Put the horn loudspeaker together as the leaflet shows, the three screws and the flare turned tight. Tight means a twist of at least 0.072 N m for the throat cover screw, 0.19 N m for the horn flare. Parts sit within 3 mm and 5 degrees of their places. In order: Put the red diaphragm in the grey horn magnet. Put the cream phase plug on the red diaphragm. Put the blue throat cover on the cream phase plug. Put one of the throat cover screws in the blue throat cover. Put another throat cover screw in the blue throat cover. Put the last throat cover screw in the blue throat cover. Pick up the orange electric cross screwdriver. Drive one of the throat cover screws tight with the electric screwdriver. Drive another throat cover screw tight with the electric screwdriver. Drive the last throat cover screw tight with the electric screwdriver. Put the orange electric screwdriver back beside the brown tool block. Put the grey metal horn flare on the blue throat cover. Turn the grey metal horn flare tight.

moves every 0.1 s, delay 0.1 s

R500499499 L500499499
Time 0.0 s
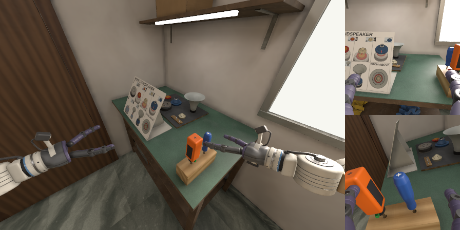C535 R542588329434529569575533558126t500426646i500574647e621599252 L435581325570507571571495430126t500575646i500426647e388609233 E496534

R500497499 L500497499
R500493499e501494500 L500493499e497493499
R500489499e501488499 L500488499e496487497
R500484498e501483498 L500484498e496481496
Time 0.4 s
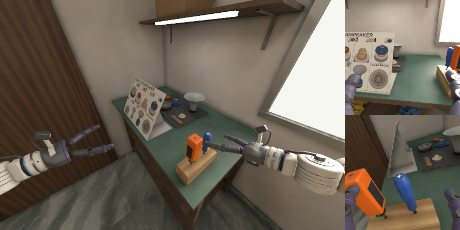C535 R542588329434529569575533558126t500426646i500574647e622599252 L435580325570507571571495430126t500575646i500426647e388609233 E496534

R500480498e501479499 L500480498e496478496
R500476499e502475501 L500476499e496475498
R501471499e504471503 L500471499e495472500
R501471499e504472503 L500472499e495473500
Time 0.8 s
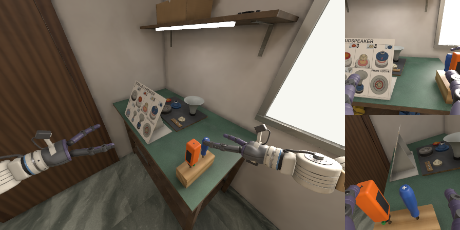C535 R542588330434529569575533558126t500426646i500574647e622599253 L435580326570507571571495430126t500575646i500426647e386608233 E496534

R500473499e503474503 L500473499e496474500
R500475499e501475501 L500475499e497475500
R500477499e501477500 L500477499e498477499
R500478499e500478499 L500478499e499478499
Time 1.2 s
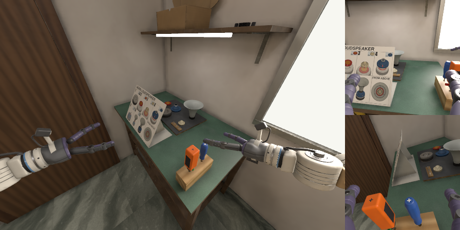C535 R542586331434529569575533558126t500426646i500574647e624597254 L435579326570507571571495430126t500575646i500426647e384607233 E496534

R500477499e500478500 L500477499e499477499
R500476499e500477500 L500476499e498476499
R500476499e501477500 L500476498e498476499
R500477499e500478499 L500478498e499477499
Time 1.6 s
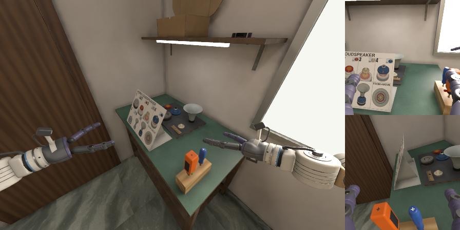C535 R542586331434529569575533558126t500426646i500574647e624596254 L435579327570507571571495430126t500575646i500426647e383606233 E496534

R500478499e500478499 L500478499e499477499
R500476499e501477500 L500476499e499476500
R501476499e501477500 L500476499e498476500
R501477499e501478500 L501477499e499477500
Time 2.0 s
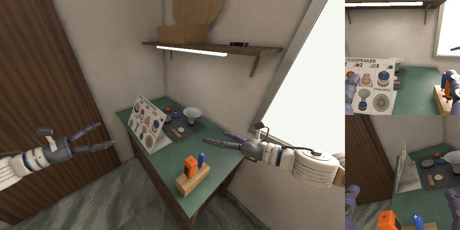C535 R542586332434529569575533558126t500426646i500574647e624596255 L435579327570507571571495430126t500575646i500426647e383605233 E496534

R500477498e501477499 L501477499e499477500
R500478498e501478500 L500477498e499477499
R500476499e501477501 L500476498e498476499
R500477499e500477500 L500477499e499477499
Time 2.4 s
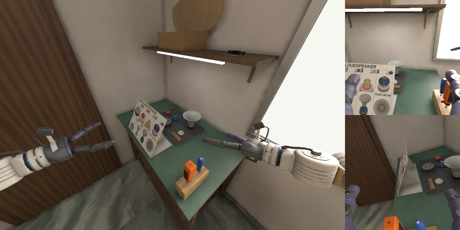C535 R542587332434529569575533558126t500426646i500574647e625595254 L435579327570507571571495430126t500575646i500426647e382605233 E496534

R500477499e501477500 L500477499e499476500
R500477499e501477500 L500477499e498477500
R500478499e500478499 L500479499e498477499
R500482498e498481496 L500482499e500478497
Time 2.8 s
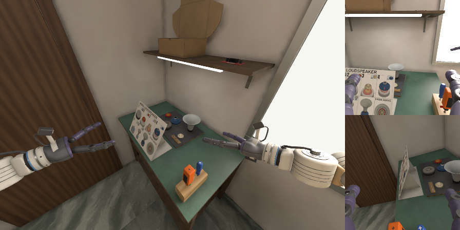C535 R542587332434529569575533558126t500426646i500574647e625595255 L435579328570507571571495430126t500575646i500426647e381604232 E496534

R500488498e499487496 L500487498e500484497
R500493498e500492498 L500493498e499491498
hold
R501498499
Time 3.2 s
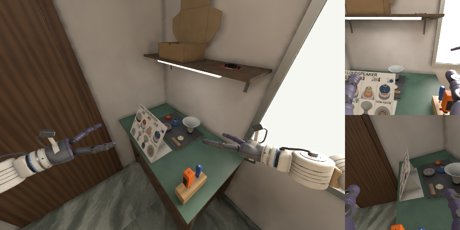C535 R542589332434529569575533558126t500426646i500574647e625595253 L435581328570507571571495430126t500575646i500426647e381603231 E496534

hold
hold
hold
B500501499
B500504495
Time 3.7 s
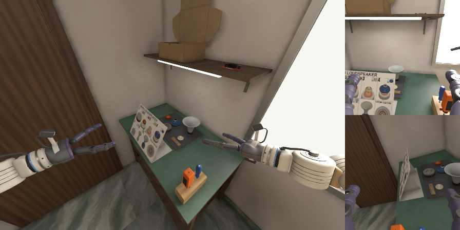C535 R542588332434529569575533558126t500426646i500574647e625594253 L435581328570507571571495430126t500575646i500426647e381603231 E496534

L500498499 B500508489
B499512483
B499517477
B499521472
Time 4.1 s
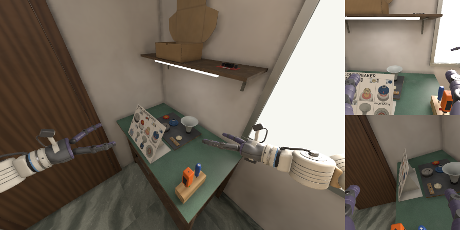C535 R542588332434529569574533558126t500426646i500574647e625594254 L435581328570507571571495430126t500575646i500426647e381603230 E496534

B499525466
B499529461
B499534455
B499538450
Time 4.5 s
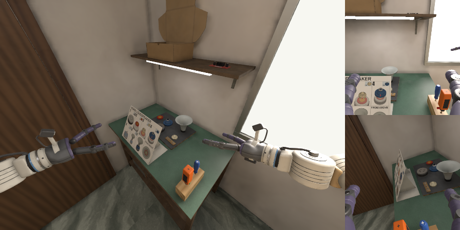C535 R542588332434529569574533558126t500426646i500574647e626594255 L435581328570507571571495430126t500575646i500426647e382603230 E496534

B499541445
B500544441
B500548435
B500550433
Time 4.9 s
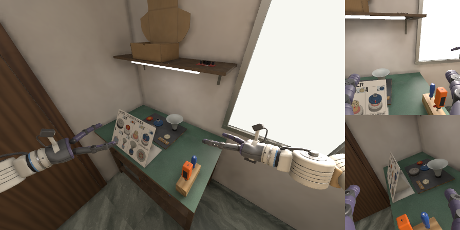C535 R542588332434529569574533558126t500426646i500574647e627594256 L435581328570507571571495430126t500575646i500426647e383603229 E496534

B500554428
B500556425
B500558422
B500561418
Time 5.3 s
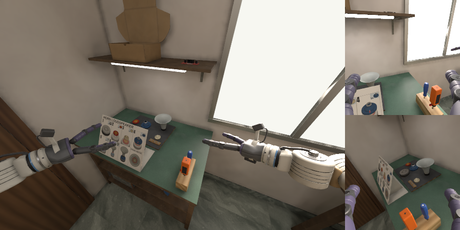C535 R542588332434529569574533558126t500426646i500574647e627594257 L435581328570507571571495430126t500575646i500426647e384603229 E496534

B500563416
B500565413
B501565413
B501565413
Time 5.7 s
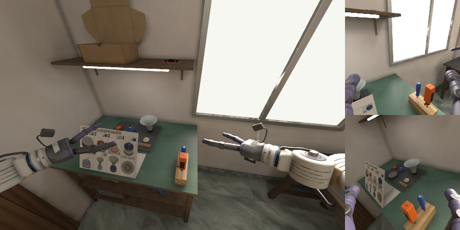C535 R542588333434529569575533558126t500426646i500574647e628594258 L435581328570507571571495430126t500575646i500426647e384603229 E496534

B501567410
B501566412
B501567410
B501566411
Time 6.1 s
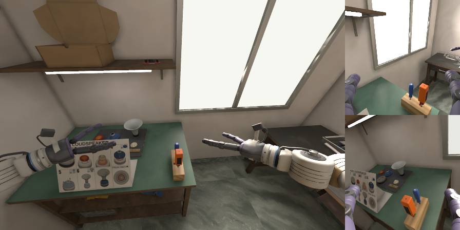C535 R542588333434529569574533558126t500426646i500574647e628594258 L435581328570507571571495430126t500575646i500426647e384603229 E496534

B501566411
B501565413
B501564415
B501564415
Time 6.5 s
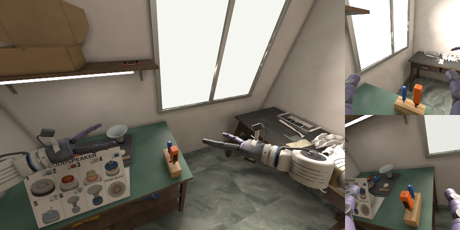C535 R542588333434529569575533558126t500426646i500574647e628594258 L435581328570507571571495430126t500575646i500426647e384603228 E496534

B500560419
B500559420
B500556425
B500554429
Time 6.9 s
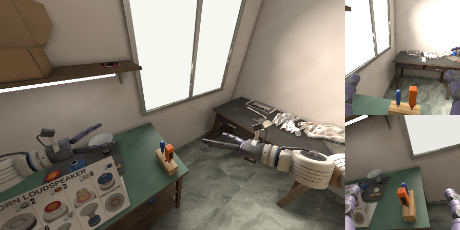C535 R542588333434529569575533558126t500426646i500574647e628594257 L435581328570507571571495430126t500575646i500426647e384603229 E496534

B500552431
B500547436
B499546439
B499541445
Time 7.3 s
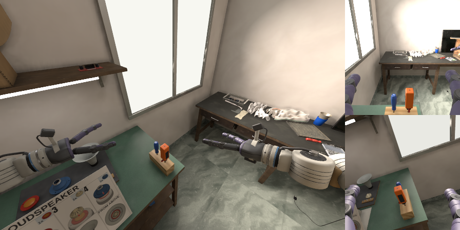C535 R542588333434529569575533558126t500426646i500574647e627594256 L435581328570507571571495430126t500575646i500426647e384603229 E496534

B499538449
R501499499 B500533455
B500530460
B499526465
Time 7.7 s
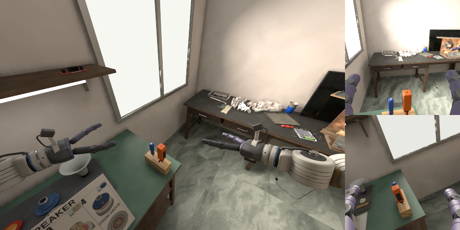C535 R542588333434529569575533558126t500426646i500574647e627594255 L435581328570507571571495430126t500575646i500426647e383603230 E496534

B499522471
B499518477
B499513482
B500508488
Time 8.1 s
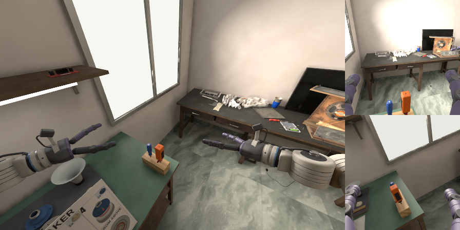C535 R542588332434529569575533558126t500426646i500574647e626594254 L435581328570507571571495430126t500575646i500426647e382603231 E496534

B500504494
hold
hold
hold
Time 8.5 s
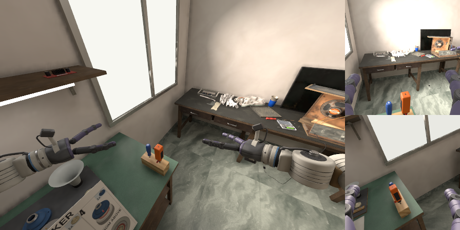C535 R542588332434529569575533558126t500426646i500574647e625594253 L435581328570507571571495430126t500575646i500426647e381603231 E496534

hold
hold
E504501
E521505
E551513
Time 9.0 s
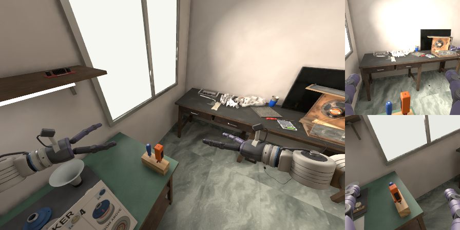C535 R543588332434529569575533557126t500426646i500574647e626594252 L435581328571507570571495430126t500575646i500426647e381603232 E497534

E587522
E617530
E636535
E641536
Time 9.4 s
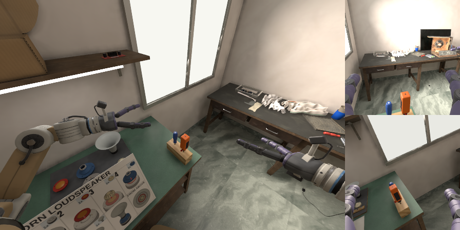C540 R576586311462529588590533528126t500426646i500574647e626592207 L474579345591507541542495409126t500575646i500426647e389601274 E517540

E632534
E609528
E573519
hold
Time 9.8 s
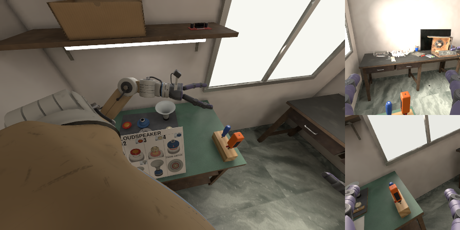C548 R607584262512529595592533478126t500426646i500574647e597590147 L536576343599507489490495401126t500575646i500426647e427598325 E548548

hold
hold
hold
hold
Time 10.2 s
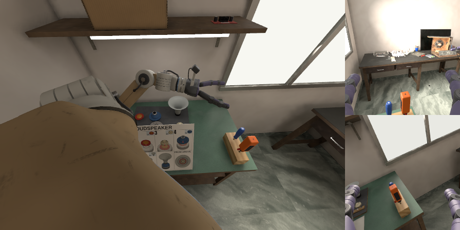C550 R609583252521529593589533469126t500426646i500574647e589589139 L547576339598507480481495402126t500575646i500426647e436598331 E553549

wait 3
L499500500502500500500
L499502502505499500500
L498505504508499500500
L497507506510499501500
L497509508513499501500
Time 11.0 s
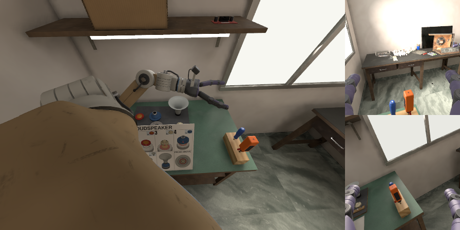C550 R609583252521529593589533469126t500426646i500574647e589589139 L546577340598509482481501402126t500575646i500426647e436598331 E553549

L497512510517498502500e499500500
L497514511520498502500e499500499
L496516512522499503500e498499500
L494519514525500504500e496497501
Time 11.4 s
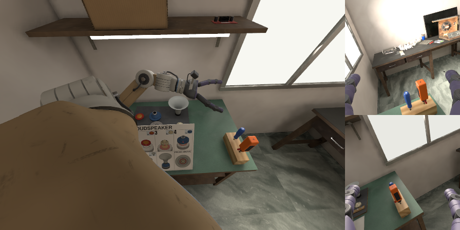C550 R609583252521529593589533469126t500426646i500574647e589589139 L546583345598515486483523404126t500575646i500426647e435597331 E553549

L492521516527500505500e495497501
L491523517530501506500e494497501
L490524517532503507500e495497502
L488526519534504508500e494496502
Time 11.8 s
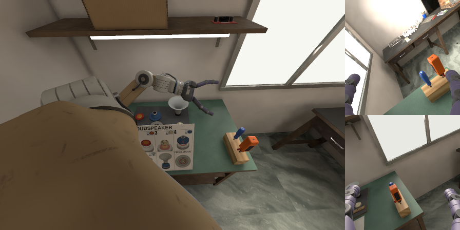C550 R609583252521529593589533469126t500426646i500574647e589589139 L543592352596526494480557420126t500575646i500426647e433596331 E553549

L486527520536505509500e494496501
L483528520537507511500e494495501
L481530520539510513500e494495502
L478531521540512515500e494494502
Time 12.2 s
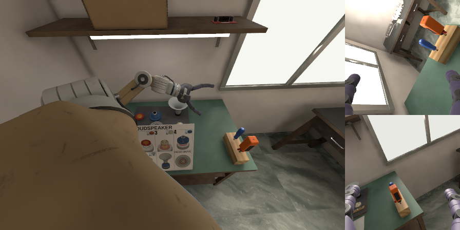C550 R609583252521529593589533469126t500426646i500574647e589589139 L537604360592540503465584459126t500575646i500426647e430594331 E553549

L477530520539514516500e494494502
L474530520539517518500e494494502
L472531520539519520500e494494503
L470530519538521521500e494494502
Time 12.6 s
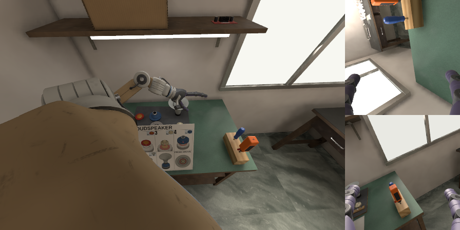C550 R609583252521529593589533469126t500426646i500574647e589589139 L527618369582556512442580517126t500575646i500426647e427592331 E553549

L468528518536524522500e494494502
L466527517535526523500e494494502
L465525516533527524500e494494502
L463524516531529525500e494493502
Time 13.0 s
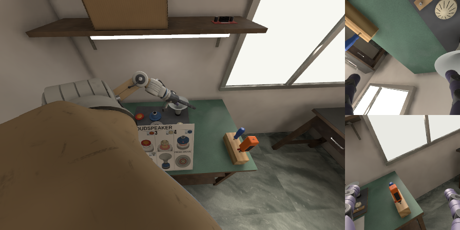C550 R609583252521529593589533469126t500426646i500574647e589589139 L514631377567571521439537570126t500575646i500426647e424590332 E553549

L462523515528531526500e495493503
L462521514525531526500e495494502
L461518512523532526500e495494502
L461516511521532526500e495494502
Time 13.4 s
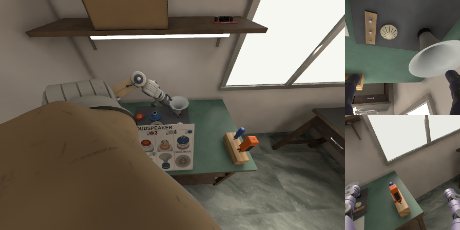C550 R609583252521529593589533469126t500426646i500574647e589589139 L497642384549583527473485595126t500575646i500426647e421587332 E553549

L462514510518532526500e496494502
L463513509515532525500e497494502
L464511508513531524500e497495502
L465509507511531524500e497495502
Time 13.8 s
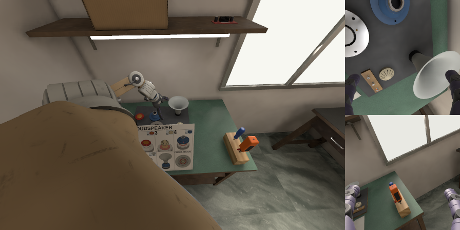C550 R609583252521529593589533469126t500426646i500574647e589589139 L481649388530590530527461588126t500575646i500426647e419585333 E553549

L467506506509529523500e498495502
L469505505507527521500e498495502
L471504504505525519500e498496502
L473503503503523518500e499496502
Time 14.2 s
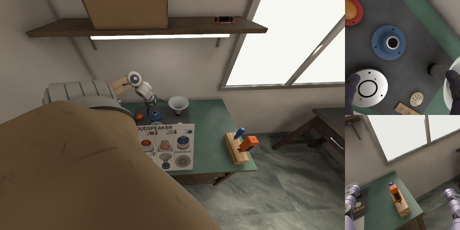C550 R609583252521529593589533469126t500426646i500574647e589589139 L467653391513594533572468562126t500575646i500426647e417582333 E553549

L476501503502521517500e499496502
L480500502502518514500e499497502
L482500501501516513500e499498501
L485500501500513510500e500498501
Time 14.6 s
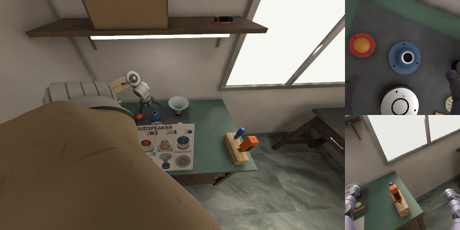C550 R610583252521529593589533469126t500426646i500574647e589589139 L456654393501594533593486535126t500575646i500426647e416581333 E553549

L487499501500510508500e500498501
L490499500500507506500e500499501
L494499499500505504500e500500501
L497498499
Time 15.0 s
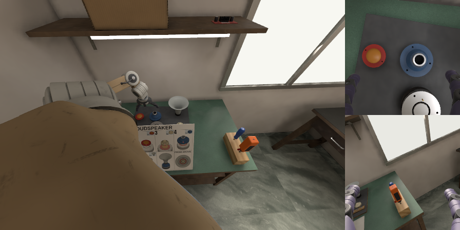C550 R610583252521529593589533469126t500426646i500574647e589589139 L451655394495594533598498520126t500575646i500426647e416580334 E553549

L499498499501501501500
L500498499
hold
hold
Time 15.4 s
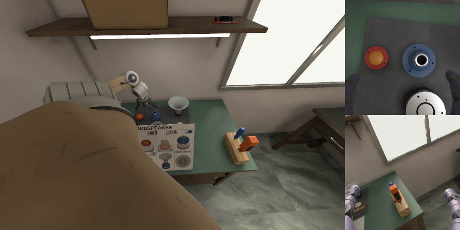C550 R609583252521529593589533469126t500426646i500574647e589589139 L450654394494594534598500517126t500575646i500426647e416580334 E553549

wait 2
L500497498
hold
L499497498
hold
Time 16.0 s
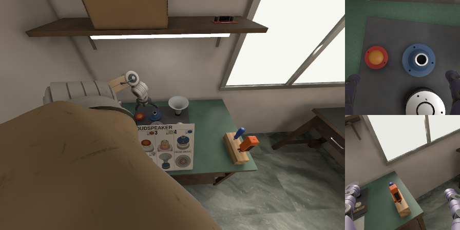C550 R610583252521529593589533469126t500426646i500574647e589589139 L450654393494594534598500517126t500575646i500426647e415580334 E553549

hold
L494504501498495499500t500495500i500506500
L488511504497490498500t500488500i500512500
L481519506496484498500t500488500i500512500
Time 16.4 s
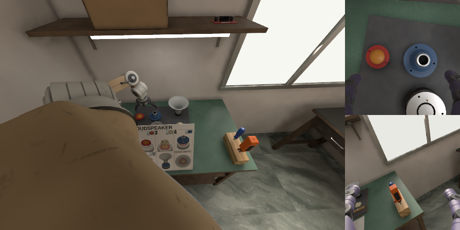C550 R610583252521529593589533469126t500426646i500574647e589589139 L449655394493595532598499522125t500571646i500430647e416580334 E553549

L476524507495481498500t500490500i500511500
L472527510494478497500t500493500i500511500
L471528511493476497500t500495500i500510500
L474526509494478497500t500495500i500504500
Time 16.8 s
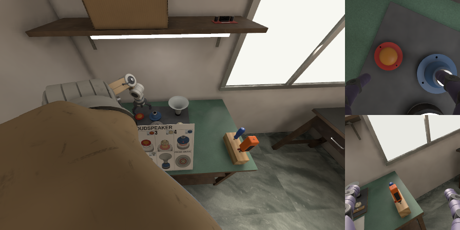C550 R610583252521529593589533469126t500426646i500574647e589589139 L438667397490597521587499549096t500558646i500445647e420582336 E553549

L479521507496482498500t500494500i500504500
L483515505497487499500t500501500i500506500
L487510503498490499500t500491501i500522499
L493505501t500498500i500500499
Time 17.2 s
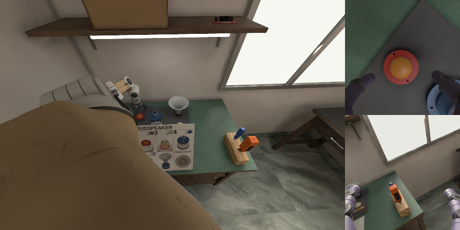C550 R610583252521529593589533469126t500426646i500574647e589589139 L430675400489599512573500568086t500554647i500452647e431583342 E553549

Lt500493500i500505500
Lt500501499i500490500
hold
L500498499500500500500
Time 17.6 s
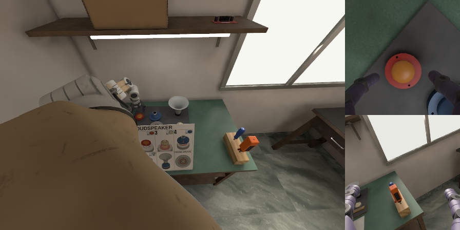C550 R609583252521529593589533469126t500426646i500574647e589589139 L429676401489599511571500570077t500549646i500455647e433582343 E553549

L500499498500499500500i500497500
L501503498502497502500
L502508498504494504500
L501511498504493504500
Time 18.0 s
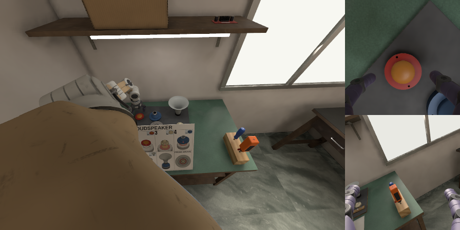C550 R609583252521529593589533469126t500426646i500574647e589589139 L429678400487598512569500572083t500550646i500451647e433583343 E553549

L501513498504494504500
L501513499503496502500
L501512499501498501500
L500506499
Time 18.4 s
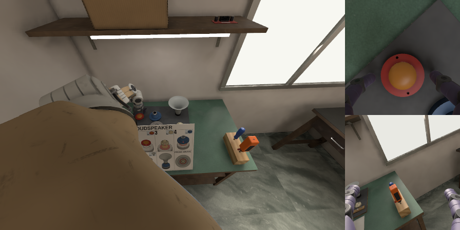C550 R609583252521529593589533469126t500426646i500574647e589589139 L429684400482597515563500577083t500550646i500451647e436587341 E553549

L500501499
hold
Lt500493500i500506500
Lt500487500i500512500
hold
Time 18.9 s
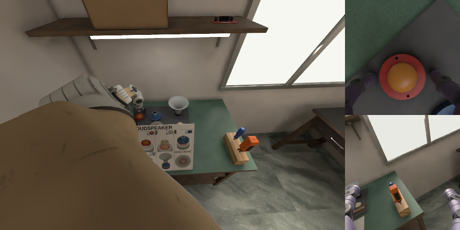C550 R609583252521529593589533469126t500426646i500574647e589589139 L429685400481597515563500577081t500549646i500451647e439587342 E553549

Li500510500
Lt500500499i500503500
Lt500495499i500510499
Lt500490499i500517498
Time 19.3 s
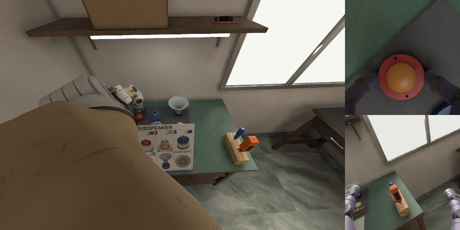C550 R609583252521529593589533469126t500426646i500574647e589589139 L429685400481597515563501577066t500540646i500457647e439587342 E553549

Lt500488498i500519497
Lt500486498i500520497
hold
hold
L500490498
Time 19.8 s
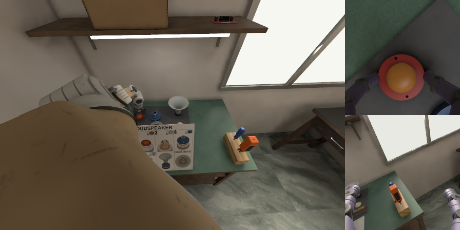C550 R609583252521529593589533469126t500426646i500574647e589589139 L429685400481597515563500577063t500539646i500459646e439587342 E553549

L501481497501501500500
L506477493500506500500e475499489
L514476486500512500500
L524476478500520500500
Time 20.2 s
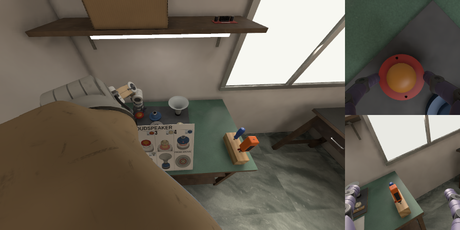C550 R609583252521529593589533469126t500426646i500574647e589589139 L431679399482597516567500574063t500539646i500459647e432587339 E553549

L533477470500528500500
L538484465499533500500
L542491462499535499500e485500488
L543495462499536499500e491502490
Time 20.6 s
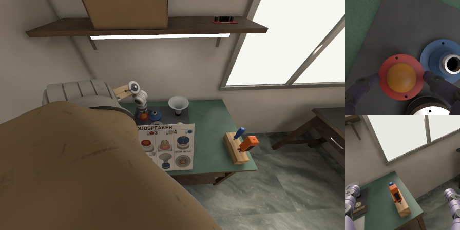C550 R610583252521529593589533469126t500426646i500574647e589589139 L446671388489597523591501541063t500539646i500459647e420586333 E553549

L542498464499535499500e495503493
L537499468499530500500e499502497
L530500474499525500500e501503498
L521501482499518499500
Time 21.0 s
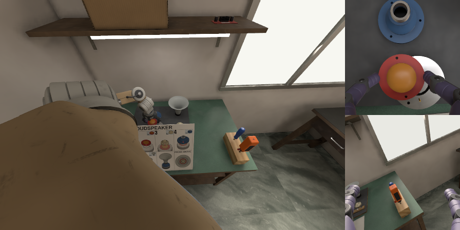C550 R610583252521529593589533469126t500426646i500574647e589589139 L463671374500597525600501496063t500539646i500459647e417587329 E553549

L513504488499511499500
L506502494
L502500497500502499500
hold
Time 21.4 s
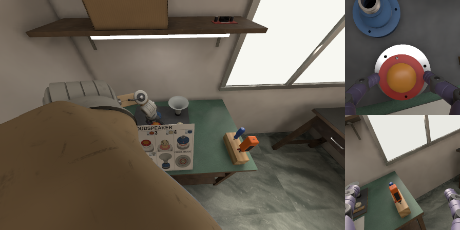C550 R609583252521529593589533469126t500426646i500574647e589589139 L468672370504597524598500482063t500539646i500459647e418588329 E553549

hold
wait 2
L499499500
L498499500
hold
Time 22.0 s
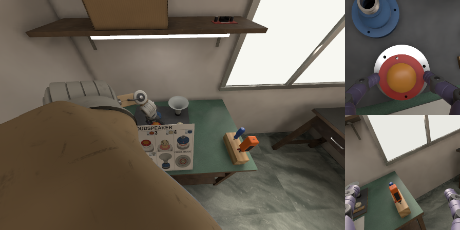C550 R610583252521529593589533469126t500426646i500574647e589589139 L468672370505597524598500481063t500539646i500459647e418588329 E553549

L499499499
hold
hold
L500499499500498500500
L501500500500495500500
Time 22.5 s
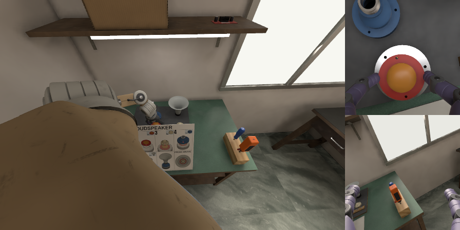C550 R610583252521529593589533469126t500426646i500574647e589589139 L467672370505597524598500482063t500539646i500459647e418588329 E553549

L502502500500495500500
L501502500500497500500
L500502499
L499502499
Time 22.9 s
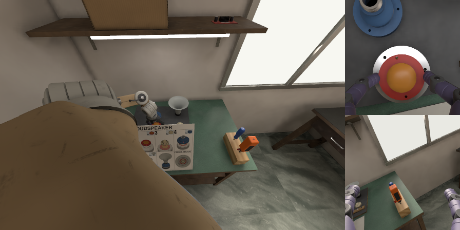C550 R609583252521529593589533469126t500426646i500574647e589589139 L468674371503597524599500487063t500539646i500459647e419589328 E553549

L499503499
L499503499
L500501499
L500499499
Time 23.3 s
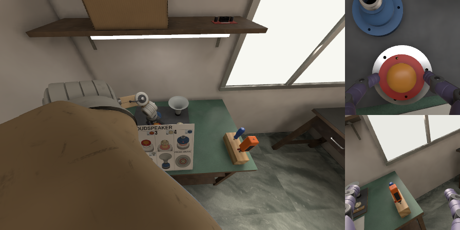C549 R609583252521529593589533469126t500426646i500574647e589589139 L468675371503597524599500487063t500539646i500459646e419590328 E553549

hold
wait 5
Lt500494499i500509499
Lt500501500i500499500
Lt500502500i500498500
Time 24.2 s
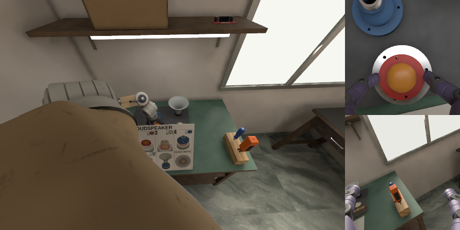C550 R610583252521529593589533469126t500426646i500574647e589589139 L468675371503597524599500487063t500539646i500459646e420590328 E553549

Lt500504500i500496500
Li500496500
hold
Lt500501500i500496500
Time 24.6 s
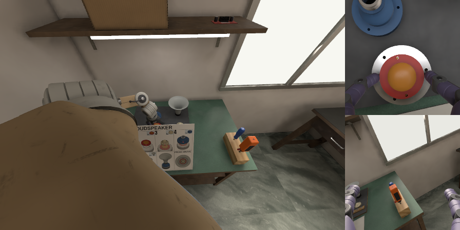C550 R609583252521529593589533469126t500426646i500574647e589589139 L468675371503597524599500487070t500543646i500456646e419590328 E553549

Lt500501500
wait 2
L500497499i500498501
L500491499
L501484500i500500501
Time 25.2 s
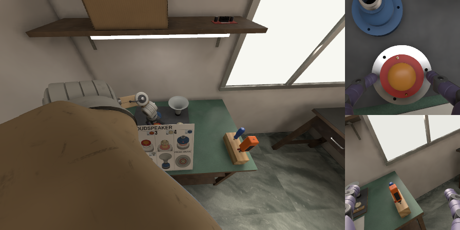C550 R609583252521529593589533469126t500426646i500574647e589589139 L468675371503597524599500487075t500544646i500453646e419590328 E553549

L505481500500497500500t500496500i500508500
L513482501501493500500t500499500i500504499
L524483504501487501500i500504499e529507515
L533485505502482501500e543507522
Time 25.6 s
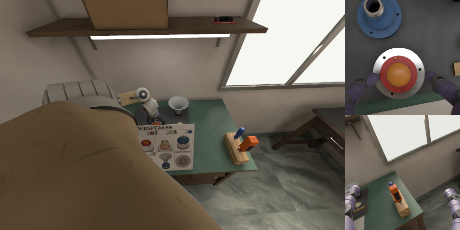C550 R610583252521529593589533469126t500426646i500574647e589589139 L471668371502597525600500492069t500542646i500457647e421589331 E553549

L541489507502479501500e553500528
L544493507502478501500e558488533
L545496509503476501500e564482531
L544500510503475501500e566486519
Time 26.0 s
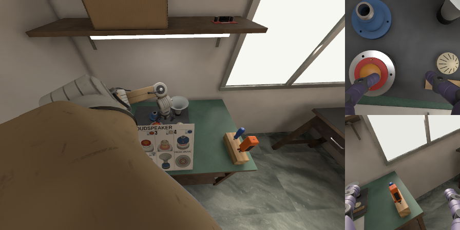C550 R610583252521529593589533469126t500426646i500574647e589589139 L487665374494596527598501520069t500543646i500457646e441588342 E553549

L541506508503477501500e563495505
L536513506503481500500
L528519504502485500500
L523521503502488500500
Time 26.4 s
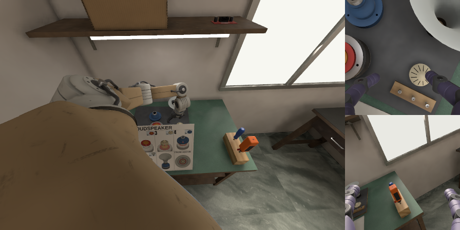C550 R609584252521529593589533469126t500426646i500574647e588589139 L502668379483595527586501550069t500543646i500457646e465586346 E553549

L517518502502491500500
L513515501502494500500
L508509500501497499500
hold
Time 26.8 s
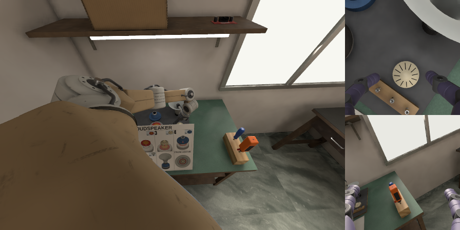C550 R609584252521529593589533469126t500426646i500574647e588589138 L510676380478594526578501562069t500543646i500457646e479587342 E553549

hold
hold
hold
L499499499
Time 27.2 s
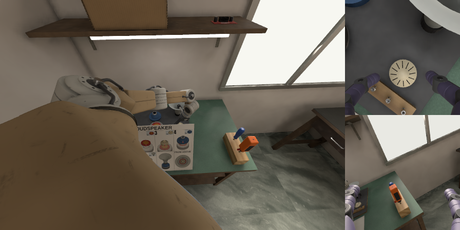C550 R609584252521529593589533469126t500426646i500574647e588589138 L511677381479594526578500563069t500543646i500457646e479587342 E553549

hold
L499499498
hold
hold
L499509500
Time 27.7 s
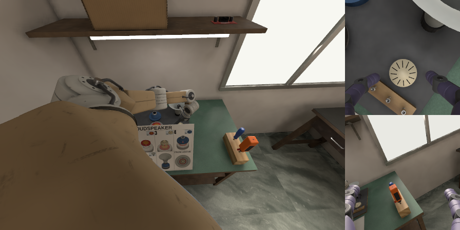C550 R609584252521529593589533469126t500426646i500574647e588589139 L511677380479594526578500563069t500543646i500457646e479587342 E553549

L498518500
L498520500
L499515500
L499508500
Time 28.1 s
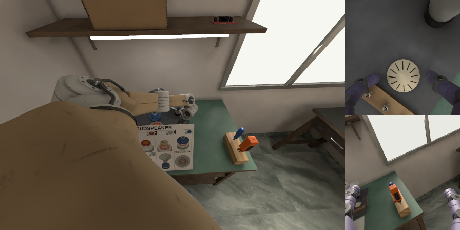C550 R609584252521529593589533469126t500426646i500574647e588589139 L511684381479594526578500563069t500543646i500457646e482588339 E553549

hold
hold
Lt500494500i500506500
Lt500488500i500512500
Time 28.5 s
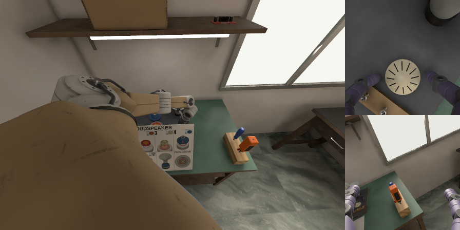C550 R609584252521529593589533469126t500426646i500574647e588589139 L511686381479594526578500563069t500543646i500457646e484589338 E553549

Lt500488500i500512500
Lt500497500i500503500
Lt500497499i500506499
Lt500493499i500513498
Lt500489498i500517497
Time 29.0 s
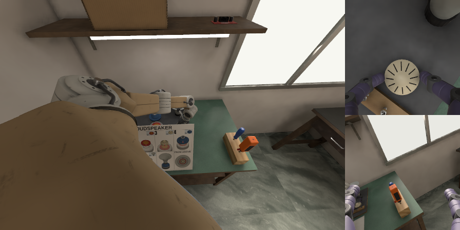C550 R609584252521529593589533469126t500426646i500574647e588589139 L511686381479594526578500563050t500533646i500466646e484589338 E553549

hold
Lt500487497i500517496
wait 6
L499489499
L497481498
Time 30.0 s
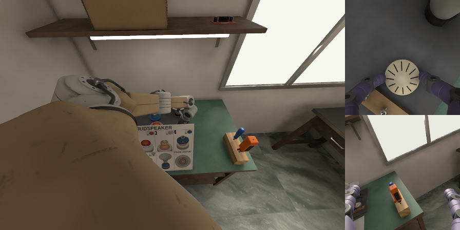C550 R609584252521529593589533469126t500426646i500574647e588589139 L511685381479594526578500563048t500532646i500468646e484589338 E553549

L490477497500501500500
L481477495500502500500
L470476493499504500500
L460476491499505501500
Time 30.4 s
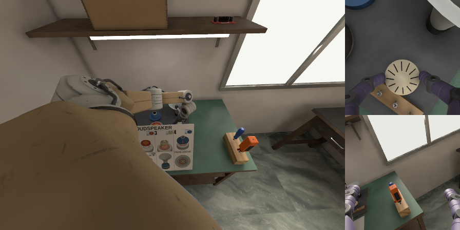C550 R609584252521529593589533470126t500426646i500574647e588589138 L506676379480594527579499561048t500532646i500468646e474588343 E553549

L452479490500505501500
L448484489e450489510
L447490488499502500500e453480511
L447495488e456474510
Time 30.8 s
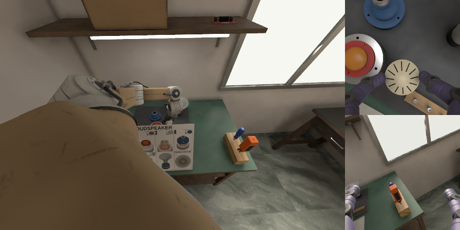C550 R609583252521529593589533470126t500426646i500574647e588589139 L488668375482594529583498556048t500532646i500468646e454585347 E553549

L453498489e463477505
L462500491e472483501
L473503493
L484504495
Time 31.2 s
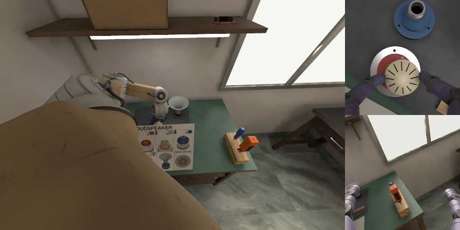C550 R609583252521529593589533470126t500426646i500574647e589589139 L470668371482594529583499555048t500532646i500468646e437576349 E553549

L492503497499500501500
hold
hold
L500498499
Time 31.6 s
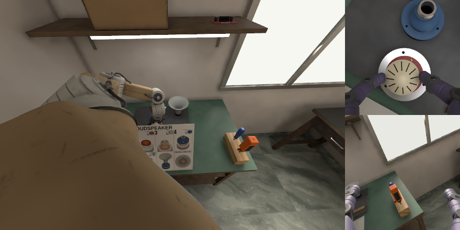C550 R609583252521529593589533469126t500426646i500574647e589589139 L467670370481594528583500555048t500532646i500468646e434575348 E553549

hold
L501500500500501499500
L502501501
L501502500
L501503499
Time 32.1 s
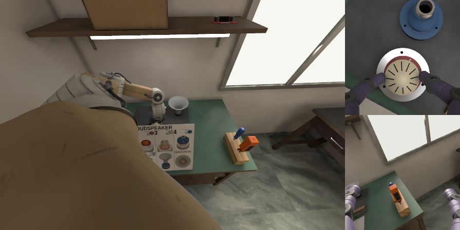C550 R609583252521529593589533469126t500426646i500574647e589589139 L468670371482594528584500555048t500532646i500468646e435575348 E553549

L499504499
L499504499
L499504499
L499503499
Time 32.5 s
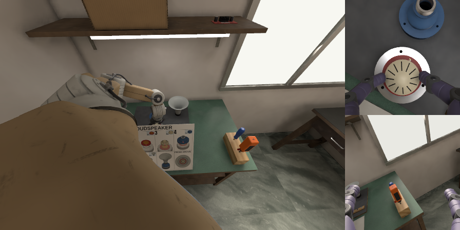C550 R609583252521529593589533469126t500426646i500574647e589589139 L468673371482594528584500555048t500532646i500468646e435576348 E553549

L499501499
hold
L500499500
hold
Lt500488498i500516497
Lt500496501i500509500
Lt500513504i500494503
Lt500528503i500475503
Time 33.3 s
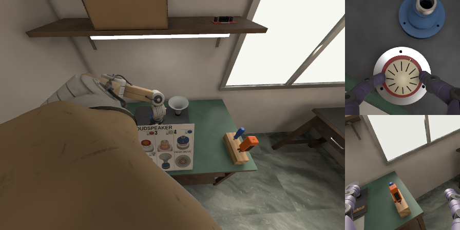C550 R609583252521529593589533469126t500426646i500574647e589589139 L468673371482594528584500555049t500533647i500467647e435577348 E553549

Lt500537499i500459500
Lt500527497
Lt500514497
Lt500506499i500493498
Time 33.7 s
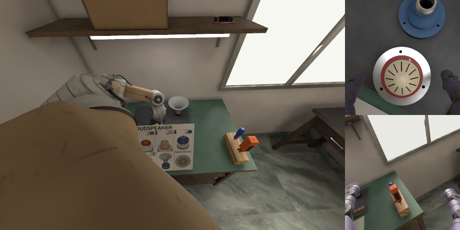C550 R609583252521529593589533469126t500426646i500574647e589589139 L468674371482594528584500555123t500570647i500430648e435577348 E553549

Lt500503499
Lt500503499
L500497499
L499490499t500501500
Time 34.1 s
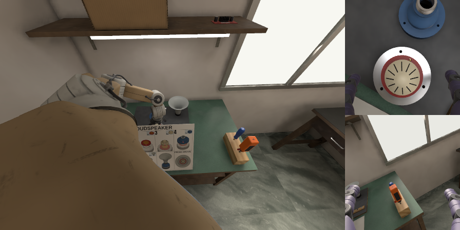C550 R609583252521529593589533469126t500426646i500574647e589589139 L468674371482594528584500555126t500575646i500426647e435577348 E553549

L499484501t500494500i500505499
L497486507500501500500
L496493515499503500500i500504500
L494501525498504499500t500496500i500504500
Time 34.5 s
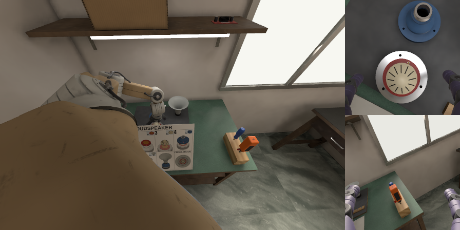C550 R609583252521529593589533469126t500426646i500574647e589589139 L467669373483594528584500554122t500570646i500431647e434574349 E553549

L493506534498505499500t500496500
L491510541498506498500t500498501i500505501
L490511544498506498500t500495502i500511502
L491510540498506498500t500499501i500503501
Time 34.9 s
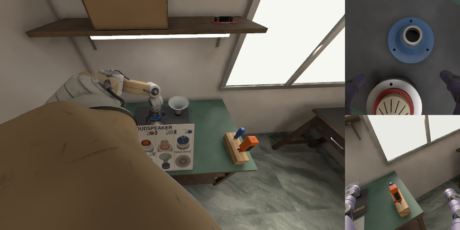C550 R609583252521529593589533469126t500426646i500574647e589589139 L464673388486596525588500547114t500566647i500436647e434573349 E553549

L493508533499505499500t500495501i500508501
L494506525499504499500t500502498i500494498
L496503516
L498500508
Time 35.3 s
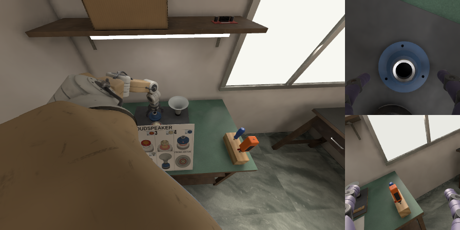C550 R609583252521529593589533469126t500426646i500574647e589589138 L461677401489597523591500542107t500564647i500440648e441576350 E553549

L499499501501501500500t500501500
Li500499500
hold
L500500499
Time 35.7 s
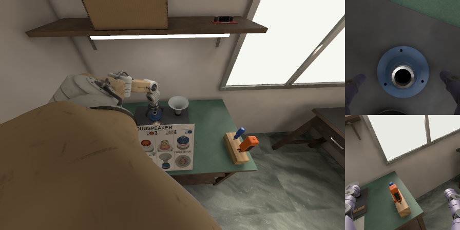C550 R609583252521529593589533469126t500426646i500574647e589589139 L461677402489597524591500541114t500566646i500435646e442576350 E553549

L500505499
L500511499
L500515499
L499515499
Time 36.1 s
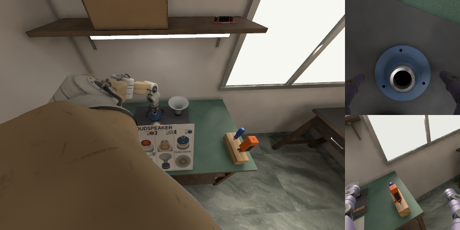C550 R609583252521529593589533469126t500426646i500574647e589589139 L461681402489597524591500541114t500566646i500435647e444578349 E553549

L500512498500500500500
L500508498
L500503499
hold
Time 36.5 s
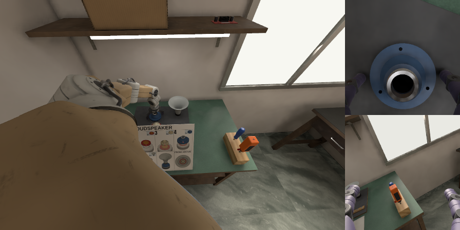C550 R609583252521529593589533469126t500426646i500574647e589589139 L461686402489597523591500541114t500566646i500434646e449582348 E553549

hold
Lt500493500i500508500
Lt500488500i500512500
Li500512500
Lt500492500i500506500
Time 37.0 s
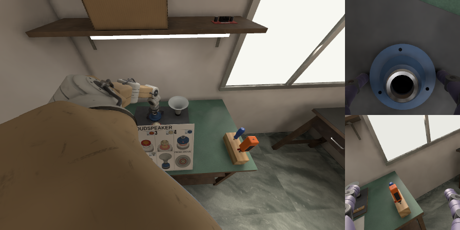C550 R609583252521529593589533469126t500426646i500574647e589589139 L461686403489597524591500541100t500559646i500442646e449582348 E553549

Lt500496500i500501500
Lt500498501i500514501
Lt500490502i500527500
Lt500483501i500536498
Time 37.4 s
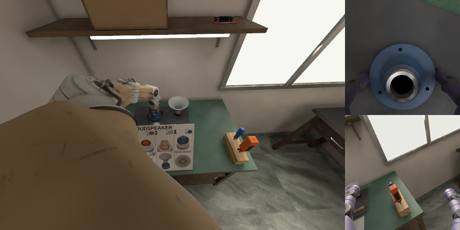C550 R609583252521529593589533469126t500426646i500574647e589589139 L461686403489597524591500541096t500557646i500445646e449582348 E553549

Lt500481501i500532498
Lt500476499i500534496
Li500534496
hold
Li500535496
L500497499
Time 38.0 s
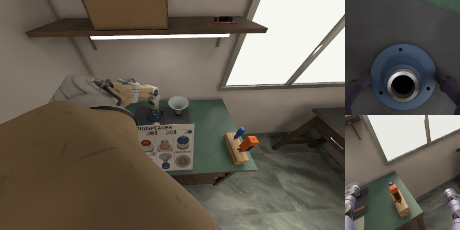C550 R609583252521529593589533469126t500426646i500574647e589589139 L461686403489597524591500541093t500556646i500447646e449582348 E553549

L500489499
L500478499t500478500
L500465499500498499500
L499456498500497500500
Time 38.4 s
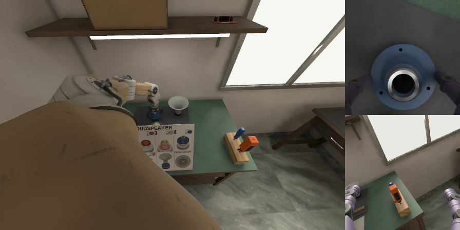C550 R609583252521529593589533469126t500426646i500574647e589589138 L461680402489597524591500541093t500556646i500447646e446579349 E553549

L499453498500496500500t500479500i500533497
L500458498500496500500
L501469499499494500500t500480500i500532497
L500483499499493500500t500481500i500531497
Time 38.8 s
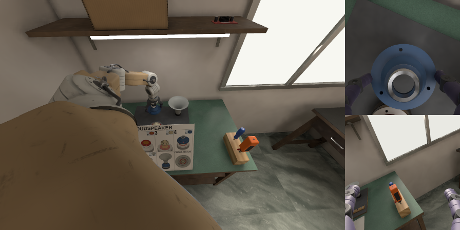C550 R609583252521529593589533469126t500426646i500574647e589589138 L461663402488596524589499546093t500556646i500447646e437569351 E553549

L500503498500494500500
L500517498500496500500
L500520498
L500516499t500481500i500529498
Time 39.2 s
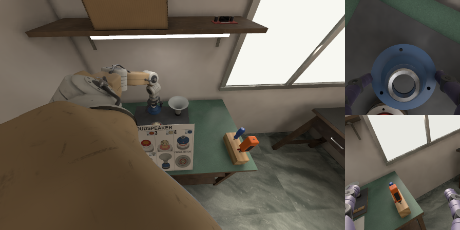C550 R609583252521529593589533469126t500426646i500574647e589589138 L461666402486597522585500553093t500557646i500447646e439570352 E553549

L500508498
L500501498
hold
hold
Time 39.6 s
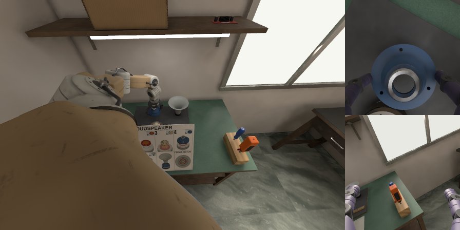C550 R609583252521529593589533469126t500426646i500574647e589589138 L461670402487597522585500553093t500557646i500447646e441573351 E553549

hold
hold
Lt500482500i500528498
L501497499
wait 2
L500497497
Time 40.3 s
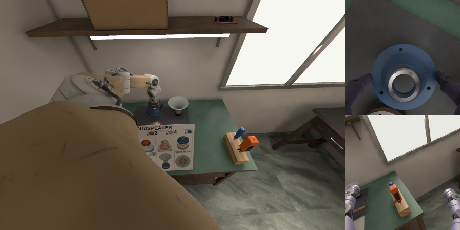C550 R609583252521529593589533469126t500426646i500574647e589589138 L461670402487597522585500552093t500557646i500447646e441573351 E553549

L501493491
L502489484
L504485476
L505482470
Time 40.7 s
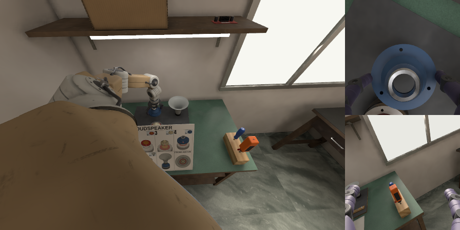C550 R609583252521529593589533469126t500426646i500574647e589589138 L462668399487597522585500552093t500557646i500447646e439572351 E553549

L505483464
L506487460
L507492460
L506497462
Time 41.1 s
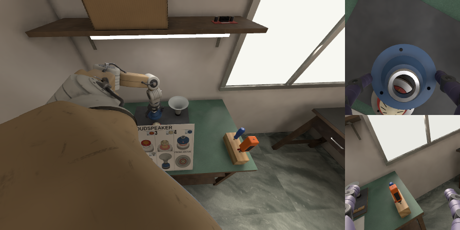C550 R609583252521529593589533469126t500426646i500574647e589589139 L465663386487596523585499552093t500557646i500447646e432567350 E553549

L505501468
L504504473
L503508482
L501512490
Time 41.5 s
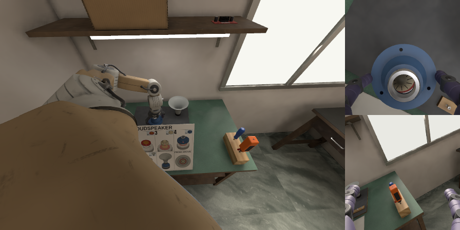C550 R609583252521529593589533469126t500426646i500574647e589589139 L467663373487597523585499552093t500557646i500447646e431568350 E553549

L500515495
L500513498
L500507499
hold
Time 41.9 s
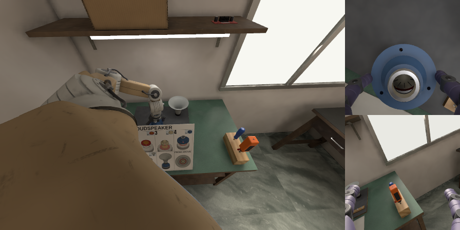C550 R609583252521529593589533469126t500426646i500574647e589589139 L468669370486597522585500553093t500557646i500447646e432572349 E553549

hold
hold
hold
L499500499500502500500
L499501499
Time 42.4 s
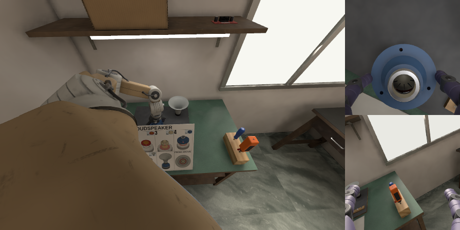C550 R609583252521529593589533469126t500426646i500574647e589589139 L468670370487597522585500552093t500557646i500447646e432572348 E553549

L499502498
L499503498
L499503499
L500503499
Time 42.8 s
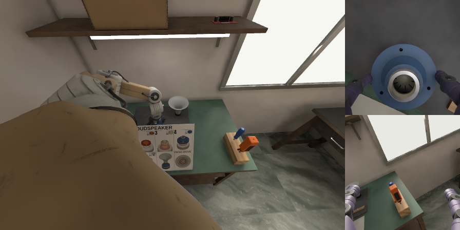C550 R609583252521529593589533469126t500426646i500574647e589589139 L467672370487597522586500551093t500557646i500447646e432573348 E553549

L500503499
L500503499
L500503499
L500502498
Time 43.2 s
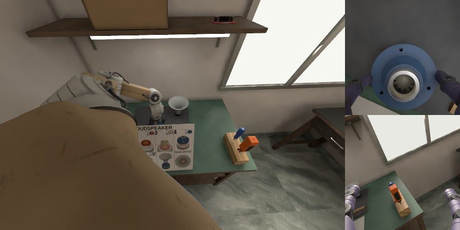C550 R609583252521529593589533469126t500426646i500574647e589589139 L467674370487597522586500551093t500557646i500447646e433574348 E553549

hold
L499498499
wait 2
Lt500490501i500514500
Lt500499500i500500501
Lt500502500i500498500
Lt500504500i500496500
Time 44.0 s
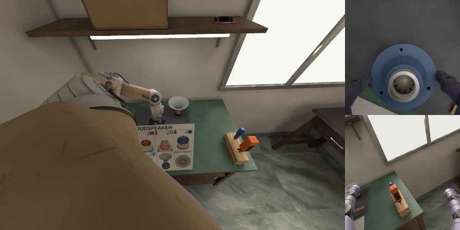C550 R609583252521529593589533469126t500426646i500574647e589589139 L467675370487597522586500551096t500558646i500445647e433575348 E553549

Lt500507500i500493500
L500499499t500504500
Lt500501500i500496500
Lt500498500i500499500
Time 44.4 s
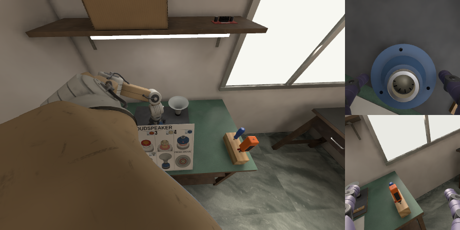C550 R609583252521529593589533469126t500426646i500574647e589589139 L467675370487597522586500551108t500564646i500439647e433575348 E553549

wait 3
L499495499
L499492499
L500489499
L500489499t500494500i500505500
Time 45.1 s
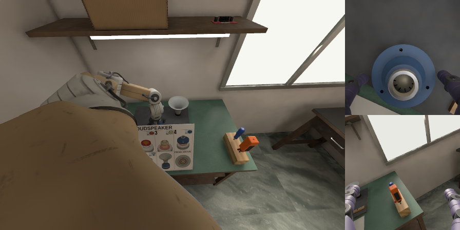C550 R609583252521529593589533469126t500426646i500574647e589589139 L467674370487597522586500551106t500562646i500439647e432574348 E553549

L502490499t500488500i500512500
L504491499
L508491498t500493500i500511500
L511491498t500496500i500512495
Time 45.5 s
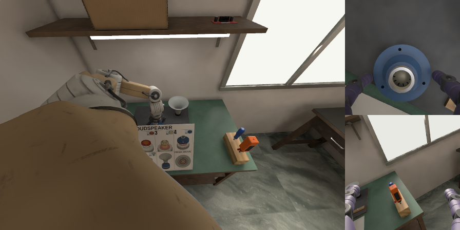C550 R609583252521529593589533469126t500426646i500574647e589589139 L468670370487597522586500551087t500552646i500448647e432572349 E553549

L514491497499500499500t500496500i500512492
L517491497t500494499i500514485
L519490496499499500500t500492494i500510490
L522490497499498499500t500492492i500497504
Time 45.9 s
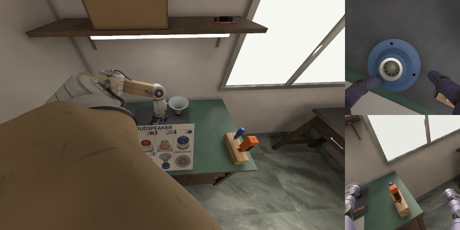C550 R609583252521529593589533469126t500426646i500574647e589589139 L474667370488597521586499551067t500546646i500463639e436573349 E553549

L523493496497498498500t500491489e520503504
L523496496496497498500t500489489e521500505
L524499497495496497500t500491492i500498502e522499505
L525502497495495496500t500493496e521499504
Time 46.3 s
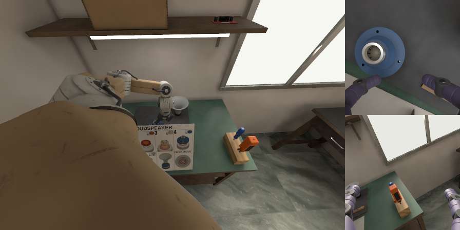C550 R609583252521529593589533469126t500426646i500574647e589589139 L484664368489598517584500554057t500534634i500460642e443575351 E553549

L523506497495495496500t500496499e520501502
L521508497495495496500e518504500
L518510497495496496500
L516511498496497497500t500498500
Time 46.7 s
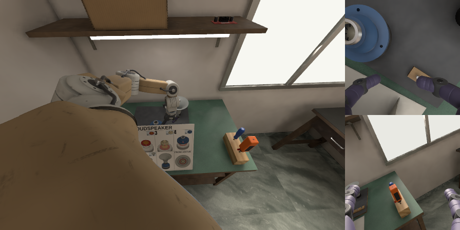C550 R609583252521529593589533469126t500426646i500574647e588589139 L493667368494599509580499560050t500527630i500460642e451575352 E553549

L513511498497497497500t500498500
L511512498497498498500t500501501
L509512498498498498500t500508504i500505500
L509511498498498498500t500508502i500504494
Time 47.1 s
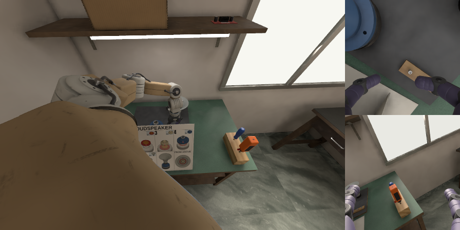C550 R609583252521529593589533469126t500426646i500574647e588589139 L500673367497600504578500563049t500525630i500460642e456578351 E553549

L507509498t500496498i500511488
L506508498499499498500t500492497i500509489
L504506499499499499500i500509494
L504505499499499499500i500508498
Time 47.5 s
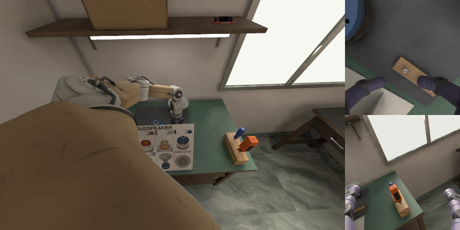C550 R609583252521529593589533469126t500426646i500574647e588589139 L503677367499600501576500565039t500526630i500470632e460581350 E553549

Li500512500
Lt500492500i500507500
Lt500495499i500500499
Lt500498500i500504500
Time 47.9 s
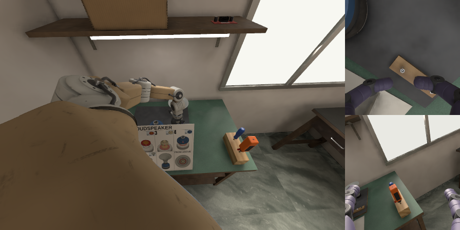C550 R609583252521529593589533469126t500426646i500574647e588589139 L504679367500600500576500565024t500522630i500481631e461582349 E553549

Lt500499500i500504500
hold
L499499499t500501500i500501499
Lt500498499i500504498
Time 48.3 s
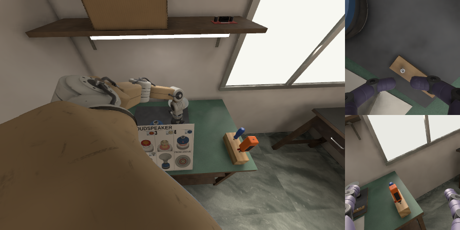C550 R609583252521529593589533469126t500426646i500574647e588589139 L504679367500600500576500565018t500519630i500484630e461582349 E553549

Lt500498500i500501500
Lt500499499i500503499
Lt500497499i500505498
Lt500499501i500499501
L499503500
L498511500t500501501i500496502
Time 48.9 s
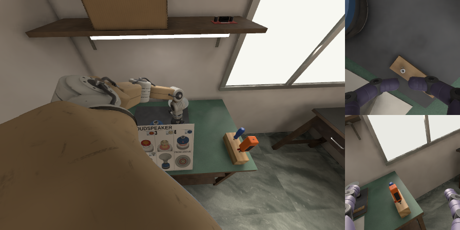C550 R609583252521529593589533469126t500426646i500574647e588589139 L504679367500600500576500565010t500515629i500488629e461582349 E553549

L498515499
L499513499
L500508500
L499504499
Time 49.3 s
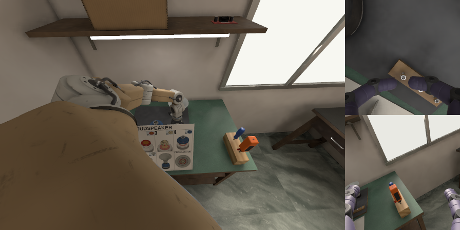C550 R609583252521529593589533469126t500426646i500574647e588589139 L504685367500600500576500565015t500516630i500485631e464584347 E553549

hold
hold
Lt500494500i500505500
hold
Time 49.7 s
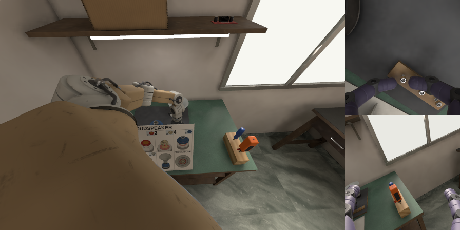C550 R609583252521529593589533469126t500426646i500574647e588589139 L504686367500600500576500565015t500516630i500485631e464585347 E553549

Lt500495500i500505500
Lt500497500i500505500
Lt500497500i500502500
Lt500500499i500503498
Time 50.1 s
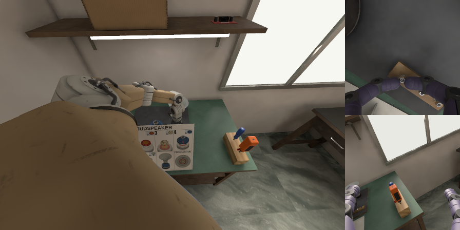C550 R609583252521529593589533469126t500426646i500574647e588589139 L504686367500600500576500565004t500510630i500489631e464585347 E553549

Lt500499498i500505497
Li500505497
Lt500497498i500506497
Lt500496498
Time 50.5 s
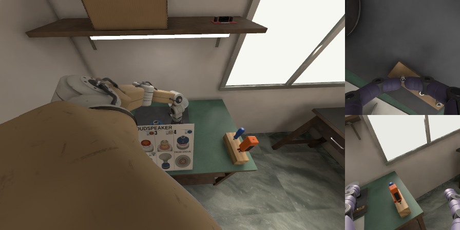C550 R609583252521529593589533469126t500426646i500574647e588589139 L504686367500600500576500565003t500511630i500491630e464585347 E553549

Lt500495498i500507497
Lt500497498i500504498
Lt500498499i500503499
L499495499
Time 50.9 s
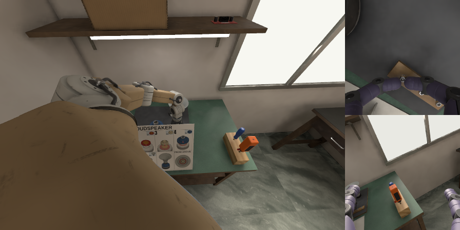C550 R609583252521529593589533469126t500426646i500574647e588589139 L504686367500600500576500565003t500511630i500491630e464585347 E553549

L500488499
L497482503
L492479508
L484478516500501500500
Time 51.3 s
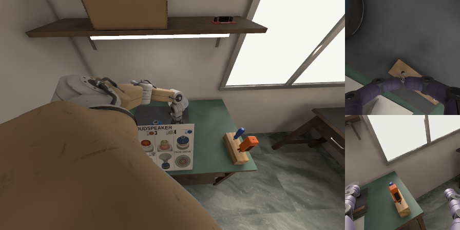C550 R609583252521529593589533469126t500426646i500574647e588589139 L504682367500600500576500565003t500511630i500491631e462583348 E553549

L477476522500503500500
L468475526500504500500
L458477524499504500500
L452479521499504500500
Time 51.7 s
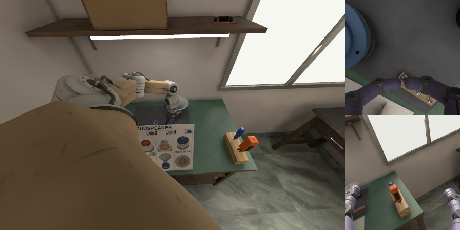C550 R609583252521529593589533470126t500426646i500574647e588589138 L495673376500600501578500563003t500511630i500491631e454576352 E553549

L450481517500504500500
L454485512500504500500
L459489506500504500500
L467496498
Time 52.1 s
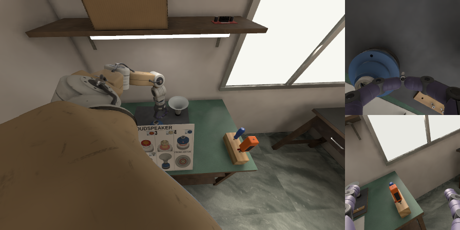C550 R609583252521529593589533470126t500426646i500574647e589589138 L475666383500600500581500558003t500511630i500491631e440568353 E553549

L472502491500502500500
L480506488
L487509490
L493508494
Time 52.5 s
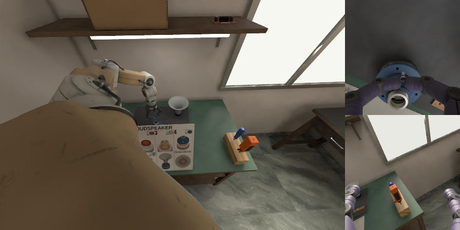C550 R609583252521529593589533469126t500426646i500574647e589589139 L463666381500600500583500555003t500511630i500491631e431564351 E553549

hold
L499500498
hold
hold
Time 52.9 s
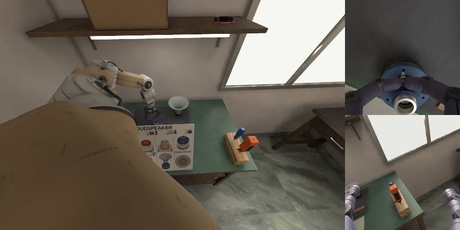C550 R609583252521529593589533469126t500426646i500574647e589589139 L462669379500600500583500555003t500511630i500491631e430565351 E553549

L500500499
L501503499
L501504499
L500504499
hold
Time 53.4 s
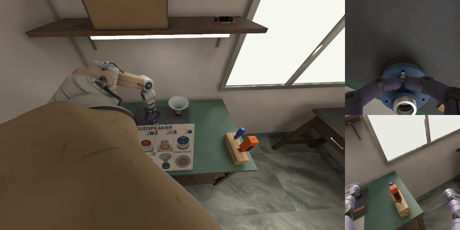C550 R609583252521529593589533469126t500426646i500574647e589589139 L462670379500600500583500555003t500511630i500491631e431566351 E553549

hold
hold
L500499498
L500500498
L500500498
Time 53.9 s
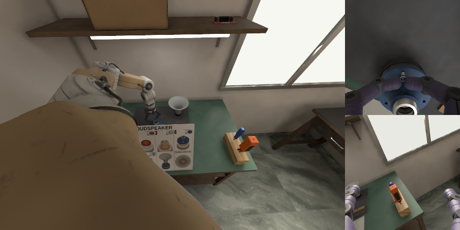C550 R609583252521529593589533469126t500426646i500574647e589589139 L462671379500600500583500555003t500511630i500491631e431566350 E553549

L500500498
L500500498
hold
L500499499
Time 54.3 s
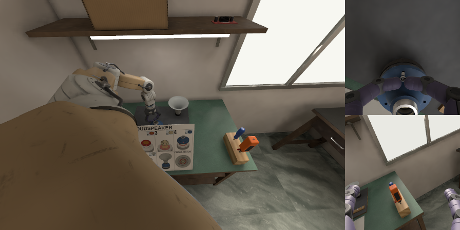C550 R609583252521529593589533469126t500426646i500574647e589589139 L462672379500600500583500555003t500511630i500491631e432567350 E553549

L500500498
hold
hold
hold
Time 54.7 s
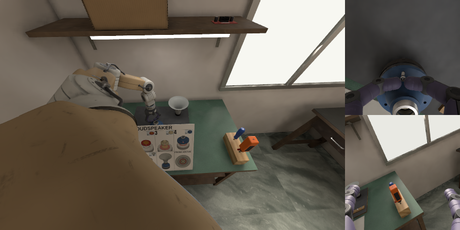C550 R609583252521529593589533469126t500426646i500574647e589589139 L462673379500600500583500555003t500511630i500491631e432567350 E553549

L500499499
L500500499
L500501499
L499501499
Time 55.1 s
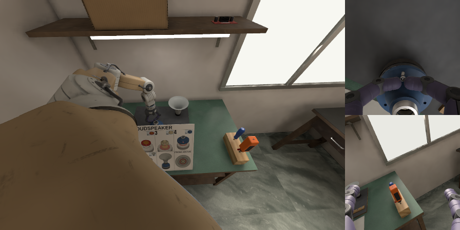C550 R609583252521529593589533469126t500426646i500574647e589589139 L462673379500600500583500555003t500511630i500491631e432567350 E553549

L499502499
L499502499
L499503499
hold
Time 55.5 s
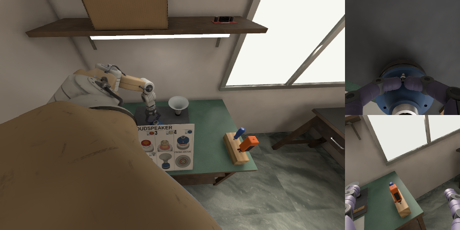C550 R609583252521529593589533469126t500426646i500574647e589589139 L462674379500600500583500555003t500511630i500491631e432568350 E553549

L500500499
L500499499
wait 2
Lt500499499i500502499
Lt500500501i500501500
Lt500502500i500498500
Lt500505500i500495500
Li500494500
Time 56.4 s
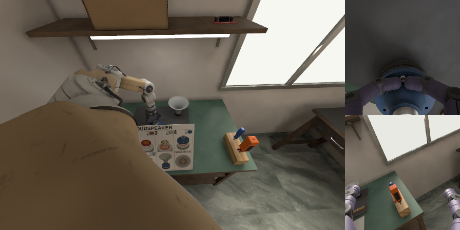C550 R609583252521529593589533469126t500426646i500574647e589589139 L462675379500600500583500555004t500511630i500491631e433569350 E553549

hold
hold
Lt500501500
L500493498
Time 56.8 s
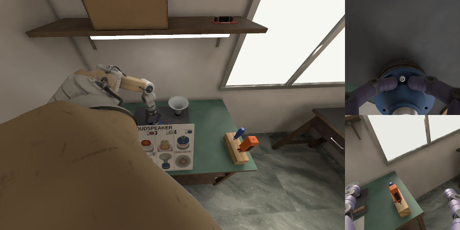C550 R609583252521529593589533469126t500426646i500574647e589589139 L462675379500600500583500555014t500515630i500485631e433569350 E553549

L500485498
L504476498500498500500
L509468497500495500500
L515466495500492500500
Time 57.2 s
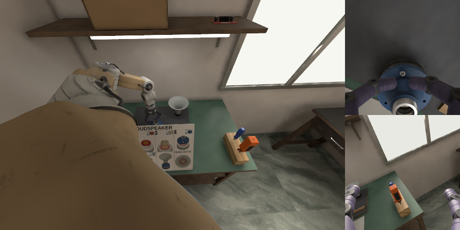C550 R609583252521529593589533469126t500426646i500574647e589589139 L463670379500600500583500556015t500516630i500485631e431566350 E553549

L518470493499489500500
L525478492499486500500
L531490491500482500500
L538499489500478500500
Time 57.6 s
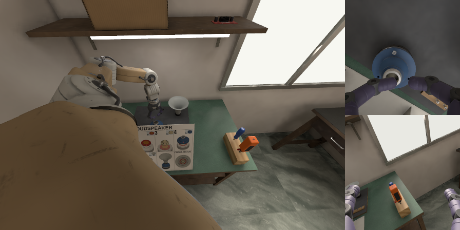C550 R609583252521529593589533469126t500426646i500574647e589589139 L471658377500600500573499568015t500516630i500485631e431562352 E553549

L545504487499474500500
L549508486499472500500
L548511485500473501500e544518501
L545517486501474501500e544517498
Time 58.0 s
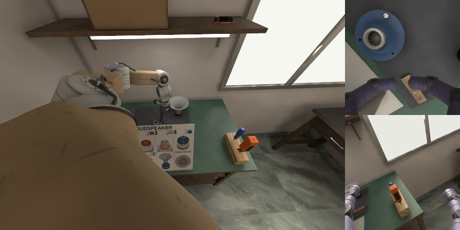C550 R609583252521529593589533469126t500426646i500574647e589589139 L488660373501600500545500589015t500516630i500485631e444570353 E553549

L540525489501477500500
L533530490500481500500
L527529492500485499500
L521524493501488499500
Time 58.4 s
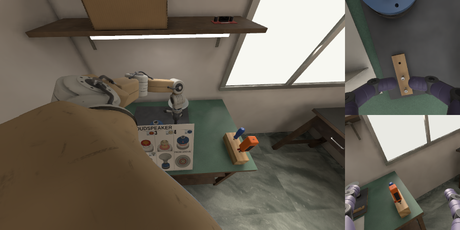C550 R609583252521529593589533469126t500426646i500574647e588589139 L505670369500600499513501599015t500516630i500485631e461578351 E553549

L515518494501490500500
L509510496501494500500
L504503499
hold
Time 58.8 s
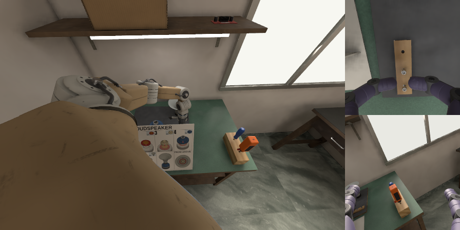C550 R609583252521529593589533469126t500426646i500574647e588589138 L513679367500600500499500600015t500516630i500485631e470583347 E553549

hold
L499499499
L499503499
L498511500
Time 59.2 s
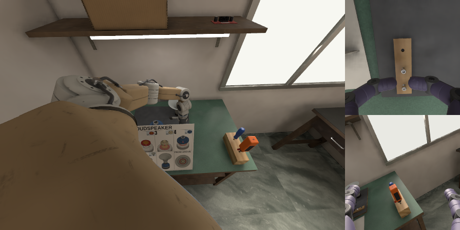C550 R609583252521529593589533469126t500426646i500574647e588589138 L513679367500600500499500600015t500516630i500485631e470583347 E553549

L498515501
L498514500
L498508499
L499503499
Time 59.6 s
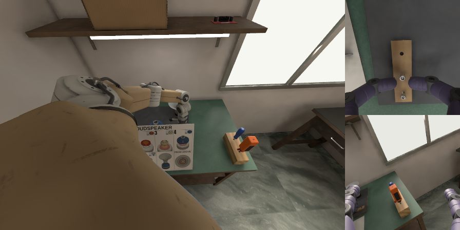C550 R609583252521529593589533469126t500426646i500574647e588589139 L513685367500600500499500600015t500516630i500485631e473585345 E553549

hold
hold
Lt500495500i500505500
hold
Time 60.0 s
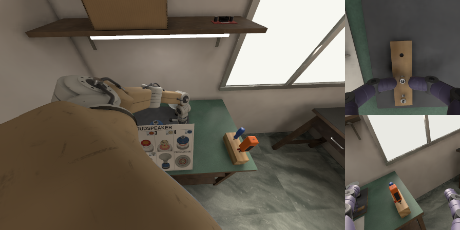C550 R609583252521529593589533469126t500426646i500574647e588589139 L513686367500600500499500600015t500516630i500485631e474585345 E553549

Lt500495500i500505500
Lt500497500i500505500
Lt500497500i500505500
Lt500501500i500501499
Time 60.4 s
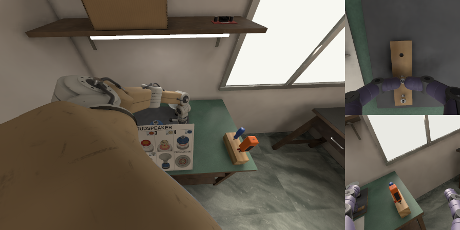C550 R609583252521529593589533469126t500426646i500574647e588589139 L513686367500600500499500600004t500511630i500490631e474585345 E553549

Lt500499498i500504497
Li500505497
Lt500497498
Lt500496498i500505498
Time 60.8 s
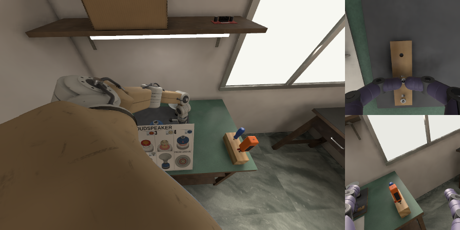C550 R609583252521529593589533469126t500426646i500574647e588589139 L513686367500600500499500600003t500511630i500492630e474585345 E553549

Lt500495498i500506497
Li500507496
Lt500495497i500508496
L499495499
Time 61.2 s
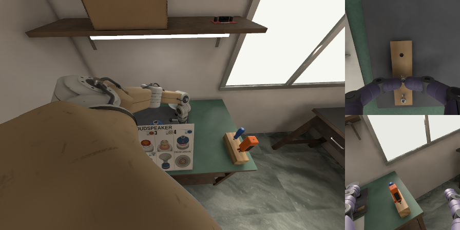C550 R609583252521529593589533469126t500426646i500574647e588589139 L513686367500600500499500600003t500511630i500491630e474585345 E553549

L499489498
L495483498500497500500
L488480498500494500500
L477478497500489500500
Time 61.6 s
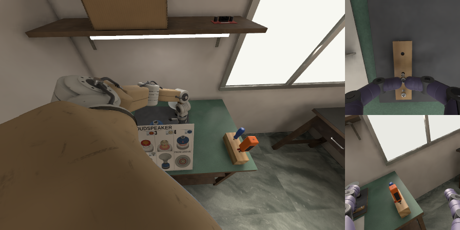C550 R609583252521529593589533469126t500426646i500574647e588589138 L511681367500600500496500600003t500511630i500491631e470584346 E553549

L466476497500484500500
L457476496499479500500
L451478495499476500500
L448480494499474500500
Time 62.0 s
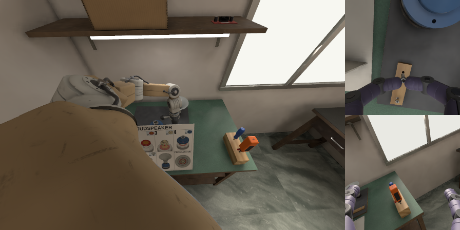C550 R609583252521529593589533470126t500426646i500574647e588589138 L497672366500600501472499596003t500511630i500491631e454580350 E553549

L445482494499473500500
L448486495499474500500
L453489495499476500500
L460493496499480499500
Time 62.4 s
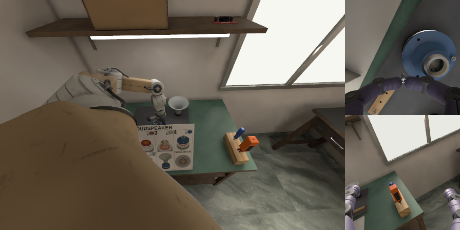C550 R609583252521529593589533470126t500426646i500574647e589589139 L476666363500600501438499579003t500511630i500491631e433572349 E553549

L467500496499484500500
L475506497499488500500
L485510498500493500500
L492508499500496500500
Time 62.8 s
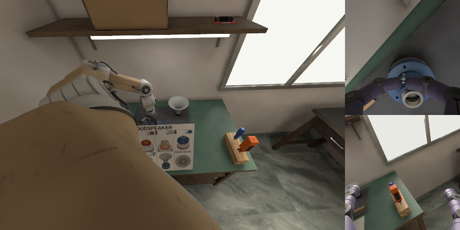C550 R609583252521529593589533470126t500426646i500574647e589589139 L464667362500600500423500564003t500511630i500491631e424564348 E553549

L497504498
hold
hold
hold
hold
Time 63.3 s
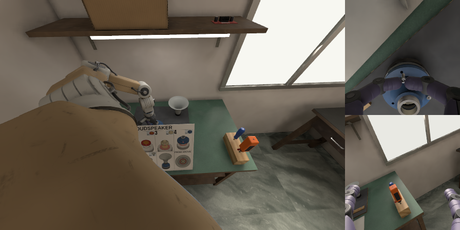C550 R609583252521529593589533469126t500426646i500574647e589589139 L463669362500600500422500562003t500511630i500491631e423564347 E553549

hold
L501498499
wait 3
L500502499
L501504498
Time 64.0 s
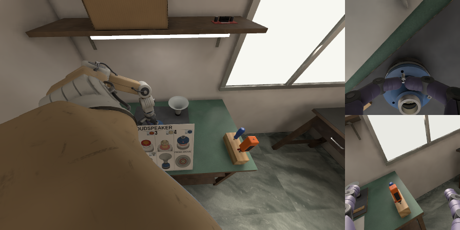C550 R609583252521529593589533469126t500426646i500574647e589589139 L463669362500600500422500562003t500511630i500491631e424564347 E553549

L501505498
L500504499
L500502499
L500500499
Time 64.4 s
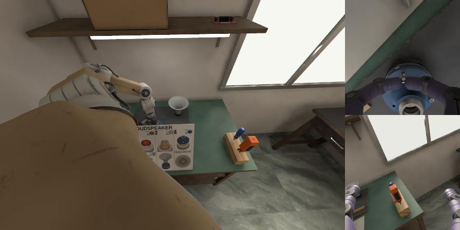C550 R609583252521529593589533469126t500426646i500574647e589589139 L463671361500600500422500562003t500511630i500491631e424566347 E553549

hold
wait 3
L500499500
L500500500
hold
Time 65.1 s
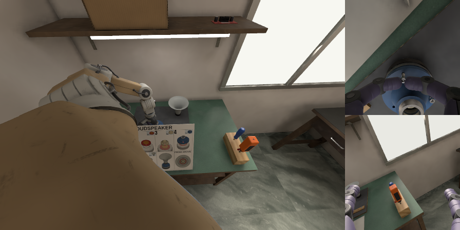C550 R609583252521529593589533469126t500426646i500574647e589589139 L464672362500600500422500562003t500511630i500491631e425567347 E553549

L500500499
L500500499
L500500499
hold
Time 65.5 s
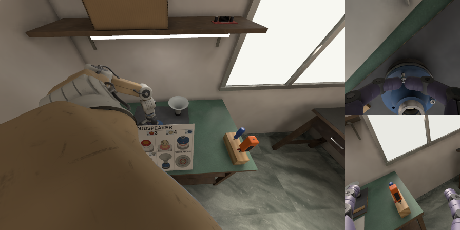C550 R609583252521529593589533469126t500426646i500574647e589589139 L464672362500600500422500562003t500511630i500491631e425567347 E553549

L500499499
L500499499
hold
L500500499
hold
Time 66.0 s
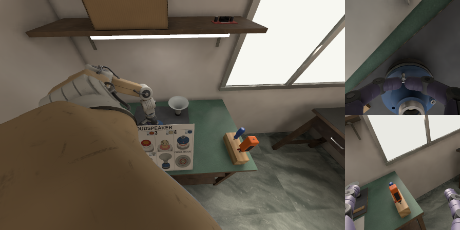C550 R609583252521529593589533469126t500426646i500574647e589589139 L464672362500600500422500562003t500511630i500491631e425567347 E553549

L499501499
L499502499
L499503499
L499503499
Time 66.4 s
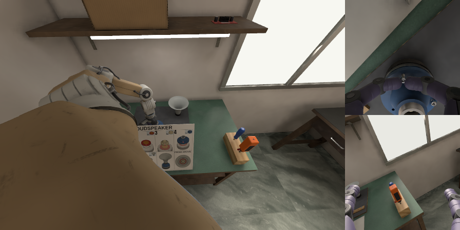C550 R609583252521529593589533469126t500426646i500574647e589589139 L464673362500600500422500562003t500511630i500491631e425568347 E553549

L499502499
L499501499
hold
L500498499
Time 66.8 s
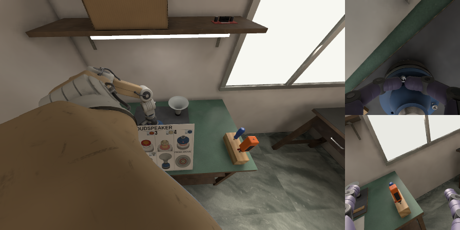C550 R609583252521529593589533469126t500426646i500574647e589589139 L464675362500600500422500562003t500511630i500492631e425569347 E553549

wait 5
Lt500496497i500505497
Lt500499499i500502499
Lt500501500i500499500
Lt500504500i500496500
Lt500506500i500493500
Lt500504500
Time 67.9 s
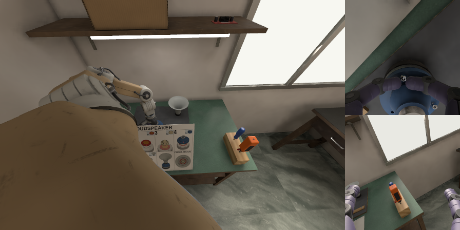C550 R609583252521529593589533469126t500426646i500574647e589589139 L464675362500600500422500562007t500513630i500490631e425569347 E553549

hold
hold
L500497499
L500489499
L500479501500499500500
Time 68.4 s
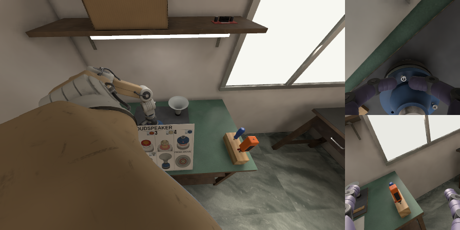C550 R609583252521529593589533469126t500426646i500574647e589589139 L464675362500600500422500562015t500516630i500485631e425569347 E553549

L499473506500497500500
L501472509500494500500
L509477511500490500500
L517484511500485500500
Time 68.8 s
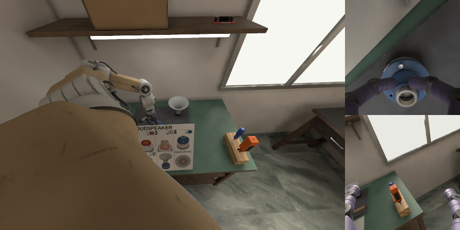C550 R609583252521529593589533469126t500426646i500574647e589589139 L464665364500600500419500559015t500516630i500485631e424563348 E553549

L530493511500479500500
L540501511500474500500
L547505511500471500500e543528505
L552506511500468500500e552519507
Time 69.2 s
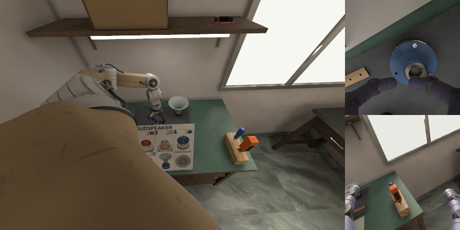C550 R610583252521529593589533469126t500426646i500574647e589589139 L475662370500600500406500534015t500516630i500485631e432569350 E553549

L554506512501467500500e556513506
L554506513501467500500
L553506513501467500500
L552506511501467500500
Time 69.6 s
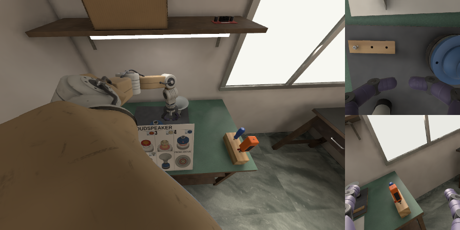C550 R609583252521529593589533469126t500426646i500574647e589589139 L497665376500600500401500487015t500516630i500485631e454576352 E553549

L546506509501471500500
L538506504501476500500
L526509495501482500500
L516513485501487500500
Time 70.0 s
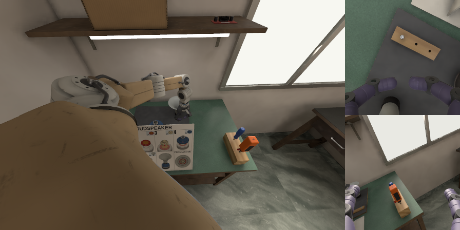C550 R609583252521529593589533469126t500426646i500574647e588589138 L516668380500600499415500447015t500516630i500485631e480576348 E553549

L507517476501492500500
L502518472501495500500
L501516475501497499500
L500512481500498499500
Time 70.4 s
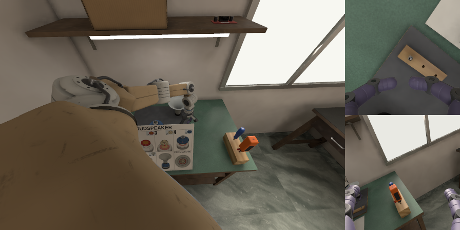C550 R609583252521529593589533469126t500426646i500574647e588589138 L522675372500600500423500436015t500516630i500485631e482582344 E553549

L499505489
hold
hold
L499498500500500500500
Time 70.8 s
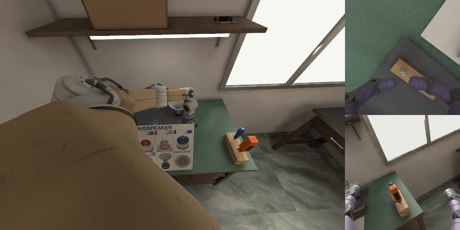C550 R609583252521529593589533469126t500426646i500574647e588589139 L522679367500600500425500434015t500516630i500485631e479585343 E553549

hold
L499500499
L498508499
L497514499
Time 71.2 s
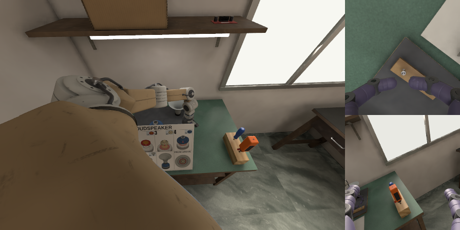C550 R609583252521529593589533469126t500426646i500574647e588589139 L522679367500600500425500434015t500516630i500485631e480585343 E553549

L498515499
L498511500
L499505499
hold
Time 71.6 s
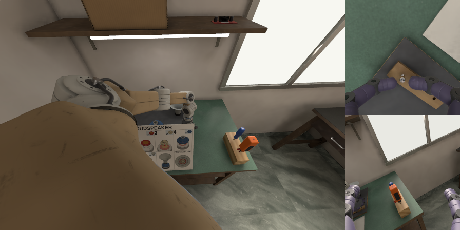C550 R609583252521529593589533469126t500426646i500574647e588589139 L522685367500600500425500434015t500516630i500485631e484586340 E553549

hold
Lt500494500i500505500
hold
Lt500495500i500505500
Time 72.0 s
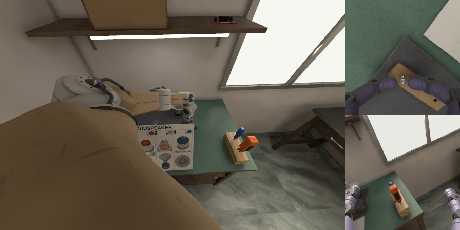C550 R609583252521529593589533469126t500426646i500574647e588589139 L522686367500600500425500434010t500513630i500487631e484586340 E553549

Lt500496500i500505500
Li500505500
Lt500501499i500502498
Lt500499498i500505496
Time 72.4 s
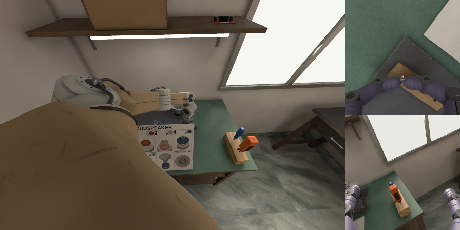C550 R609583252521529593589533469126t500426646i500574647e588589139 L522685367500600500425500434003t500510631i500490632e484586340 E553549

hold
Lt500496498i500505498
Li500506498
Lt500495497i500507497
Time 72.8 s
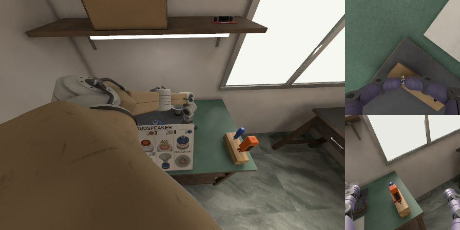C550 R609583252521529593589533469126t500426646i500574647e588589139 L522686367500600500425500434003t500511630i500491630e484586340 E553549

Lt500495497i500508496
hold
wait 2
L497499499
hold
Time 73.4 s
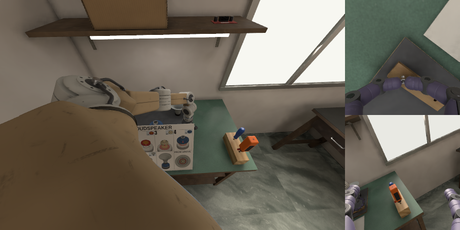C550 R609583252521529593589533469126t500426646i500574647e588589139 L522686367500600500425500434003t500511630i500491630e484586340 E553549

hold
L498498499
L498492499
L497485499500499500500
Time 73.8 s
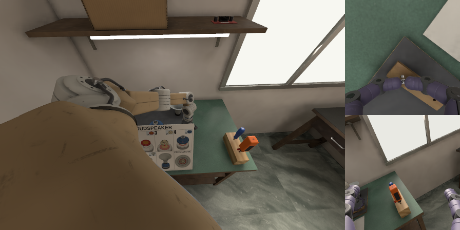C550 R609583252521529593589533469126t500426646i500574647e588589139 L521685367500600500425500434003t500511630i500491630e483587340 E553549

L490482500500496500500
L481484501500492500500
L470485502499487500500
L460485503499482500500
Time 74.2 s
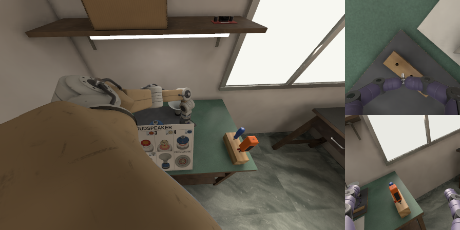C550 R609583252521529593589533470126t500426646i500574647e588589138 L516679368500600501430501428003t500511630i500491631e475586344 E553549

L451483505500478500500
L446483505500476500500
L445483506499476499500e450485507
L449484505499477499500e455479507
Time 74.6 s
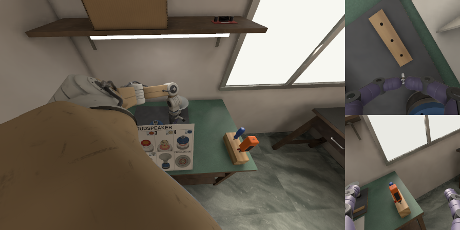C550 R609583252521529593589533470126t500426646i500574647e589589138 L496673370500600501456501410003t500511630i500492630e454586346 E553549

L456485504499480500500e463480505
L464488503499483500500i500506497
L475495502499489500500i500507497
L485501501500494500500i500506497
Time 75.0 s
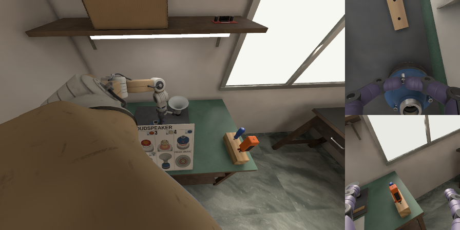C550 R609583252521529593589533470126t500426646i500574647e589589139 L480667371500600501482501402003t500511630i500491631e438577348 E553549

L493502499500497500500t500497498i500504498
L497500499i500503498
hold
hold
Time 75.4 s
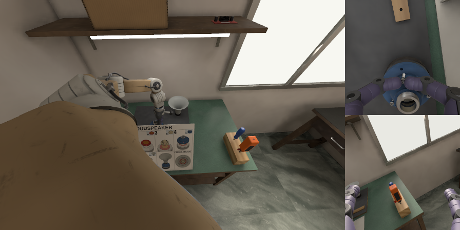C550 R609583252521529593589533469126t500426646i500574647e589589139 L477668372501600500485500401003t500511630i500491631e435576347 E553549

Lt500498499
hold
L501499498
hold
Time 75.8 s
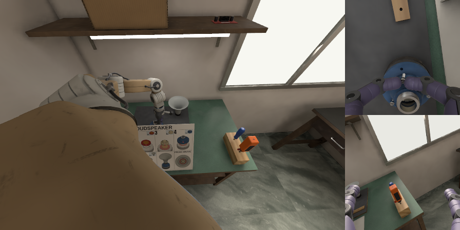C550 R609583252521529593589533469126t500426646i500574647e589589139 L477668372501600500485500401003t500511630i500491631e435577347 E553549

hold
L500498499
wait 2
L501501501
L502504502
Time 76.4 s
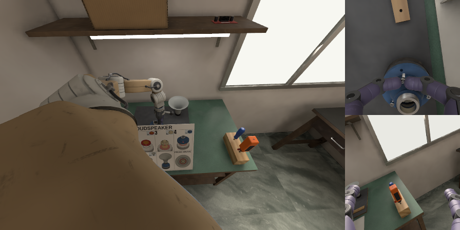C550 R609583252521529593589533469126t500426646i500574647e589589139 L478668371501600500485500401003t500511630i500491631e435577347 E553549

L502505502
L501504500
hold
hold
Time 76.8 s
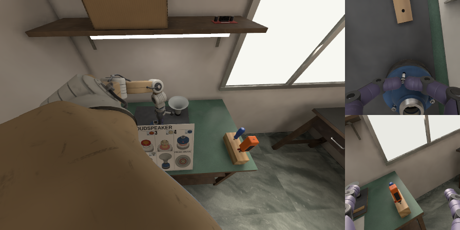C550 R609583252521529593589533469126t500426646i500574647e589589139 L478671372501600500485500401003t500511630i500491631e437578347 E553549

hold
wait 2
L499499500
L499500500
L499500499
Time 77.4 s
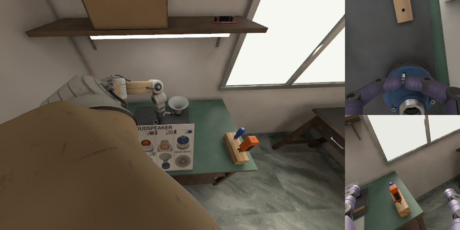C550 R609583252521529593589533469126t500426646i500574647e589589139 L478671373501600500485500401003t500511630i500491631e437578347 E553549

L499500499
L499500499
L499500499
hold
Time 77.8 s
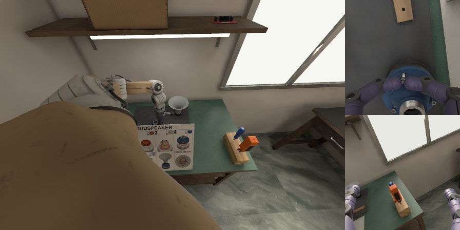C550 R609583252521529593589533469126t500426646i500574647e589589139 L478672373501600500485500401003t500511630i500491631e437579347 E553549

L499499499
L499500499
hold
hold
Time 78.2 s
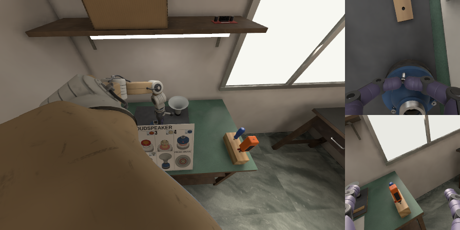C550 R609583252521529593589533469126t500426646i500574647e589589139 L478672373501600500485500401003t500511630i500491631e437579347 E553549

hold
L500500499i500504498
L500501499t500497499
L500502499
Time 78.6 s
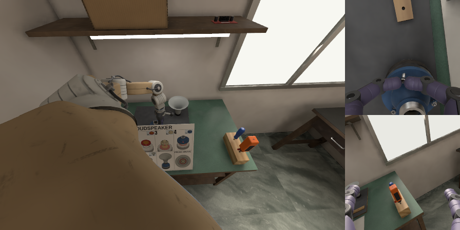C550 R609583252521529593589533469126t500426646i500574647e589589139 L478673373501600500485500401003t500511630i500491631e437579347 E553549

L500502498i500505497
L500503498
L499503499
L499501499
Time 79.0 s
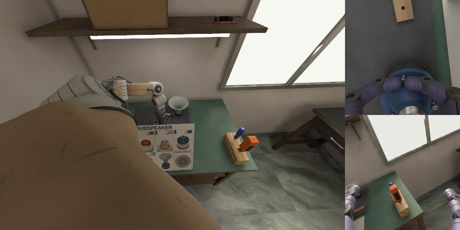C550 R609583252521529593589533469126t500426646i500574647e589589139 L478674372501600500485500401003t500510630i500491631e437580347 E553549

L499498499t500497498
Li500505497
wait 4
Li500504498
Lt500499499i500502499
Lt500501500i500499500
Lt500503500i500497500
Lt500505500i500494500
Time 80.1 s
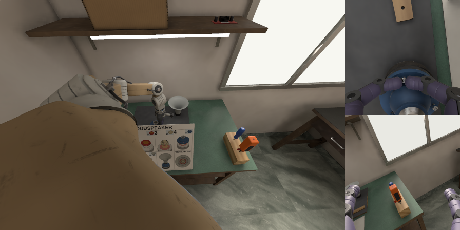C550 R609583252521529593589533469126t500426646i500574647e589589139 L478675372501600500485500401003t500512631i500492630e437580347 E553549

Li500493500
hold
Lt500500499
hold
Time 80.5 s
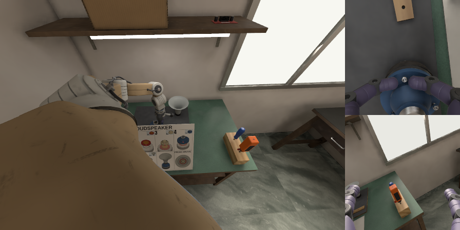C550 R609583252521529593589533469126t500426646i500574647e589589139 L478674372501600500485501401014t500517631i500486630e437580347 E553549

L500492499
L500483499t500503500i500497500
L500473498501500500500t500515501i500485500
L500466498502500500500t500519506i500478508
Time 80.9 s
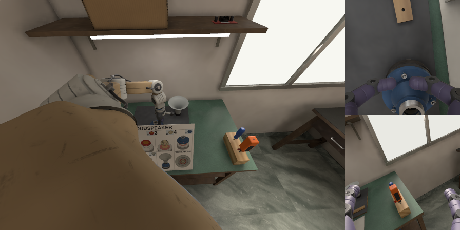C550 R609583252521529593589533469126t500426646i500574647e589589139 L478670372501600501485501401018t500518630i500483630e437578347 E553549

L502463497506500498500t500518508e487476507
L504463496509500497500t500510506
L504464495511500497500
L505464495512500496500
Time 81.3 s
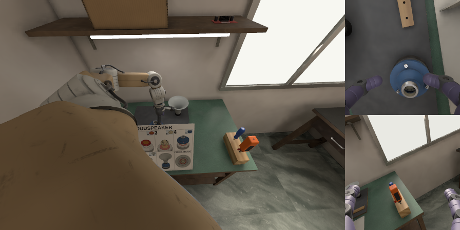C550 R609583252521529593589533469126t500426646i500574647e589589139 L479655372503599511485511402059t500538638i500463638e431569349 E553549

L504468496512500496500
L503475496509500497500
L502485498505500498500
L501494499
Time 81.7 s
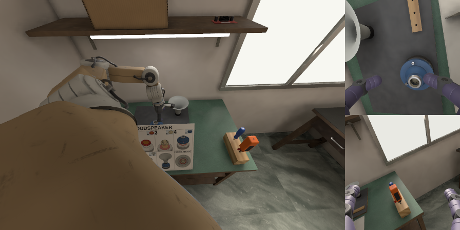C550 R609583252521529593589533469126t500426646i500574647e589589139 L482644371508596526486527405059t500539638i500462638e426562349 E553549

hold
hold
hold
Lt500504502i500496502
L499498499t500514507i500486507
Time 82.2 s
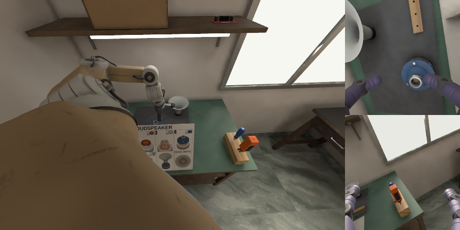C550 R609583252521529593589533469126t500426646i500574647e589589139 L482643371508596527486528405060t500539638i500462638e426561349 E553549

Lt500523509i500478509
Lt500529505i500474506
Lt500519502i500478502
hold
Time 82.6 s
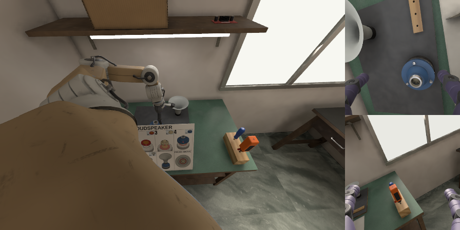C550 R609583252521529593589533469126t500426646i500574647e589589139 L482643371508596527486527405115t500567647i500436647e425561349 E553549

Lt500504499i500494499
hold
hold
B502499500
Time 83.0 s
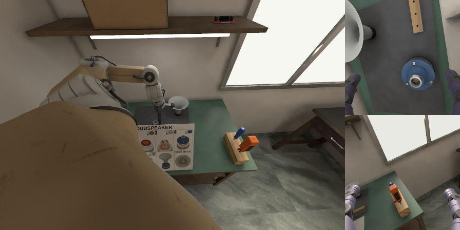C550 R609583252521529593589533469126t500426646i500574647e589589139 L482643371508596527486527405126t500574646i500427647e425561349 E553549

B509494499
B518488497
B527482496
B535477496
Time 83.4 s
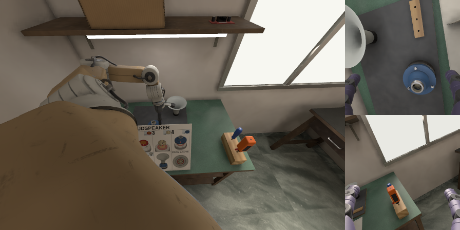C550 R610582252521529593589533469126t500426646i500574647e590589139 L483643371508596527486528405126t500574646i500426646e426561349 E553549

B540473495
B543471494
B543472494
B540473495
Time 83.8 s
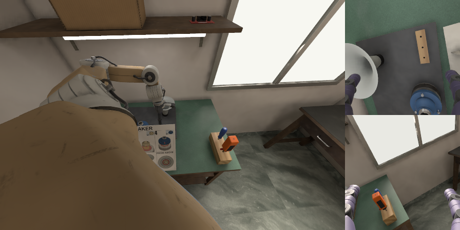C550 R610583252521529593589533469126t500426646i500574647e586589139 L482643371508596527486527405126t500574646i500426646e423562349 E553549

B535476495
B529481496
B521487497
B511493499
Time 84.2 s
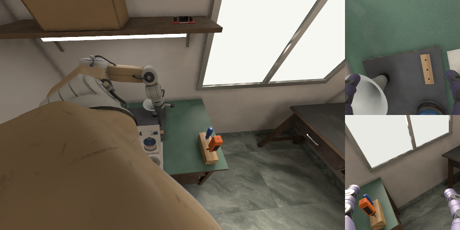C550 R609583252521529593589533470126t500426646i500574647e587589139 L481643371508596527486528405126t500574646i500426646e423561349 E553549

hold
hold
hold
hold
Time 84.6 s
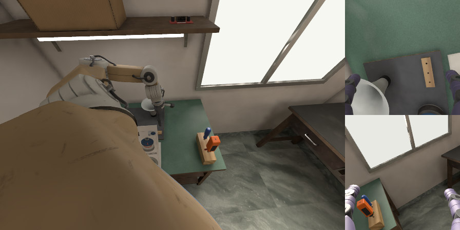C550 R609583252521529593589533470126t500426646i500574647e589589138 L481643371508596527486528405126t500574646i500426646e425561349 E553549

hold
hold
hold
hold
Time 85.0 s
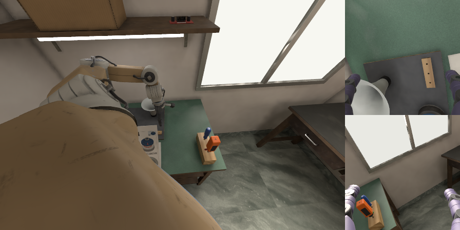C550 R609583252521529593589533469126t500426646i500574647e589589139 L482643371508596527486527405126t500574646i500426646e425561349 E553549

L508498495502504500500t500492500i500509500
L518498491504508500500t500487500i500512500
L529497486505513500500t500488500i500511500e521514505
L536497482507517499500t500491500i500511500e525512506
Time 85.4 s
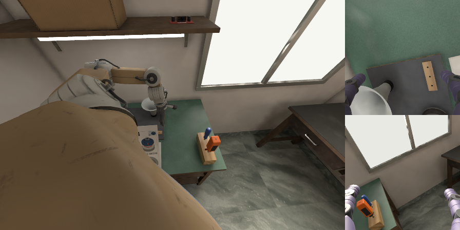C550 R609583252521529593589533469126t500426646i500574647e589589139 L487643369510595529479531407111t500564646i500436647e428564350 E553549

L543496479508520499500t500494500i500511500e533513507
L547496477508522499500t500495500i500511500e539511507
L551496477507523500500t500495500i500504500e543508508
L550496479505522500500t500494500i500504500e543502506
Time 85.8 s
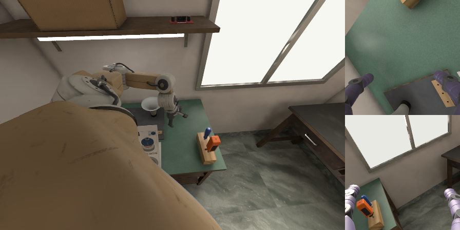C550 R609583252521529593589533469126t500426646i500574647e589589139 L506642361521592535453540421090t500556646i500449647e441569353 E553549

L549496479503522502500t500499500i500504500e545496506
L550495479500523504500t500492501i500521499e549490504
L550495479496523508500t500498500i500501500e555483502
L548495480494522511500t500497500i500497500e558479498
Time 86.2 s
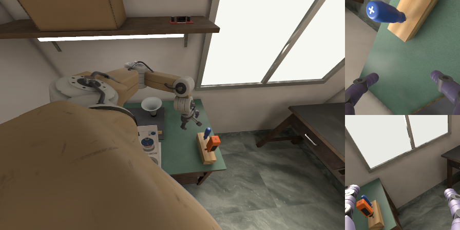C550 R609583252521529593589533469126t500426646i500574647e589589139 L527641353527592529429539442073t500549647i500460647e460568356 E553549

L543495476493521512500t500500499e558477493
L535495470493519512500e555477488
L525496463493518512500e550477484
L519496458493517512500e549476479
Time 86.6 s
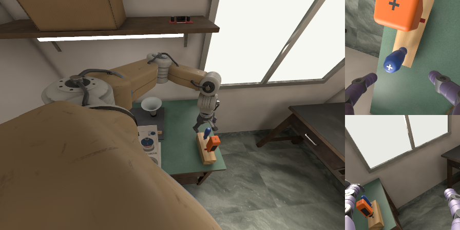C550 R609583252521529593589533469126t500426646i500574647e588589139 L544640342517598513409520463079t500548646i500453647e483559353 E553549

L515496460494515511500e545477476
L511496466495512509500e538481476
L509497474496510507500e527485479
L506498482496507505500e522487483
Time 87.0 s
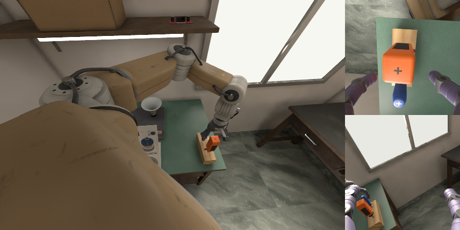C549 R609583252521529593589533469126t500426646i500574647e588589139 L551639327503600503402504482079t500548646i500452647e501550345 E553549

L502498491498504503500e511495490
Le503500496
L498499499
hold
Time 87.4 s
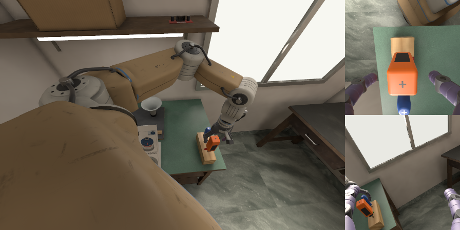C550 R609583252521529593589533469126t500426646i500574647e589589139 L552638323500600500401500487079t500548646i500452647e507546341 E553549

L498501500t500493500i500506500
L498508500t500487500i500512500
L498517500499501500500
L498525500499502501500i500511499
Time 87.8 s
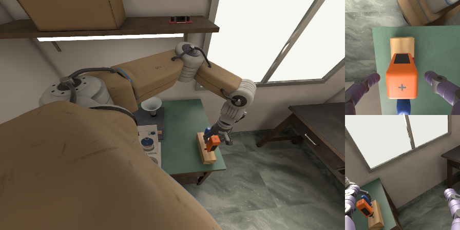C549 R609583252521529593589533469126t500426646i500574647e589589139 L552641323499600500401499487063t500539646i500460647e507547340 E553549

L497529500i500503500
L498525500t500491499i500513498
L498520501t500500501i500499500
L499509500t500502500
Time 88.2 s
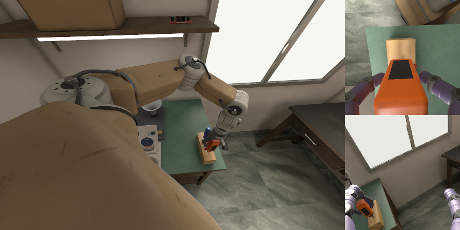C550 R609583252521529593589533469126t500426646i500574647e588589139 L552652323498600499401498489045t500532645i500470646e509555338 E553549

L498503500
hold
Lt500494500i500506500
Lt500488500i500512500
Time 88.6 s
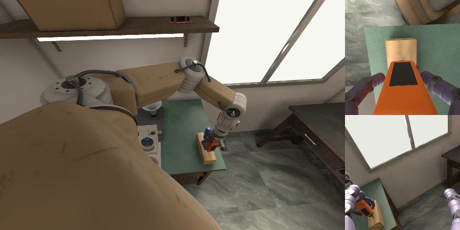C550 R609583252521529593589533469126t500426646i500574647e589589139 L552654323498600499401498489053t500535646i500465646e509557338 E553549

Lt500488500i500512500
Lt500492500i500512500
Lt500491497i500515495
Lt500480492i500531487
Lt500471486i500542477
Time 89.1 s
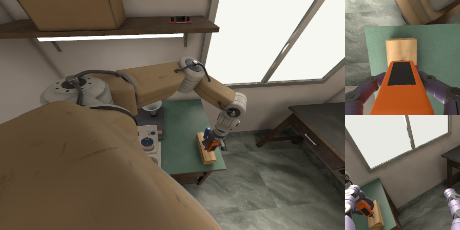C549 R609583252521529593589533469126t500426646i500574647e589589139 L552654323498600499401498489037t500527647i500473647e509557338 E553549

Li500541479
Lt500469487i500543478
Lt500470487
hold
hold
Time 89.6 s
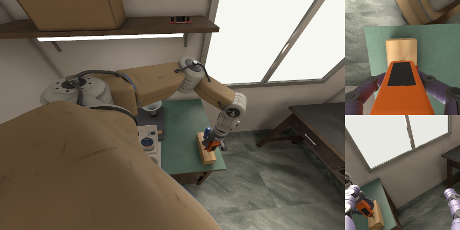C550 R609583252521529593589533469126t500426646i500574647e588589139 L552654323499600499401499489035t500526645i500474646e509557338 E553549

hold
L498497501
L497497501
Le502496499
hold
L498498500
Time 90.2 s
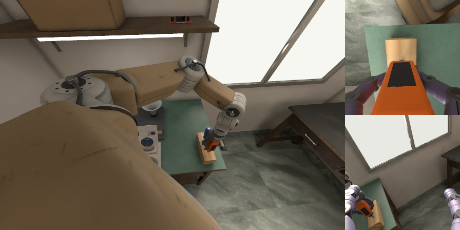C550 R609583252521529593589533469126t500426646i500574647e588589139 L551654323499600500401499489035t500526645i500474646e508556338 E553549

hold
L498493500
L498484500
L498472500
L498462500
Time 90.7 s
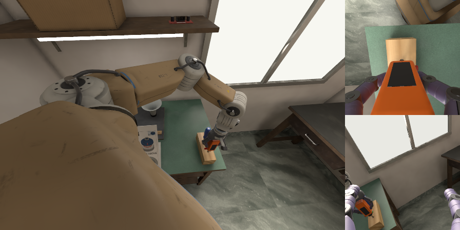C550 R609583252521529593589533469126t500426646i500574647e588589139 L551652323499600499401499489035t500526645i500474646e508554338 E553549

L497460501e498474505
L496464502e498472503
Re500500502 L490475504e494478505
L481485509e487485511
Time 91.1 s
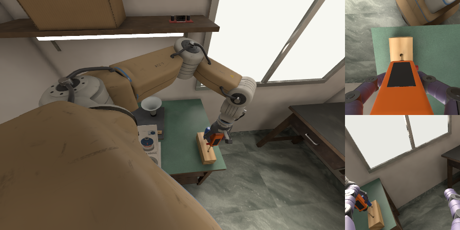C550 R609582252521529593589533470126t500426646i500574647e589588139 L551637324499600500401499489035t500526645i500474646e506544341 E553549

L470494515
L461496520
L454497523500500500500
L451497525
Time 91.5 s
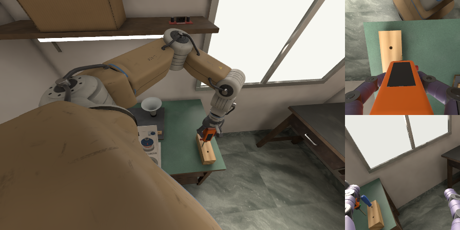C550 R609583252521529593589533470126t500426646i500574647e588589139 L540634329499600500401499489035t500526645i500474646e497541348 E553549

L450497525500500500500
L449497526e449498518
L450497525e450496513
L449497526500500500500e447497509
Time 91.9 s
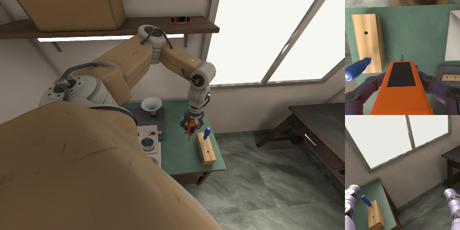C550 R609583252521529593589533470126t500426646i500574647e588589138 L520634339500600500401500489035t500526645i500474646e476540357 E553549

L450497525
L450498525
L450498525
L450497525
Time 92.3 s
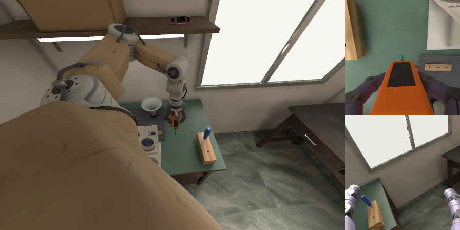C550 R609583252521529593589533470126t500426646i500574647e588589138 L499634349500600500401500489035t500526645i500474646e452540359 E553549

L450497523
L448497520
L448497515501500500500
L445498511
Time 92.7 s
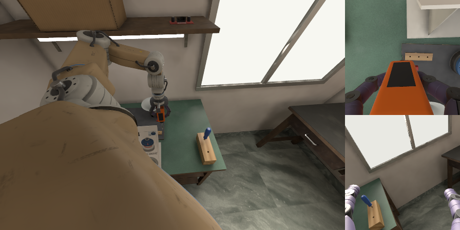C550 R609583252521529593589533470126t500426646i500574647e589589138 L478633359500600499401500489035t500526645i500474646e429543353 E553549

L444499507
L446499506
L446498506e466502472
L447498506e472492474
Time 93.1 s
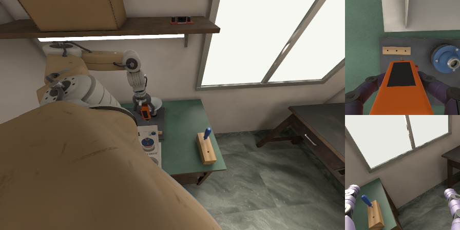C550 R609583252521529593589533470126t500426646i500574647e589589139 L455634363501600500401501489035t500526645i500474646e410548341 E553549

Re501500501 L451498506e479486478
L459498505e485484482
L467498504e492486488
L476497502e495488492
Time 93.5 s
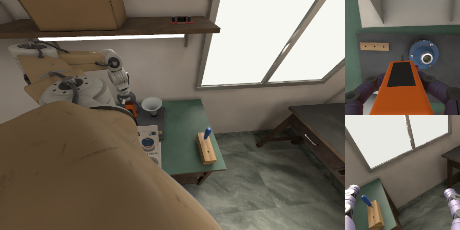C550 R610583252521529593589533469126t500426646i500574647e589589139 L435634365501600500401501489035t500526645i500474646e401544331 E553549

L485498501e498491496
L494498500e498495498
Le500498500
L500497498
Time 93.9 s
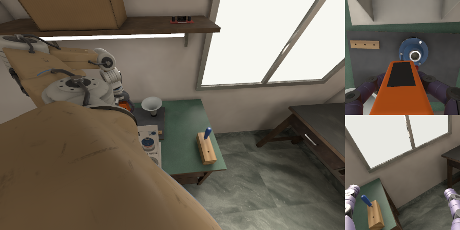C550 R610583252521529593589533469126t500426646i500574647e590589139 L428633366500600500401500489035t500526645i500474646e399540328 E553549

hold
hold
hold
hold
L501498498
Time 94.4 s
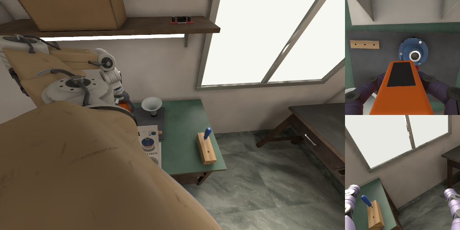C550 R610583252521529593589533469126t500426646i500574647e589589139 L428634366500600500401500489035t500526645i500474646e399540328 E553549

L501498497
hold
L500497498
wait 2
L501500500
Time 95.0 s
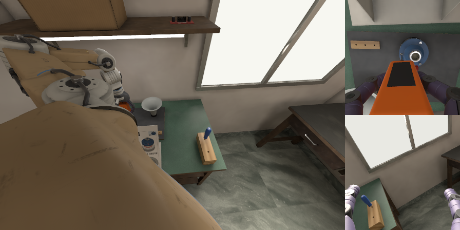C550 R610583252521529593589533469126t500426646i500574647e589589139 L428634366500600500401500489035t500526645i500474646e399540328 E553549

L502503501
L502504500
L501503499
L500502498500500500500
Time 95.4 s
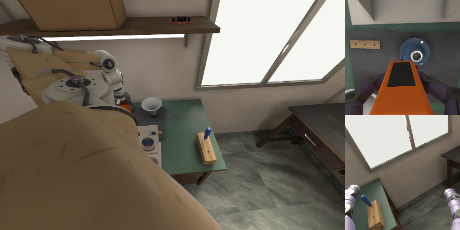C550 R610583252521529593589533469126t500426646i500574647e590589139 L429636367500600500401500489035t500526645i500474646e400540330 E553549

L499503498
L500504498
L500503499
L500502499
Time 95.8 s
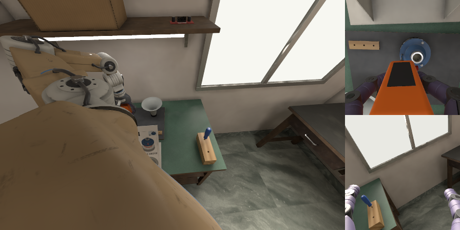C550 R610583252521529593589533469126t500426646i500574647e589589139 L429638366500600500401500489035t500526645i500474646e401540330 E553549

L500503498
L500503498
L499504499
hold
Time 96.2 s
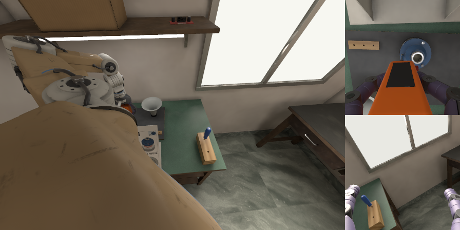C549 R610583252521529593589533469126t500426646i500574647e589589139 L429639367500600500401500489035t500525645i500474646e401541331 E553549

hold
hold
hold
hold
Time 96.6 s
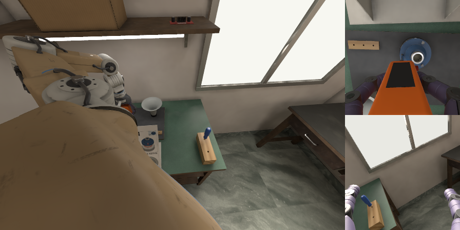C549 R610583252521529593589533469126t500426646i500574647e589589140 L429639367500600500401500489035t500525645i500474646e401541331 E553549

L500504499
hold
Lt500471488i500543477
hold
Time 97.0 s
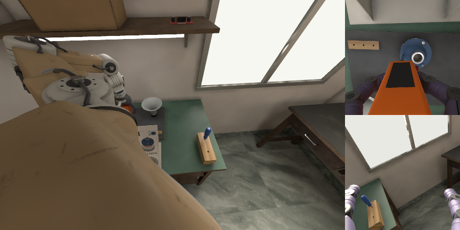C549 R610583252521529593589533469126t500426646i500574647e589589140 L429639367500600500401500488035t500525645i500474646e401541332 E553549

L499504499
hold
hold
hold
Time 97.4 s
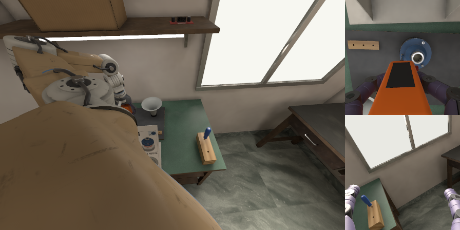C549 R610583252521529593589533469126t500426646i500574647e589589140 L429639367500600500401500488035t500525645i500474646e401541332 E553549

hold
hold
hold
hold
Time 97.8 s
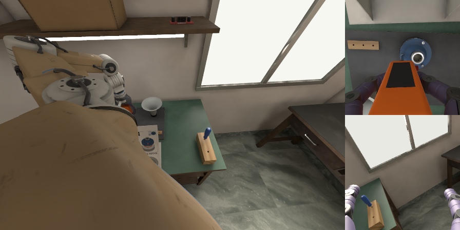C549 R610583252521529593589533469126t500426646i500574647e589589139 L429639367500600500401500488035t500525645i500474646e401541332 E553549

hold
L499504499
hold
hold
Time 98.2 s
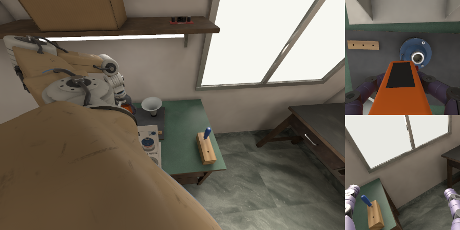C549 R610583252521529593589533469126t500426646i500574647e589589139 L429639367500600500401500488035t500525645i500474646e401541332 E553549

hold
hold
hold
hold
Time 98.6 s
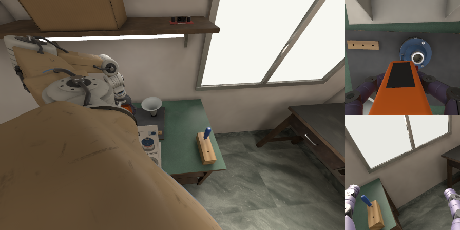C549 R610583252521529593589533469126t500426646i500574647e589589139 L429639367500600500401500488035t500525645i500474646e401541332 E553549

L500503498
L500503498
hold
hold
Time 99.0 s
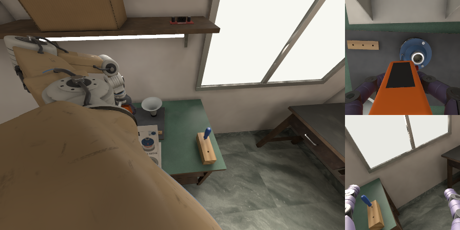C549 R610583252521529593589533469126t500426646i500574647e589589139 L429640367500600500401500488035t500525645i500474646e401541332 E553549

hold
hold
hold
hold
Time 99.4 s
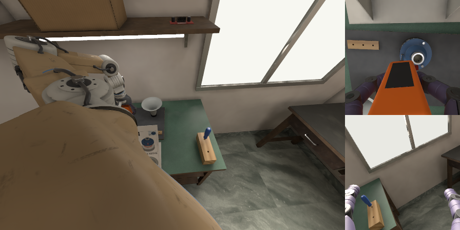C549 R610583252521529593589533469126t500426646i500574647e589589139 L429640367500600500401500487035t500525645i500474646e401541332 E553549

hold
hold
L499501499499499500500
L499498499499496500500
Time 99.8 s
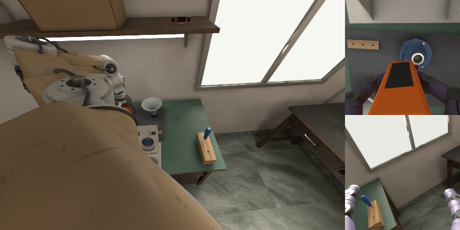C549 R610583252521529593589533469126t500426646i500574647e589589139 L429640367500600500401500486035t500525645i500474646e401541332 E553549

L500492499
L500485499
L499480497501504500500
L499479493501506500500
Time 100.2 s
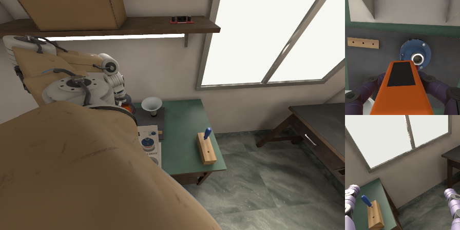C550 R610583252521529593589533469126t500426646i500574647e590589138 L429638366500600499402500482035t500526646i500474646e401540330 E553549

L497485485500505500500
L494489479500503500500
L486493477e488489480
L479496479
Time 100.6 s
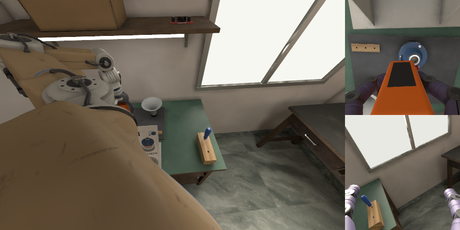C550 R610583252521529593589533469126t500426646i500574647e589589139 L428632362500600500401500489035t500526646i500474646e397538325 E553549

L474499485
L473501492
L477503498
L486504500
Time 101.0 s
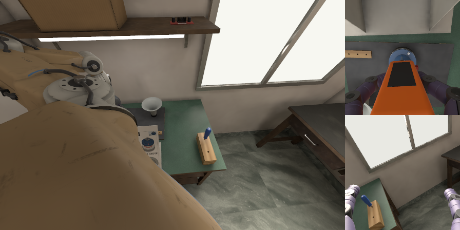C550 R610583252521529593589533469126t500426646i500574647e589589139 L418632356500600500401500489035t500526646i500474646e393535317 E553549

L493502500
hold
L500498499
hold
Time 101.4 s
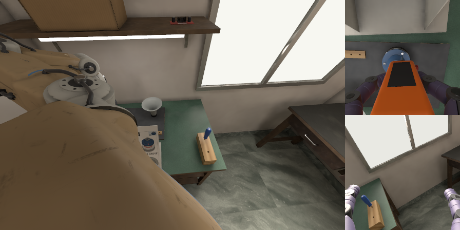C550 R610583252521529593589533469126t500426646i500574647e589589139 L414634356500600500401500489035t500526646i500474646e393535316 E553549

hold
L500502499
L500507498
L500508498
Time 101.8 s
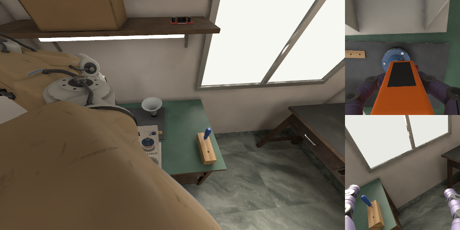C550 R610583252521529593589533469126t500426646i500574647e589589139 L414635356500600500401500489035t500526646i500474646e393535317 E553549

L500505498
L500503499
L500503498
L500503499
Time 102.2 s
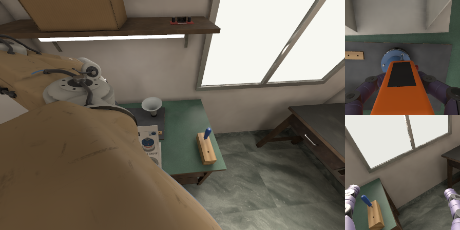C550 R610583252521529593589533469126t500426646i500574647e589589139 L414638356500600500401500489035t500526646i500474646e394536318 E553549

L500503499
L500504499
hold
L500504499499500500500
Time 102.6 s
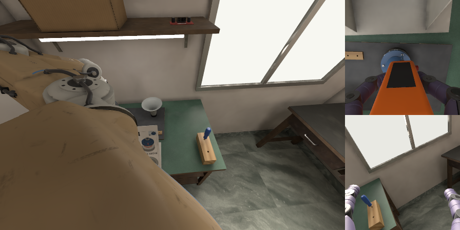C549 R610584252521529593589533469126t500426646i500574647e589589140 L414639356499600500401499489035t500526645i500474646e393537319 E553549

hold
hold
L499504500
hold
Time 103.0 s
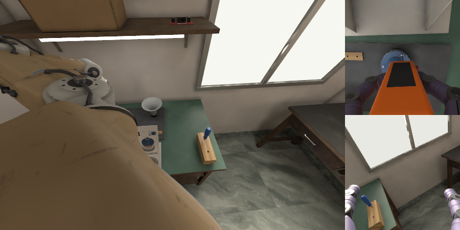C549 R610584252521529593589533469126t500426646i500574647e589589140 L414639356499600499401499489035t500526645i500474646e394537320 E553549

hold
hold
L500504500
hold
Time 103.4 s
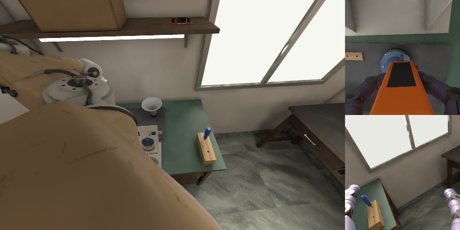C549 R610584252521529593589533469126t500426646i500574647e589589140 L414639356499600499401499489035t500526645i500474646e394537320 E553549

hold
L499504499
hold
hold
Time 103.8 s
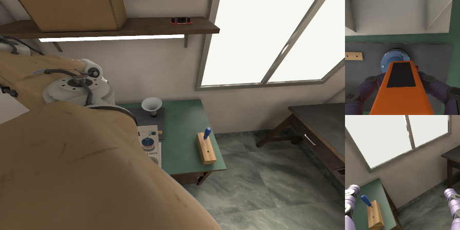C549 R610584252521529593589533469126t500426646i500574647e589589140 L414639356499600499401499489035t500526645i500474646e394537320 E553549

hold
L500504499
hold
hold
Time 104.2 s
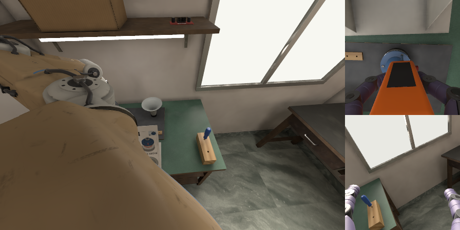C549 R610584252521529593589533469126t500426646i500574647e589589140 L414640356499600499401499489035t500526645i500474646e394537320 E553549

hold
hold
hold
hold
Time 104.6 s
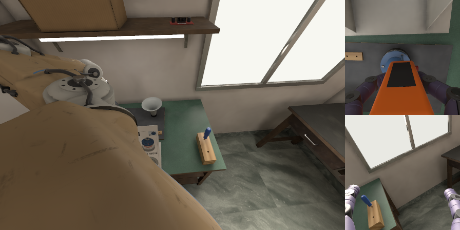C549 R610583252521529593589533469126t500426646i500574647e589589140 L414640356499600499401499489035t500526645i500474646e394537320 E553549

L499504499
hold
hold
L500503499
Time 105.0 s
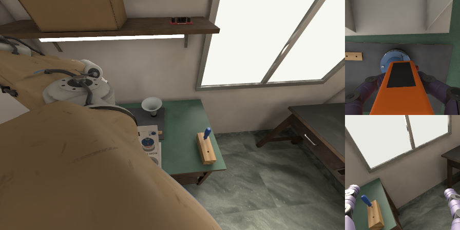C549 R610583252521529593589533469126t500426646i500574647e589589140 L414640356499600499401499488035t500526645i500474646e394537320 E553549

hold
hold
hold
hold
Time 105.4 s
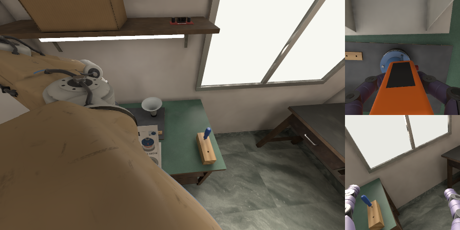C549 R610583252521529593589533469126t500426646i500574647e589589140 L414640356499600499401499488035t500526645i500474646e394537320 E553549

hold
hold
L500504500
hold
hold
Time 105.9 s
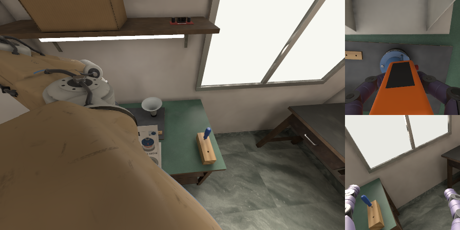C549 R610584252521529593589533469126t500426646i500574647e589589140 L414640356499600499401499486035t500526645i500474646e394537320 E553549

hold
L500502499500499500500
L500499499500496500500
L500493499500497499500
L499486500
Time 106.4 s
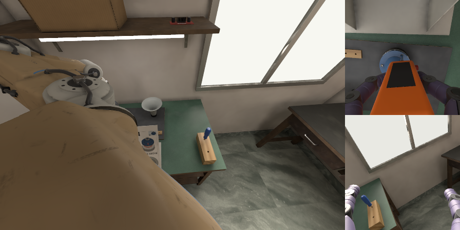C549 R610583252521529593589533469126t500426646i500574647e589589139 L414640356499600499402499482035t500526645i500474646e394537320 E553549

L498480500500504500500
L497479501500507500500
L492487506500506500500
L486493514e502503504
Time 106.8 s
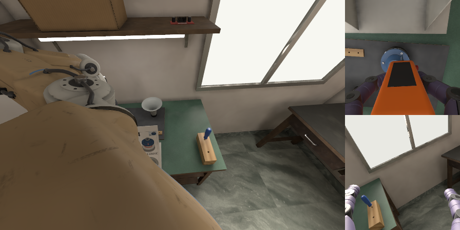C550 R610583252521529593589533469126t500426646i500574647e589589139 L414634356499600499401499486035t500526646i500474646e393534317 E553549

L487496522e505504510
L493499527
L502501527
L509501523
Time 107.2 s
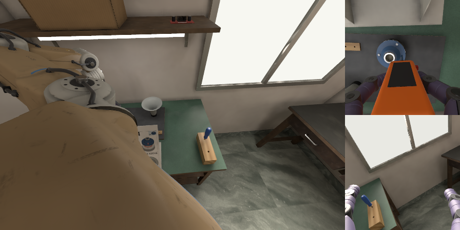C550 R610583252521529593589533469126t500426646i500574647e590589139 L409632365500600499401500488035t500526646i500474646e396535322 E553549

L511501516
L510500510
L506499504
hold
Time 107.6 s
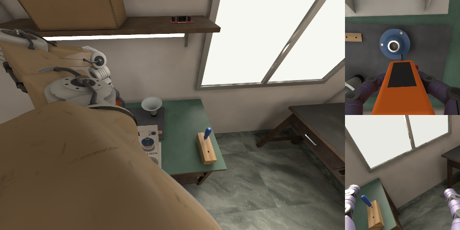C550 R610583252521529593589533469126t500426646i500574647e590589139 L413634373500600499401499489035t500526646i500474646e400537329 E553549

hold
L499499499501500500500
L498501500502500500500
L498502500
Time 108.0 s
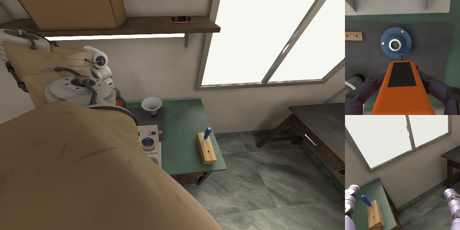C550 R610583252521529593589533469126t500426646i500574647e590589139 L413634374499600499401499488035t500526646i500474646e400537329 E553549

L499502499
L500503498
L500504498
L500504498
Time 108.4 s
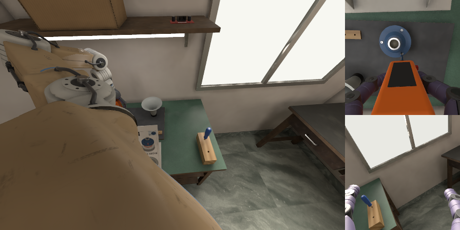C550 R610583252521529593589533469126t500426646i500574647e590589139 L412636374499600501401499488035t500526646i500474646e400537329 E553549

L500503499
L500502498
L500502498
L500503499
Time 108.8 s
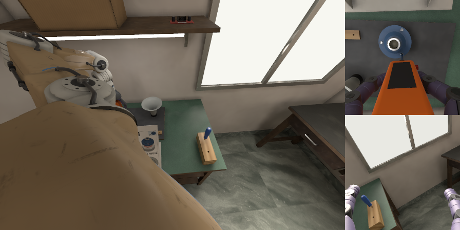C550 R610583252521529593589533469126t500426646i500574647e590589139 L412638374499600501401499488035t500526646i500474646e400538330 E553549

hold
L499503499
hold
hold
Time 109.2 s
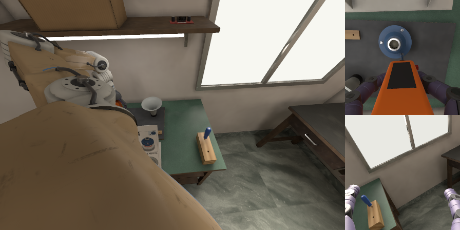C549 R610583252521529593589533469126t500426646i500574647e590589139 L412638374499600501401499488035t500526645i500474646e400538331 E553549

L499503499
hold
hold
L499503499
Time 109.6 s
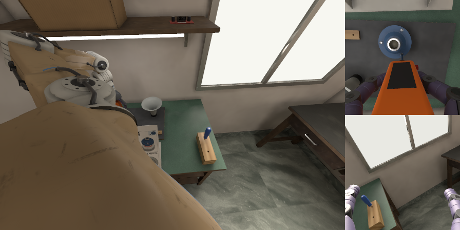C549 R610583252521529593589533469126t500426646i500574647e590589139 L412639374499600501401499488035t500526645i500474646e401538331 E553549

hold
hold
L500503499
hold
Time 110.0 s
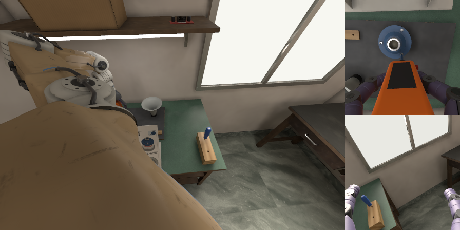C549 R610583252521529593589533469126t500426646i500574647e590589139 L412639374499600501401499488035t500526645i500474646e401538331 E553549

L499503499
hold
L499503499
hold
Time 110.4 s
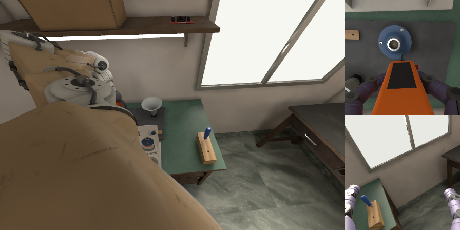C549 R610583252521529593589533469126t500426646i500574647e590589139 L412639374499600501401499488035t500526645i500474646e401538331 E553549

hold
hold
L499503499
hold
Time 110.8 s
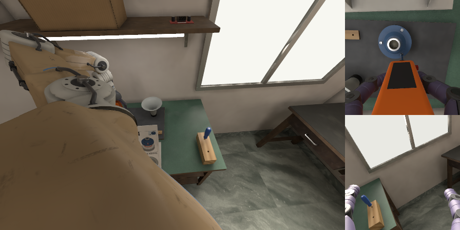C549 R610583252521529593589533469126t500426646i500574647e590589139 L412639374499600501401499488035t500526645i500474646e401538331 E553549

hold
hold
L500503498
hold
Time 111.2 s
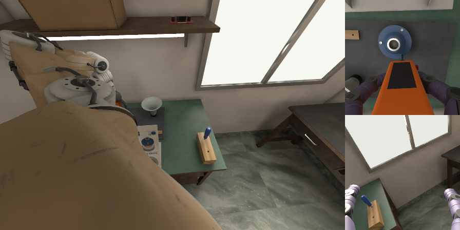C549 R610583252521529593589533469126t500426646i500574647e590589139 L412639374499600501401499488035t500526645i500474646e401538331 E553549

L499503499
hold
L499503499
hold
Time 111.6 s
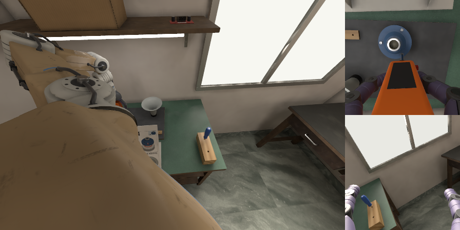C549 R610583252521529593589533469126t500426646i500574647e590589139 L412639374499600501401499488035t500526645i500474646e401538331 E553549

hold
hold
hold
hold
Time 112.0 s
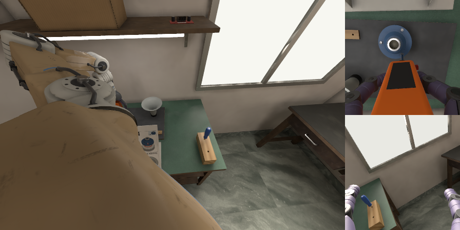C549 R610583252521529593589533469126t500426646i500574647e590589139 L412639374499600501401499488035t500526645i500474646e401538331 E553549

hold
hold
hold
hold
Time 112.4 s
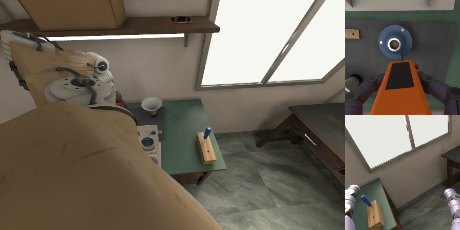C549 R610583252521529593589533469126t500426646i500574647e590589139 L412639374499600501401499487035t500525645i500474646e401538331 E553549

L499502499500499500500
L499499499500496500500
L499492499
L499486499
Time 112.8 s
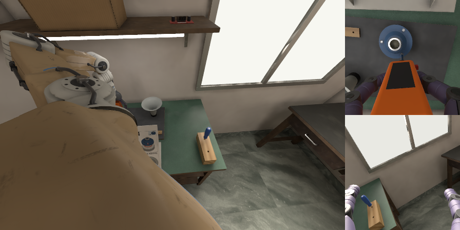C549 R610583252521529593589533469126t500426646i500574647e590589139 L413639374499600501402499482035t500526645i500474646e401538331 E553549

L503483498500504500500
L509483496500507500500
L521491495500506500500
L532495495
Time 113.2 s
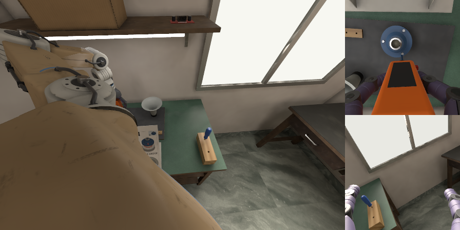C550 R610582252521529593589533469126t500426646i500574647e590589138 L414635374499600501401499486035t500526646i500474646e400537329 E553549

L544497493
L549497489
L553497487
L556497485
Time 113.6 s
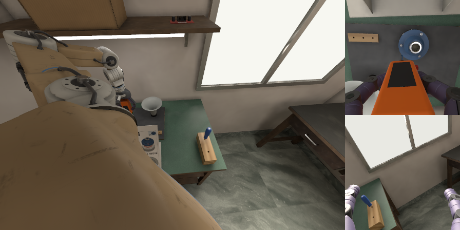C550 R610583252521529593589533469126t500426646i500574647e590589139 L431634371499600501401499489035t500526646i500474646e403538333 E553549

L555497485
L555497485
L554497485
L555497485
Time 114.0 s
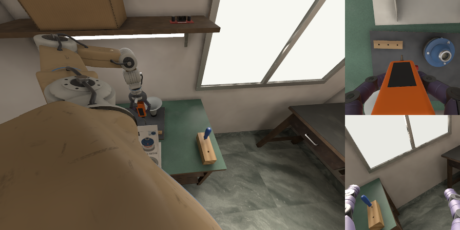C550 R610583252521529593589533469126t500426646i500574647e590589139 L454634367499600501401499489035t500526646i500474646e412543343 E553549

L554497485
L554497483e545510522
L553498478e550504520
L551498474e550499516
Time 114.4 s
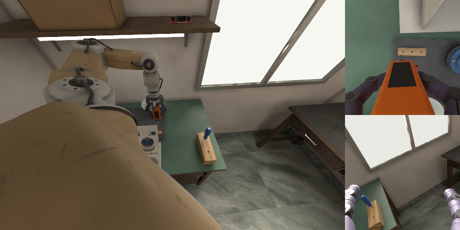C550 R609583252521529593589533469126t500426646i500574647e589589139 L477633361499600501401499489035t500526646i500474646e429549353 E553549

L550498471e553494513
L550498471e557490509
L549498471e560484505
L549498471e562482498
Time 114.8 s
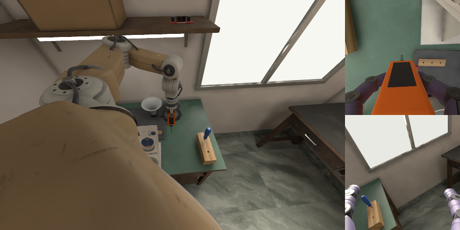C550 R609583252521529593589533469126t500426646i500574647e589589139 L498634351499600501401499489035t500526646i500474646e451547359 E553549

L549498472e561484493
L549498472e558490488
L548498472e554496484
L549498471e553501479
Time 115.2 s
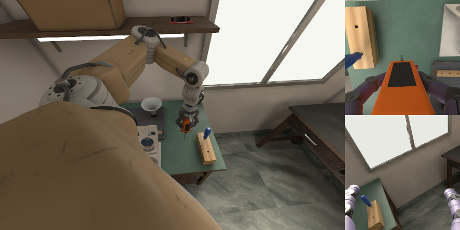C550 R609583252521529593589533469126t500426646i500574647e589589139 L519634340498600501401498489035t500526646i500474646e476541357 E553549

L548498471e549503477
L545499473e545502474
L539498477e538500474
L533498480e532494476
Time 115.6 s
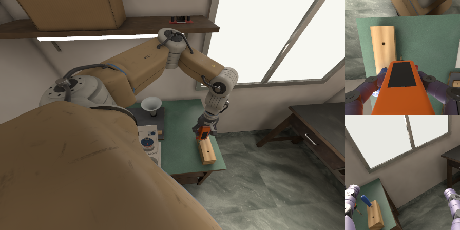C550 R609583252521529593589533469126t500426646i500574647e588589139 L539634329498600501401498489035t500526646i500474646e497541348 E553549

L524498486e524494479
L517498491
L507498495
L501498498
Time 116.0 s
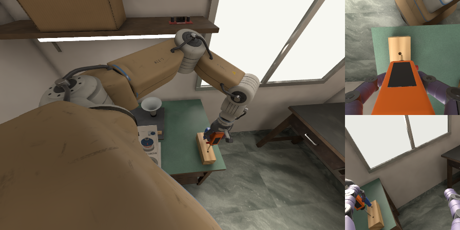C549 R609583252521529593589533469126t500426646i500574647e588589139 L551635323498600501401498489035t500526646i500474646e507540340 E553549

hold
hold
hold
hold
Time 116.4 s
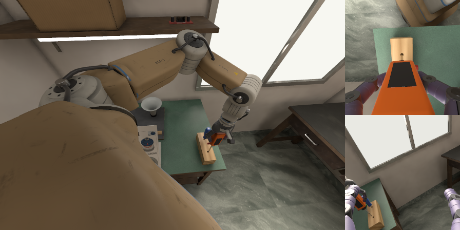C550 R609583252521529593589533469126t500426646i500574647e588589139 L552635322499600501401499489035t500526646i500474646e508540339 E553549

L498498501
L497498502
hold
hold
hold
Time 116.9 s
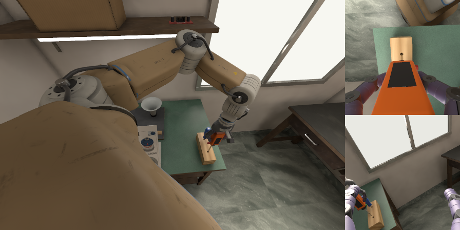C550 R609583252521529593589533469126t500426646i500574647e588589139 L551635323499600501401499489035t500526646i500474646e508540340 E553549

L499504500
L499510501
L499512501
L498511500
L498512500
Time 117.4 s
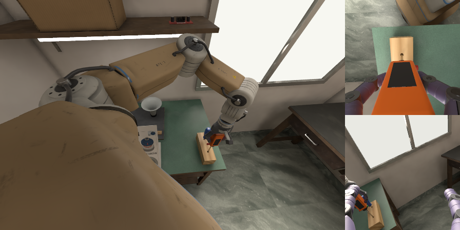C550 R609583252521529593589533469126t500426646i500574647e588589139 L552639323499600501401499489035t500526646i500474646e508543339 E553549

L498515500
L498518500
L498519500
L499517500
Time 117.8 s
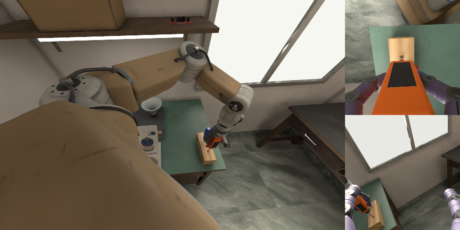C550 R609583252521529593589533469126t500426646i500574647e588589139 L551646323499600501401499489035t500526646i500474646e509548339 E553549

L499515500
L498510500
L498506500
L499503500
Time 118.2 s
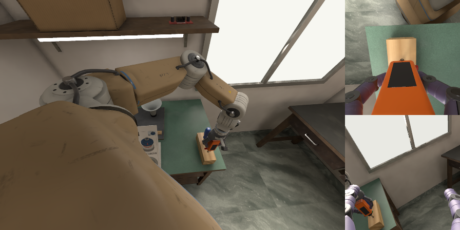C550 R609583252521529593589533469126t500426646i500574647e588589139 L551653323499600501401499489035t500526646i500474646e510553337 E553549

hold
L498499500
hold
hold
L498499500t500484495i500524491
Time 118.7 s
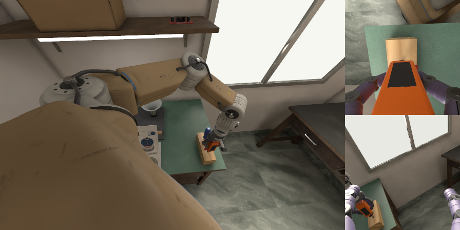C550 R609583252521529593589533469126t500426646i500574647e588589139 L552654323499600501401499489035t500526646i500474646e510554337 E553549

Lt500500499i500501500
Lt500502500i500498500
Lt500504500i500496500
hold
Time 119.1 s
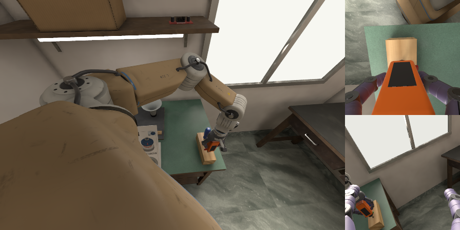C550 R609583252521529593589533469126t500426646i500574647e588589139 L552655323499600501401499489040t500529646i500472646e510554337 E553549

hold
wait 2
Lt500501500
Lt500506501i500495501
Lt500525502i500475502
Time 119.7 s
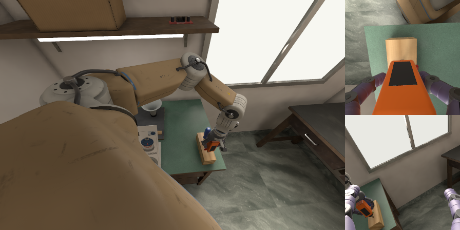C550 R609583252521529593589533469126t500426646i500574647e588589139 L552654323499600501401499489044t500531646i500470646e510554337 E553549

Lt500548495i500452496
Lt500558483i500440484
Lt500545479i500451480
hold
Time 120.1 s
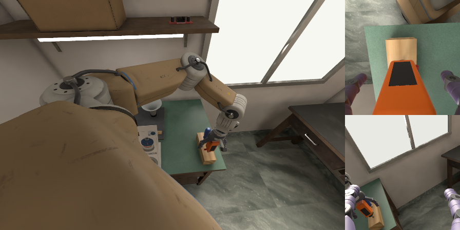C550 R609583252521529593589533469126t500426646i500574647e588589139 L552654323499600501401499489126t500577642i500426645e510554337 E553549

hold
hold
Lt500507494
Lt500501498
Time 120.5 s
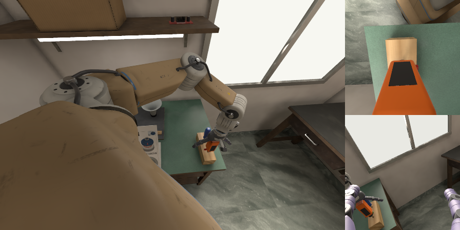C550 R609583252521529593589533469126t500426646i500574647e588589139 L552654323499600501401499489126t500600628i500398629e510554337 E553549

L499494500
L498487501
L496483506501499498500e496486507
L492484514502497495500
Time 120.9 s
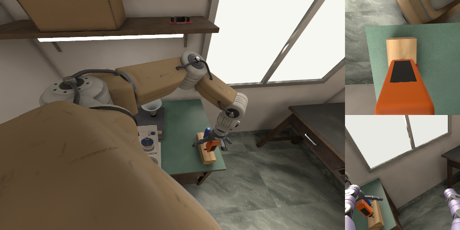C550 R609583252521529593589533469126t500426646i500574647e588589139 L551652323499600501401499489126t500601627i500398629e509552338 E553549

L487485526504495492500
L482486536505494490500
L475488541506492490500
L467492542506491492500
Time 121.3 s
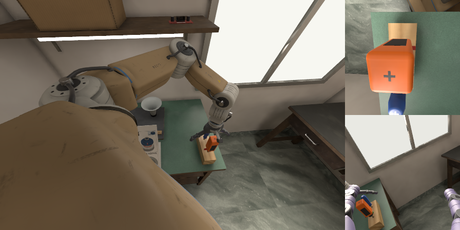C549 R609583252521529593589533470126t500426646i500574647e588589139 L547646333509599507402510483126t500601627i500398629e499547347 E553549

L462496540505490494500e456495522
L458498539505490495500
L457499537505490497500
L458499537505490497500
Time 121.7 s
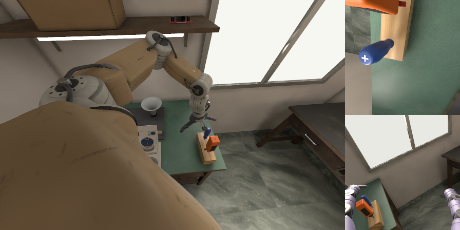C550 R609583252521529593589533470126t500426646i500574647e589589139 L533644350517597516407521471126t500601627i500398629e480545356 E553549

L457499538504489498500
L458499537501489500500e459499504
L458499538499490502500e462498503
L458499538497490503500e464501500
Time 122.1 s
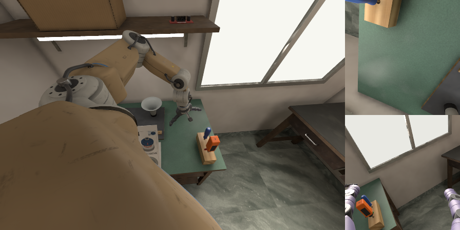C550 R609583252521529593589533470126t500426646i500574647e589589139 L515644365517596523413525458126t500601627i500398629e461545359 E553549

L459499538496490504500
L459499538496490504500
L458499537496490503500
L457501534496490503500
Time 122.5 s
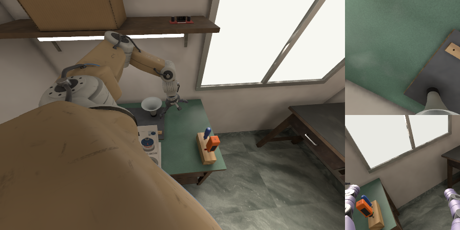C550 R609583252521529593589533470126t500426646i500574647e589589139 L498644381509598520419518445126t500601627i500398629e447545359 E553549

L455503532495490503500
L453504530494490502500
L454504529493490502500
L455505528493491502500
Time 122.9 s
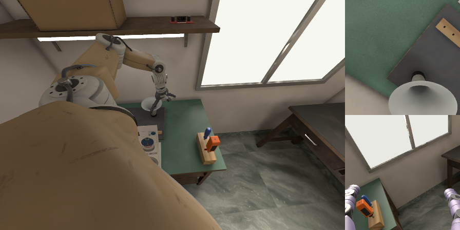C550 R609583252521529593589533469126t500426646i500574647e589589139 L479646395504599512427511433126t500601627i500398629e441547357 E553549

L460504525494491502500
L465504521495492501500
L473503515497494501500
L480501511498496501500
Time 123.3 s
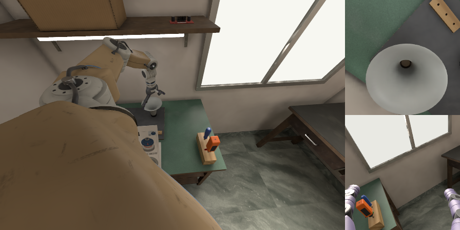C550 R609583252521529593589533469126t500426646i500574647e589589138 L462649405501600502436502423126t500601627i500398629e445550358 E553549

L488499507
L494498502
hold
hold
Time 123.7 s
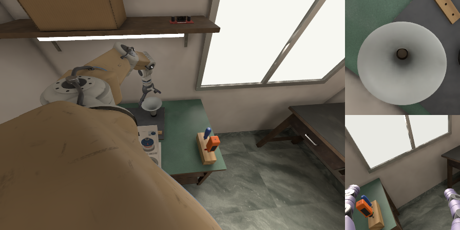C550 R609583252521529593589533469126t500426646i500574647e589589138 L456649408500600500439500421126t500601627i500398629e450554358 E553549

hold
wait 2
L502498497
hold
hold
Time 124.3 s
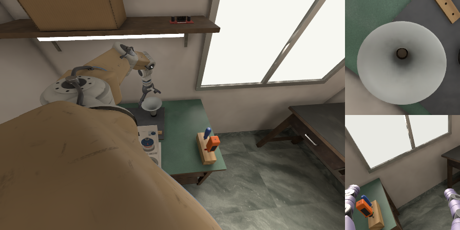C550 R609583252521529593589533469126t500426646i500574647e589589138 L456649408500600500439500421126t500601627i500398629e450553358 E553549

hold
L500504497t500499501i500501500
L501511497t500494505i500509507
L501517497t500496504i500505503
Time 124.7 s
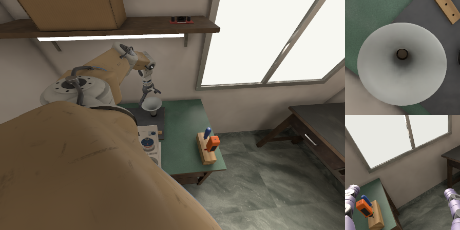C550 R609583252521529593589533469126t500426646i500574647e589589138 L456650408500600500439500421126t500601627i500398629e450554358 E553549

L500518498t500493505i500509507
L500515498t500486509i500522512
L500510498t500501500i500499499
L500505498t500505497
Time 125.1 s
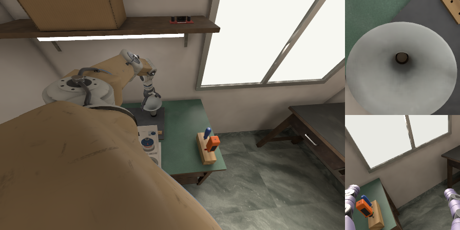C550 R609583252521529593589533469126t500426646i500574647e589589138 L457658407500600500439500421126t500592634i500410637e453560357 E553549

Li500488491
Li500494496
L500497499500500500500t500493506i500504502
Lt500487510i500512508
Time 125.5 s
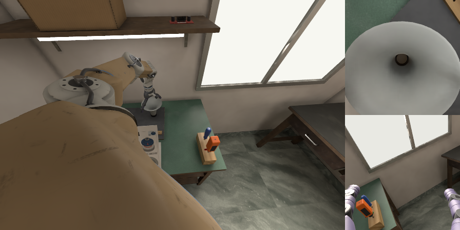C550 R609583252521529593589533469126t500426646i500574647e589589138 L457660407500600500439500421126t500596631i500403632e454561357 E553549

L500498498t500487510
Li500509506
Lt500495502i500508504
Lt500484506i500527510
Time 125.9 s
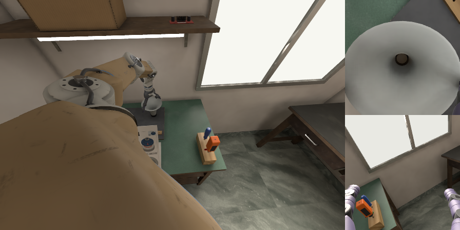C550 R609583252521529593589533469126t500426646i500574647e589589139 L457659408500600500439500421126t500586640i500411638e454562357 E553549

Lt500472509i500545512
Lt500468510i500551511
hold
hold
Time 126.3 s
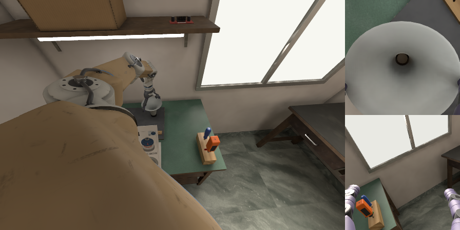C550 R609583252521529593589533469126t500426646i500574647e589589139 L457659408500600500438500421126t500582641i500416639e454561357 E553549

L499494498t500470509
L499488499
L499485499500499500500
L499483497
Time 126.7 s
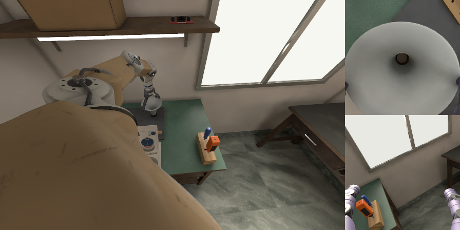C550 R609583252521529593589533469126t500426646i500574647e589589138 L457657408500600500438500421126t500582641i500416639e453560357 E553549

L500480496500496500500
L499479495500492500500
L498484493500487500500
L498490490500483500500
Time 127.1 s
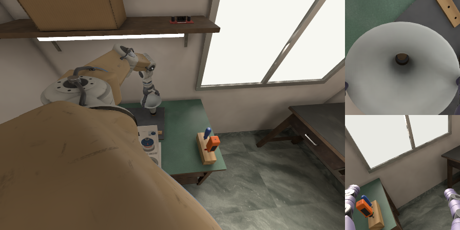C550 R609583252521529593589533469126t500426646i500574647e589589138 L457651407500600500443500418126t500582641i500416639e449554358 E553549

L496494486499480500500
L495495482499479500500
L492496477500479500500
L490496473500480500500
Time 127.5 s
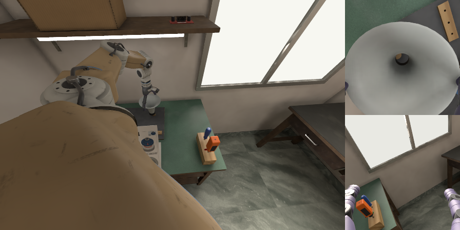C550 R609583252521529593589533469126t500426646i500574647e589589138 L455648402500600500468500405126t500582641i500416639e440551357 E553549

L487496469500479499500
L484494466500478499500
L480488464499478500500
L476482464499479500500
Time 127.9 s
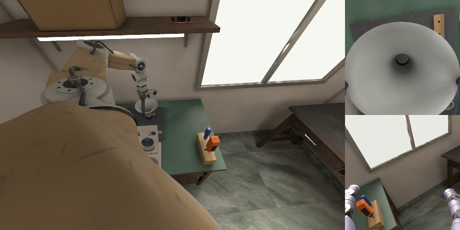C550 R609583252521529593589533469126t500426646i500574647e589589138 L451647391500600501498501400126t500582641i500416639e425549351 E553549

L472478466499483500500
L468477468499488500500e463496471
L468478472499493499500e467499470
L468481475e470496471
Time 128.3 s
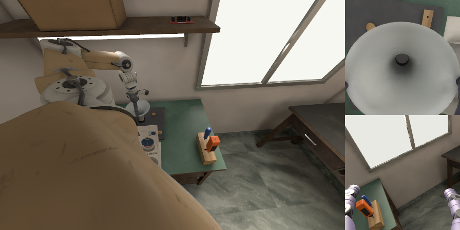C550 R609582252521529593589533469126t500426646i500574647e590589139 L440639377500600501523501403126t500582641i500416639e409545340 E553549

L469485480e478489475
L469488483e485486479
L474492488e489488484
L478496491
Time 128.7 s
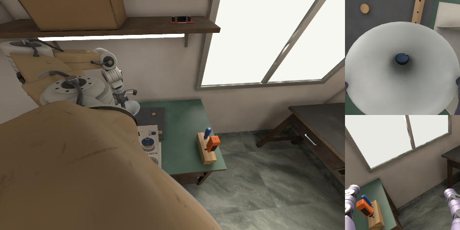C550 R610583252521529593589533469126t500426646i500574647e590589139 L427633368501600500525500403126t500582641i500416639e399542329 E553549

L484498494
L487498495
L490498496
L494498497
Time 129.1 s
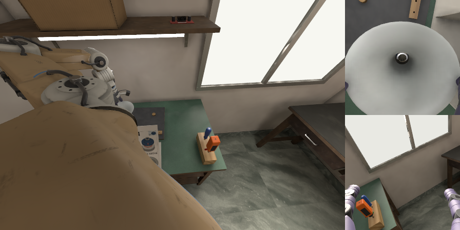C550 R610583252521529593589533469126t500426646i500574647e590589139 L420633366501600500525500403126t500582641i500416639e396539324 E553549

hold
L499498499
L500498499
hold
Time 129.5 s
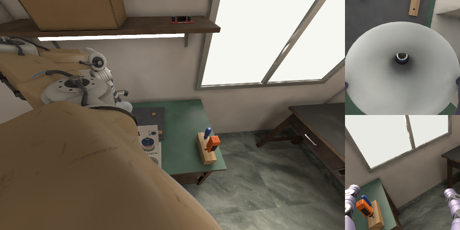C550 R610583252521529593589533469126t500426646i500574647e590589139 L418633365500600500525500403126t500582641i500416639e396539323 E553549

hold
L500499498
L500500498
L500500498
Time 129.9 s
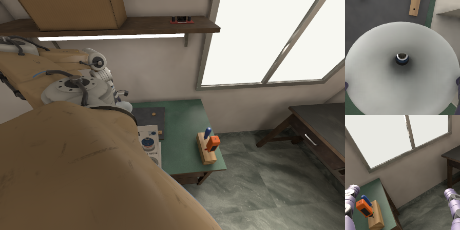C550 R610583252521529593589533469126t500426646i500574647e590589139 L418633365500600500525500403126t500582641i500416639e396539323 E553549

L500500498
L499500498
hold
L500499498
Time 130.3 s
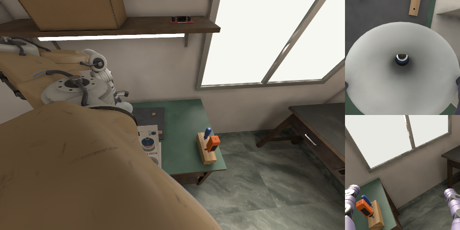C550 R610583252521529593589533469126t500426646i500574647e590589139 L418634365500600500525500403126t500582641i500416639e396539323 E553549

L500499498
hold
hold
L500498499
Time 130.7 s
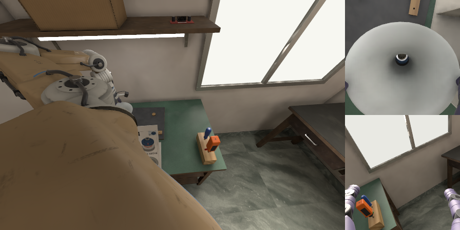C550 R610583252521529593589533469126t500426646i500574647e590589139 L418634365500600500525500403126t500582641i500416639e396540323 E553549

hold
L501498499
hold
L501498499
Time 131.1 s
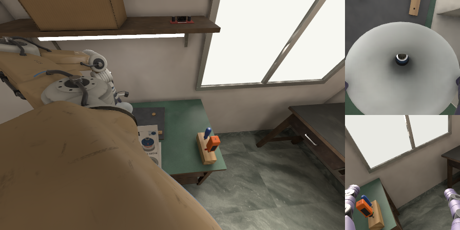C550 R610583252521529593589533469126t500426646i500574647e590589139 L418634365500600500525500403126t500582641i500416639e396540324 E553549

hold
L500498499
L500497499
hold
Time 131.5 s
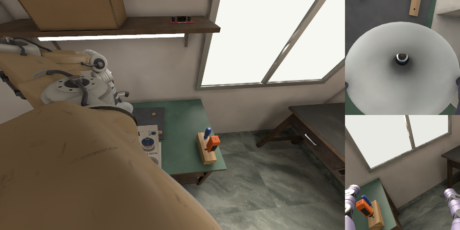C550 R610583252521529593589533469126t500426646i500574647e590589139 L418635366500600500525500403126t500582641i500416639e396540324 E553549

L500498499
hold
hold
hold
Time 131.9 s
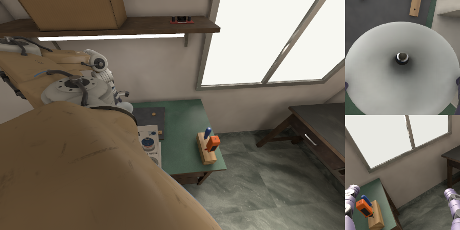C550 R610583252521529593589533469126t500426646i500574647e590589139 L419634366500600500525500403126t500582641i500416639e396540324 E553549

hold
hold
L500497497
hold
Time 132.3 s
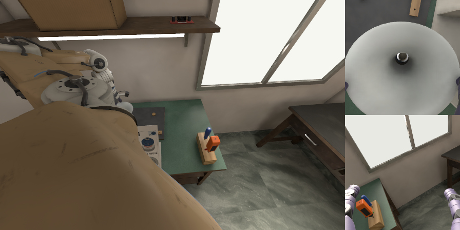C550 R610583252521529593589533469126t500426646i500574647e590589139 L419634366500600500525500403126t500582641i500416639e396540324 E553549

hold
hold
hold
hold
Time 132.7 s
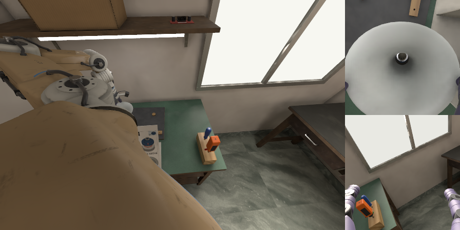C550 R610583252521529593589533469126t500426646i500574647e590589139 L419634366500600500525500403126t500582641i500416639e396540324 E553549

L500499498
L500500498
L500500498
L500500499
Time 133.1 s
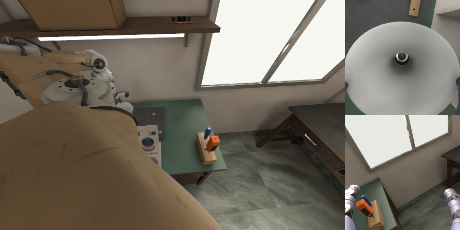C550 R610583252521529593589533469126t500426646i500574647e590589139 L419635365500600500525500403126t500582641i500416639e396540324 E553549

L500501499
L499501498
L499500498
hold
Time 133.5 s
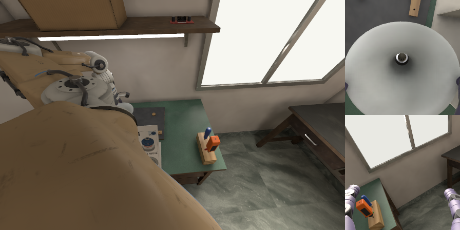C550 R610583252521529593589533469126t500426646i500574647e590589139 L419636366500600500525500403126t500582641i500416639e396540324 E553549

hold
L498500499500523500500
L498500498500545500500
L499500498500556500500
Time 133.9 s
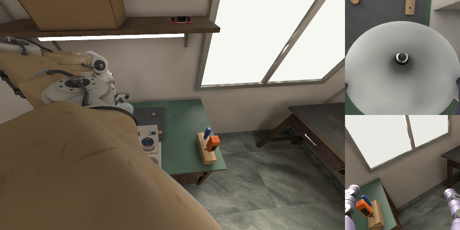C549 R610583252521529593589533469126t500426646i500574647e590589139 L418636366500600500504500400126t500582641i500416639e396539324 E553549

L499500498500556500500e502496502
L498499498500557500500
L498499498500556500500
L498500498500556500500
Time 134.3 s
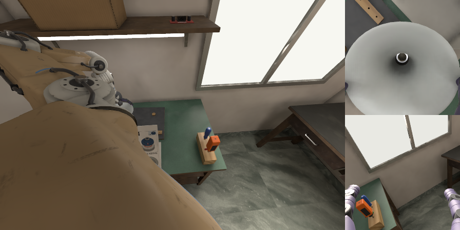C550 R610583252521529593589533469126t500426646i500574647e590589139 L418635365500600500431501428126t500582641i500416639e397536325 E553549

L499500498500556500500e503497504
L498500498500557501500
L498500499500556500500
L499500498500557500500
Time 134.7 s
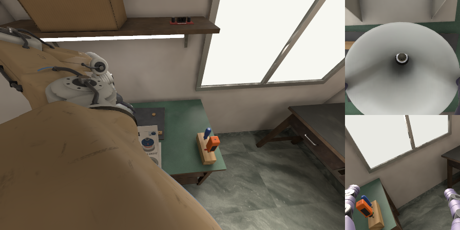C550 R610583252521529593589533469126t500426646i500574647e589589139 L418637365500600500400500500126t500582641i500416639e398535326 E553549

L499499498500556500500
L499499498500556500500e503496502
L499500498500555500500
L499500498501557500500
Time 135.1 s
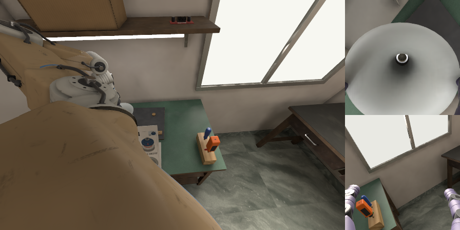C550 R610583252521529593589533469126t500426646i500574647e589589139 L418636366501600500431501572126t500582641i500416639e399531327 E553549

L499500498501556500500
L499499498501556501500
L499500498500556501500e503496503
L499500498500556500500
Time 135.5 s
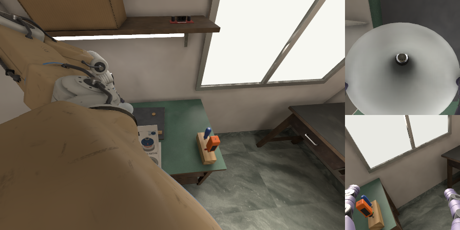C550 R609583252521529593589533469126t500426646i500574647e590589139 L418636366500600500505500600126t500582641i500416639e401528329 E553549

L498500498500556500500
L498500498501557500500
L499500498501556500500
L499500498500555500500e503497503
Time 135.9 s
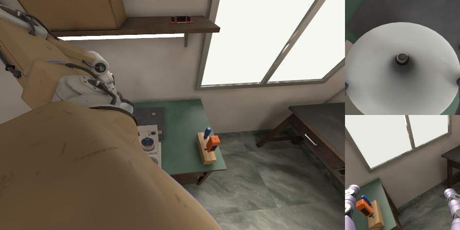C550 R609583252521529593589533469126t500426646i500574647e589589139 L418636366500600500575500566126t500582641i500417640e403526330 E553549

L499500498500557500500
L498500499500556500500
L498500498500556500500
L499500498500556499500
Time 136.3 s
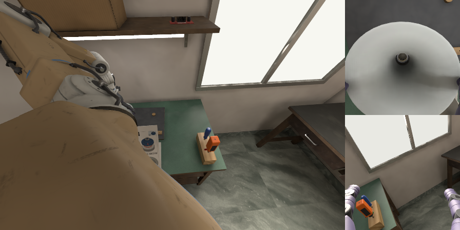C550 R609583252521529593589533469126t500426646i500574647e589589139 L418636366500600500600500491126t500583641i500417640e404525332 E553549

L499500499500553499500e503497502
L498500499500533499500
L498499499500513500500
L498499499500502500500
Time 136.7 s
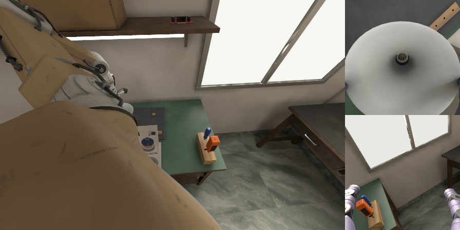C550 R609583252521529593589533469126t500426646i500574647e589589139 L418636366500600500577500436126t500583641i500417640e406523333 E553549

hold
L499498499500500500500
hold
hold
hold
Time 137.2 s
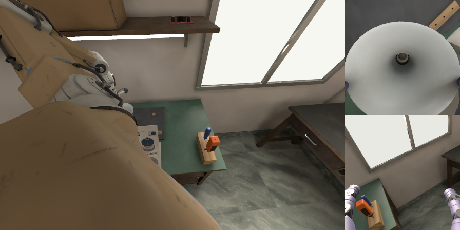C550 R610583252521529593589533469126t500426646i500574647e589589139 L419636366499600500576501435126t500582641i500417640e406523333 E553549

L499500499t500475508i500541510
L499501499500499499500t500490504i500516506
Lt500501500i500499500
Lt500502498i500497498
L498500499500499500500t500504497i500496497
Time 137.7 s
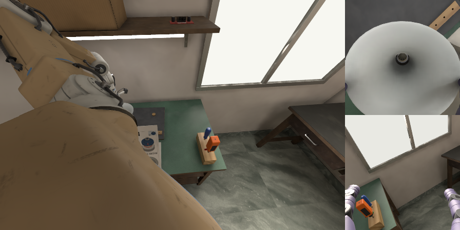C550 R610583252521529593589533469126t500426646i500574647e589589139 L418637366500600500577500436126t500584640i500415639e406523333 E553549

L498501498500495500500t500509493i500491495
L499500498500476500500t500509493i500491495
L500499499500456499500t500506496i500496498
L500498499500445500500t500501500
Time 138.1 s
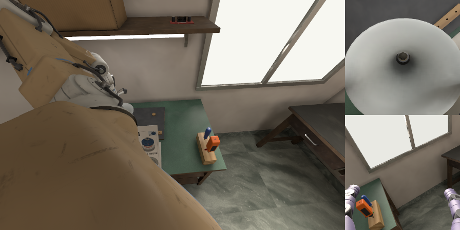C550 R610583252521529593589533469126t500426646i500574647e589589139 L418637365500600500585500447126t500593633i500407635e406523333 E553549

L500499498500443500500
L500499498500443500500e494507496
L500498499500443500500
L500498499500443500500t500499500
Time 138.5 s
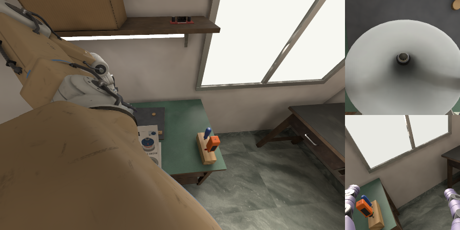C550 R610583252521529593589533469126t500426646i500574647e589589139 L418637365500600500597500526126t500594633i500407634e404526331 E553549

L500498498500441500500
L500499499500442500500e495506496
L500499499500443500500
L500498498500442500500
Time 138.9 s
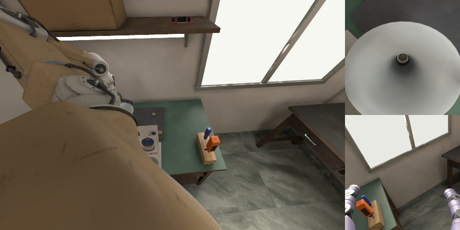C550 R610583252521529593589533469126t500426646i500574647e590589139 L418637366500600500546500589126t500593633i500407634e402528330 E553549

L500498498500442500500e495506496
L500498499500443500500
L500499499500443500500
L499499498500442500500
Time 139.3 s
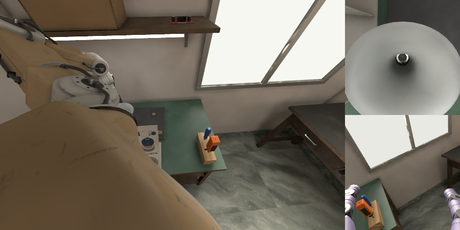C550 R610583252521529593589533469126t500426646i500574647e590589139 L418637366500600500466500594126t500593633i500407634e401530328 E553549

L500498498500443500500e496508497
L500498499500442500500
L499499499500442500500
L499499498500443500500
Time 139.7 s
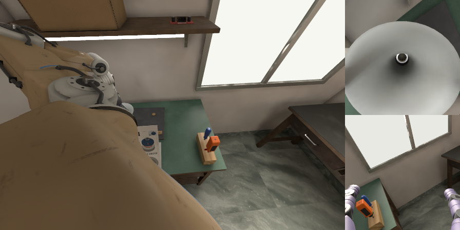C550 R610583252521529593589533469126t500426646i500574647e589589139 L418637366500600500407500537126t500593633i500407634e399533327 E553549

L500498498500443499500e497508497
L500498498500443499500
L500498499500442500500t500501500
L500498499500443500500t500497502i500507504
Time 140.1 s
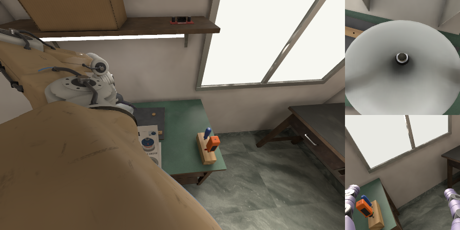C550 R610583252521529593589533469126t500426646i500574647e589589139 L418638366500600500410500456126t500593633i500407634e398536326 E553549

L500499499500446500500t500497503i500504503e498508498
L500499499500466500500t500497502
Lt500490506i500515507
Lt500478510i500534512
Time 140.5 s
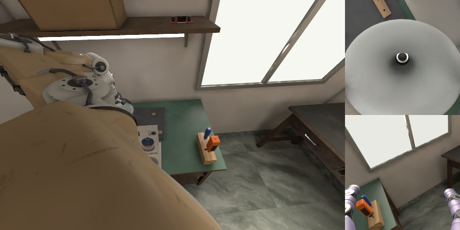C550 R610583252521529593589533469126t500426646i500574647e590589139 L418637366500600500460500409126t500591635i500410637e397538326 E553549

L499498498500504500500t500470511i500548511
L499499497500524500500t500472509i500546510
L499499497500545500500t500473509i500545510
L499499498500556500500
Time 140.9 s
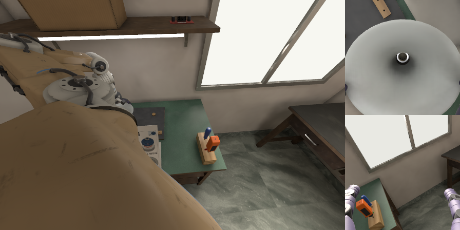C550 R610583252521529593589533469126t500426646i500574647e590589139 L418637366500600500449500414126t500583639i500417639e397537326 E553549

L499499498500559500500e502495502
L499499497500559500500
L499500497500559500500
L498500498500558500500
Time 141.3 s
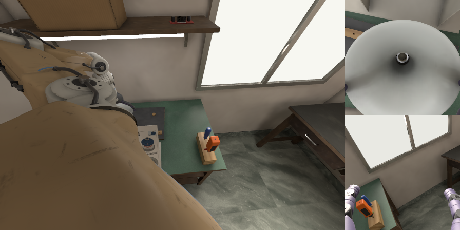C550 R610583252521529593589533469126t500426646i500574647e589589139 L418637366500600500402500478126t500583639i500417639e398535327 E553549

L498500498500558500500e502495502
L498500498500558500500
L498500498500558500500
L498500498500558500500t500475508i500543510
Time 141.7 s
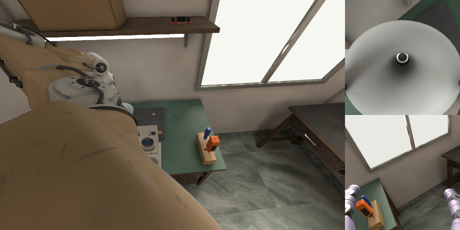C550 R609583252521529593589533469126t500426646i500574647e589589139 L418637366500600500418500557126t500583639i500417639e399533328 E553549

L498500498500559500500e502494501
L498500498500558499500
L498499499500558500500
L498499499500559500500t500474509i500544510
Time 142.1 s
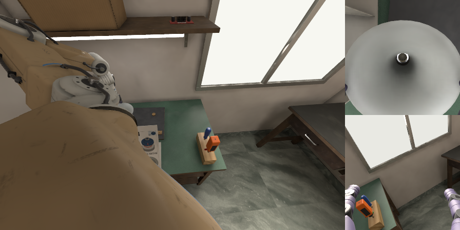C550 R610583252521529593589533469126t500426646i500574647e589589139 L418637366500600500486500599126t500584639i500418640e401530329 E553549

L498500499500558500500e503497503
L498500499500559500500
L498500499500559500500
L498499499500558500500t500475509i500542510
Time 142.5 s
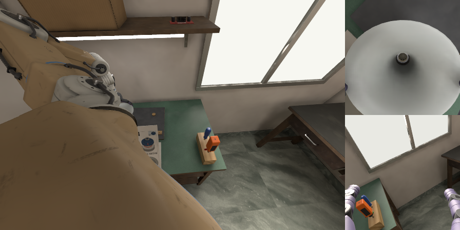C550 R610583252521529593589533469126t500426646i500574647e589589139 L418637366500600500565500576126t500584639i500418640e402528330 E553549

L499499499500559500500
L499500499500558500500t500476509i500540510e504496503
L499500499500558500500
L499499499500557500500
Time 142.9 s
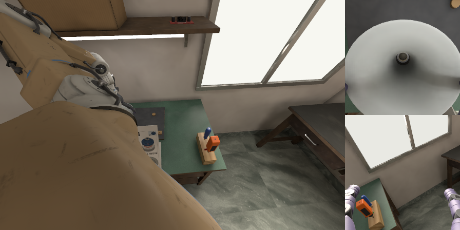C550 R610583252521529593589533469126t500426646i500574647e589589139 L418637366500600500600500502126t500584639i500418640e405525332 E553549

L500500499500554500500t500476509i500538510
L500500499500534499500t500473509i500542509
Lt500472509i500543509
Li500544509
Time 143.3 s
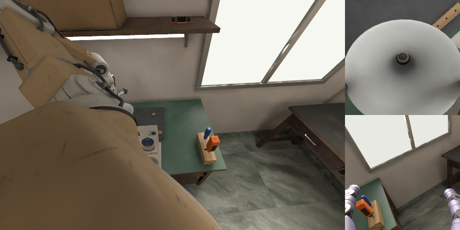C550 R610583252521529593589533469126t500426646i500574647e589589139 L418637366500600500578500437126t500585639i500418640e407523333 E553549

hold
Lt500480508i500533509
Lt500493503i500511505
Lt500501499i500499500
Lt500503498i500497499
Lt500503498i500498499
L500498498500499500500i500499499
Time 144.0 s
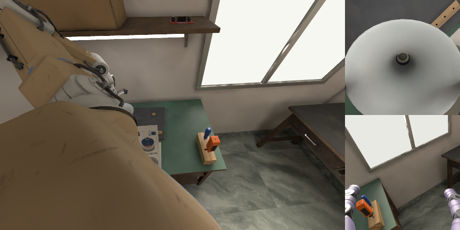C550 R610583252521529593589533469126t500426646i500574647e590589139 L418638366500600500577500436126t500588637i500415638e407523333 E553549

L500498498500495500500
L500498499500476500500e496503497
L500499499500456500500
L500499499500445500500t500501499
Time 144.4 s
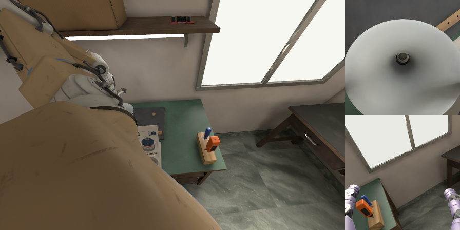C550 R610583252521529593589533469126t500426646i500574647e589589139 L418637366500600500589500455126t500589636i500414638e406523333 E553549

L500498498500443500500t500503498i500496498
L500498498500442500500i500495498e494507496
L500498499500442500500t500503499i500495498
L499499499500442500500i500497498
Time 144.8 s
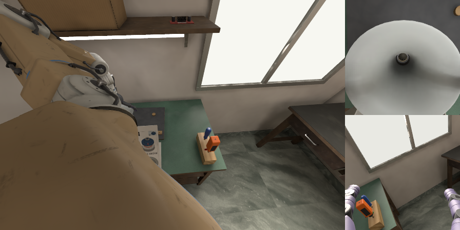C550 R610583252521529593589533469126t500426646i500574647e590589139 L418638366501600500594499535126t500592634i500410636e404526331 E553549

L499499498500443501500i500498499
L500498498500442501500
L500498499500442500500e495507496
L500498499500442500500
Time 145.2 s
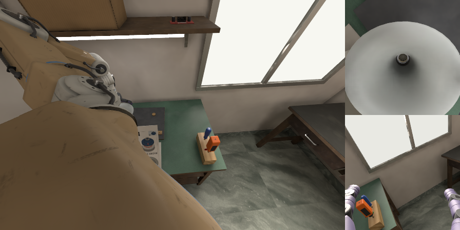C550 R610583252521529593589533469126t500426646i500574647e590589139 L418638365500600500537500593126t500593634i500407634e403528330 E553549

L499499498500442500500
L499499498500442500500
L500498499500443500500e495507496
L500498499500442500500
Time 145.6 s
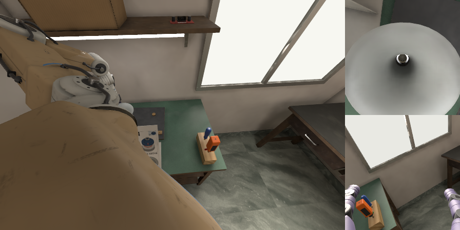C550 R610583252521529593589533469126t500426646i500574647e590589139 L418637366500600500456500590126t500593634i500407634e401530329 E553549

L500499499500442500500
L500499498500442500500
L500498498500442500500
L499498498500443500500e496507496
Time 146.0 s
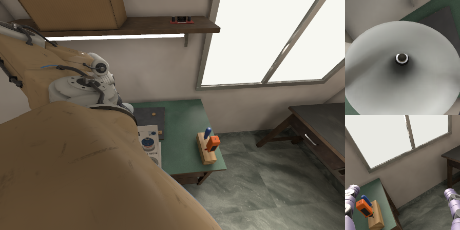C550 R610583252521529593589533469126t500426646i500574647e590589139 L418638365500600500404500527126t500593634i500407634e400533328 E553549

L500498499500443500500
L500499499500441500500
L500499499500442500500i500499499e497509498
L500498499500444499500t500496502i500504502
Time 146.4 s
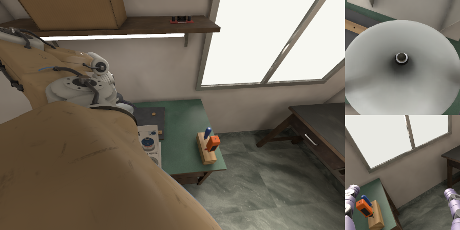C550 R610583252521529593589533469126t500426646i500574647e590589139 L418637366500600500415500447126t500593634i500407634e398535327 E553549

L499498498500447500500t500495504i500504503
L499499498500466500500i500510507
Lt500497503i500505504
L500498498t500495504i500500499
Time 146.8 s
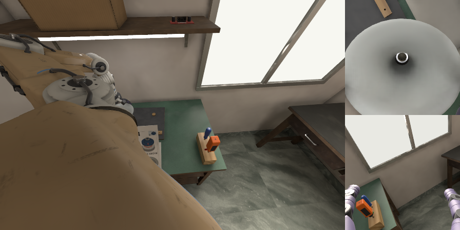C550 R610583252521529593589533469126t500426646i500574647e590589139 L418638366500600500461500408126t500588637i500412638e397538326 E553549

L500498498500504500500t500496502i500508504
L500499498500524500500t500486506i500527510
L500499499500545500500t500476508i500545513
L500499498500556500500t500471510i500551512e501494501
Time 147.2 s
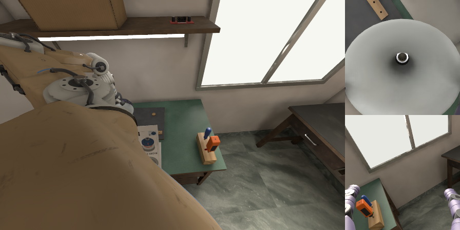C550 R610583252521529593589533469126t500426646i500574647e590589139 L418638366500600500442500419126t500585639i500414638e398538326 E553549

L500499497500558500500t500472509i500551511
L500499496500559500500
L500500496500558500500
L499500496500557500500e502496502
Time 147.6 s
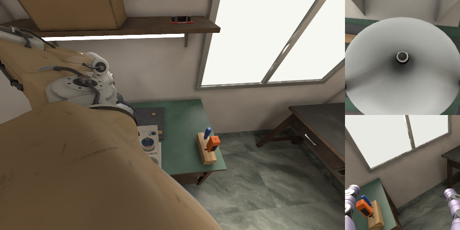C550 R610583252521529593589533469126t500426646i500574647e590589139 L418637366501600500401501488126t500583640i500416639e399535327 E553549

L499500496501559501500e502497502
L499500497501559501500e502495502
L498500497500558500500
L497500497500558500500t500474509i500547511
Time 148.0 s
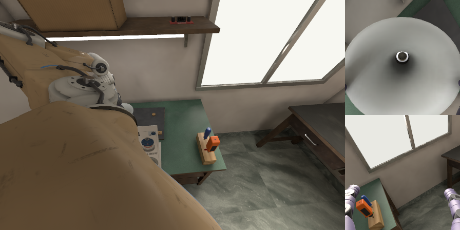C550 R609583252521529593589533469126t500426646i500574647e589589139 L419638366500600500424500565126t500583640i500416639e399533328 E553549

L497500497501558501500t500475509i500546511
L497500497501558501500t500476508i500545511
L497500498500557500500t500477508i500543511e503496502
L497500498500558500500t500478508i500542511
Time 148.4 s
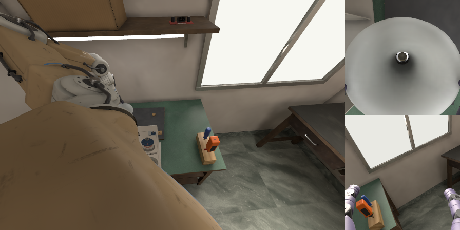C550 R609583252521529593589533469126t500426646i500574647e589589139 L419638366500600500497500600126t500584639i500416639e401530329 E553549

L496500499501559500500
L496500499501558500500
L497500500501557500500e503497503
L498500500501557500500
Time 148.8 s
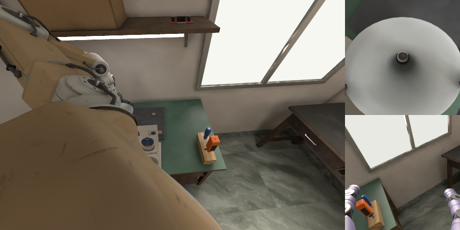C549 R609583252521529593589533469126t500426646i500574647e589589139 L418637365500600500573500569126t500584639i500417640e403527331 E553549

L498500501500558500500t500472509i500547510
L498500501500557500500i500549510
L498500502501557499500t500471510
L499500502501558499500e503497502
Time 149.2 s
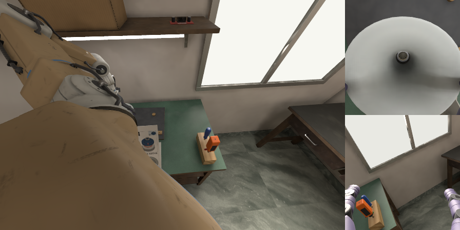C549 R610583252521529593589533469126t500426646i500574647e589589139 L418638365499600499600501492126t500584639i500417640e405525333 E553549

L499500501500554499500
L500500501500535499500t500472509i500547510
L501500501500514500500t500474509i500544510
Lt500475509i500542510
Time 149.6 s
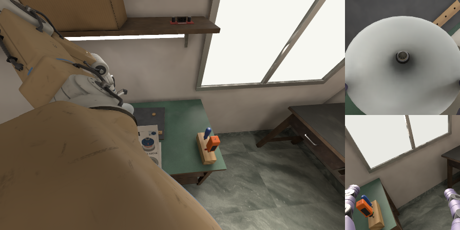C549 R610583252521529593589533469126t500426646i500574647e589589139 L418638365500600500577500436126t500584639i500418640e406524333 E553549

hold
L500499499500500500500t500476509i500541511
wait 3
L500499499
hold
L500499499
hold
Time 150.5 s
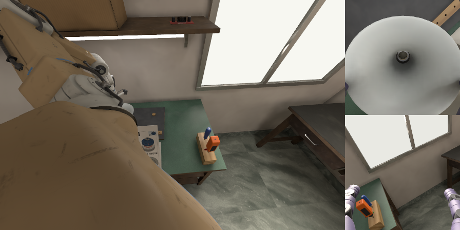C550 R610583252521529593589533469126t500426646i500574647e589589139 L418638365499600500577501436126t500585639i500418640e406523333 E553549

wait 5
L501499500t500487506i500522508
L502500501500500499500t500499500i500502501
Lt500502499i500498499
Lt500503498i500497498
Lt500506495i500495497
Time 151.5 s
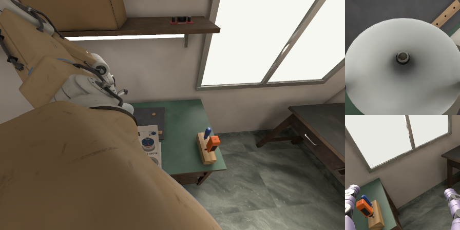C550 R610583252521529593589533469126t500426646i500574647e589589139 L418638366500600500577500436126t500588637i500414638e407524333 E553549

L500499499500495500500t500507495i500493496
L499499498500476500500t500505496i500492495
L499498498500455500500t500502499i500497498
L499498498500445500500t500500501
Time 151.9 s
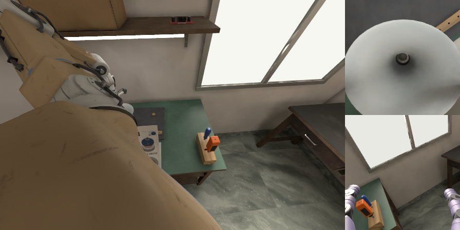C550 R610583252521529593589533469126t500426646i500574647e589589139 L418638365500600500589500455126t500594632i500407634e406524333 E553549

L499498498500442500500t500499501
L500499499500442500500e494507496
L500498499500442500500
L500499499500443500500
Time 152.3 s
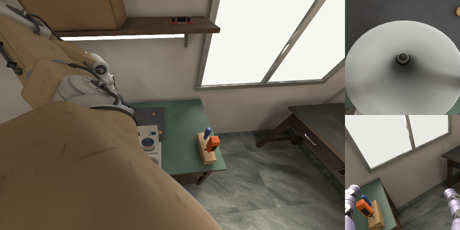C550 R610583252521529593589533469126t500426646i500574647e589589139 L418638366500600500594500535126t500593633i500407634e404526332 E553549

L500498499500442500500
L500498498500443500500e495506496
L499498498500442500500
L499499498500442500500
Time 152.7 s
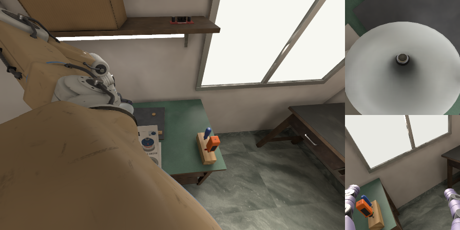C550 R610583252521529593589533469126t500426646i500574647e589589139 L418638366500600500537500593126t500593633i500407634e402528330 E553549

L499499499500442500500
L500498499500443500500e496507497
L500498499500442500500
L500499498500442500500
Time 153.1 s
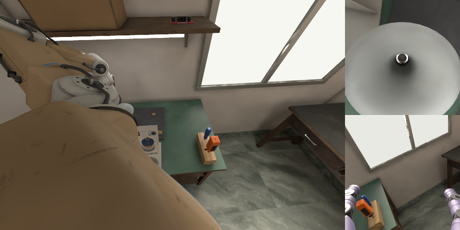C550 R610583252521529593589533469126t500426646i500574647e590589139 L418638366500600500457500590126t500593633i500407634e401530329 E553549

L500499498500441500500
L500498498500442500500e496508497
L500498499500443500500
L500498499500442499500
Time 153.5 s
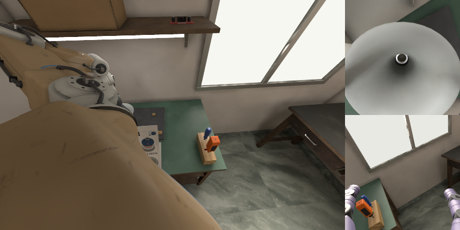C550 R610583252521529593589533469126t500426646i500574647e589589139 L418638366500600501404500528126t500593633i500407634e399533328 E553549

L500499498500443499500
L500498498500442500500e497508497
L500499498499442500500i500501501
L499499499500443500500t500497502i500506504
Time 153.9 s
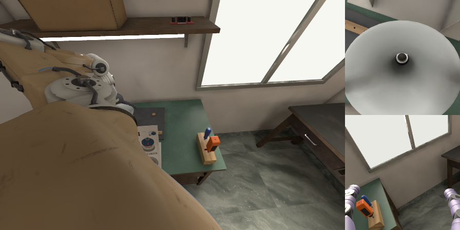C550 R610583252521529593589533469126t500426646i500574647e589589139 L418638366500600500415500448126t500593633i500407634e398536326 E553549

L499498499500446500500t500496503i500505504
L500498499500465500500t500498502i500503502
Lt500491505i500515507
L500499498t500479510i500534512
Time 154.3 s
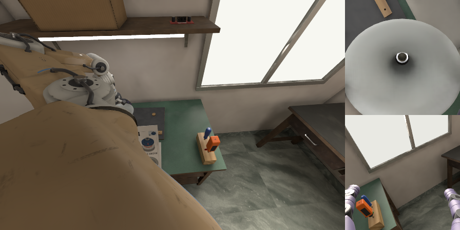C550 R610583252521529593589533469126t500426646i500574647e590589139 L418638366500600500461500408126t500590636i500412637e398538326 E553549

L499498498500505500500t500470511i500548511
L499499497500524500500i500546510e499500499
L499499497500545500500t500473509i500546509
L499499498500556500500
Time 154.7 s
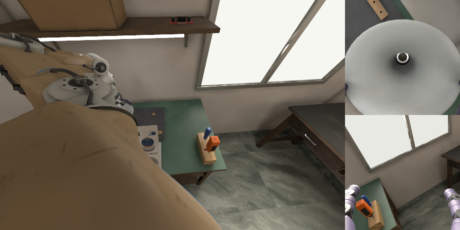C550 R610583252521529593589533469126t500426646i500574647e589589139 L418638366500600500442500419126t500583639i500418640e397538326 E553549

L499500498500558500500
L499500497500559500500e502495502
L499499497500560500500
L498499498500559500500
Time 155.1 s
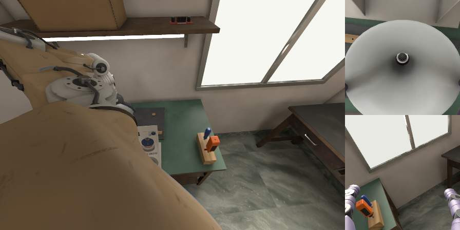C550 R610583252521529593589533469126t500426646i500574647e589589139 L418638366500600500401500487126t500583639i500418640e398535327 E553549

L498500498501558500500
L498500498501558500500t500476508i500543510e502495501
L498500498500559500500
L498500498500559500500t500477508i500541510
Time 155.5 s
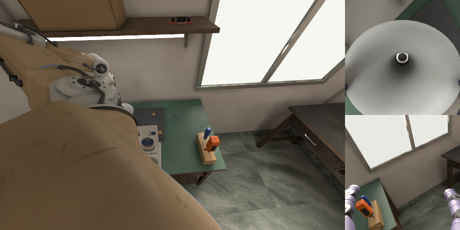C550 R609583252521529593589533469126t500426646i500574647e589589139 L418638366500600500424500565126t500583639i500418640e400532328 E553549

L498500498500558500500t500478508i500540510
L498499499500559500500i500539510e503496503
L498500499500558500500t500478508
L498500499500559500500
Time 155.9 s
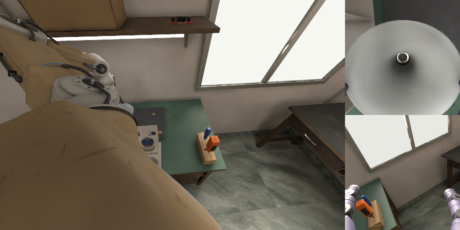C550 R610583252521529593589533469126t500426646i500574647e589589139 L418638366500600500497500600126t500584639i500418640e401530329 E553549

L498500499500558500500
L498500499500559500500
L498499499500558500500t500476509i500542510e503496502
L498499499500559500500t500474509i500545509
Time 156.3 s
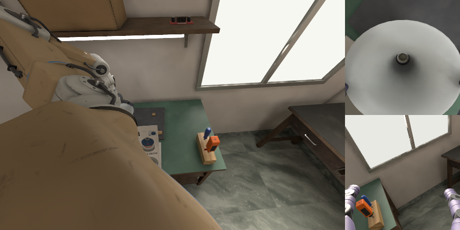C550 R610583252521529593589533469126t500426646i500574647e589589139 L418638366500600500571500570126t500584639i500419640e403528331 E553549

L499500499500560500500t500473509i500545509
L499500500500559500500
L499500500500558500500
L499500499500558500500e504496503
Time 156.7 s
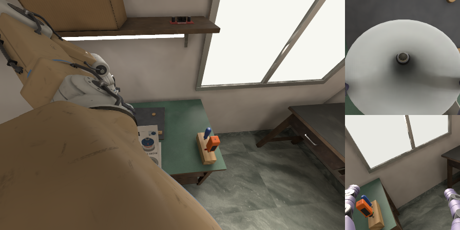C550 R610583252521529593589533469126t500426646i500574647e589589139 L418638366500600500600500493126t500584639i500419640e405525332 E553549

L500500499500554500500
L500500499500535500500
L500499499500514500500t500474509i500543509
Lt500475509i500541509
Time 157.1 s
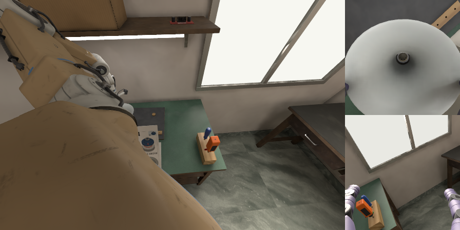C550 R610583252521529593589533469126t500426646i500574647e589589139 L418638366500600500577500436126t500584639i500419640e407524334 E553549

hold
Lt500482507i500529509
Lt500494503i500510504
Lt500501499i500499499
Lt500503498i500497498
Lt500504497i500496498
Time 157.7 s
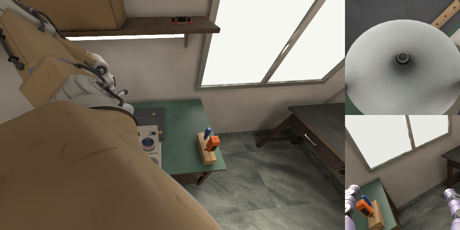C550 R610583252521529593589533469126t500426646i500574647e589589139 L418638366500600500577500436126t500586638i500417639e407524334 E553549

L500499498501499499500t500508495i500491496
L500499498501495499500t500506496i500489495
L499498498500477500500t500503498i500494497
L499498499500456500500i500499499
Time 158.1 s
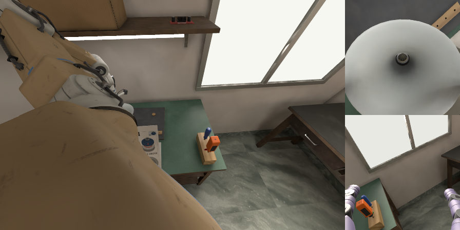C550 R610583252521529593589533469126t500426646i500574647e589589139 L418638366500600500581500441126t500594633i500407635e406524333 E553549

L500498499500446500500e494507496
L500498499500444500500
L500499498500444500500
L499499498500443500500
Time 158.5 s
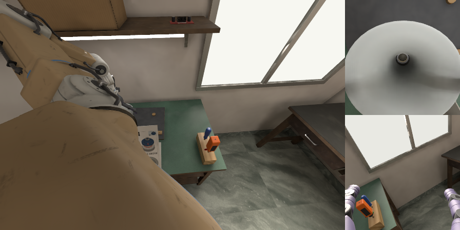C550 R610583252521529593589533469126t500426646i500574647e589589139 L418638366500600500599500514126t500594633i500407635e405526332 E553549

L500499499500443500500
L500498499500443500500e495507497
L500498498500443500500
L499498498500443500500
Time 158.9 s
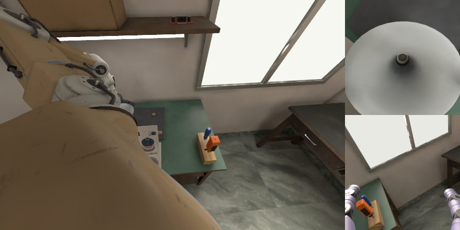C550 R610583252521529593589533469126t500426646i500574647e589589139 L418639366500600500557500582126t500594633i500407635e403528331 E553549

L499499498500444500500
L500498499500444500500e496508497
L500498499500443500500
L500498499500442500500
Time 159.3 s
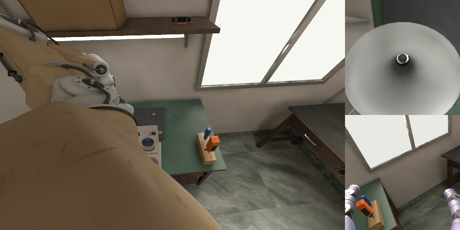C550 R610583252521529593589533469126t500426646i500574647e589589139 L418638366500600500478500598126t500594633i500407635e401530329 E553549

L500499499500444500500
L500499498500443500500
L500499498500443500500e496509497
L499498498500443499500
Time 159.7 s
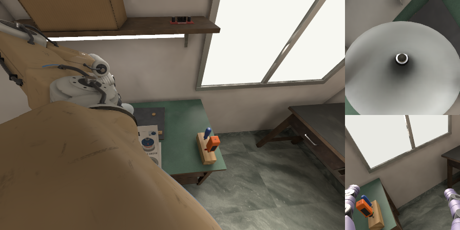C550 R610583252521529593589533469126t500426646i500574647e589589139 L418638365500600500414500551126t500594633i500407635e400532328 E553549

L500498499500442499500
L500498499500443500500
L500499499500443500500
L499499498500444500500e497508497
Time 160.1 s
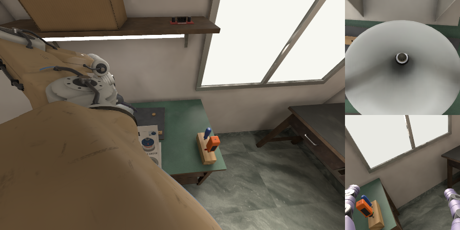C550 R610583252521529593589533469126t500426646i500574647e589589139 L418638366500600500404500471126t500594633i500407635e399535327 E553549

L499498498500443500500
L500498499500444500500
L500498498500443500500t500497502i500506504
L500499499500447500500t500497503i500504503e498508498
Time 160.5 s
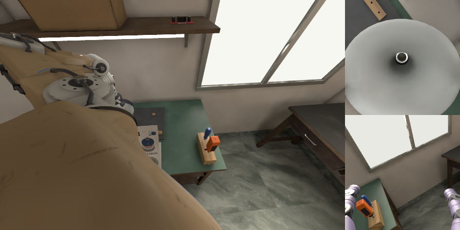C550 R610583252521529593589533469126t500426646i500574647e589589139 L418638366500600500457500410126t500593633i500408635e398538326 E553549

L500499499500467500500t500490508i500508505
L500498499t500490508i500505504
Lt500493503i500514507
L500499498500504500500t500484506i500532511
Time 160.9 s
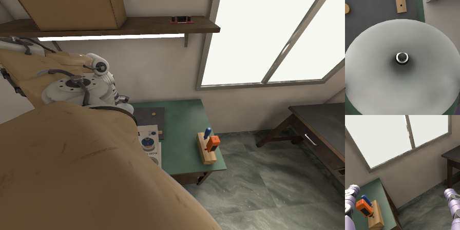C550 R610583252521529593589533469126t500426646i500574647e590589139 L418638366500600500495500400126t500586639i500413639e397540325 E553549

L500499499500522500500t500473508i500551511
L499499498500541500500t500474509i500549510
L499500498500551500500t500473509i500548510
L499500497500552500500
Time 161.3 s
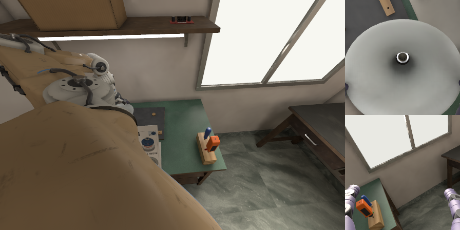C550 R610583252521529593589533469126t500426646i500574647e590589139 L418638366500600500458500409126t500584639i500418640e397538326 E553549

L499499497500554500500e501496501
L499499498500554500500
L499500498500553500500
L499500497500553500500
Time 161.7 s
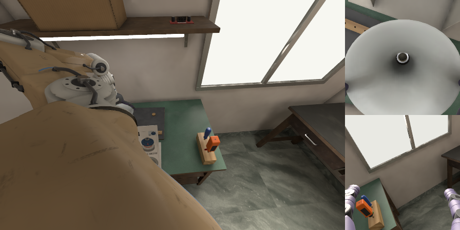C550 R610583252521529593589533469126t500426646i500574647e589589139 L418638366500600500407500464126t500584639i500418640e398536326 E553549

L498500497500554500500
L498500498500554500500e502496502
L498500498500553500500
L498500498500553500500
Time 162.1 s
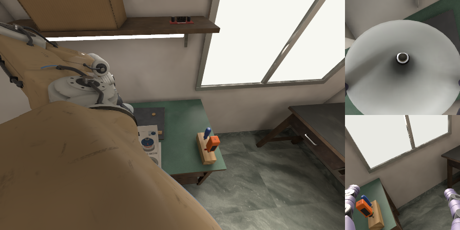C550 R609583252521529593589533469126t500426646i500574647e589589139 L418638366500600500408500539126t500584639i500418640e399534328 E553549

L498500498500553500500
L498500498500552500500e502497502
L498500498500553500500
L498500499500553500500
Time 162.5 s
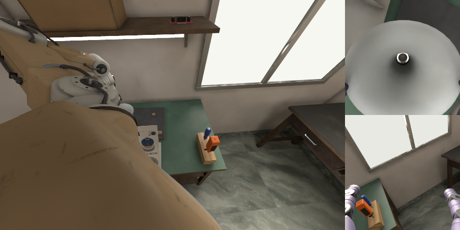C550 R609583252521529593589533469126t500426646i500574647e589589139 L418638366500600500460500592126t500584639i500418640e400531329 E553549

L498500499500553500500
L498500499500553500500
L498500499500554500500
L498500499500554500500e502496501
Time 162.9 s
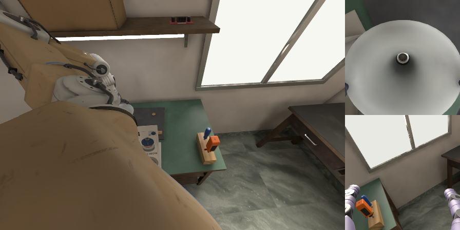C549 R610583252521529593589533469126t500426646i500574647e589589139 L418638366500600500534500594126t500584639i500418640e402529331 E553549

L498500499500553499500
L498500499500551499500
L498500500500541500500
L499500500501529500500t500472509i500545509
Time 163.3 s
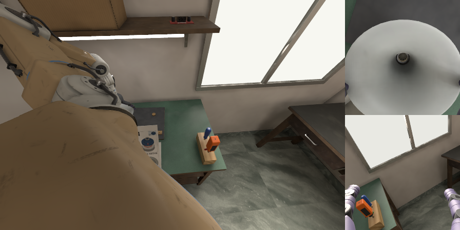C549 R610583252521529593589533469126t500426646i500574647e589589139 L418638365500600500588500547126t500584639i500419641e403527331 E553549

L499500500501522500500
L499500499500521500500
L499500499500522500500
L499500500500520500500e500502501
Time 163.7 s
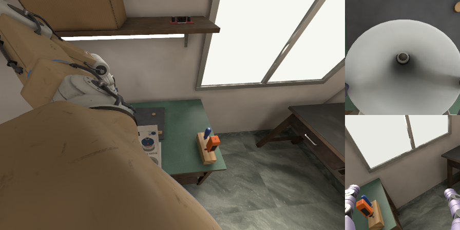C549 R610583252521529593589533469126t500426646i500574647e589589139 L418638366500600500599500516126t500585639i500419641e405526332 E553549

L500500499500514500500
L500500499
hold
hold
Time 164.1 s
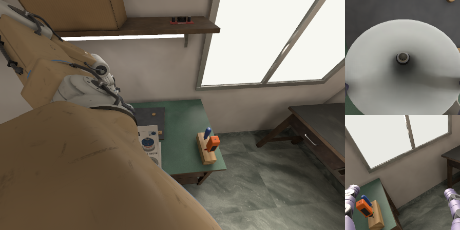C550 R610583252521529593589533469126t500426646i500574647e589589139 L418638366500600500600500502126t500585639i500419641e405526332 E553549

L500499499500500500500
hold
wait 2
L500499499500500500500
Lt500471510i500544510
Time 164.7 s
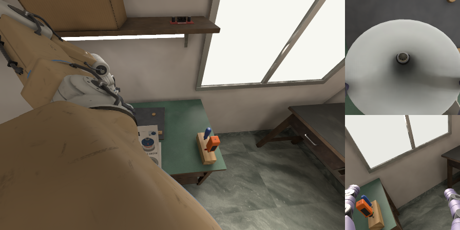C550 R610583252521529593589533469126t500426646i500574647e589589139 L418638366500600500600500503126t500584639i500419641e405526332 E553549

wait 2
Lt500479508i500530509
Lt500494503i500509504
Lt500501499i500499500
Lt500503497i500498498
Lt500506495i500496497
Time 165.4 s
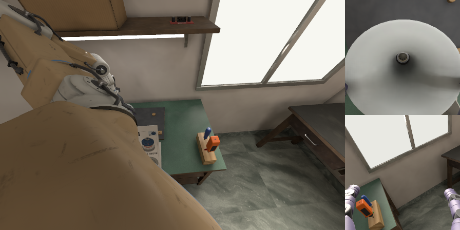C550 R610583252521529593589533469126t500426646i500574647e589589139 L418638366500600499600500503126t500586638i500416640e405526332 E553549

Lt500510492i500489493
Lt500508495i500486492
L499498498t500503498i500493496
L499496498t500507495i500491495
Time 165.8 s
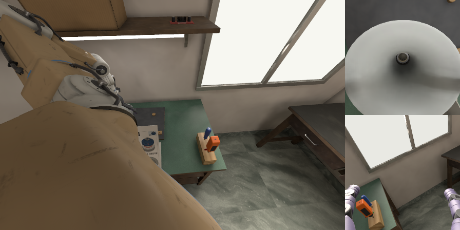C550 R610583252521529593589533469126t500426646i500574647e589589139 L418639366500600499600500503126t500595631i500407634e405526332 E553549

L500490498502502500500
L501484498503503501500t500505496
L501481496506502503500
L501481495509500504500
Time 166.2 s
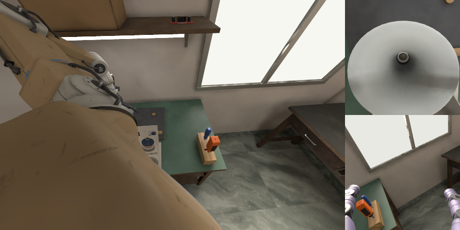C550 R610583252521529593589533469126t500426646i500574647e589589139 L418635365499600502600501501126t500601626i500398629e404524330 E553549

L502480495511500505500
L502480495511500505500
L502482495510500505500
L501485496509500504500
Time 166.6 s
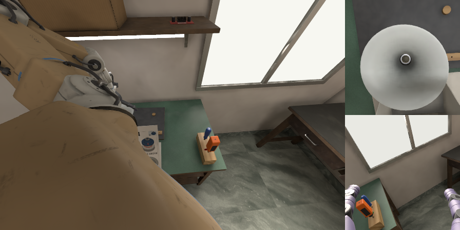C550 R610583252521529593589533469126t500426646i500574647e589589139 L419628364492598516600508501126t500601626i500398629e402517324 E553549

L501489497507500503500
L500492497505500502500
hold
hold
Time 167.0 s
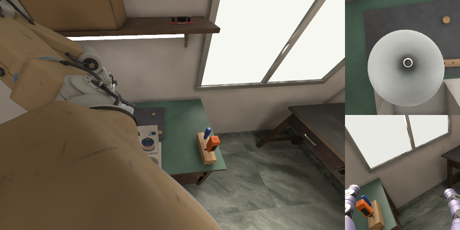C550 R610583252521529593589533469126t500426646i500574647e589589139 L419623364487596526599513502126t500601626i500398629e402514321 E553549

hold
L500498499
hold
hold
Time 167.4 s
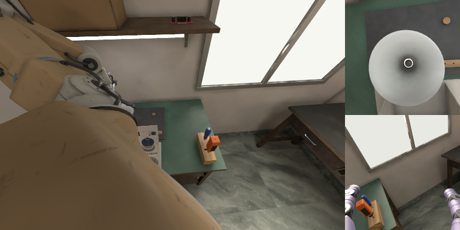C550 R610583252521529593589533469126t500426646i500574647e589589139 L419623364487596526599513502126t500601626i500398629e402514321 E553549

hold
hold
hold
hold
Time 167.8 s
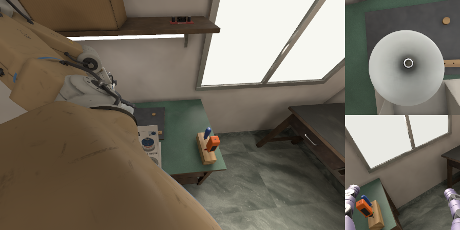C550 R610583252521529593589533469126t500426646i500574647e589589139 L419623364487596526599513502126t500601626i500398629e402514321 E553549

done
